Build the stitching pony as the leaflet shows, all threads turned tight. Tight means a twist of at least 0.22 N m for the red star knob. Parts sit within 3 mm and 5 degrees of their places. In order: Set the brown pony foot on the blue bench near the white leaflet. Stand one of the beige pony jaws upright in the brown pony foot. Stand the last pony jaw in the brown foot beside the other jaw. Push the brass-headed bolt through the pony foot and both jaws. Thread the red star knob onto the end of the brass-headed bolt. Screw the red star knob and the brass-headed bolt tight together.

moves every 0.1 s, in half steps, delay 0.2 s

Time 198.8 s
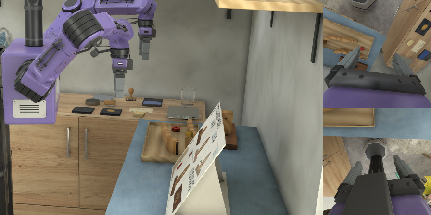C517 R468616669500600500515500401094e449549588 L486603779500600500485500599094e405558800

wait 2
R507500503501502496500
R515502506503504492500
R526504512506508485500
R535504519511512480500
R546502528516516473500
R558498536522518469500
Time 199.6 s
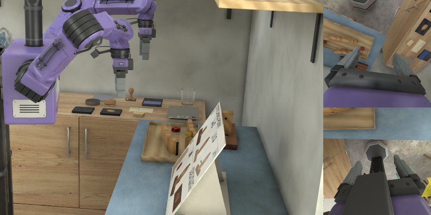C517 R470616669503600501514501401094e449549588 L486603779500600500485500599094e405558800

R565494545527520464500
R570488555535520461500
R572480565543520460500
R569470575551518458500
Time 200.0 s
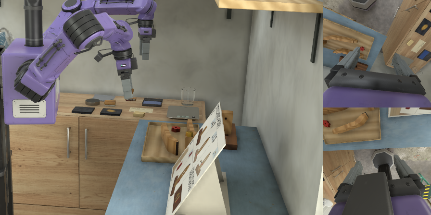C517 R478616674519598510505509401094e449549588 L486603779500600500485500599094e405558800

R562458584559516461500e504506497
R550448594566510464500e504504497
R531438603573502472500e504504497
R507432608576494479500e506506497
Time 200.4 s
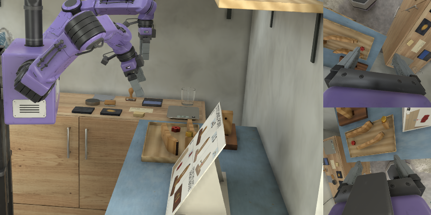C517 R489613685541586529499533406094e450550588 L486603779500600500485500599094e405558800

R481428610579484489500e506508497
R453430608577472499500e506508497
R423436602572460508500e506510497
R394444590563450519500e508510497
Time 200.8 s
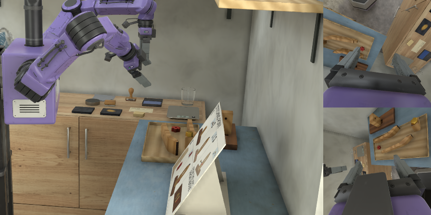C517 R492603702551562559506566425094e451551588 L486603779500600500485500599094e405558800

R369456575552440527500e508510497
R350468556539434535500e506508497
R339482531525428537500e506508497
R335498505507424537500e503506495
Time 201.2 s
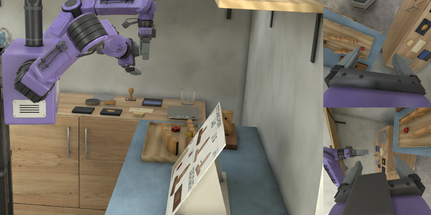C517 R479594717531539587513589456094e452551588 L486603779500600500485500599094e405558800

R341518478489422534500e501504496
R358542451468426529500e502504498
R380566426450434521500e500502498
R408582406435444513500e500502498
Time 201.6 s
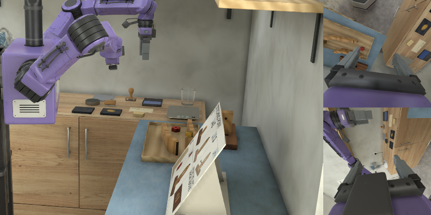C517 R454592720488532594510595469094e452552588 L486603779500600500485500599094e405558800

R438594392424456505500e500502498
R471596381419468495500e500502500
R505592378415480486500e500500500
R536580380418492477500e502500500
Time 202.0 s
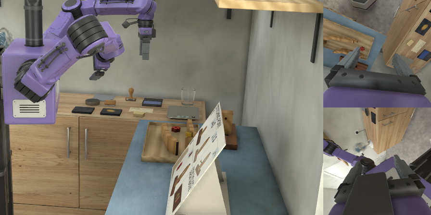C517 R438601710459550576513586451094e452553587 L486603779500600500485500599094e405558800

R561564386423502470500e500500502
R582544397430510463500e502500502
R594526410438514460500e502502502
R600510423448518459500e505502503
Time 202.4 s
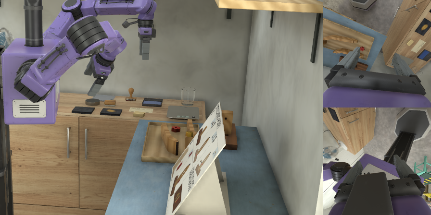C517 R439616689458582539526552419094e452553586 L486603779500600500485500599094e405558800

R598498436456520460500e503502504
R591490445464522463500e502500502
R580486454471520466500e502500502
R565486462478518471500e502500500
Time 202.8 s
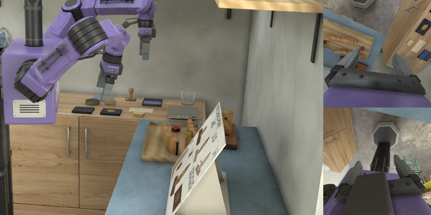C517 R454619676479597515525520405094e453554586 L486603779500600500485500599094e405558800

R551486473485514478500e502502502
R534490483490508485500
R519494491495504491500
hold
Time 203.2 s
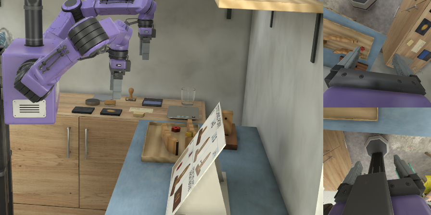C517 R465617670496600502517503402094e453554586 L486603779500600500485500599094e405558800

hold
hold
R504508514503510506460 L514520516501498494476
R506518531506520511460 L531546534502496488500
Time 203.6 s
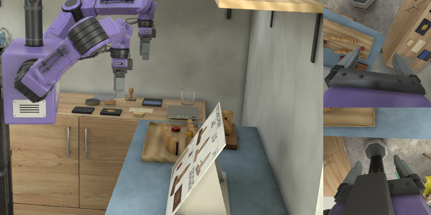C517 R468616669500600500516500401094e453554586 L486603779500600500485500599094e405558800

R512530555509534521471 L555578557505492479500
R514538573512542527500e541516549 L571600577506490473500
R518542584514548530500e546522554 L581614588507490467500
R517544589517552532500e546528552 L586620593507490465500
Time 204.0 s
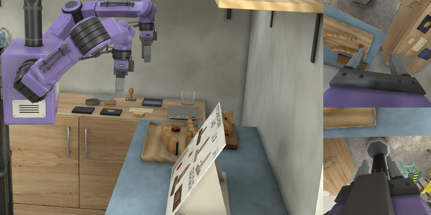C517 R468618672495600503507503400051e455554589 L489608782505600501483500598070e406561802

R516544587516552530500e543530550 L581616588509490464500
R516542585516550530500e539532547 L574606582508490469500
R517540580514548528500e536534543 L562588570508492473500
R517538576514546526500 L550572556505494477500
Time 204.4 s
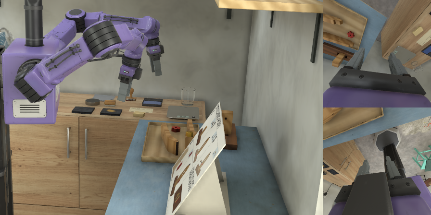C517 R471625686481597513480509402050e462557598 L502626796521598505477500597070e407571806

R517536576514546526500 L536550539504494483500
R517536578516546526500 L524532525502496488500
R520538582516548528500 L514516514
R523540588516552530500e530548538
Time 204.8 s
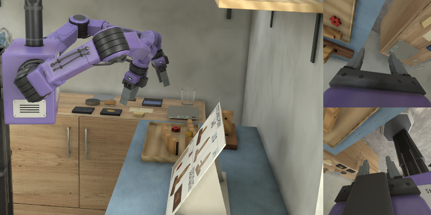C517 R474631698471592526455510412050e467562605 L511639806533594509473500596070e410576807

R523542592517554532500
R523542592517554532500
R521538580516548528500
R517530566514540524500
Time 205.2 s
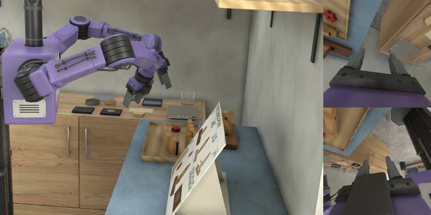C517 R477637711466585541431508428050e472569611 L513641808536593510472500596070e410577807

R515522548510530517500
R511514535508520511500
R507508519505512505500
R503504510503506504500
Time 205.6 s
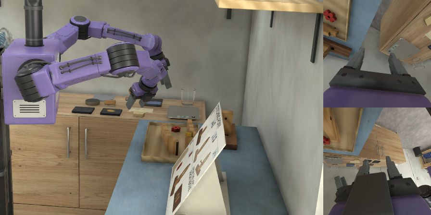C517 R480643723466576555416501446050e474575617 L513641808536593510472500596070e410577807

hold
hold
hold
B500500499
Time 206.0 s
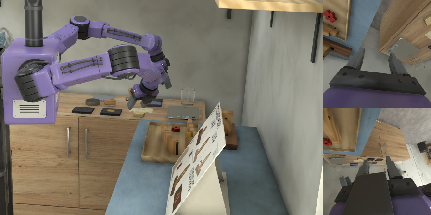C517 R481644725466574558413500450050e475576618 L513641808536593510472500596070e410577807

B503500491
B509500476
R502500498 L504500497 B516499458
B521499443
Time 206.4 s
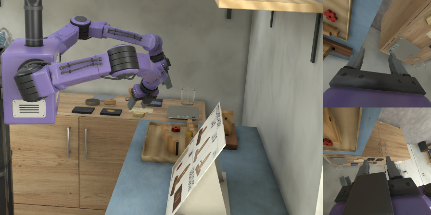C517 R482644724467574558413500452050e475576617 L515641806536593510473500596070e411577807

R507502493 L509502493 B524499434
L505500493 B526498430
B526498430
B524498436
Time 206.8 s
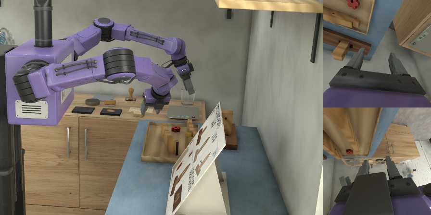C517 R497644707477574563406499467050e473576604 L544641782537593504490500599070e438577802

B520499447
L496500503 B515499460
B508500476
R497498505
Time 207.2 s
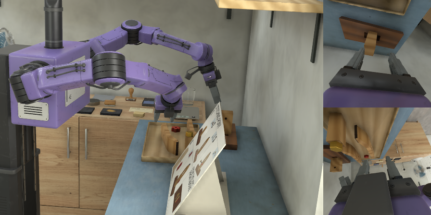C517 R510644686489574566401499484050e467576588 L569641751537593497507500600070e470577789

R495498507 L493496507
hold
hold
hold
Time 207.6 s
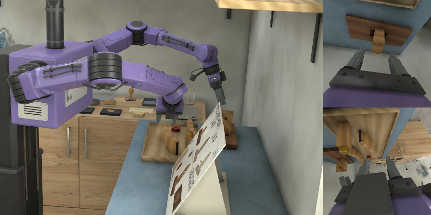C517 R511644683491574566401500486050e465576585 L571641747537593496510500600070e477577785

hold
L500500500
R498498500
hold
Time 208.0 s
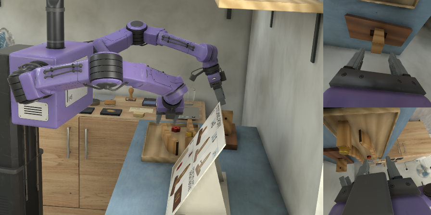C517 R511644683490574566401499486050e465576585 L572641747537593496510500599070e476577786

hold
hold
L502506500
L504514499
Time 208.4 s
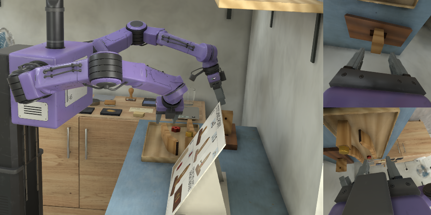C517 R511644683491574566401499486050e465576585 L572641747537593496510500599070e476577785

L510526499
L518540497
L522552497
L525558494
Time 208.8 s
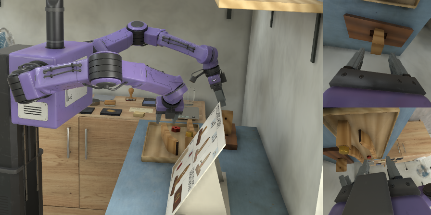C517 R511644683491574566401500486050e465576585 L572644747537593496510500600070e477578785

L524558497
L522556497
L520548497
L516540498
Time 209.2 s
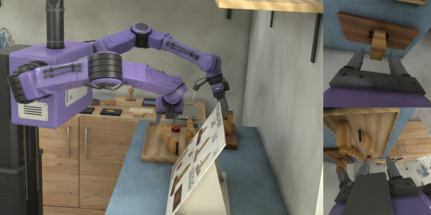C517 R511644683491574566401500486050e465576585 L576653747537593496510500599070e481579781

L512528498
L508520499
L504512499
hold
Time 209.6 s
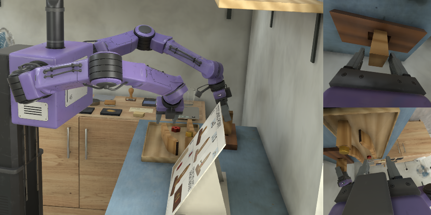C517 R511644683491574566401499486050e465576585 L579659746537593496510500599070e484581779

hold
hold
L500498500500500500460
L500498500500500500460
L500498500500500500460
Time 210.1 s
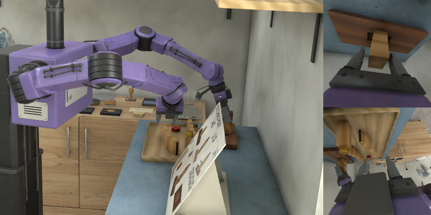C517 R511644683491574566401499486050e465576585 L579660746537593496510500600070e485582778

L500500500500500500490
R500498500 L500498500500500500490
R506492497499498496500 L500490500500500500490
R513484494499498490500 L500478498e495498505
R527470488497496482500 L495454497e489490510
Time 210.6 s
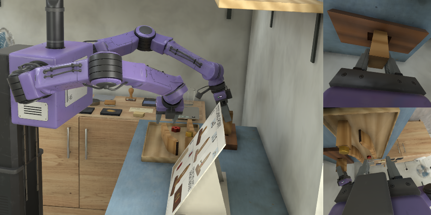C517 R511644683491574566401499486050e465576585 L579660746537593496510500599044e485582778

R538454483498492474500 L489430491e482482515
R551438475497490464500 L472408486
R561426471496488458500 L454392476
R566420468496488454500 L436386463
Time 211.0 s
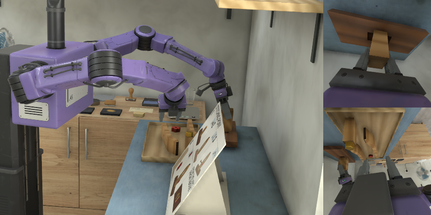C517 R515640682495575565401507484050e464574585 L579656746537593496510500599044e484581779

R570416468495486452500 L422388450500498500500
R570414468497486452500e486484490 L410396438e456468529
R570414468495486452500e488488490 L403402429
R565420471496488456500 L399412417
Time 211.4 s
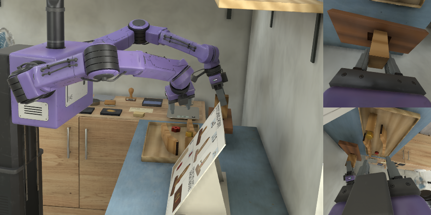C517 R525629677508576564407529477050e462570584 L571639742537593496510500600044e478575783

R557430474496490460500 L400422409
R544444480498492470500 L399436401
R532460485499494478500 L398448395
R519476491 L397460389500498500500e496448468
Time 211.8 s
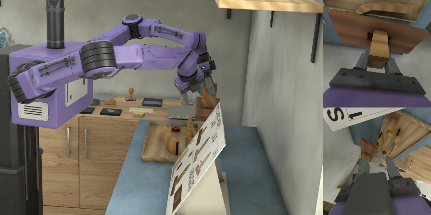C517 R534617673520575563417547471050e460568582 L558627731537593497509500600044e472570786

L399472385e502446459
L400484381e507442447
L404494378e511440434
L406504376500500500500e515438421
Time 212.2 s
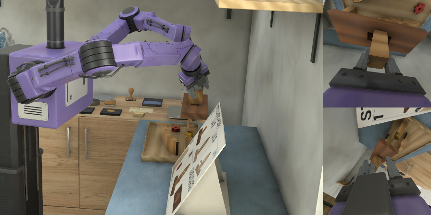C517 R540611671527572564424557468050e460567582 L543619715537593497508500600044e471562782

L408512376e518440411
L408522376e518444400
L410530375500500500500e519450388
L412538375e519456378
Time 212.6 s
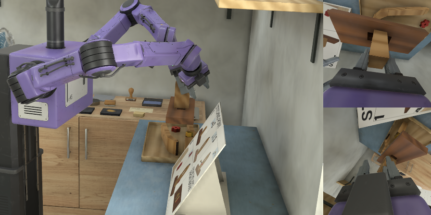C517 R540611671527572564424557468050e460567582 L527619694537593498507500600044e473552771

L416544377e518464370
L418552376e515474363
L420556378500500502500e512484359
L422562380e508496355
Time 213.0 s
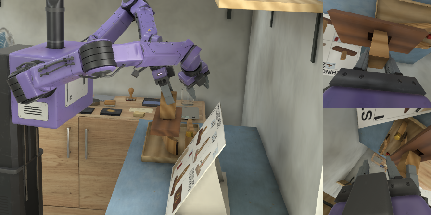C517 R540611671527572564424557468050e460567582 L514624675538593498507499600044e476544753

L425566381e504506354
L427570381498498500500e497516353
L429572385e494526355
L435570394e489534368
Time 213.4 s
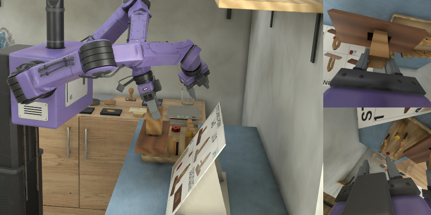C517 R540611671527572564424557468050e460567582 L502634656537593499506499600044e477543730

L440564407e486538387
L454548430
L467530452
L480516473
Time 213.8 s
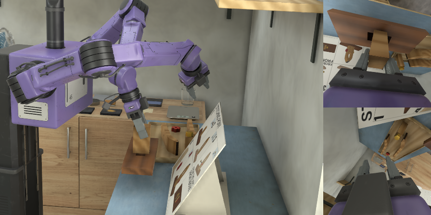C517 R540611671527572564424557468050e460567582 L494644641538593499505499600044e476547709

L488508486
hold
L497500496
hold
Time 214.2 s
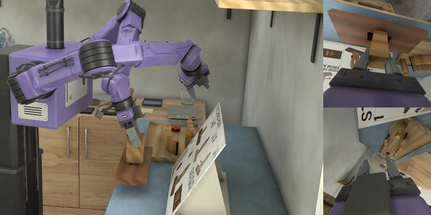C517 R540611671527572564424557468050e460567582 L489650633537593498506500600044e475550702

hold
hold
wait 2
L498496500
hold
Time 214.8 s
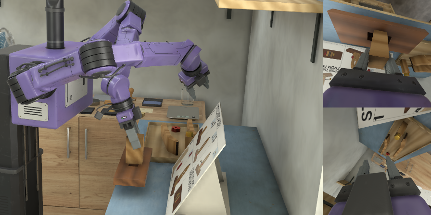C517 R540611671527572564424557468050e460567582 L488650632537593498506500600044e474550701

hold
R496498503 L498502500
L498508500
L498520500
L498530500
R500500500 L498536500e507520481
L498538500
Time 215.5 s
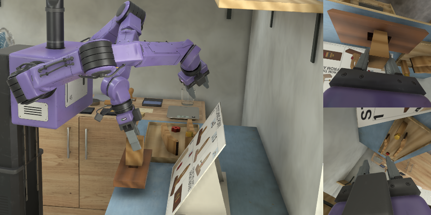C517 R539611671527572564424557468050e460567582 L488652632537593498506500600044e474551700

L498532502
L498526502
L498516500
hold
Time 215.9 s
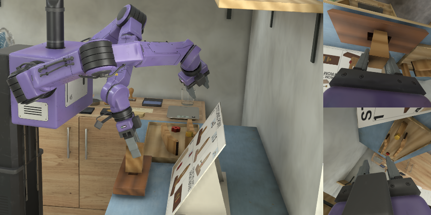C517 R540611671527572564424557468050e460567582 L488658632537593498506500600044e475554698

L498502500
hold
hold
L500496500
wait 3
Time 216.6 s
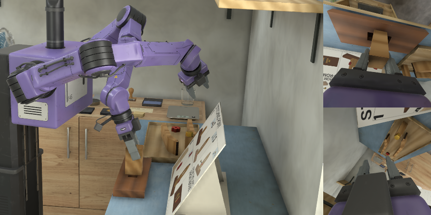C517 R539611671527572564424557468050e460567582 L488660632537593498506500600044e475554696

L500500500500500500526
hold
hold
hold
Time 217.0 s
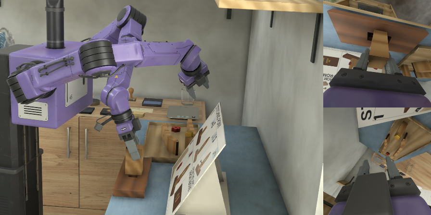C517 R540611671527572564424557468050e460567582 L488660632537593498506500600056e475554697

hold
L496496501
L492488501
L486470502502500500500
L480452503
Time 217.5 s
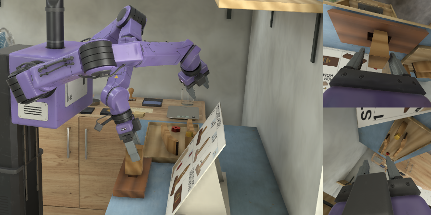C517 R539611671527572564424557468050e460567582 L488660632537593498506500600070e475554697

L472434504e488468526
L467422507500500500480
L466420519503504504500
L469428537507508507500
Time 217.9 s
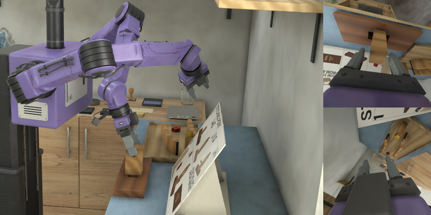C517 R539611671527572564424557468050e460567582 L486654632537593498506499600070e473551699

L474446574514518514500e517474578
L479466612521526521500e537486604
L492482647528534526500e552500628
L504496669532540530500e555514644
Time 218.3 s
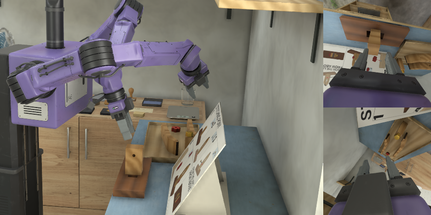C517 R539611671527572564424557468050e460567582 L480642637535594499510497599050e473545707

L518502681535544533500e552528654
L526504684537546535500e540538656
L538504682537546535500e528546654
L550504679539546535500e516550643
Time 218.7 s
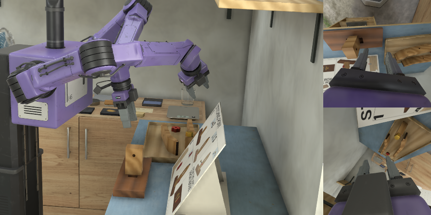C517 R539611671527572564424557468050e460567582 L480640661521597508530485594050e481546728

L563504675539546535500e506552630
L577502671539546535500e496550616
L588502665537546535500e492548598
L597502660537546535500e491546580
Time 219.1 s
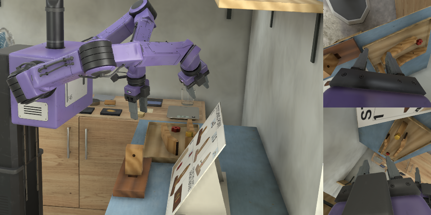C517 R539611671527572564424557468050e460567582 L487640688508597523556476580050e484553752

L607500655537546535500e496542559
L614500649539546535500e502540542
R498502500 L623498644539546533500e508536525
R496506503 L630498637539546533500e514538512
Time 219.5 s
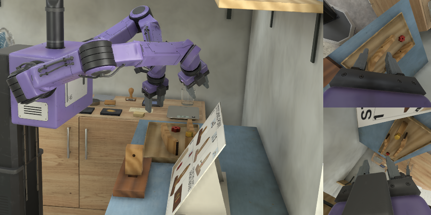C517 R539611671527572564424557468050e460567582 L502640713498591540578476558050e483561767

R490520512501502506500 L638498630539548533500e520538501
R481538525502504514500 L641498624537546533500e527544494
R469562541501508524500 L635496612535544531500e529546490
R461580552503510532500 L623496600532538528500e529546488
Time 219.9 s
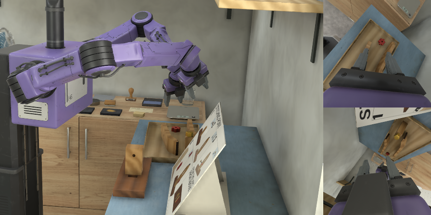C517 R539612671527572564424557468050e460567582 L521640735494581558593483533050e484567770

R454594559503510536500 L600498581527532522500
R450598564503512538500 L579498561522526515500
R447606566504512540500 L554498539516518510500
R443610571504512542500e533544548 L534498524509512507500
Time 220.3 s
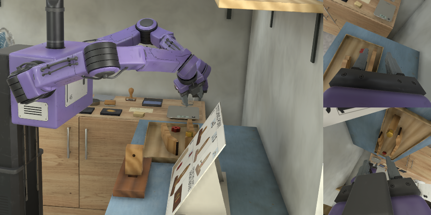C517 R535621677520574564417547472050e463569586 L539639749495571571599494512050e489574769

R440616575504512544500e536554554 L518498512
R438618577504512546500e534562556 L509500507
R444608573504512542500e530562554
R452592561503512536500
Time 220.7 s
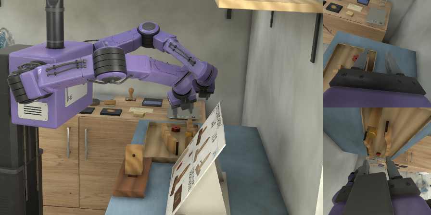C517 R525640689506576564406525479050e468575594 L548639756498565576600500502050e490577768

R462568548504508528500
R472548532503506520500
R482530519
hold
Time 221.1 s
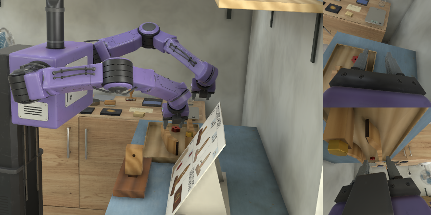C517 R518654699495575566401507485050e472584602 L548639756499564577600500502050e490577768

hold
hold
hold
R500500500
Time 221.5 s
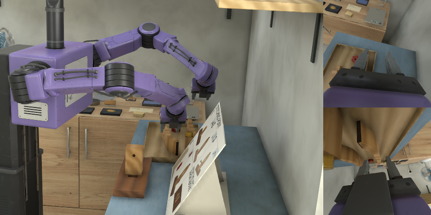C517 R515659702491574566401500487050e473587604 L548639756499564577600500502050e490577768

hold
R501504504
R499512510
R497522521500500502500
R496534529
R497542537
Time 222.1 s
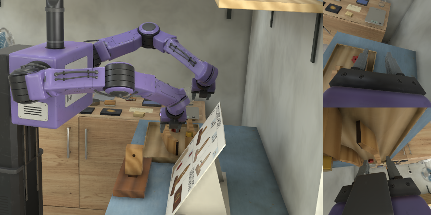C517 R515660703491574566401500486050e473587604 L548639756499564577600500502050e490577768

R496548543
R496546541
R495542537
R496532527
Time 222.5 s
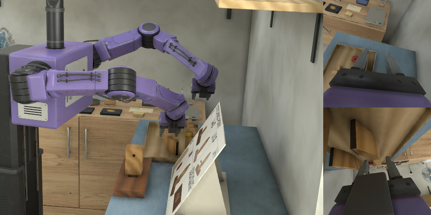C517 R515667709490574566401499486050e474591610 L548639756499564577600500502050e490577768

R497522521
hold
R499506506
hold
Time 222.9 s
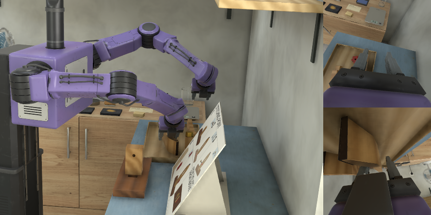C517 R514672713490574566401499486050e474596615 L548639756499564577600500502050e490577768

hold
hold
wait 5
R500500498500500500460
R500500498500500500460
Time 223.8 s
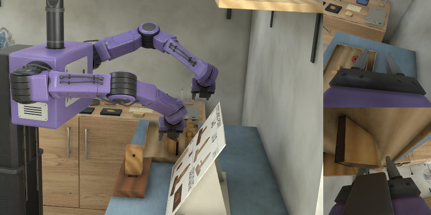C517 R514672714491574566401500486050e474596616 L548639756499564577600500502050e490577768

R500500498500500500468
hold
R500496500
R500486500
R500472498e499484490
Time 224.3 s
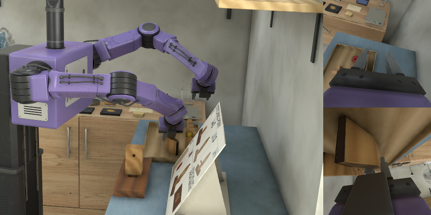C517 R514672714491574566401500486022e474596615 L548639756499564577600500502050e490577768

R499452494498498498500e498470486
R495436482497496492500 L497502496
R493424467492492487500 L496506484
R491418449489486479500 L492514469
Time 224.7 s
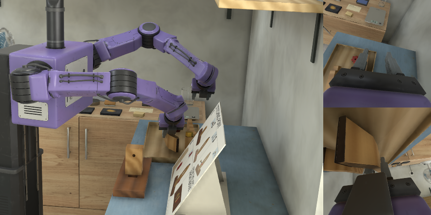C517 R514668713491575566401500486022e474594615 L548639756499564577600500502050e490577768

R488420429484480474500 L488526447
R488426413479476469500 L484538428e526506452
R486432403477474465500e463406441 L479548408e531510435
R485434397476472461500e455408438 L477556392e533516423
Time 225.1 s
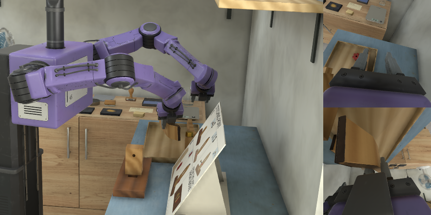C517 R513656705495579561403510479022e473582609 L547642751499564577600500502050e492577765

R485432391474470459500e444410435 L473562383e535520408
R484430387474470457500e436412434 L473562383e531524405
R482432387474470459500e432418435 L475556394e526526413
R482436389474470459500e428428435 L477546412e518524429
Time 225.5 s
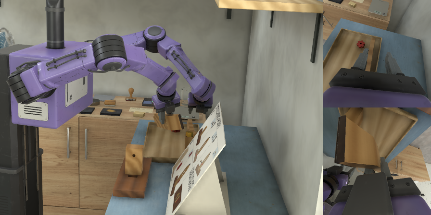C517 R511647692503586551410524465022e466567599 L545649737499564577600500502050e497579754

R485438391474470461500e424436436 L485532437
R486440389474470459500e418446433 L490522459
R485436383472470458500e409454428 L495512478
R482436375469468454500e400464419
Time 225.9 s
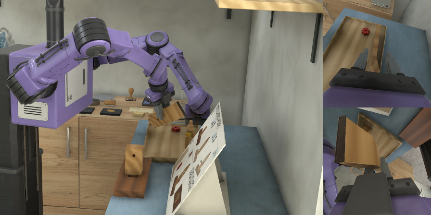C517 R508635672517590539426538445022e455554589 L541658721498564577600500502050e500582741

R481432365469466452500
R480432359469466450500
R482434357469464450500e374514397
R480438357467464450500e374538393
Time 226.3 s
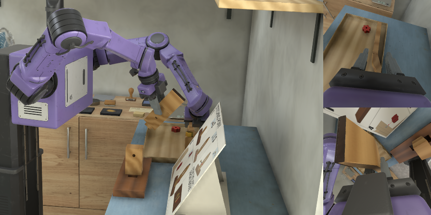C517 R506625653534589530447544428022e440548577 L541659720498564577600500502050e501583739

R480442359469466452500e373568391
R480444361469466452500e377608386
R480448361469466452500e379650390
R480452357469466450500e381688404
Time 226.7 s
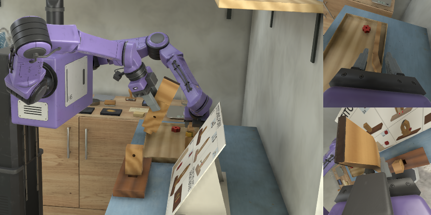C517 R503615630552582524475542413022e420552560 L541659720499564577600500502050e501583739

R479454351466466448500e379712428
R479458349466466448500
R479462351467468450500
R478468362469470454500
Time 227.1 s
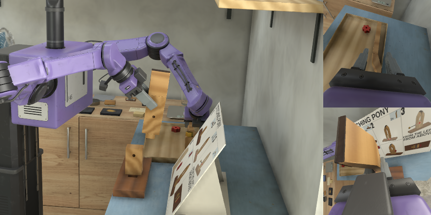C517 R500607609568569524503530405022e401578543 L541659720499564577600500502050e501583739

R481476379474474461500
R484482403479480469500
R488488429484484476500
R493492452490490483500
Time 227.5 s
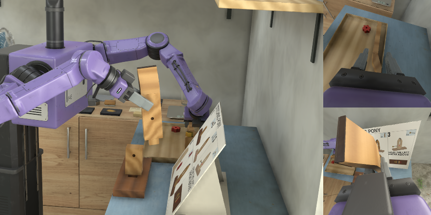C517 R497602588580555526524512404022e385607543 L540659720499564577600500502050e501583739

R496496474
R498498488
hold
hold
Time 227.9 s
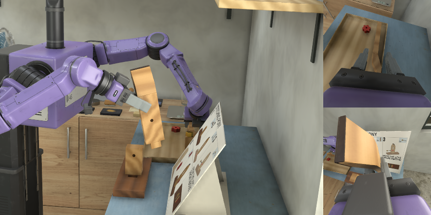C517 R496601581583549528530504405022e381617547 L541659720499564577600500502050e501583739

hold
L499504506
L498512514
L496522527
L495532537
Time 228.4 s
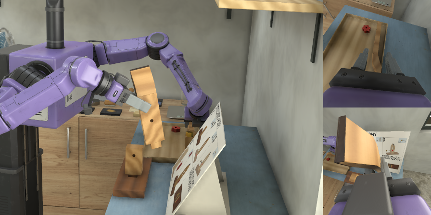C517 R496601580583549528530504405022e380617547 L541659720499564577600500502050e501583739

L495538547
L495544551
L497540549e497526539
L498534541
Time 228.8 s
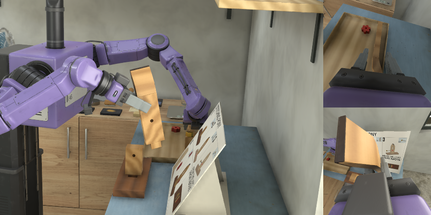C517 R496601580583549528530504405022e380617547 L540664725499564577600500502050e501585743

L498526531
L499518522
hold
hold
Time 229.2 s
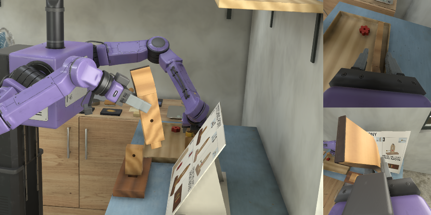C517 R496601580583549528530504405022e380617547 L540669732499564577600500502050e500589748

hold
hold
L500500500502500500460
L500500500502500500460
L500500500500500500460
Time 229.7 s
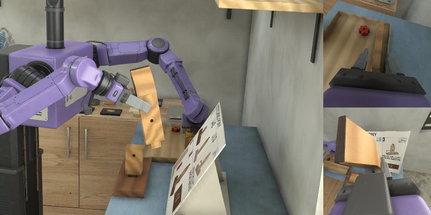C517 R496601580583549528530504405022e380617547 L540670733499564577600500502050e500589749

L500500500500500500478
L500498500
L500490500
L498478500
L498458500
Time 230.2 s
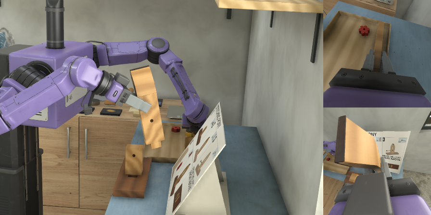C517 R496601580583549528530504405022e380617547 L540670733499564577600500502022e500589749

L498440498498500500500e492464513
L493426491496504503500e488456516
L489418481493510507500e485452520
L479422463488518514500e484454518
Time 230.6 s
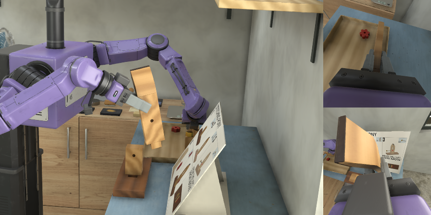C517 R496601580583549528530504405022e380617547 L539665733499564577600500502022e500586750

L468428448481526521500
L460438435475534526500
L455448428472536528500
L453454424472538530500
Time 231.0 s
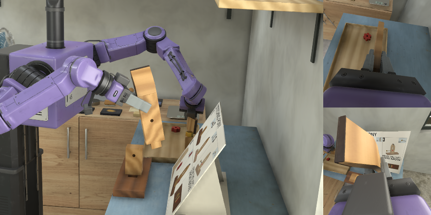C517 R496601580583549528530504405022e380617547 L536652727501570571599507491022e497579753

L450456420472540530500e493490511
L446458417470542532500
L443458413468542533500
L438460406467544535500
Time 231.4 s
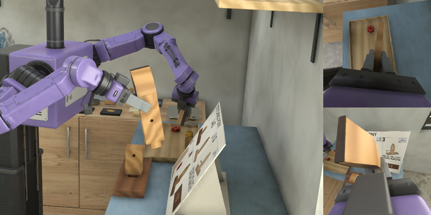C517 R496601580583549528530504405022e380617547 L530645716503579561594518472022e495575755

L433460398465548537500e505508491
L430464393463550538500
L428468391461550538500
L428472393463548538500
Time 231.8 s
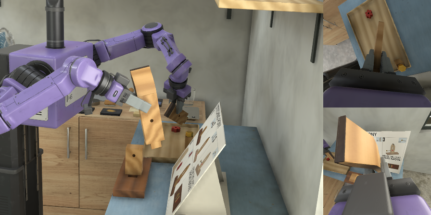C517 R496601580583549528530504405022e380617547 L519638700500590543577528443022e495575756

L429478395465546537500e518528467
L426482393465546537500e520536459
L426486391463548538500e522544453
L424492390461548538500e521550449
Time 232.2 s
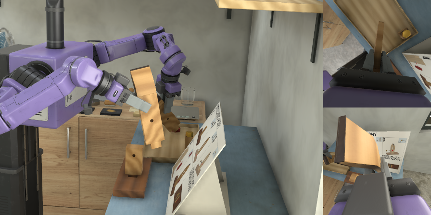C517 R496601580583549528530504405022e380617547 L508634683490596526553527420022e497578752

L422496388461550538500e520558443
L422502390461548538500
L424506394463548538500
L430510405467542535500
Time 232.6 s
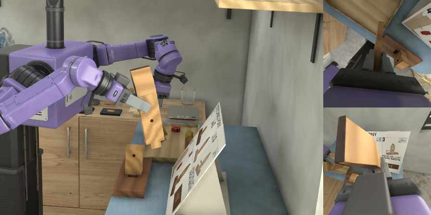C517 R496601580583549528530504405022e380617547 L498633668477597513529519406022e501585744

L440510418472536530500e505560437
L455508440479526521500
L470506460486518514500
L483504478491510507500
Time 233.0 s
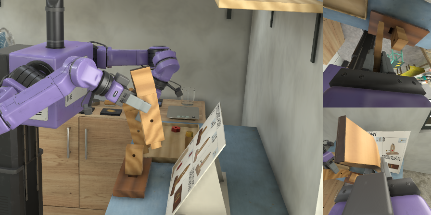C517 R496601580583549528530504405022e380617547 L486634651460591502500503400022e502594734

L490502489495506505500
hold
L498500498
hold
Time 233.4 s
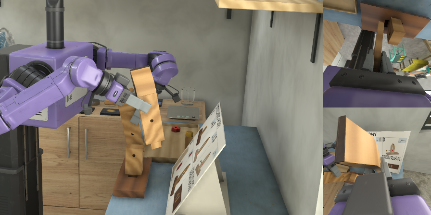C517 R496601580583549528530504405022e380617547 L483635647456590500494498400022e502598730

hold
L498510486500500502500
L496520472
L495528464
L495528466
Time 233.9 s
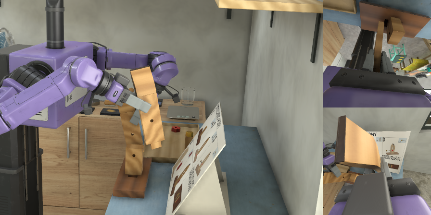C517 R496601580583549528530504405022e380617547 L483635647455589500494497400022e502599729

L496524474
L495520480
L498516488498500500500
L499514492
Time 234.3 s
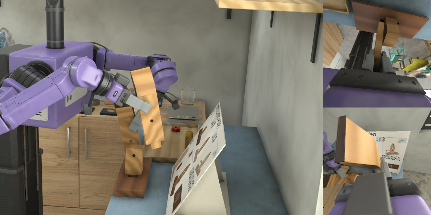C517 R496601580583549528530504405022e380617547 L483639642454589501493497400022e502601724

L499512496
L497510496
L492508499
L488504502498500502500
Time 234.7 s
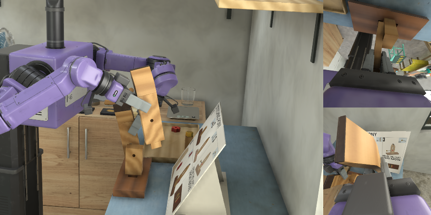C517 R496601580583549528530504405022e380617547 L482642640454589501494498400022e502602723

L496502501499500508500e498516500
L506500499502500516500
L518500495503500522500
L523502495504500526500
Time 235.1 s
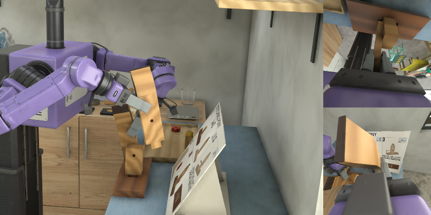C517 R496601580583549528530504405022e380617547 L481643640454589500494497400022e501604723

L525502494504500526500
L525502494503500522500
L522502495503498518500
L518504497502498514500
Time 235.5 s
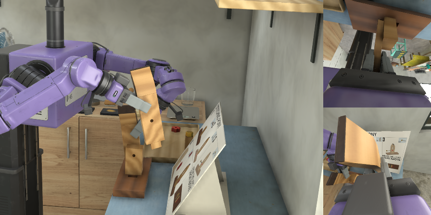C517 R496601580583549528530504405022e380617547 L484644639443582502493498400022e501605720

L512510498
L510512499
L506516499502500500500
L506518499
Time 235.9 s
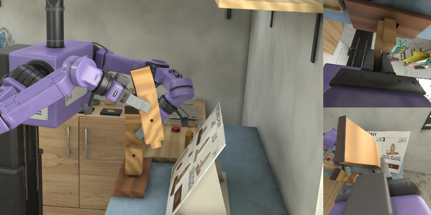C517 R496601580583549528530504405022e380617547 L487644639436577503494499400022e500606718

L504518499
L502516500502500500500
hold
hold
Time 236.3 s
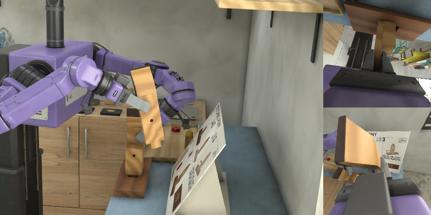C517 R496601580583549528530504405022e380617547 L488647639436576503494499400022e500607717

L500504498
hold
hold
hold
L500500498500500500500
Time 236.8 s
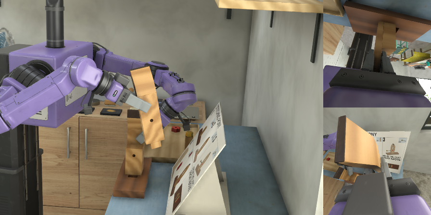C517 R496601580583549528530504405022e380617547 L489648639435576504494500400022e500607717

hold
hold
hold
L500500500
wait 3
L500498500500500500513
L500500500
hold
hold
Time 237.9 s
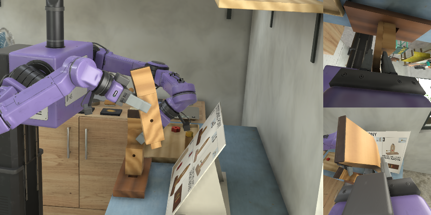C517 R496601580583549528530504405022e380617547 L489648639435576504494500400027e500607717

hold
R501494508 L502498500
R505490518 L508492499
R513480537 L518480497502500498500
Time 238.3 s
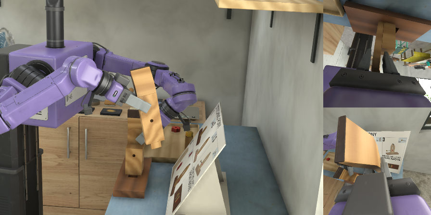C517 R496601580583549528530504405022e380617547 L489648639435576504494500400035e500607717

R522468557e525434476 L530466498
R532456580e540400472 L542450498
R538446600 L553438501500498500515
R541444607 L557434506500496498500
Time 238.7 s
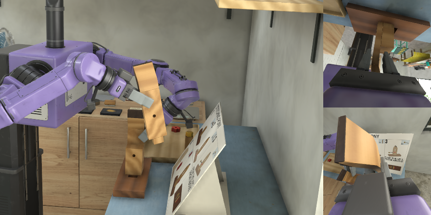C517 R498598586583549528530504405022e382612545 L492644638436576504494500400035e500605716

R539446604 L557436516501494496500
R532454586 L555444531505488489500
R523464565 L549452550508480483500
R514476542 L544462567509472477500e516472583
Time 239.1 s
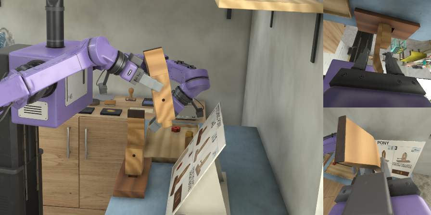C517 R504591600582549528530504405022e392593541 L499636639436577503495500400050e500597713

L538470580510466474500
L537476588510464472500
L535478592512462470500
L536478594512462470500
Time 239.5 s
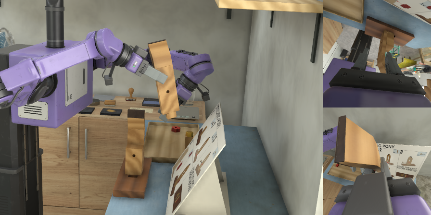C517 R507586608583549528530504405022e398583542 L508629649446584498511505401050e502592724

L536478594514462470500e488472603
R498498500 L536478596514462470500e483476597
L536478596514462470500
L536478596512464470500
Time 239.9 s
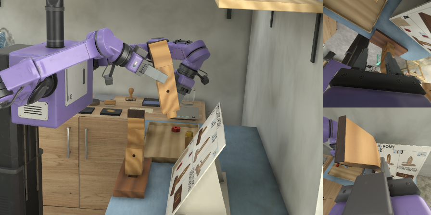C517 R507586608583549528530504405022e398582542 L513625664462592494533508406050e501587741

L536478596512464472500
L536476596512464472500
L536476598514462470500e464480576
L536478594512464472500e465486568
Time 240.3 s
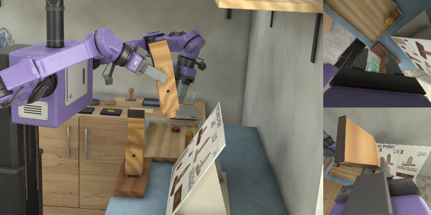C517 R507586608583549528530504405022e398582542 L519622679478597494552507415050e498583756

L532480586512466474500e466488559
L526482569509474479500e472490544
L519486552508480485500e480494531
L513492533505488489500e487496520
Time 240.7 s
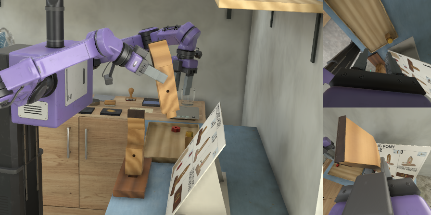C517 R507586608583549528530504405022e398582542 L524618694494600498569503427050e492580767

Le493496509
hold
L500498502
hold
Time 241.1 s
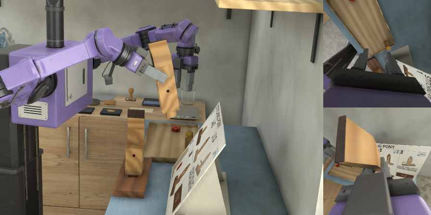C517 R507586608583549528530504405022e398582542 L526617699500600500574500432050e489580772

hold
hold
B496500496
B485500485
B470501469
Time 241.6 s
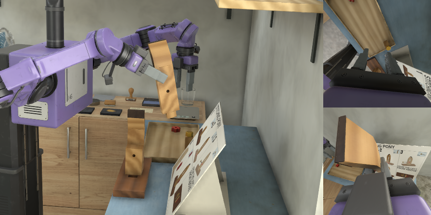C517 R507586608583549528530504405022e398582542 L526617699500600500574500432050e489579772

R488494498 B456502455
L484492498 B446502446
R484494500 B439503441
L496498501 B437503437
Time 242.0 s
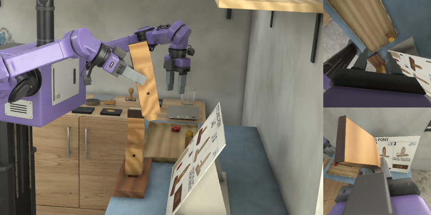C517 R487586601585549519520504402022e377582546 L516617689500600500566501425050e486579767

L502502502 B440503438
R502500502 B447502446
R504500499 B457502456
B471501469
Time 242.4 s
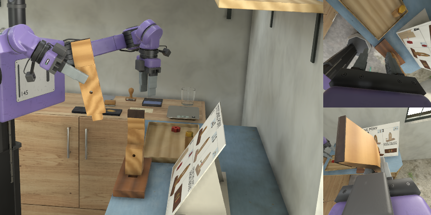C517 R446586595587549504502504400022e330583560 L490617676501600500552500415050e477579758

R510502499 L508504501 B486500485
R514502498 L510504501
L512506500
hold
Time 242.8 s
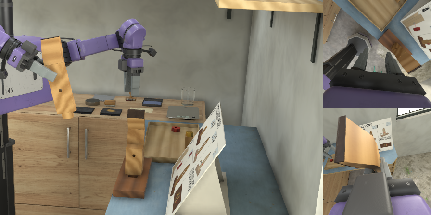C517 R429585595588548498495504400022e306583570 L479616673501600500546500411050e471579754

hold
hold
hold
hold
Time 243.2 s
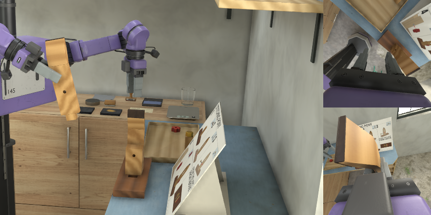C517 R432586594587549498495504400022e307582570 L481617673500600500546500411050e471579754

hold
hold
hold
hold
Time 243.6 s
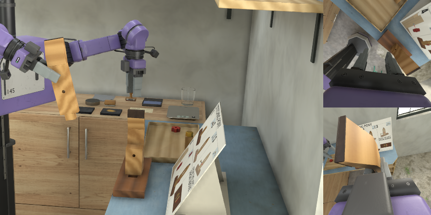C517 R431586594587549498495504400022e306582570 L481617672500600500546500411050e471579754

hold
hold
R509508505
R518520510
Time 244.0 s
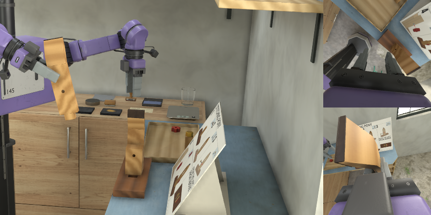C517 R431586594587549498495504400022e306582570 L481617673500600500546500411050e471579754

R535540521
R553558529
R572576538
R585592545
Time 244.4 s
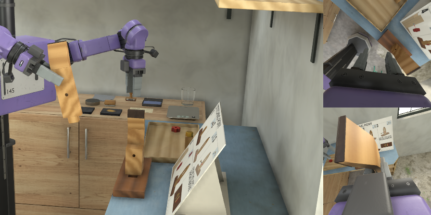C517 R434589596587549497495504400022e308581570 L481617672500600500546500411050e471579754

R594600549
R594606553
R597606555e641486494
R595606557500498498500
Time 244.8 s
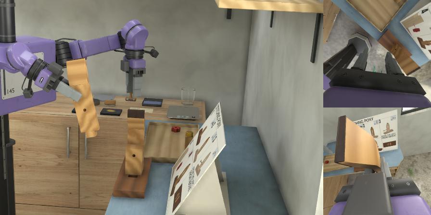C517 R445601601587549497494504400022e321572569 L481617673500600500546500411050e471579754

R597606557
R595604555
R588596550
R577584546
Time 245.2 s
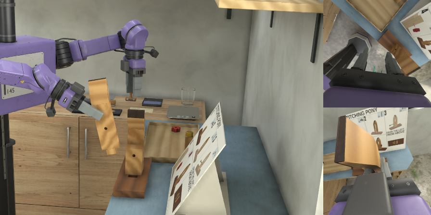C517 R461618610587549497495503400022e343571568 L481617673500600500546500411050e471579754

R559564534
R540542523
R524524513
R513512506
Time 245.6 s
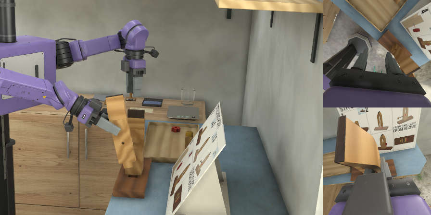C517 R474633617587549498495504400022e362578571 L481617673500600500546500411050e471579754

R507506503
R502502502
hold
hold
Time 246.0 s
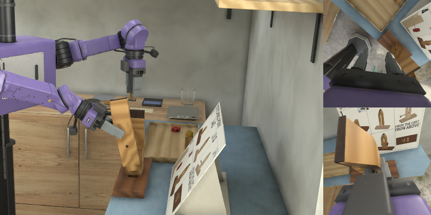C517 R477636618587548498495504400022e366580572 L481617673500600500546500411050e471579754

R499510510
R501520520
R502528528
R504526528
R501522524
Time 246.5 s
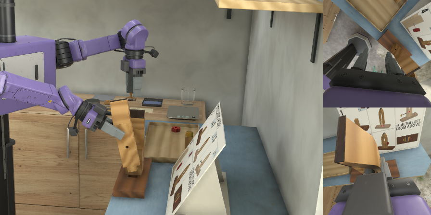C517 R477637619587548498495504400022e367581573 L481617673500600500546500411050e471579754

R499518520
R498516514
R499516508
R499514506
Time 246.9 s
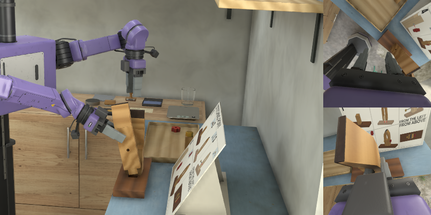C517 R477641623587548498495504400022e370584574 L481617673500600500546500411050e471579754

R499512504
R492508503
R488504504502498502500
R494500503501498508500
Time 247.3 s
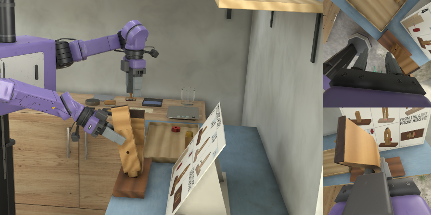C517 R477644624588548497495503400022e371586574 L481617672500600500546500411050e471579754

R505498503500500516500
R515498504499500524500
R523496505500500526500
R525498505499500524500
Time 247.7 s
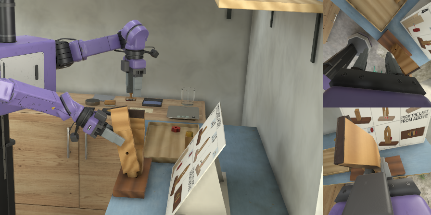C517 R476644624587549497495503400022e371585574 L481617672500600500546500411050e471579754

R525498503499500522500
R520498501501500518500
R516500500500500514500
R512504500
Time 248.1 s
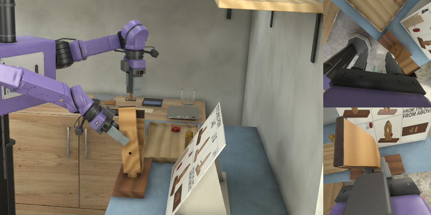C517 R480644625578562496495501400022e376577580 L481617673500600500546500411050e471579754

R508510501
R506514501
R504518501
R504516501498498498500
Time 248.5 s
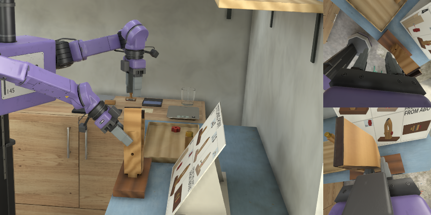C517 R483645625574567496494501400022e379574583 L481617673500600500546500411050e471579754

R504514501
hold
R502506502
hold
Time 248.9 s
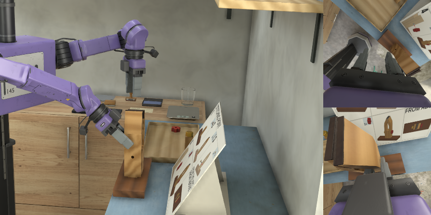C517 R483647625574567496494500400022e380576583 L481617672500600500546500411050e471579754

hold
R502500500500500500500
hold
hold
hold
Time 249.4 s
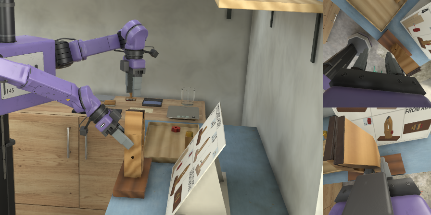C517 R483647625574567496494500400022e380576583 L481617673500600500546500411050e471579754

R500500500
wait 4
R500500500500500500513
hold
hold
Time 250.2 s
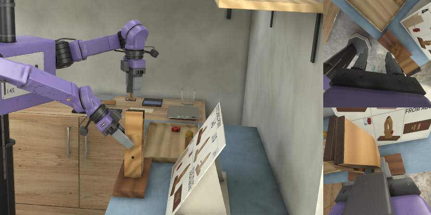C517 R483647625574567496494500400022e380575583 L481617673500600500546500411050e471579754

hold
R498498500
R492496501
R484492502
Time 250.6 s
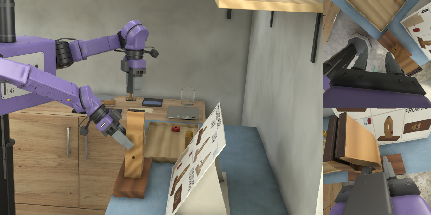C517 R483647625574567496494500400035e380575583 L481617673500600500546500411050e471579754

R470478502
R456464502
R442448502
R430440502500498502529
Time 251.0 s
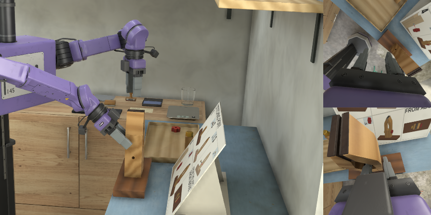C517 R481646625574567496494500400035e379575583 L481617673500600500546500411050e471579754

R423438497499496508500
R421440487498492514500
R420446475495488525500e421450485
R420454463495484533500e421460485
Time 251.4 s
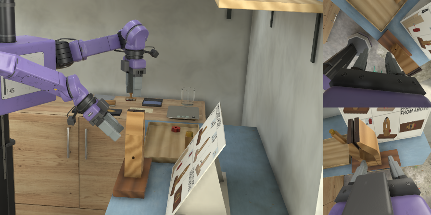C517 R471638625573568496495500400064e370568580 L481617673500600500546500411050e471579754

R419458453494482541500e425472484
R418462449494478545500e433484485
R418462447493478549500e441492486
R416462447493476549500
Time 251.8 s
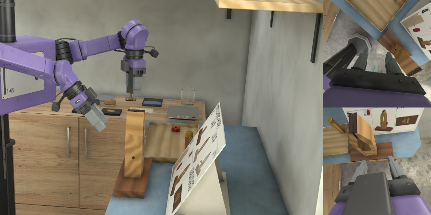C517 R459630620563578499502497400064e358561577 L481617673500600500546500411050e471579754

R416462447493476551500
R416460445495474551500
R416458445495474551500
R416458445495476549500e480488503
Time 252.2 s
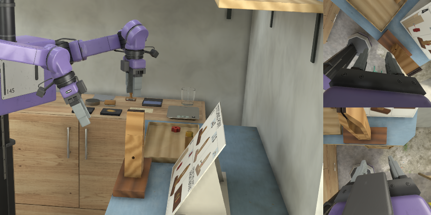C517 R448625613544590501513495401064e349560575 L481617673500600500546500411050e471579754

R422460448494478545500e487486506
R430464451494480541500e493486507
R446472461495484533500
R462480471495490525500
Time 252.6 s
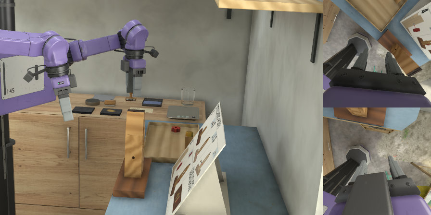C517 R435619604519598502527497404064e345558575 L481617673500600500546500411050e471579754

R477488483
R489494491499498508500
hold
hold
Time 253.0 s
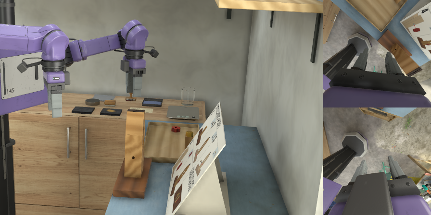C517 R426614598501600500535500406064e344556576 L481617673500600500546500411050e471579754

R500500500
hold
hold
B502500505
B504500513
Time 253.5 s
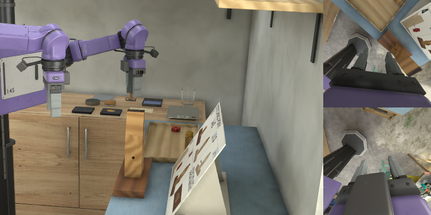C517 R426614597500600500536501407064e344556576 L481617673500600500546500411050e471579754

B507500524
R504500501 B510500534
R505500503500498500500 L503502504 B514501544
B516501553
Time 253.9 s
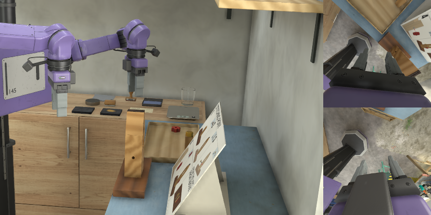C517 R431614599500600501540501408064e349556575 L483617677500600500549500413050e470579757

L503500504 B519501560
B521501566
B523502573
B524502579
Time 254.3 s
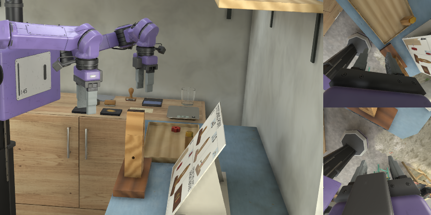C517 R448614608500600501552501414064e372556573 L490617691500600500560500420050e466579770

B526502582
L501502504 B527502584
R500500502 B527503587
B527503588
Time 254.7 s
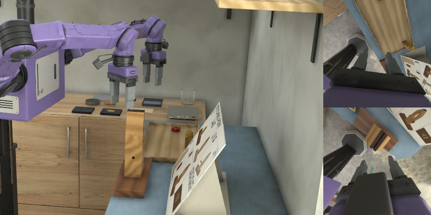C517 R474614625500600500569501428064e407556575 L497617716500600500576500435050e457579787

B527503586
B527503583
B526502580
B524502575
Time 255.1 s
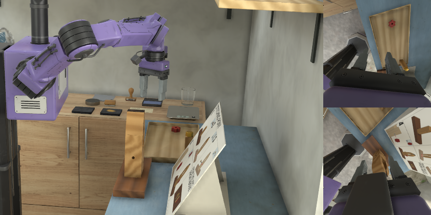C517 R498614652499600500585501447064e446556587 L498617746500600500590500456050e441579805

B522502570
L498498498 B521502565
B519502556
B516501548
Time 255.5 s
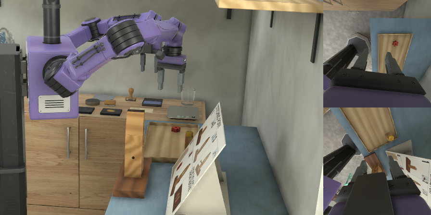C517 R514614681499600500594501467064e477556606 L492617772500600500597500477050e424579817

B513501540
R499498496 L499498496 B510501532
B507501523
R499498496 L499498496 B504501512
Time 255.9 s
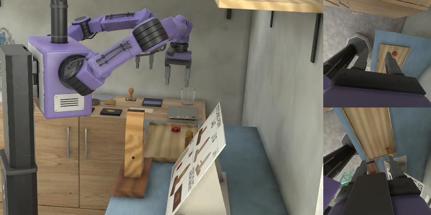C517 R520614702499600500598501481064e495556621 L486617788500600500600500491050e412579823

L501498496
hold
R499500496
hold
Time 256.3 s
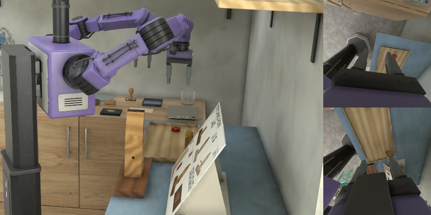C517 R522614708499600500599501486064e500556626 L484617793500600500600500495050e408579824

hold
hold
hold
hold
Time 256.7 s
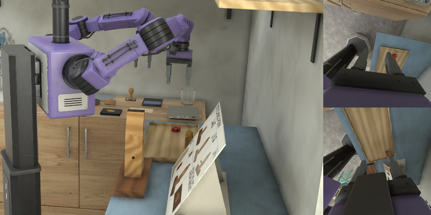C517 R521614707499600500599501486064e500556626 L484617792500600500600500495050e408579824

R501508508 B500500500
R501520520
R502540542
R502558560
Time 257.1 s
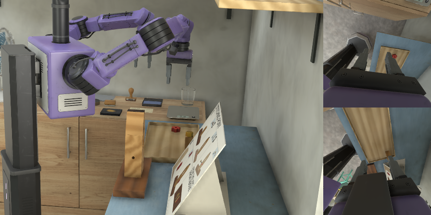C517 R522614707499600500599501486064e500556626 L484617792500600500600500495050e408579824

R504576582
R506590596e534528594
R505598604e533538606
R505604608e530546611
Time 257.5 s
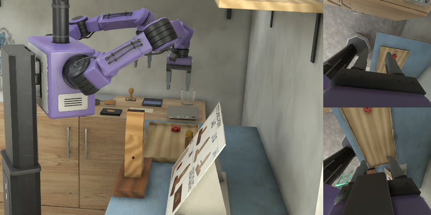C517 R522623717499600500599501486064e503557634 L484617792500600501600500495050e408579824

R506604610e522552614
R506606610e516560615
R506606610502500498500e508566616
R503604609e500572615
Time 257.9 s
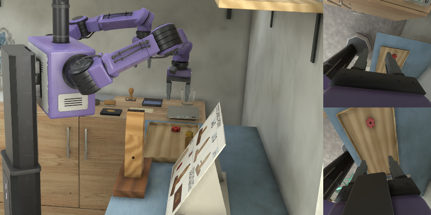C517 R523639734499600499599501485064e507563652 L484617792500600501600500495050e408579824

R504596600
R503586591
R502566570
R501548550
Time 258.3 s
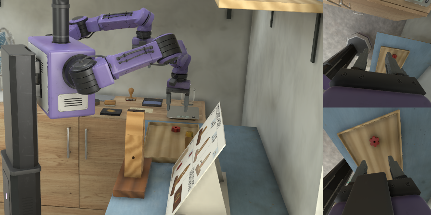C517 R524653748499600499599501485064e508574670 L484617792500600501600500495050e408579824

R502528528
R502514514
hold
hold
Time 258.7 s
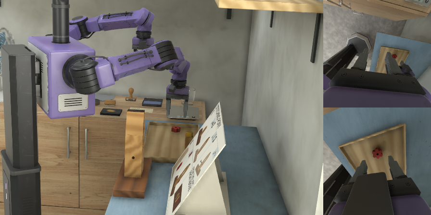C517 R524663758500600499599500485064e506581680 L484617792500600500600500495050e408579824

hold
R500506500
R500516498
R500532498500502500500
R500544498
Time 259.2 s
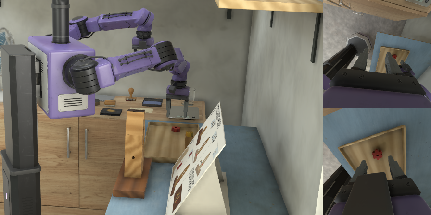C517 R524663759500600500599500485064e505582681 L484617792500600500600500495050e408579824

R500556498
R502560498502502500500e505536503
R502558498
R500548498
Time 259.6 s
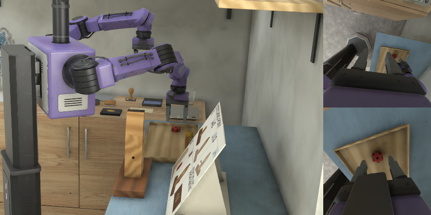C517 R524670758500600500599500485064e506585682 L484617792500600500600500495050e408579824

R500536498
R500526498
hold
hold
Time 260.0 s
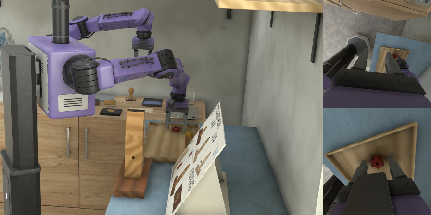C517 R524678758500600501599500484064e506590682 L484617792500600500600500495050e408579824

R500502500
hold
hold
R500500500500500500460
R500500500500500500460
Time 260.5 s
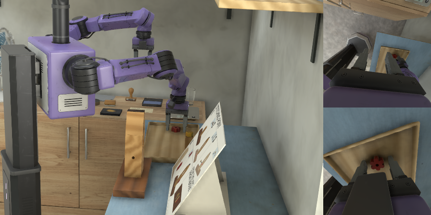C517 R524679758500600501599500484064e506591683 L484617792500600500600500495050e408579824

R500500500500500500460
R500500500500500500490
R500494500500500500490
R500486500500500500490
R500470498
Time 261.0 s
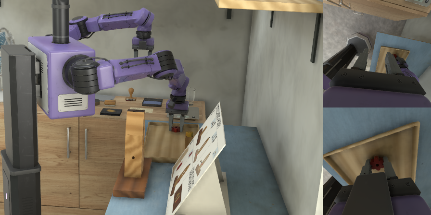C517 R524679758500600501599500484037e506591683 L484617792500600500600500495050e408579824

R499452494
R498434484 L503502495
R498418470e512446458 L510506486
R497408450e516436439 L522514473
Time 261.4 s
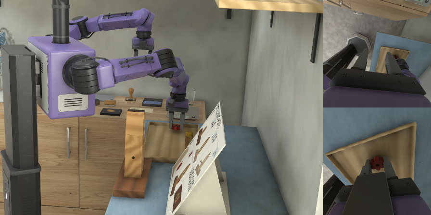C517 R524676758500600501599500484037e506588682 L484617792500600500600500495050e408579824

R498404430e515428421 L538524456
R498404415e511426408 L554532440
R497404406498500500500e506430400 L568540426
R494404402e501436395 L575546415
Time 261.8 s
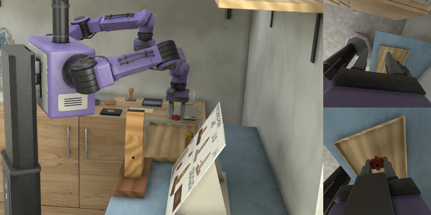C517 R524663752500600501599500484037e508579674 L487619789500600500600500495050e412579823

R494402400 L580550410500502498500
R494402398 L582552408
R494402398 L582552406e594524434
R496404398 L582552406e589528429
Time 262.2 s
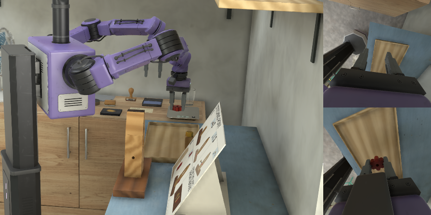C517 R524648737501600501599499484037e509568657 L498626777499600501600501495050e425581817

R496404400 L582552406e588532421
R496408404 L578550410
R496416412 L573546419
R496430426 L559538433500502498500
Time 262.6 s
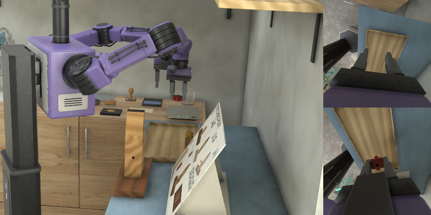C517 R523634723501600501599499484037e505560640 L509633765499600500600501495050e439584806

R496448444e480494446 L545528449
R497466464 L530518468
hold
hold
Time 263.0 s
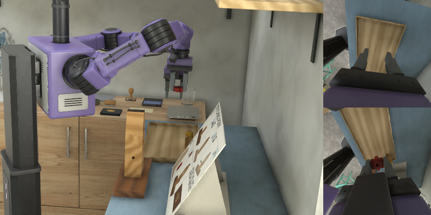C517 R523620709500600501599500484037e501557628 L521640751499600501600501494050e449587794

hold
R500498500
hold
hold
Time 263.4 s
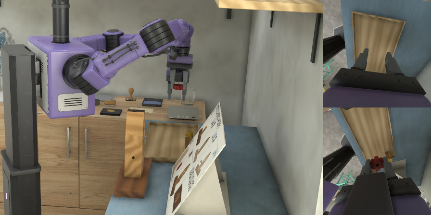C517 R522618707500600500599500484037e500557626 L523642749500600500600500494050e451588792

B500500497
B500500487
B500500472
R499500496 L499500496 B500500456
L501500494 B500500443
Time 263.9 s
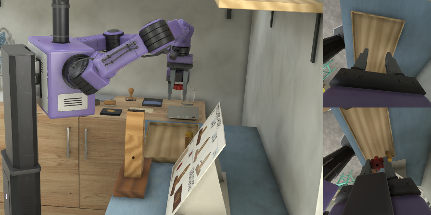C517 R522618706500600500599500484037e499557624 L523641749500600500600500493050e452588791

B500500434
R499498496 L501498496 B500500428
L500498498 B500500424
R498498500 B500500424
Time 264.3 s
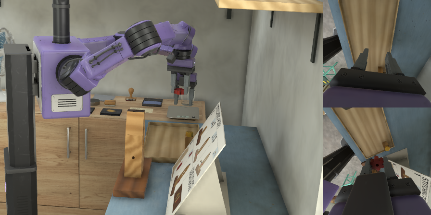C517 R523618686500600500595500468037e488557610 L530642728500600500597500478050e466588782

B500500427
B500500433
B500500442
B500500454
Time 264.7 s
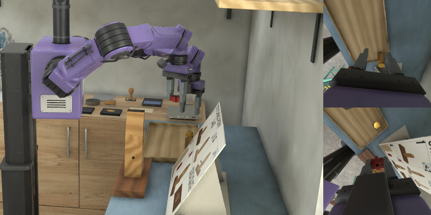C517 R518618660500600500586500449037e467557593 L535641699500600500590500457050e483588765

L499500504 B500500469
R501500506 B500500484
L501500508
hold
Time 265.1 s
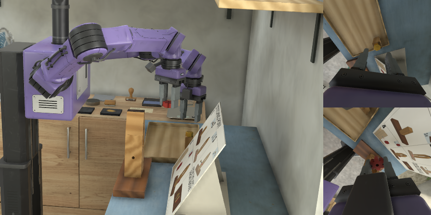C517 R512618643500600500578500437037e452557584 L534641680500600500583500445050e493588753

hold
L500500500
hold
hold
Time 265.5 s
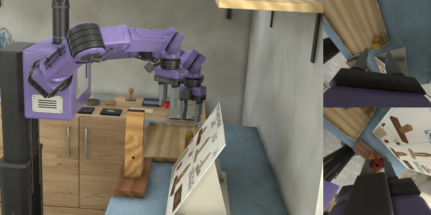C517 R512618643500600500577500436037e452557584 L534641680500600500583500444050e493588753

hold
hold
L500506502
L500514502500498500500
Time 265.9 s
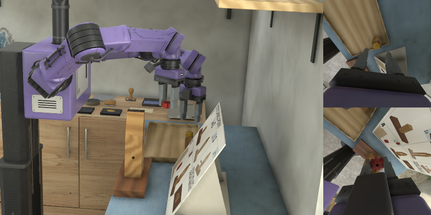C517 R512618643500600500577500436037e452557584 L534641679500600500583500444050e493588753

L501528504500496500500
L501540506
L501552508500496500500
L501556508500496500500
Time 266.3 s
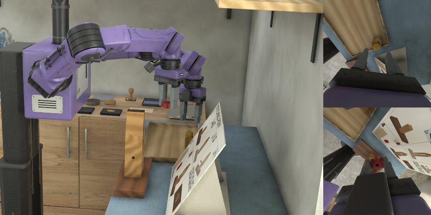C517 R512618643500600500577500436037e452557584 L534643680500600500583500445050e493589753

L501554506e503532504
L498546502
L498536500
L500524500
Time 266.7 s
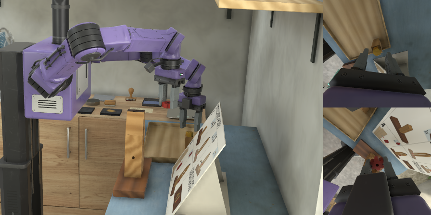C517 R512618643500600500577500436037e452557584 L534650681500600500585500447050e493592754

hold
L500506500
hold
hold
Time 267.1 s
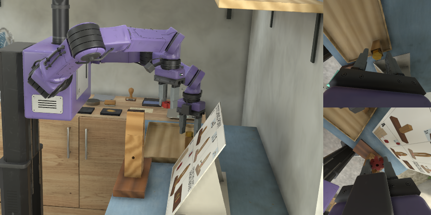C517 R512618643500600500577500436037e452557584 L534656681500600500585500447050e494595754

L500500500500500500460
L500500500500500500460
L500500500500500500468
hold
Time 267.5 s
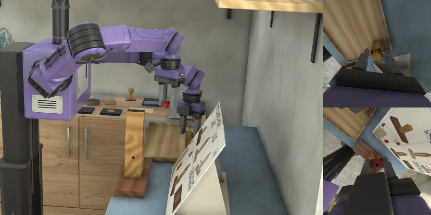C517 R512618643500600500577500436037e452557584 L534656681500600500585500447047e494595754

L498498500
R503500493504500501500 L498488500
R506502487510502501500 L498472500
R510506474520504501500 L500448500
R515512462529506502500 L500424500e498464500
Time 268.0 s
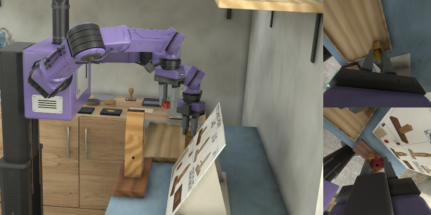C517 R512618642500600501577501437037e452557584 L534656681500600500585500447023e493595754

R515518447539506505500 L500398498e496454499
R512526440545508506500 L500380498
R505532437549508505500 L498376498500498502500
R497538436551510505500 L494382499499494506500
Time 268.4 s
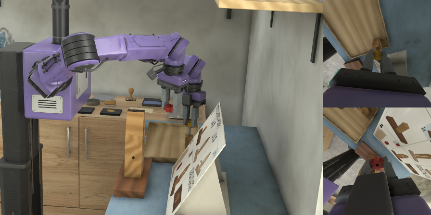C517 R514620638499599514576510435037e449563578 L534646681500600500585500447023e493590754

R483548438555510506500 L488406500496486513500
R471554439560510508500 L480432499495478521500
R461562441562510507500 L471468498492468531500e497490494
R454564444564512507500 L467494497493460537500e501506496
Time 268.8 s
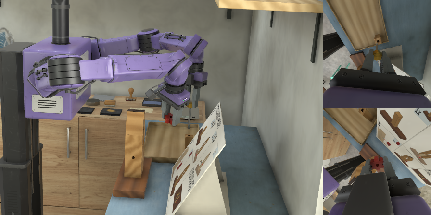C517 R514625628497591541572530437037e441575568 L533628681498600499586502449023e492580753

R448564449562512507500 L463510495494458541500
R445562455562512507500 L463516495496456543500
R444560459560510508500 L463516495498458541500
R442558462557510506500 L465516495500458540500
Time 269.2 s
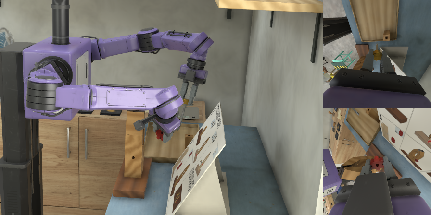C517 R507636618497569572566555449037e428589561 L528625680478597493593519469023e491579752

R440558464557510506500 L465514495502458542500
R438558464559510506500 L465514497504456544500
R436560465562510507500 L465512497506456544500
R437558467560510508500 L467512497508458543500
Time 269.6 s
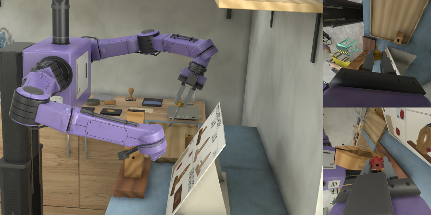C517 R497646612500543590561571466037e418597559 L522628679459590485591539490023e492581752

R443550470553510507500 L469510496508460543500e505524507
R452540474543508506500 L469510496510462541500e504524512
R465530481533506503500 L471510496512464539500e504524512
R476520487522504501500 L471508496512464539500
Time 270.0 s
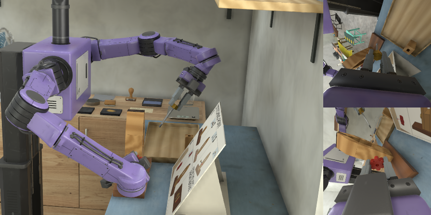C517 R488654607503513599557581488037e416600559 L517630678444579477579560512023e492584753

R487512494 L471508496514464542500
L469510496517462546500
L467510495521458552500
L465512495524454555500
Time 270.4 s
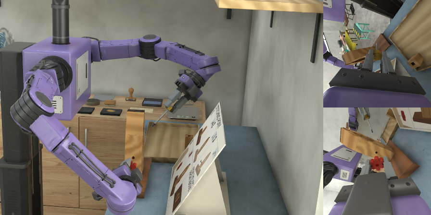C517 R484658604506501600556583496037e420601559 L513631678434569471563572529023e493587756

L463512493529452563500
L461514493532448568500
L460514491537448574500e497532539
L462516491539448575500e496536545
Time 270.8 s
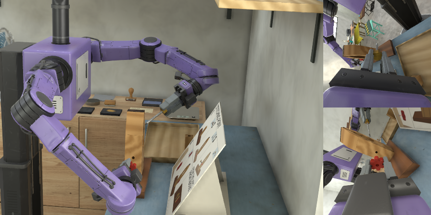C517 R484658604506500600556583497037e420601559 L507633676423550460526581552023e493590759

L467516493539452575500
L471514494536458570500
L479512497527470551500
hold
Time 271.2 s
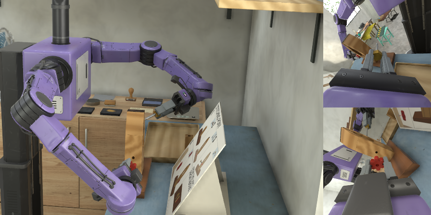C517 R484658604506500600556583497037e420601559 L501636675421528446477569569023e493595765

hold
hold
hold
L494504499508490517500
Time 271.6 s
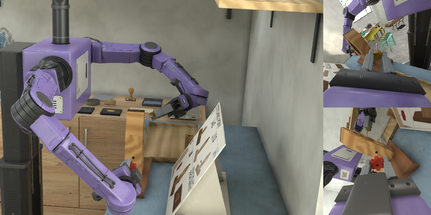C517 R484658604506500600556583497037e420601559 L499637675422520440459557571023e492597769

L487508496519480536500
L481514495525474551500
L481514495528472555500
L483514496528474555500
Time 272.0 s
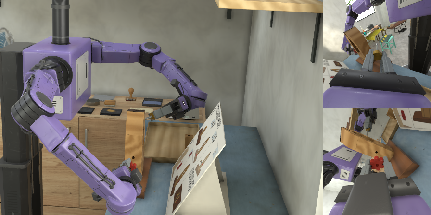C517 R484658604506500600556583497037e420601559 L498638674424515436450548572023e492598770

L485514496528474555500
L485516496528476553500
L487516496526476553500
L487516496525478551500
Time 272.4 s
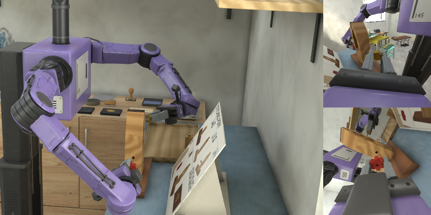C517 R484658604506500600556583497037e420601559 L496640673430505429431523569023e491600774

L488516498523480549500
L488516498523480549500
L490516497523480551500
L490518497526480553500e490510526
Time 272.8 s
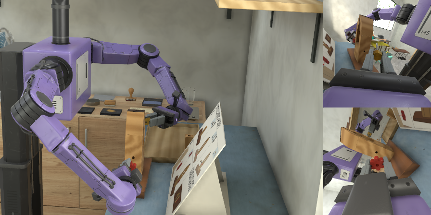C517 R484658604506500600556583497037e420601559 L494642673441497420420489559023e489601778

L489520495526480555500e489516524
L489520495524480555500e489512524
L490520497524480555500e491510520
L492520497522480555500e489510522
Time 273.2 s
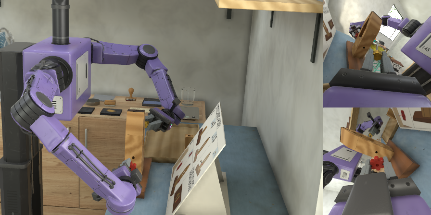C517 R484658604506500600556583497037e420601559 L492645672452492413422459547023e488603782

L492520497522480555500
L492522497522482555500
L492522499522482555500
L492522499520482554500
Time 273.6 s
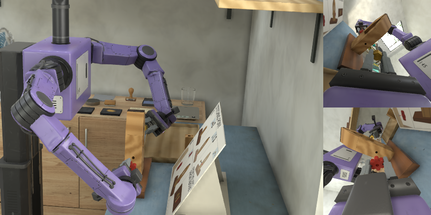C517 R484658604506500600556583497037e420600559 L491649671464491407435432532023e486604785

L492522499520482554500
L494522499518482554500
L494520499518482554500
L494520499517482552500
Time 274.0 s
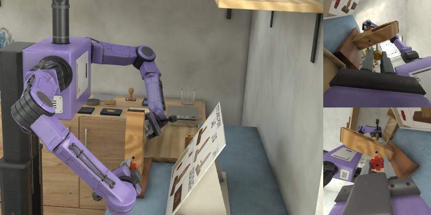C517 R484658604506500600556583497037e420600559 L490652671476492403456412518023e485605788

L494520499517482550500
L494520499515484546500
L494518499512486541500
L496512499508490531500
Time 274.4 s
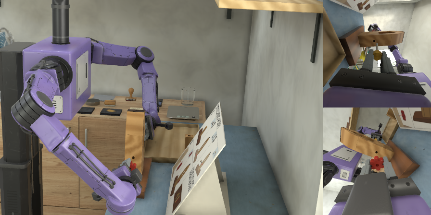C517 R484658604506500600556583497037e420600559 L489656671488496401481402506023e483607791

L496508501507494521500
L498504500504496512500
L498502500501498506500
hold
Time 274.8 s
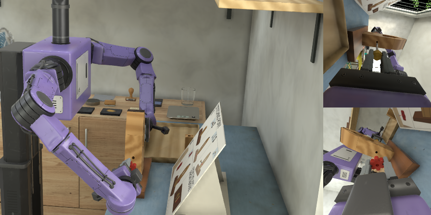C517 R484658604506500600556583497037e420600559 L488658670493500400497400501023e482608792

L500500500500500502500
L500500500
hold
hold
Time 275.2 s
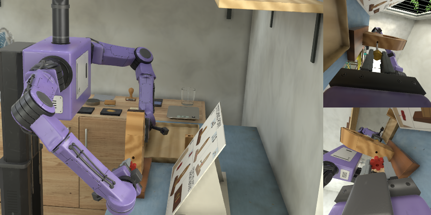C517 R484658604506500600556583497037e420600559 L488658671494500400500400500023e482608792

L500498498
L499498494
L498498488
L498500486
L500500484
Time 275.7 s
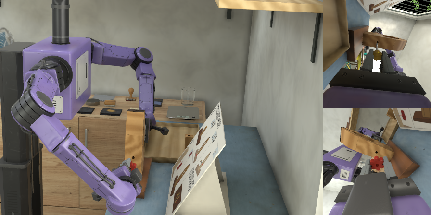C517 R484658604506500600556583497037e420600559 L488658670494500400500400500023e482608792

L500498486
L500498484
L498498484
L498498484
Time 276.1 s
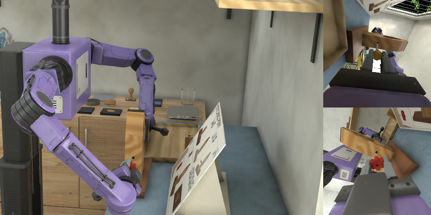C517 R484658604506500600556583497037e420600559 L488658668494500400500400500023e483609790

L498498486
L500500486
L500500486
L500500484
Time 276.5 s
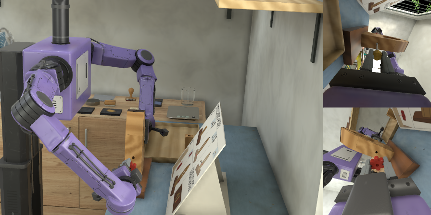C517 R484658604506500600556583497037e420600559 L488658665494500400500400500023e483610789

L498500484
L500500500
hold
hold
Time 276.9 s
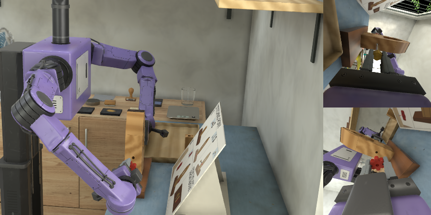C517 R484658604506500600556583497037e420600559 L488658663494500400500400500023e484611787

hold
hold
hold
hold
hold
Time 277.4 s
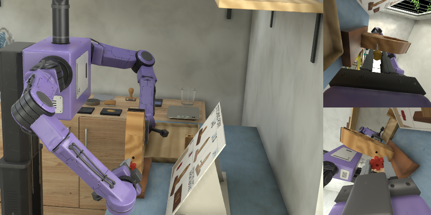C517 R484658604506500600556583497037e420600559 L488658663494500400500400500023e484611788

L498498500
L500498500
hold
L502500500
L502502498
L500502498
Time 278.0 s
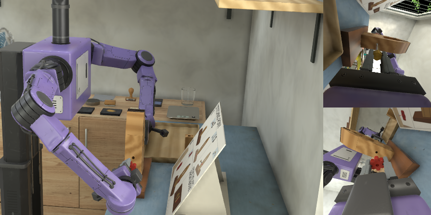C517 R484658604506500600556583497037e420600559 L488658663494500400500400500023e484610788

L498504500
L496502501500498500500
hold
L496498499
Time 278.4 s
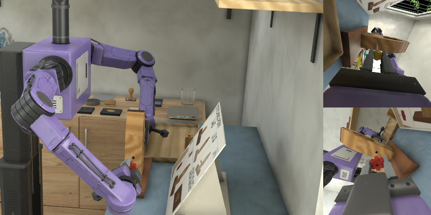C517 R484658604506500600556583497037e420600559 L488658663494500400500400500023e484611787

L496496499
L498496500
L502496500
L504496499
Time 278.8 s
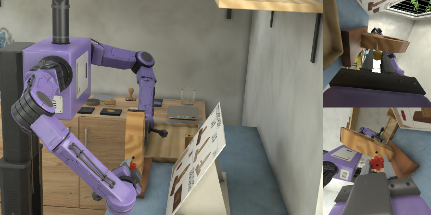C517 R484658604506500600556583497037e420600559 L487658663495500400500400500023e484612788

L506498499
L504500499
L504504499
L500506500
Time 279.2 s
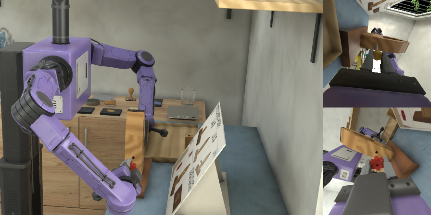C517 R484658604506500600556583497037e420600559 L487657663495500400500400500023e484611788

hold
L496502501
L496500501
hold
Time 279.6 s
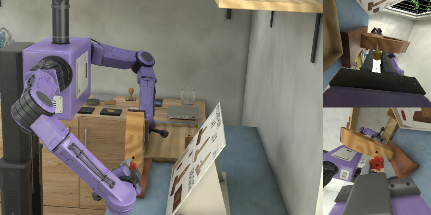C517 R484658604506500600556583497037e420600559 L488658663494500400500400500023e484611787

L498498498
L500498498
hold
hold
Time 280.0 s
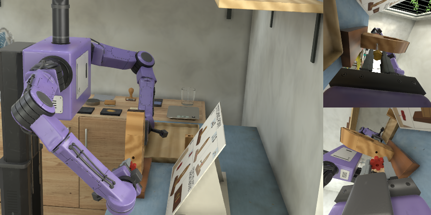C517 R484658604506500600556583497037e420600559 L487658663495500400500400500023e484612788

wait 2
L499500496
L499500492
L498500486
L500500484
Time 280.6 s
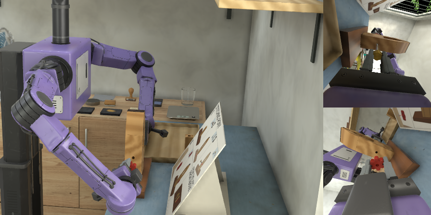C517 R484658604506500600556583497037e420600559 L487658663495500400500400500023e484611787

L498500484
L500498484
L500498486
L500498486
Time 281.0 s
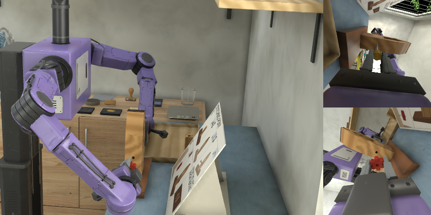C517 R484658604506500600556583497037e420600559 L487658661495500400500400500023e484612786

L500500500
hold
hold
hold
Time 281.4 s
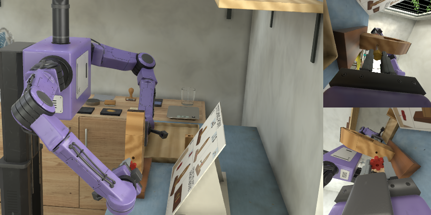C517 R484658605506500600556583496037e420600559 L487658659495500400500400500023e485613784

hold
hold
L500498500
hold
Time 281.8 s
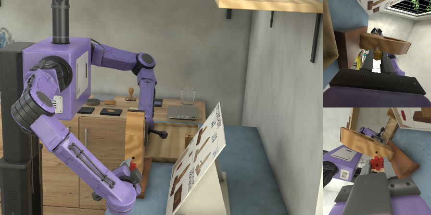C517 R484658604506500600556583497037e420600559 L487658659495500400500400500023e485613785

hold
L502498500
hold
L502500498
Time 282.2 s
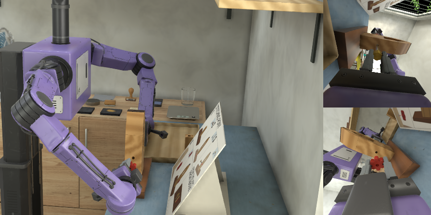C517 R484658604506500600556583497037e420600559 L487658659495500400500400500023e485613785

L502502498
L500502500
L498502500
L496502499
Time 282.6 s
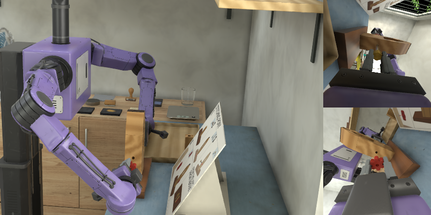C517 R484658604506500600556583497037e420600559 L488658659495500400500400500023e485613785

L494500499
L494498499
L496496501
L500496500
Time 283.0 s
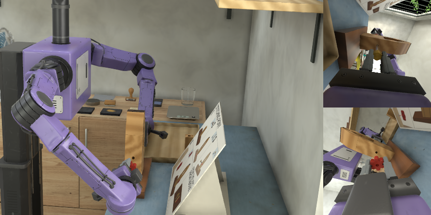C517 R484658604506500600556583497037e420600559 L487658659495500400500400500023e484613785

L504496499
hold
L506498497
L504502499
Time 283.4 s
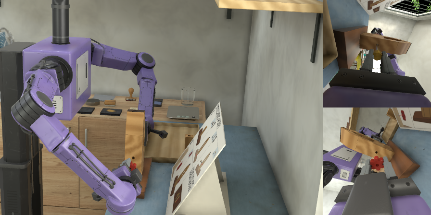C517 R484658604506500600556583497037e420600559 L487657659495500400500400500023e485613785

L502504500
L500506500
L498504500
L496502501
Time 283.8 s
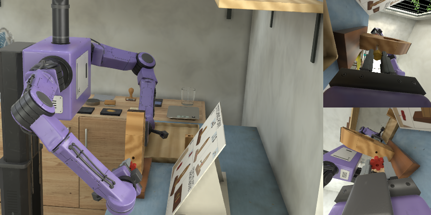C517 R484658604506500600556583497037e420600559 L488658659494500400500400500023e485613785

L496500501
hold
L500498500
hold
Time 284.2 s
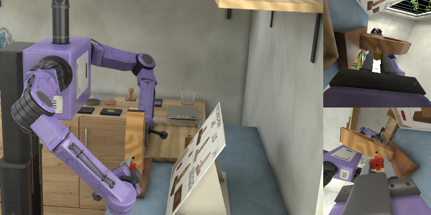C517 R484658604506500600556583497037e420600559 L487658659495499400500400501023e485613785

hold
hold
L500500498
L499500494
L499500490
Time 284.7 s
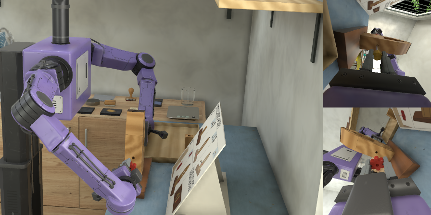C517 R484658604506500600556583497037e420600559 L487658659495500400500400500023e485613785

L498500486
L498500484
L498500484
L498500484
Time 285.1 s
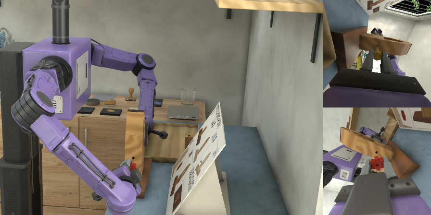C517 R484658604506500600556583497037e420600559 L487658658495500400500400500023e485613784

L500498484
L500498484
L500498484
L498500484
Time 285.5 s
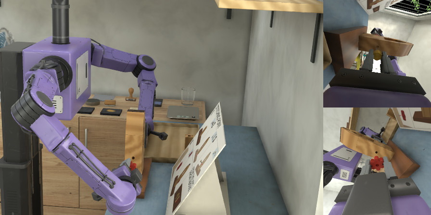C517 R484658604506500600556583497037e420600559 L487658655495500400500400500023e485615782

L498500484
L498500486
L498500486
L498500484
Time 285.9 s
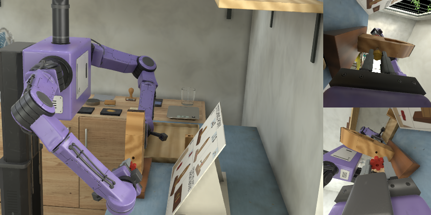C517 R484658604506500600556583497037e420600559 L487658652495500400500400500023e486616780

L500500484
L500500484
L500500484
L498500484
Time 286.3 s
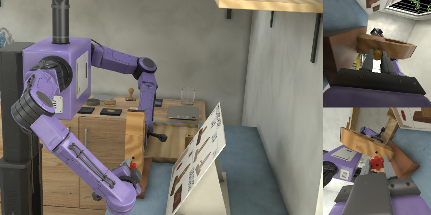C517 R484658604506500600556583497037e420600559 L487658650495500400500400500023e486617778

L498500484
L498500484
L500500486
L500500484
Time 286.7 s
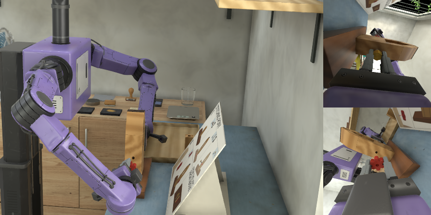C517 R484658604506500600556583497037e420600559 L486658647495500400500400500023e487618776

L500500484
L498500484
L498498484
L498500484
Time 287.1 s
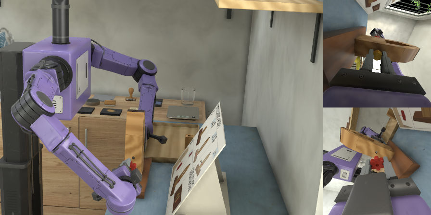C517 R484658604506500600556583497037e420600559 L486658645495500400500400500023e487619774

L498500484
L500500500
hold
hold
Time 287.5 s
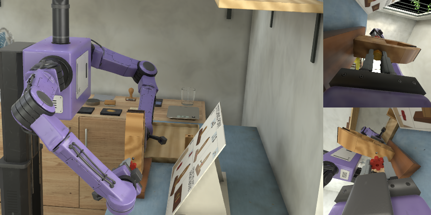C517 R484658605506500600556583496037e420600559 L486658644495499400500400501023e487620773

hold
hold
hold
hold
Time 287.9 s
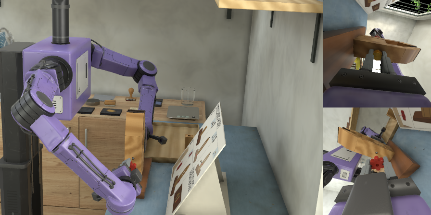C517 R484658604506500600556583497037e420600559 L486658644495500400500400500023e487619773

L500500498
L499500496502502500500
hold
hold
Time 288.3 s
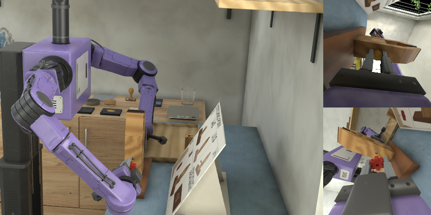C517 R484658604506500600556583497037e420600559 L486658644495500400500400500023e487619773

hold
hold
R499500508
R501498518
R501498534
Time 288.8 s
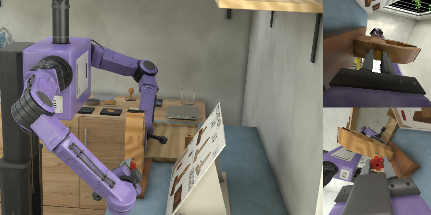C517 R484658605506500600556583497037e420600559 L486658644494500400500400500023e488619773

R501496546
R502498554
R502498554500502502500
R503498548
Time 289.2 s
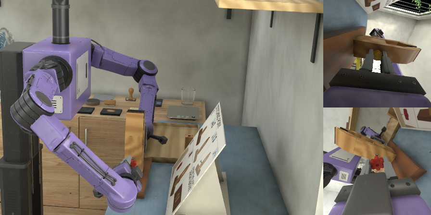C517 R484658610506500600556583497037e420600559 L486658644494500400500400500023e488619773

R501498538
R500500530500500500500
R501500524
R501500518
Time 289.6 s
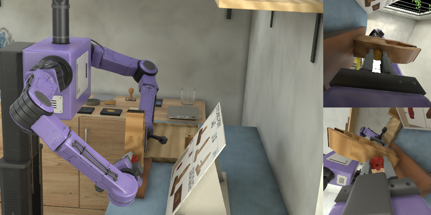C517 R485657617506500600555583496037e419600559 L486658644494500400500400500023e488619773

R502500512
hold
hold
hold
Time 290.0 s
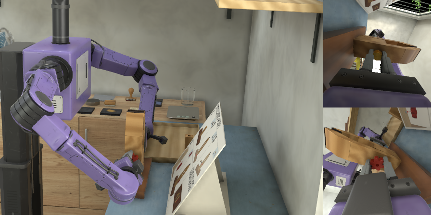C517 R485657620506500600556583496037e420600559 L486658644494500400500400500023e488618773

R501500504502500544500 L497500494498500456500
R500500502507500590500 L497500494496500412500
R500500502508500626500 L497500494493500376500
R502500502510500642500 L499500494493500362500
R500500502509500646500 L499500496492500356500
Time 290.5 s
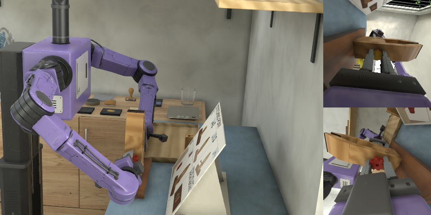C517 R485657620506500600541591498037e420600559 L486658644494500400483401501023e487619773

R502500502509500648500 L499500496491500354500
R500500502509500650500 L499502496491500354500
R500500502509500650500 L501502496491500354500
R500500502509500650500 L499500496491500354500
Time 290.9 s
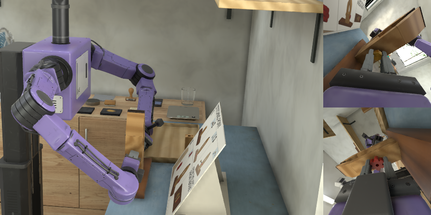C517 R485657620506500600466594502037e420600559 L486657644494501400420440504023e485624775

R500500502509500650500 L501500496491500354500
R500500500509500650500 L499500496491500354500
R502500498509502650500 L499500496491500354500
R502500498509502648500e500500500 L499500496491498354500
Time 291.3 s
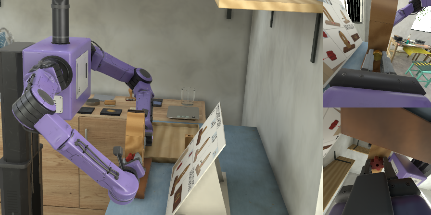C517 R484658620506500600409541505037e421599559 L486658644495500400401514505023e481630777

R499500496509502648500 L499500496491498354500
R499500496511500648500 L499500496491500354500
R499500496510500640500 L501500496491500362500
R499500496507500604500 L502500498494500398500
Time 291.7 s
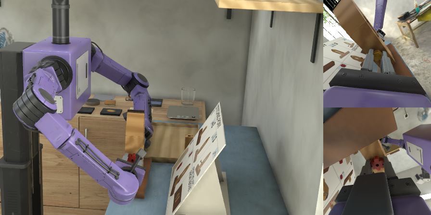C517 R485658620506501600408462506037e421599559 L486658644495500400440580503023e478635778

L502500498496500440500
hold
hold
hold
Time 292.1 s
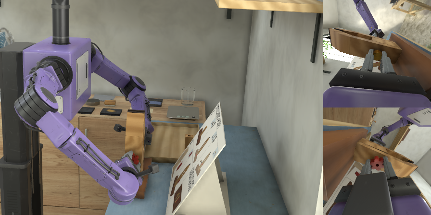C517 R485657619506500600447415504037e422598559 L486658644494500400496600500023e475638779

hold
R499500496
hold
R499500494
hold
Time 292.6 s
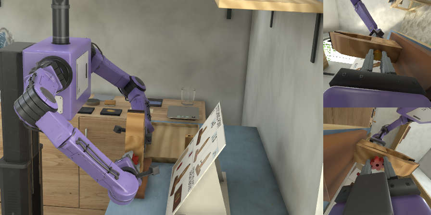C517 R484658619506501600450413503037e422598559 L486658644494500400500600500023e475639779

hold
hold
hold
R500500498
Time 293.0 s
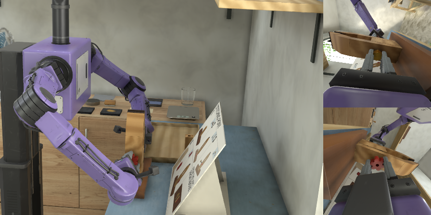C517 R484658619506501600450414504037e422598559 L486658644494500400500600500023e475639779

R501500496
hold
hold
R500500498
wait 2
R500500500498500456500 L499500496502498542500
R500500500496500412500 L499500496506498586500
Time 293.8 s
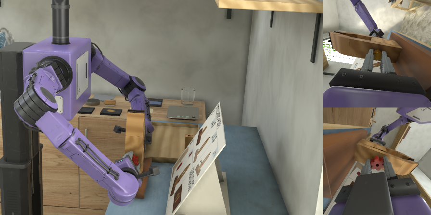C517 R484658618506501600450414504037e422598559 L486658644494500400500600500023e475639779

R500500500492500374500 L499500496507500624500
R500500498492500360500 L500500498509500638500
R500500498492500356500 L500500498508502644500
R500500498491500354500 L498500498509502646500
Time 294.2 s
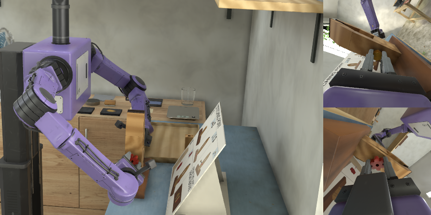C517 R484658618506500600423436505037e422598559 L486658644495500400467594501023e476637779

R500500500491500354500 L499500496509502646500
R500500500491500352500 L497500496511500646500
R500500500491500352500 L497500496511500646500
R500500498491500352500 L497500496511500646500
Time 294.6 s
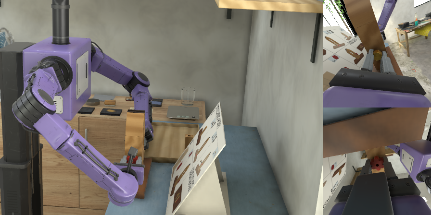C517 R485658618506500600401509506037e421599559 L486658644495500400410544504023e480633778

R500500498489500352500 L500500498509502646500
R500500498489500352500 L500500498509502646500
R500498500489500352500 L500500498511502646500
R500498500491500352500 L497500496511502646500
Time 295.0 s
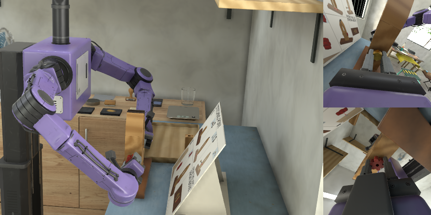C517 R485658618506500600438578504037e421600559 L486658644495500400406468505023e483627776

R500498500491500352500 L497500496511502646500
R500500500490500360500 L497502496509502638500
R498500500493500396500 L500502498508502602500
L498500498504502560500
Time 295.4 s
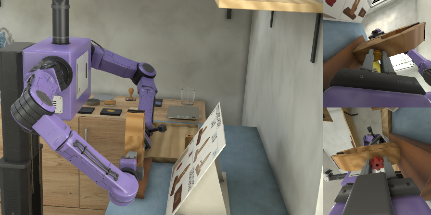C517 R485657618506500600513599499037e420600559 L486658644494500400456410503023e486621774

hold
R500500498499500492500
hold
hold
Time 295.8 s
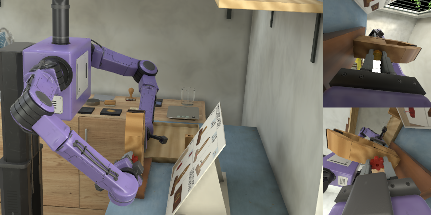C517 R485657618506500600555584497037e420600559 L486658644494500400499400500023e488619773

L497500496502500500500
R499500496
R499500490
R498500486
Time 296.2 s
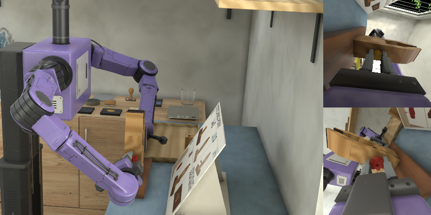C517 R485657618506500600555583496037e420600559 L486658644494500400500400500023e488619773

R498500484
R498500484
R500500484
R500500488
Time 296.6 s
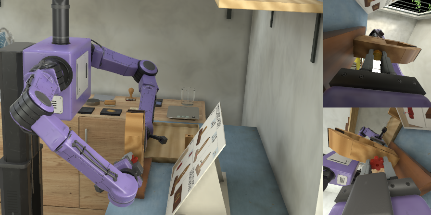C517 R484657616506500600555583496037e419600559 L486657644494500400500400500023e488619773

hold
hold
hold
R499500492
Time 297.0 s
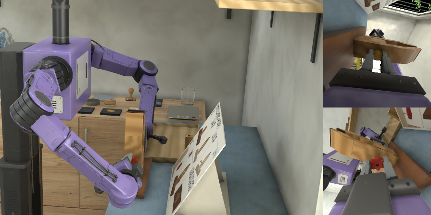C517 R484657614506500600555583496037e419600559 L486657644494500400500400500023e488619773

R498500486
R498500472
R497500462
R498500454
R496500454
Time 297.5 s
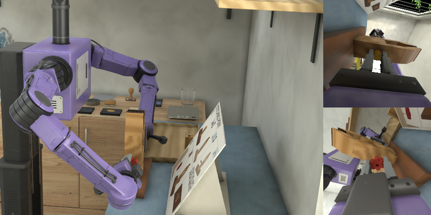C517 R484657612506500600555583496037e419600559 L486657644494500400500400500023e488619773

R496500460
R498500470
hold
hold
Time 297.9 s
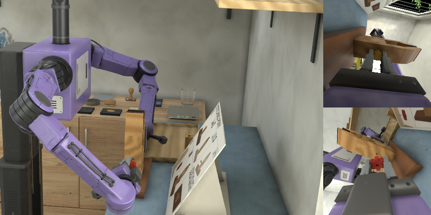C517 R484657605506500600555583496037e419600559 L486657644494500400500400500023e488619773

R499500496
hold
hold
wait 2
R501500508
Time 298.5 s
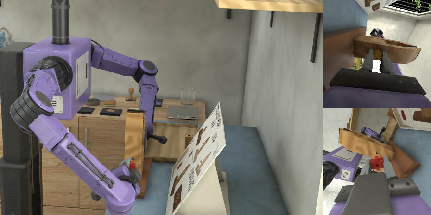C517 R484657604506500600555583496037e420600559 L486657644494500400500400500023e488619773

R501500518
R501500536
R503500548
R504500556
R504500558500500498500
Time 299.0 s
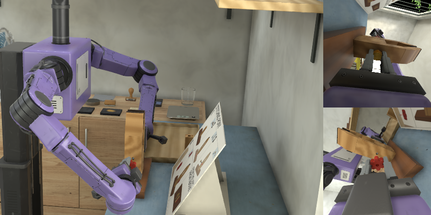C517 R484657607506500600555583497037e419600559 L486657644494500400500400500023e488619773

R503498552
R502498542
R501500532
R501500524
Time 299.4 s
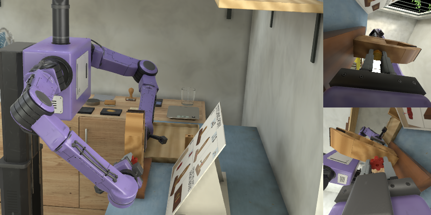C517 R484657615506500600556583497037e420600559 L486657644494500400500400500023e488619773

R501500518
R502500512
hold
hold
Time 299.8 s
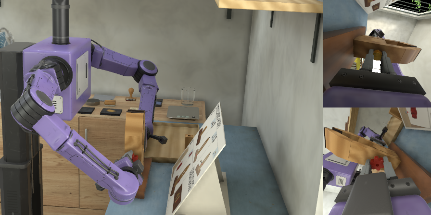C517 R485657620506500600556583497037e420600559 L486658644494500400500400500023e488619773

R501500504
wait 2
R501500504502500544500 L497500496498500458500
R500500502507500590500 L497500496496500414500
R500500502508500628500 L497500496493500376500
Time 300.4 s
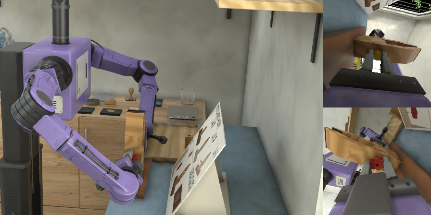C517 R485657620506500600556583497037e420600559 L486658644494500400500400500023e488619773

R500500502510500642500 L499500496493500362500
R500502502509500646500 L501500496492500356500
R500502502509500648500 L501500496492500356500
R500502502509500650500e500498502 L499500496491500354500
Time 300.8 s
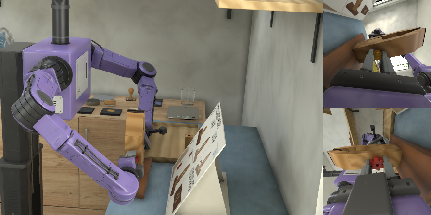C517 R485657620506500600515599499037e421600559 L486658644494500400458409502023e486622774

R500500502509500650500 L499500496491500354500
R500500502509500650500 L499500496491500354500
R500500500509502650500 L501500496491500354500
R500500500509502650500 L499500496491500354500
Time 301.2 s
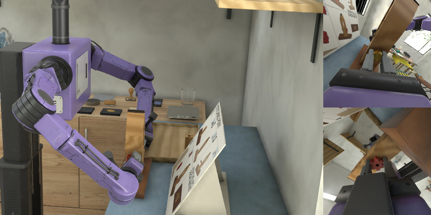C517 R485658620506500600432573504037e421599559 L486657644495501400403474505023e483627776

R500500498509502650500 L499500496491500354500
R500500498511500648500e502496502 L499500496489500354500
R499500496511500648500 L499500496489500354500
R499500496511500648500 L501500496489500354500
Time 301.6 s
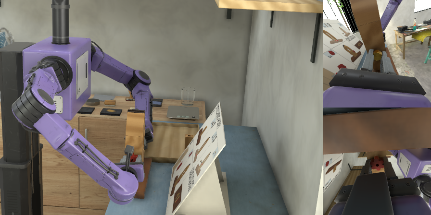C517 R485658620507501600400502507037e421599559 L486657644495501400414550505023e480632778

R499500496510500640500 L500500498490498360500
R497500496506500602500 L500500498494498398500
R497500496504500560500 L500500498498498440500
R500500498
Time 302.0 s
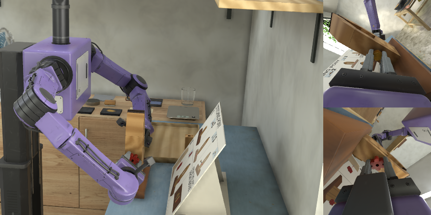C517 R485657620506500600423437505037e422598559 L486657643494499400465594501023e476637778

L500500498
hold
hold
hold
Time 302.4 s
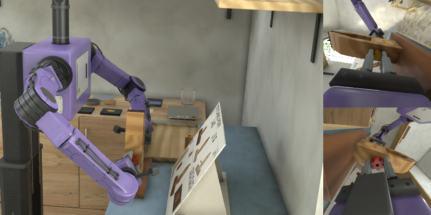C517 R484658619506500600450414503037e423597559 L486658643495500400500600500023e475639779

hold
R498500498
R499500496
hold
hold
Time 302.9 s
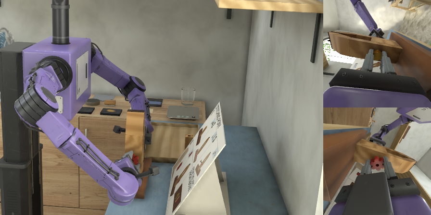C517 R484658619506500600450414503037e423597559 L486658643495500400500600500023e475639779

hold
R499500496
hold
R499500496
hold
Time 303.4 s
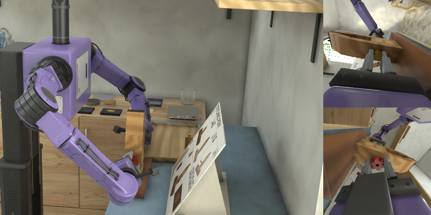C517 R484658618506500600450414503037e423597559 L486658643495500400500600500023e475639779

hold
hold
R500498500496500456500 L500500500502500542500
R500498500494500412500 L500500500504500586500
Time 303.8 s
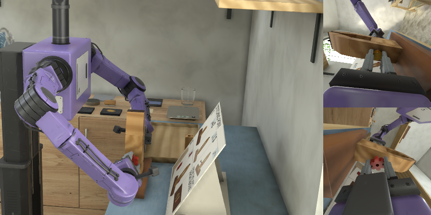C517 R484658618506500600450414503037e423597559 L486658643495500400500600500023e475639779

R500500500490500374500 L500498500505500622500
R500500500490500360500 L500498500507500638500
R500500500491500354500 L500498500508500642500
R500500500491500354500 L500500500508502644500
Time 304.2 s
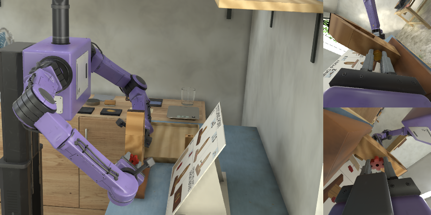C517 R485658618507500600418444506037e422598559 L486658643495500400458591502023e476637778

R500500500491500352500 L500500500508500642500
R500500500491500352500 L500500500508500642500
R500498500489500352500 L500500500508500642500
R500498500489500352500 L500500500508500644500
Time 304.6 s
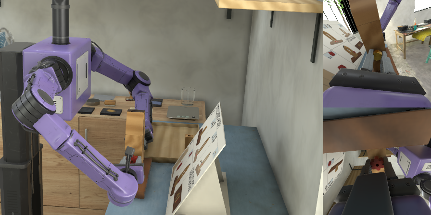C517 R485658618507500600402520507037e421599559 L486658643495500400406534505023e480632777

R500498502489500352500 L500500502508500644500
R500498502491500352500 L500500502510500644500
R500500500491498352500 L500500502510500644500
R500498500491500352500 L500500500510502644500
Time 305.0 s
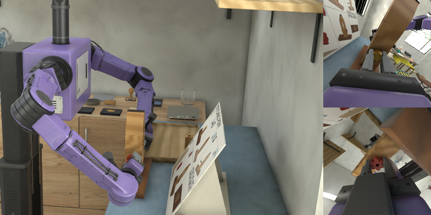C517 R485657618507500600446584504037e420600559 L486658643495500400409458505023e483627776

R500500500489500352500 L500500500508500644500
R498498500490500360500 L500500500509500636500
R498500500492500398500 L500500500506500600500
R498500500496500440500 L500500500504500558500
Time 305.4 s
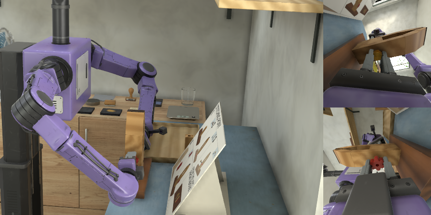C517 R485657618506499600523597499037e420600559 L486658643494500400465406502023e487621773

hold
L500500500501500508500
hold
hold
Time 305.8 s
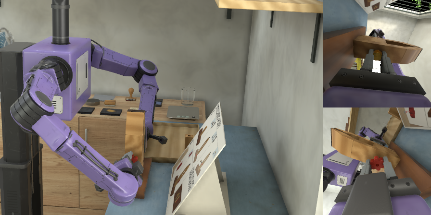C517 R484657618506500600555584497037e420600559 L486658643494500400498400500023e488619772

hold
R499500496
R499500492
R500500486
R500498484
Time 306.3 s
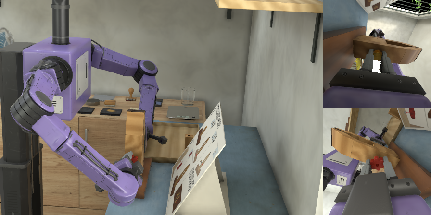C517 R485657618506500600556583497037e420600559 L486658643494500400499400500023e488619772

R498498484
R498500486
R499500490
hold
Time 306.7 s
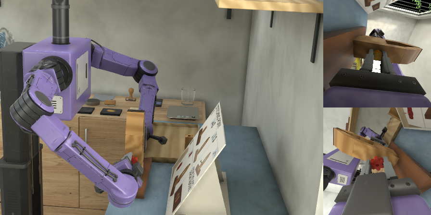C517 R484657615506500600556583497037e420600559 L486658643494500400499400500023e488619772

hold
hold
R499500494
R498500488
R498500474
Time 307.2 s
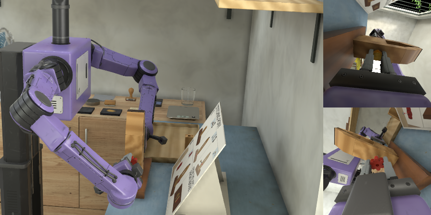C517 R484657614506500600556583497037e419600559 L486658643494500400499400500023e488619772

R499498464
R498498456
R498500454
R496500460
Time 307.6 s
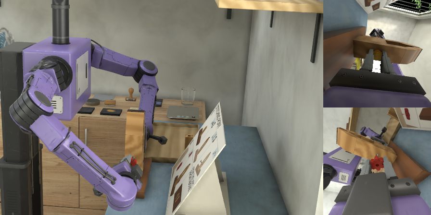C517 R484657610506500600556583497037e419600559 L486658643494500400499400500023e488619772

R498500470
hold
R499500492
hold
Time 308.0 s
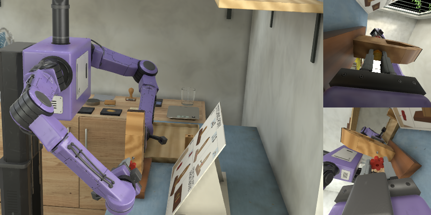C517 R484657604506500600556583497037e420600559 L486658643494500400499400500023e488619772

hold
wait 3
R499498508
R501498520
R501500536
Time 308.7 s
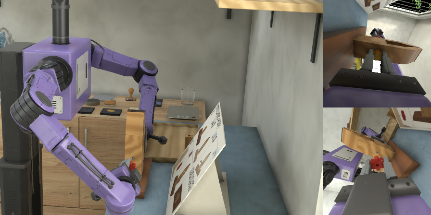C517 R484657603506500600556583497037e420600559 L486658643494500400499400500023e488619772

R503500552
R502500560
R502500560
R501500552
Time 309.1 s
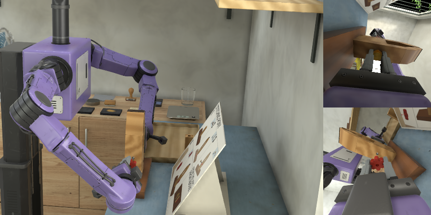C517 R484657608506500600556583497037e419600559 L486658643494500400499400500023e488619772

R502500544
R501500534
R502500528
R501500520
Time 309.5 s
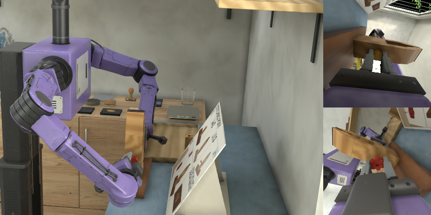C517 R484657617506500600556583497037e420600559 L486658643494500400499400500023e488619772

R502500514
R501500508
hold
hold
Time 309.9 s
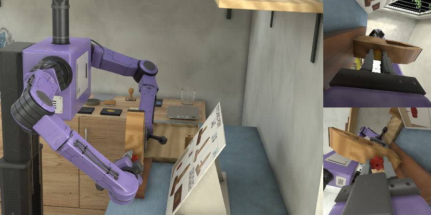C517 R484657620506500600556583497037e420600559 L486658643494500400499400500023e488619772

R501500504502500544500 L500500500498500458500
R500500502506500588500 L500500498496500414500
R500500502508500626500 L500500500493500378500
R500500500510500640500 L500500500493500362500
R500500500510500644500 L500500500492500358500
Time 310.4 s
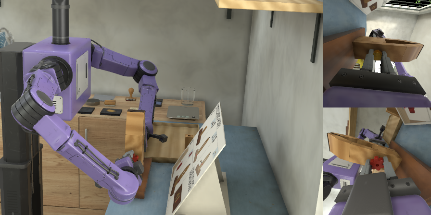C517 R485658621506500600541591497037e421600559 L486658643494500400483401501023e487619773

R498500500511500646500 L500500500492500356500
R498500500511500648500e500498502 L500500502490500356500
R498500500511500648500 L500500502490500356500
R498500498511500648500 L500500502492500356500
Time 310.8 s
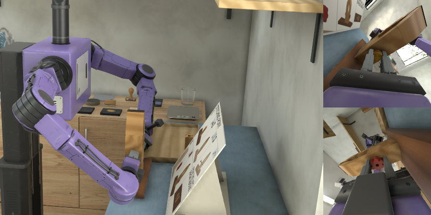C517 R485658621506500600475597502037e421599559 L486658643494501400426433504023e485624775

R498500498509500648500 L500498500492498356500
R497500496509498648500e500498502 L502498500492498356500
R497500496509498648500 L502498500490500356500
R497500496511500648500 L502500500489500354500
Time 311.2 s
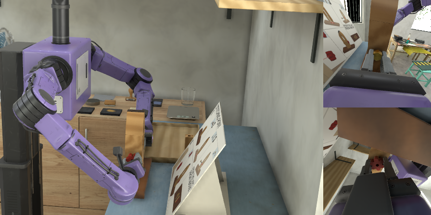C517 R485658621507500600413550506037e422599559 L486658643494501400400504506023e482629777

R499500496509500648500 L500500500490500356500
R500498498509500648500 L498500500490500356500
R500498498508500640500 L498498502491500364500
R500498498506500602500 L500498502494500400500
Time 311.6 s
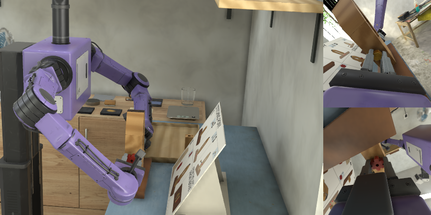C517 R484658620506500600407463506037e422598559 L486658643495500400440580503023e478635778

R500500498504502560500 L500500502496498442500
L500500500
R500500500
hold
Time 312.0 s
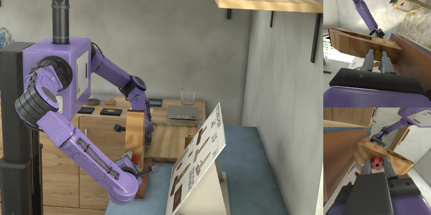C517 R484658620506500600447415503037e423597559 L486658643495500400497600500023e475638778

hold
R500500498
R499500496
hold
hold
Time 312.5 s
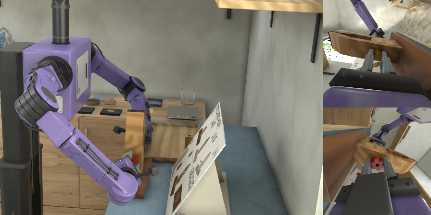C517 R484658619507500600450414503037e423597559 L486658643495499400500600499023e475639779

hold
hold
R500498498
R499498496
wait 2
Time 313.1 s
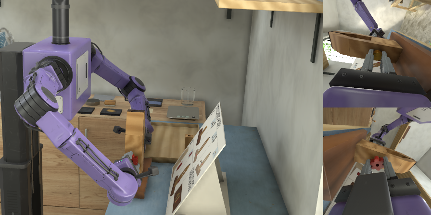C517 R484658619507500600450414503037e423597559 L486658643495499400500600499023e475639779

hold
R500500500
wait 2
R500500500496498456500 L500500500502502542500
R500500500494500412500 L500500500504502586500
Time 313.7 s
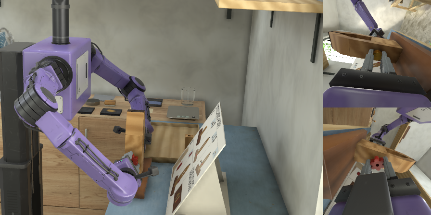C517 R484658618507500600450414503037e422597559 L486658643495499400500600499023e475639779

R500500500492500374500 L500498500507502624500
R500500500492500360500 L500498500509500638500
R500500500490500356500 L500498500510500642500
R500500500489500354500 L500500500510500642500
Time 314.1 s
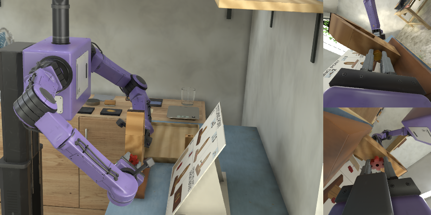C517 R484658618507500600423436505037e422598559 L486658643495499400466594501023e476637778

R500500500491500352500 L500500500508500642500
R500500500491500352500 L500500500508500642500
R500498500491500352500 L500500500508500644500
R500498502489500352500 L500500502508500644500
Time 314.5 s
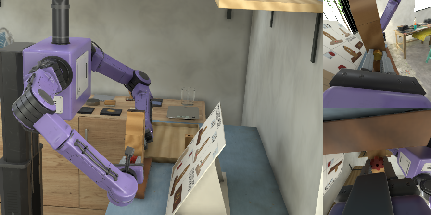C517 R484658618507500600401510506037e421599559 L486658643495500400410543505023e480632777

R500498502489500352500 L500500502508500644500
R500498502489500352500 L500500502508500644500
R500500500491500352500 L500500500510500644500
R500500500491498352500 L500500500510500644500
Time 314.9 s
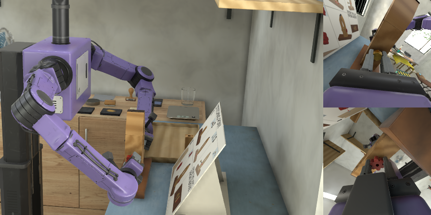C517 R484658618507500600438578504037e420599559 L486658643494500400406467505023e484626776

R500500500491498352500 L500500500510500644500
R500498500490500360500 L500500500509500636500
R500498500493500396500 L500500500506500600500
L500500500504500558500
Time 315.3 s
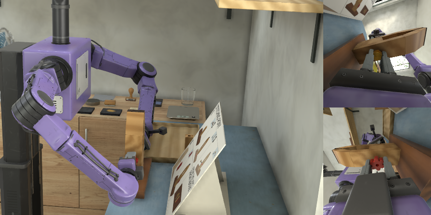C517 R484658618506499600523597499037e421600559 L486658643494500400465406502023e487621773

hold
R500500500499500492500
hold
hold
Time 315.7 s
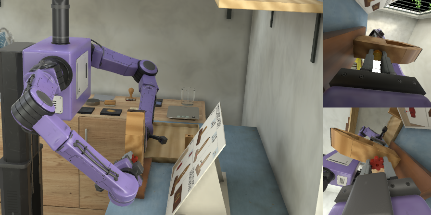C517 R484657618506500600555583497037e420600559 L486658643494500400499400500023e488619772

hold
R499498496
R499498492
R500500486
R500500486
R500500484
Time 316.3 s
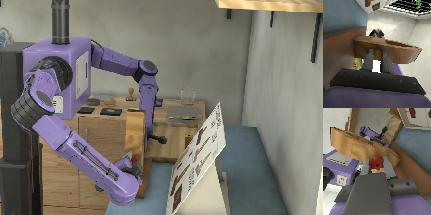C517 R484657618506500600556583497037e420600559 L486658643494500400499400500023e488619772

R498500486
hold
R499500494
hold
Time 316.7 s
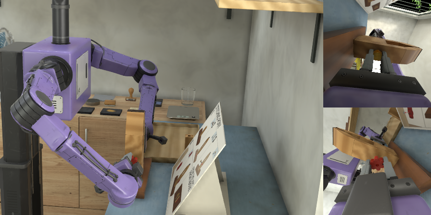C517 R484658615506500600556583497037e420600559 L486658643494500400499400500023e488619772

hold
hold
R499498494
R498498488
R498498474
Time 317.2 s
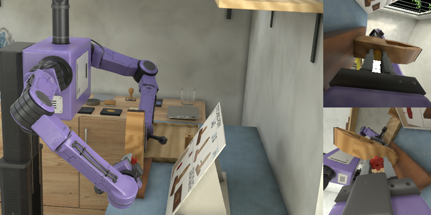C517 R484658614506500600556583497037e420600559 L486658643494500400499400500023e488619772

R497500464
R498500456
R498500454
R498500460
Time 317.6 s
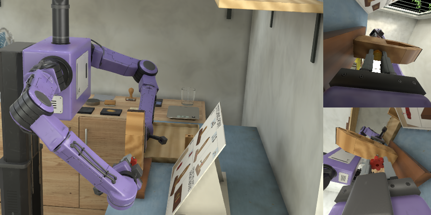C517 R484657612506500600556583497037e419600559 L486658643494500400499400500023e488619772

R498500470
hold
R499500492
hold
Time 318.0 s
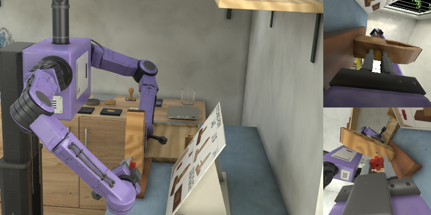C517 R484658605506500600556583497037e420600559 L486658643494500400499400500023e488619772

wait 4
L500500498
L499500496
L499500494
L499500494
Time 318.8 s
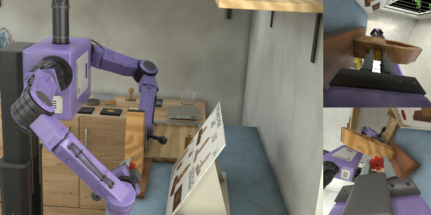C517 R484658604506500600556583497037e420600559 L486658643494500400499400500023e488619772

L499500494
hold
hold
hold
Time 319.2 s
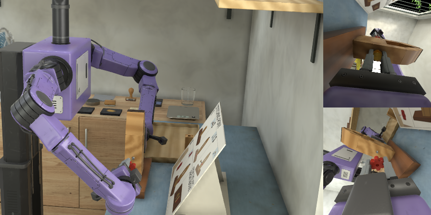C517 R484658604506500600556583497037e420600559 L486658642494500400499400500023e488619771

R499500508
R501500518
R503500536
R505500550
R504500558500502498500
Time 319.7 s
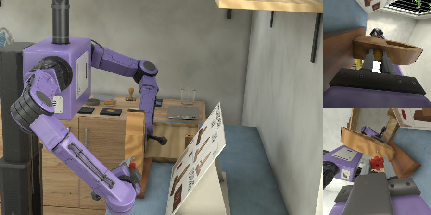C517 R484658605506500600556583497037e420600559 L486658642494500400499400500023e488619771

R504500560
R503500552
R502500544500500500500
R501500534
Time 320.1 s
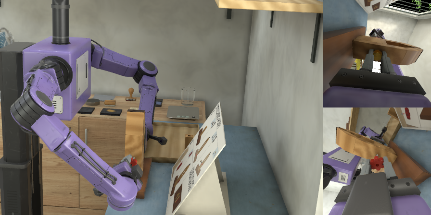C517 R484658613506500600556583497037e420600559 L486658642494500400499400500023e488619771

R502500526
R501500520
R500500514
hold
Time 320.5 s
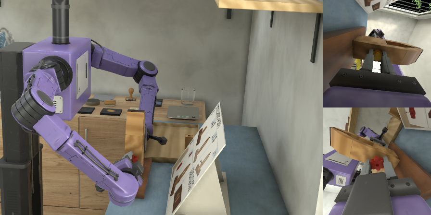C517 R485658619506500600556583497037e421600559 L486658642494500400499400500023e488619771

hold
hold
R500502502502500544500 L500500500498500458500
R500502502505500590500 L500500500494500414500
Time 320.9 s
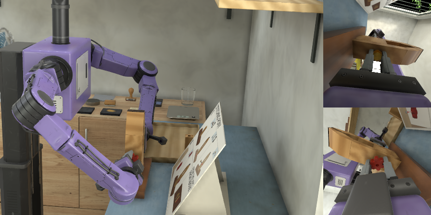C517 R485658621506500600556583497037e421600559 L486658642494500400499400500023e488619771

R501502504508500626500 L500500500493500378500e493516505
R501502504508500642500e502500502 L500500500491500362500
R501502504509500646500 L500500500492500358500
R500502502509500650500 L500500498492500356500
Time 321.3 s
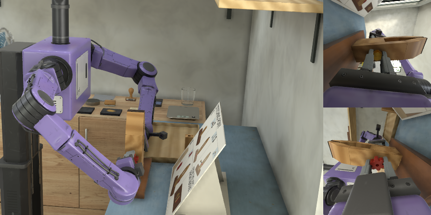C517 R485658621507499600525597499037e421599559 L486658642494500400466406502023e487621772

R500502502509500650500 L502500498492500356500
R500502502507500650500 L502500498491500354500
R500502502507498650500 L502500498491500354500
R498502500507498650500 L500498498491500354500
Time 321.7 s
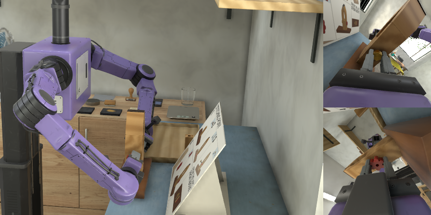C517 R485658621507499600448586504037e422599559 L486658642494500400410457505023e485624774

R498502500509500648500e502496500 L500498500492500356500
R498502498507500649500 L500498500492500356500
R498502498507500649500 L502498500492500356500
R499502496507498649500 L502500500490500356500
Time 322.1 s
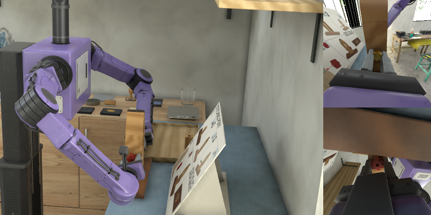C517 R485658621506499600403522506037e423598559 L486658642494500400406533506023e482630776

R499500496507498649500e506492501 L502500500490500356500
R499500496508498640500 L502500502491500362500
R499500496505500604500 L502500502494500398500
hold
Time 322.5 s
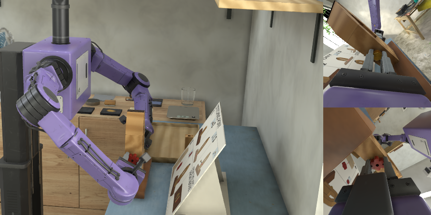C517 R484658621506499600412454505037e424597559 L486658642494500400448586504023e479634776

hold
L500500502
hold
L500498502500498500500
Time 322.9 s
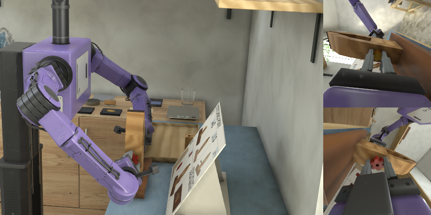C517 R484658621506500600449414503037e424596559 L486658642494500400500600500023e477637777

hold
R499502496500500500500
hold
hold
hold
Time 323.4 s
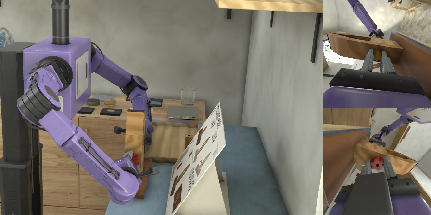C517 R484658621506500600450413503037e424596560 L486658642494500400501600500023e477637777

R500500500500500500500
hold
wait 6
R500500500500500500517 L500500502498500500517
L500500502498500502500
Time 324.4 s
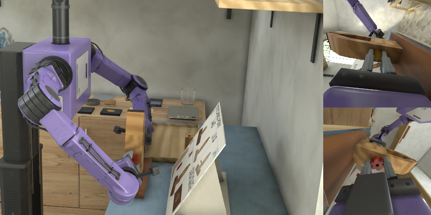C517 R484658621506500600450413503037e425596560 L486658642494501400501600501023e477637777

hold
R500500500496500470500 L500500500502500530500
R500500498493500424500 L500500500504500574500
R499500496492500384500 L500500500508500614500
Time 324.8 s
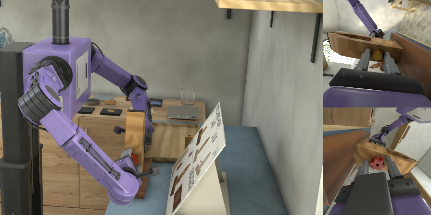C517 R484658621506499600450413503054e425596560 L486658642494500400500600500040e477637777

R500502498490500360500 L500500500510500640500
R500500498491500352500 L500500500511500648500
R502500500491500348500 L500500500509500652500
R500500502490500346500 L500500500509498652500
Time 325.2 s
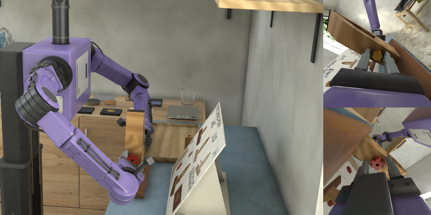C517 R484658620506500600421439505054e423597559 L486658642494500400462593502040e479634777

R500500502490500346500 L500500500509498652500
R500500502490500346500 L500500500509500652500
R500498502491500348500 L500500500509500652500
R500498502490500346500 L500502502509500652500
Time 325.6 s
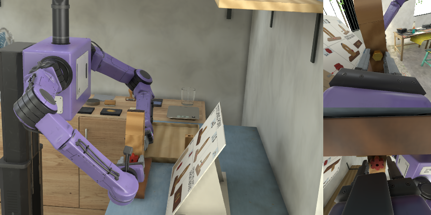C517 R485658620506500600404527506054e422599559 L486658642494500400403525506040e482629775

R500498502491500348500 L500500502511500652500
R500498502488500346500 L500500502511500652500
R500500500488500346500 L500500500509500652500
R500500500490500360500 L500500500510500640500
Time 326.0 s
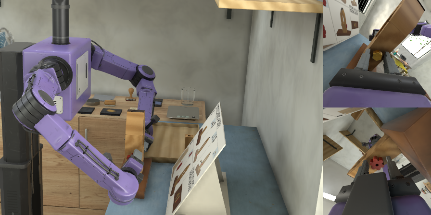C517 R485658620506500600455589503054e421599559 L486658642494500400416446505040e486624773

R500500500493500380500 L500500500507500620500
R498500502494500414500 L500500500506500586500
R498500502497500450500 L500500500503500550500
hold
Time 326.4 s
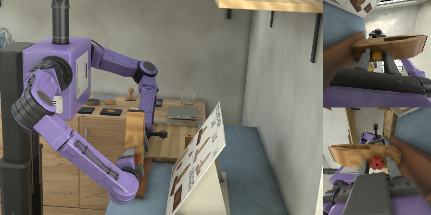C517 R485658620506500600523597499054e421600559 L486658642494500400471404502040e488619771

R500500500499500492460 L500500500501500508460
R500500500500500498460 L500500500
R500500500500500500460
R500500500500500500490
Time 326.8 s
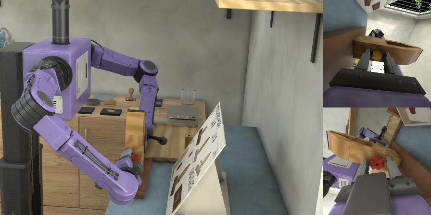C517 R484658621506500600550587497042e421600559 L486658642494500400500400500032e488618771

R500500500500500502490
R500500500502500530490 L500500500498500470500
R500500500504500574500 L500500500496500426500
R500500500506500614500 L500500500492500384500
R502500500508500640500 L500500500490500360500
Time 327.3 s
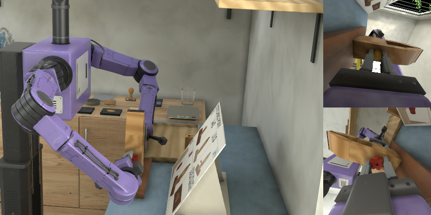C517 R484658621506500600548588497037e421600559 L486658642494500400498400500024e488618771

R502500502509500648500 L500500500489500352500
R502502502509500652500 L500500500491500348500
R502502500510500654500 L500500500490500346500
R502502500510502654500e502500502 L500500500490500346500
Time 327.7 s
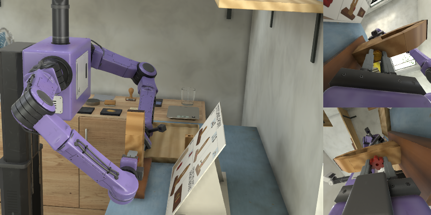C517 R484658621506500600484599501037e421600559 L486658642494501400436423503024e486622773

R502502500510502654500 L502500500488502346500
R500502500510502654500 L502500500489502348500
R500502500510502654500 L502500500489502348500
R500504500510500654500 L502500500489500348500
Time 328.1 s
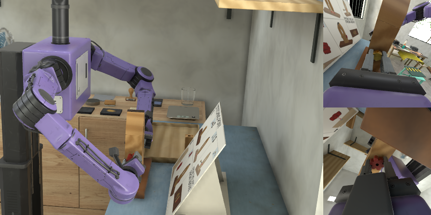C517 R484658621506500600422563504037e422599559 L486658642495501400401485505024e483627775

R500504500510500654500 L502500500488500346500
R500504500510500654500 L502500500488500346500
R500504500508500640500e510490501 L502500500490500360500
R500502500507500620500 L502500500491500380500
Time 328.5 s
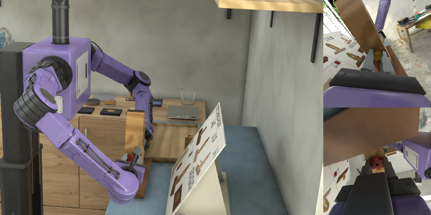C517 R485658621506500600403475506037e423598559 L486658642494501400429571505024e480632776

R498502500504500586500 L502500500494498416500
R498502500501498550517 L502500500495498450517
hold
R498502500499498508500
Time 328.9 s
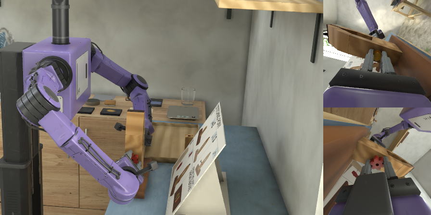C517 R485658621506500600441419503037e424597559 L486658642493500400491600501024e477637777

hold
hold
R500500500498500472500 L498500500502500530500
R500500500496500426500 L498500500506500574500
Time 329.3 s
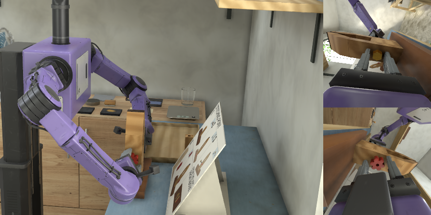C517 R484658621506500600450414503054e425596560 L486658642494500400501600500041e476638777

R500500500494500384500 L500500500508500616500e523468495
R500500500492500360500 L500500500510500640500
R500500500491500352500 L500500500509500650500
R500500500491500348500 L500500502509500652500
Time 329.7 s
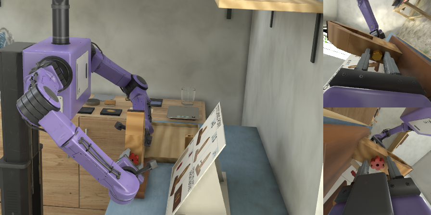C517 R484658621506500600427432504054e424597559 L486658642494500400472596502041e478636777

R500500500491500348500 L500500502509500652500
R500500500490500346500 L500500502509500652500
R500500500490500346500 L500500500509500652500
R500500500490500346500 L500500500509500652500
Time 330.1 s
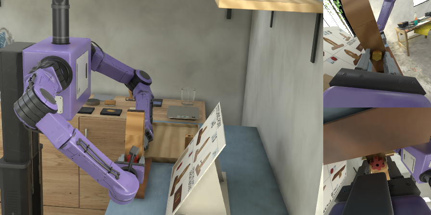C517 R484658621506500600400506506054e422598559 L486658642494500400411544505041e482630776

R500500500491500348500 L500500500511500652500
R500500500491500348500 L500500500511500652500
R500500500490500346500 L500500500509500652500
R500500500490500346500 L500500500509500652500
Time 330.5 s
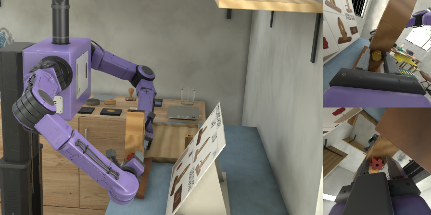C517 R485658621506500600437578504054e421599559 L486658642494500400407464506041e485624774

R500500500490500360500 L500500500510500640500
R500500502491500380500 L502500500509500620500
R500500502494500414500 L500500500506500586500
R500498502497500450500 L500500500503500550500
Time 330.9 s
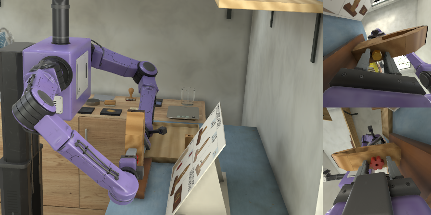C517 R485658621506500600514599499054e421600559 L486658642494500400463407502041e488619771

hold
R500500500499500492460 L500500500501500508460
R500500500500500498460
R500500500500500500460 L500500500500500500500
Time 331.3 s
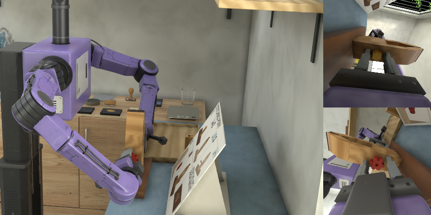C517 R485658621506500600549587497054e421600559 L486658642494500400499400500041e489618770

R500502500500500500490
R500502500500500500490
R500502500500500500490
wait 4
R500502500503500548500 L500500500498500454500
R500502500505500594500 L500500500493500408500
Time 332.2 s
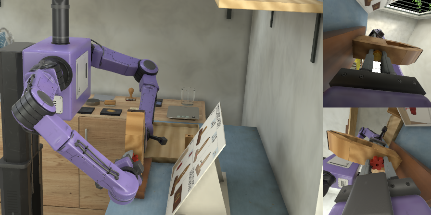C517 R485658621506500600551586497038e421600559 L486658642494500400500400500023e489618770

R500502500509500632500 L500500500491500368500
R500502500509500648500 L500500500489500354500
R500502500509500652500 L500500500491500350500
R500502500508500654500 L500500500491500348500
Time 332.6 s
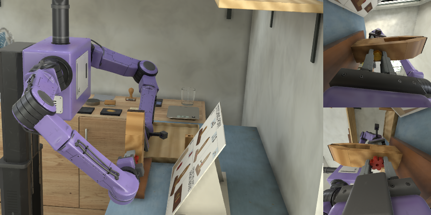C517 R485658621506499600526597499038e421600559 L486658642494500400473404501023e488619771

R500502500508500654500e496500501 L500500500490500346500
R500500500508500656500 L500500500490500346500
R500500500508500656500 L500500502490500346500e482532513
R500500500508500656500 L502500502490500346500
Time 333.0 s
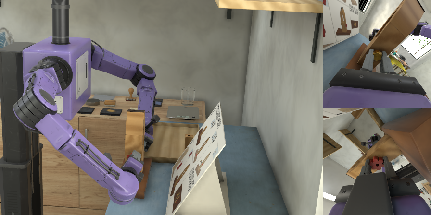C517 R485658621506500600439579504038e422599559 L486658642494500400407463506023e485624774

R500500500510500654500 L502500502490500346500
R500500500509500652500 L502500502491500348500
R500500500509500652500 L500500502489500348500
R500500500509500650500 L500500502489498350500
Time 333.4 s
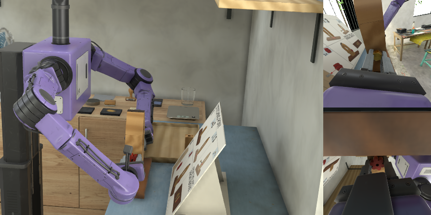C517 R485658621506500600400507506038e422599559 L486658642494500400410544506023e482629775

R500502500507500634500e508490499 L500500502489498368500
R500500500505500608500 L502500502493500392500
R500502500504500570500 L502500500494500430500
R500502500501500538516 L502498500497500462517
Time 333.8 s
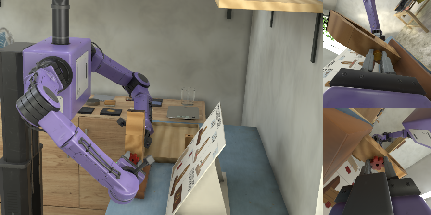C517 R485658621506500600426433504038e424597559 L486658642494500400470595502023e479635777

hold
L500500500
hold
R498498500499500492500 L498500500501500508500
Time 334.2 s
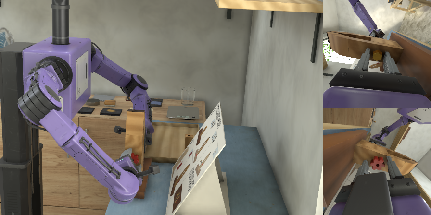C517 R485658621506500600450414503054e425596560 L486658642494500400500600500040e477636777

R498498500498500454500 L498500500502500546500
R500500500495500408500 L498500500507500592500
R500500500492500372500 L500500500508500628500
R500500500492500356500 L500500500510500644500
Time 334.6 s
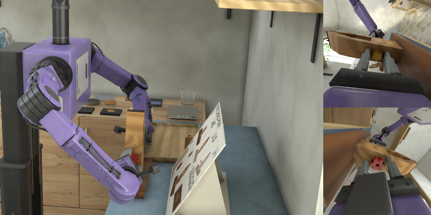C517 R485658621506500600448414503054e424596559 L486658642494500400498600500040e477636777

R500500500491500350500 L500500500509500650500
R500500500491500348500 L500500502509500652500
R500500500490500346500 L500500502509500652500
R500500500490500346500 L502500502509500652500
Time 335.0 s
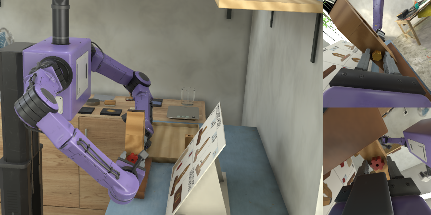C517 R485658621506500600404473506054e422598559 L486658642494500400430572504040e481632776

R500500500490500346500 L500500500511500652500
R500500500491500348500 L500500500512500654500
R500500500491500348500 L500500500512500654500
R500500500491500348500 L500500500512500654500
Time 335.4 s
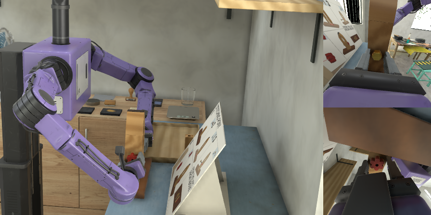C517 R485658621506500600410544506054e421599559 L486658642494500400400507506040e484626774

R500500500490500346500 L500500500509500652500
R500498502489500350500 L500500500509498648500
R500498500491500366500 L500500500509498632500
R500498502493500392500 L500500500507500608500
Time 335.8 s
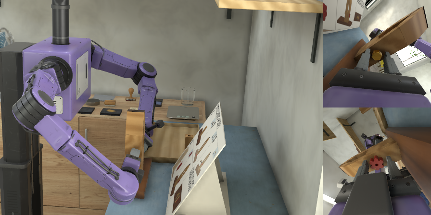C517 R485658621506500600482598502054e421600559 L486658642493500400435424504040e487621772

R500500500496500430500 L500500500506500570500
R500500500497500462500 L500500500503500538500
hold
R498500500499500496460 L500500500501500504460
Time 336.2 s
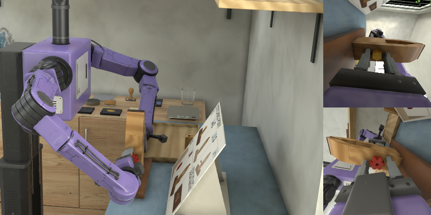C517 R485658621506500600544590498054e421600559 L486658642494500400493400500040e488618771

R500500502500500498460
R500500502500500500460
hold
R500500502501500508500 L500500500499500492500
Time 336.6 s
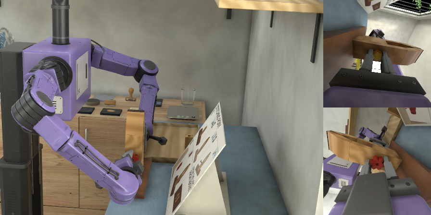C517 R485658621506500600550586497039e421600559 L486658642494500400500400500024e488618771

R500500502502500542500 L500500500496500456500
R500500502505500580500 L500500500494500414500e496508503
R500500502508500612500 L500500500493500378500
R500500502508500628500 L500500500491500362500
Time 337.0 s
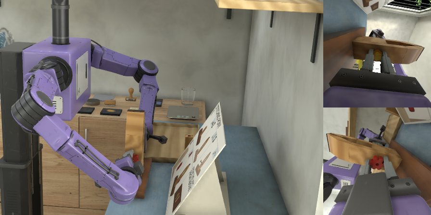C517 R484658621506500600541591497039e421600559 L486658642494500400489401500024e488618771

R500500502509500632500 L500500500490500356500
R500502502507500634500 L500500500489502354500
R500502502507500634500 L500498500491502352500
R500502502507500636500e500500500 L500498502491500352500
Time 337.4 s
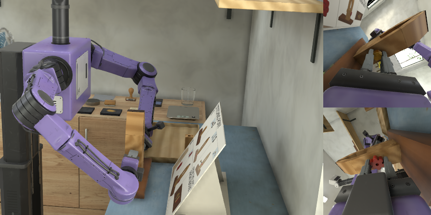C517 R484658621506500600476597502039e421599559 L486658642494500400426433504024e487621772

R500502502507500636500 L500498502491500352500
R500502502507500636500 L500498502489500352500
R500502502507500634500 L500498502489502352500
R500502502507500634500 L502500502489502354500
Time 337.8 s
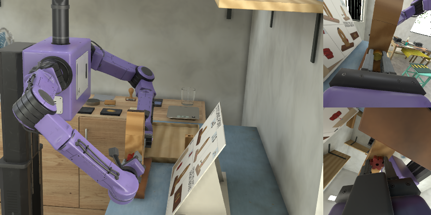C517 R484658621506499600423563505039e422599559 L486658642495501400400497505024e484626774

R500502502507500636500 L500498502489500354500
R501502504507500636500e508494503 L500500502489500354500
R501502504507500636500 L500500502489500354500
R501502504507500634500 L500500502490500360500
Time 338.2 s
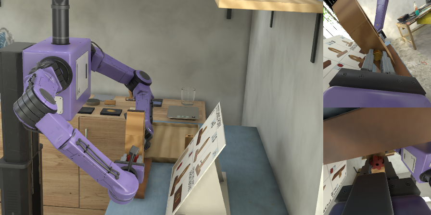C517 R485658621506500600401486506039e422598559 L486658642494500400436576504024e481631776

R501502504507500632500e512492502 L500500502494500398500
R501502504508500628500 L500498502498500440500
R498502502506500612500
R498502502505500592500
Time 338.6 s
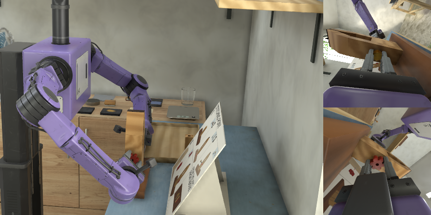C517 R485658621506500600435424504039e424597559 L486658642494500400499600500024e478636777

R498502502505500576500
R498502502503500566500 L500500502500500498500
R498502502502500546500
R498502502502500528500
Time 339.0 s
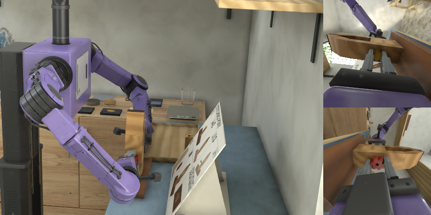C517 R485658621506500600480402501039e426595560 L486658642494500400505600500024e477637777

hold
hold
hold
hold
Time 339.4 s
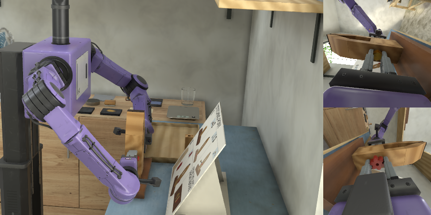C517 R485658621506500600495400500039e428594560 L486658642494500400505600500024e477636777

R498502502500500512500
R498502502501500520500
R498502502502500528500e500496500
R498502502502500530500
R498502502501500524500
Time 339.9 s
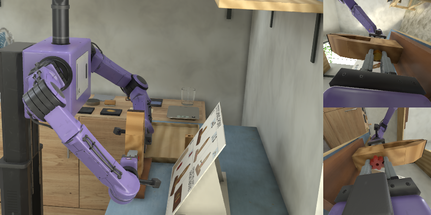C517 R485658621506500600501400500039e428594560 L486658642494500400504600500024e477636777

hold
hold
hold
hold
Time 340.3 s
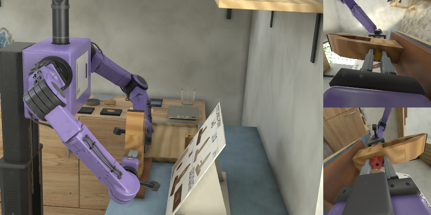C517 R485658621506500600511401499039e428593560 L486658642494500400504600500024e477636777

R500500500500500500500
hold
hold
hold
R500500500500500500525 L500500502500500498527
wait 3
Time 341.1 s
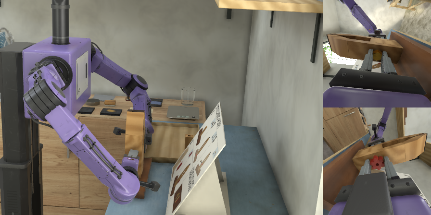C517 R485658621506500600511401499041e428593560 L486658642494500400504600500026e477636777

hold
R497500496 L499498508
R496500488501500504500 L501498518
R496500470 L501500536
R495500452e494500499 L504500554
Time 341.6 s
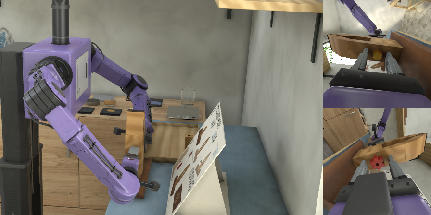C517 R485658621506500600511401499064e428593560 L486658642494500400505600499051e477636777

R495492438e502488502 L504496574
R494480430e505472503 L506490588
R497456434e511452507 L505476594
R496434440e514430512 L505458594
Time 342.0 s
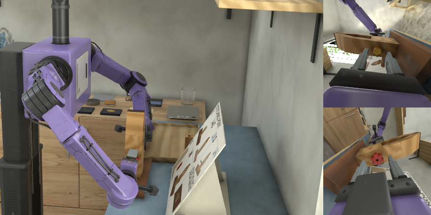C517 R484658615506500600513401499064e427593560 L487658649494500400505600500051e476634783

R498418454e519412520 L504440586
R497410464e524404527 L504430574
R498420474e518418526 L504434556
R497438482 L502446540
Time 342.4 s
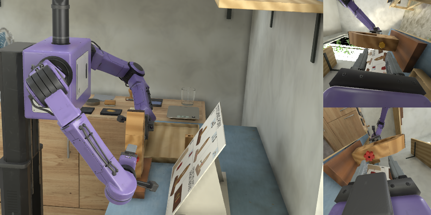C517 R484648604506500600513401499064e429584562 L488651665495500400505600500051e473626796

R499462490 L501466522
L499482510
R500492498
hold
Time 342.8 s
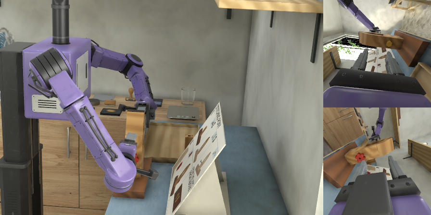C517 R483639602506500600513401499064e431573565 L488644671494500400505600500051e470618803

hold
hold
hold
hold
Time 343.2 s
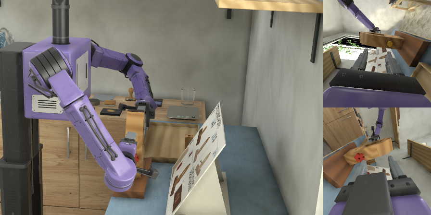C517 R483638601506500600513401499064e431573565 L488643672494500400505600499051e470617804

hold
hold
hold
hold
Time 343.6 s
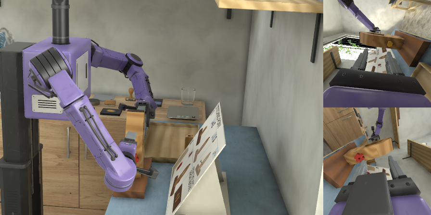C517 R483638601506500600513401499064e431573565 L488643672494500400505600499051e470617804

done
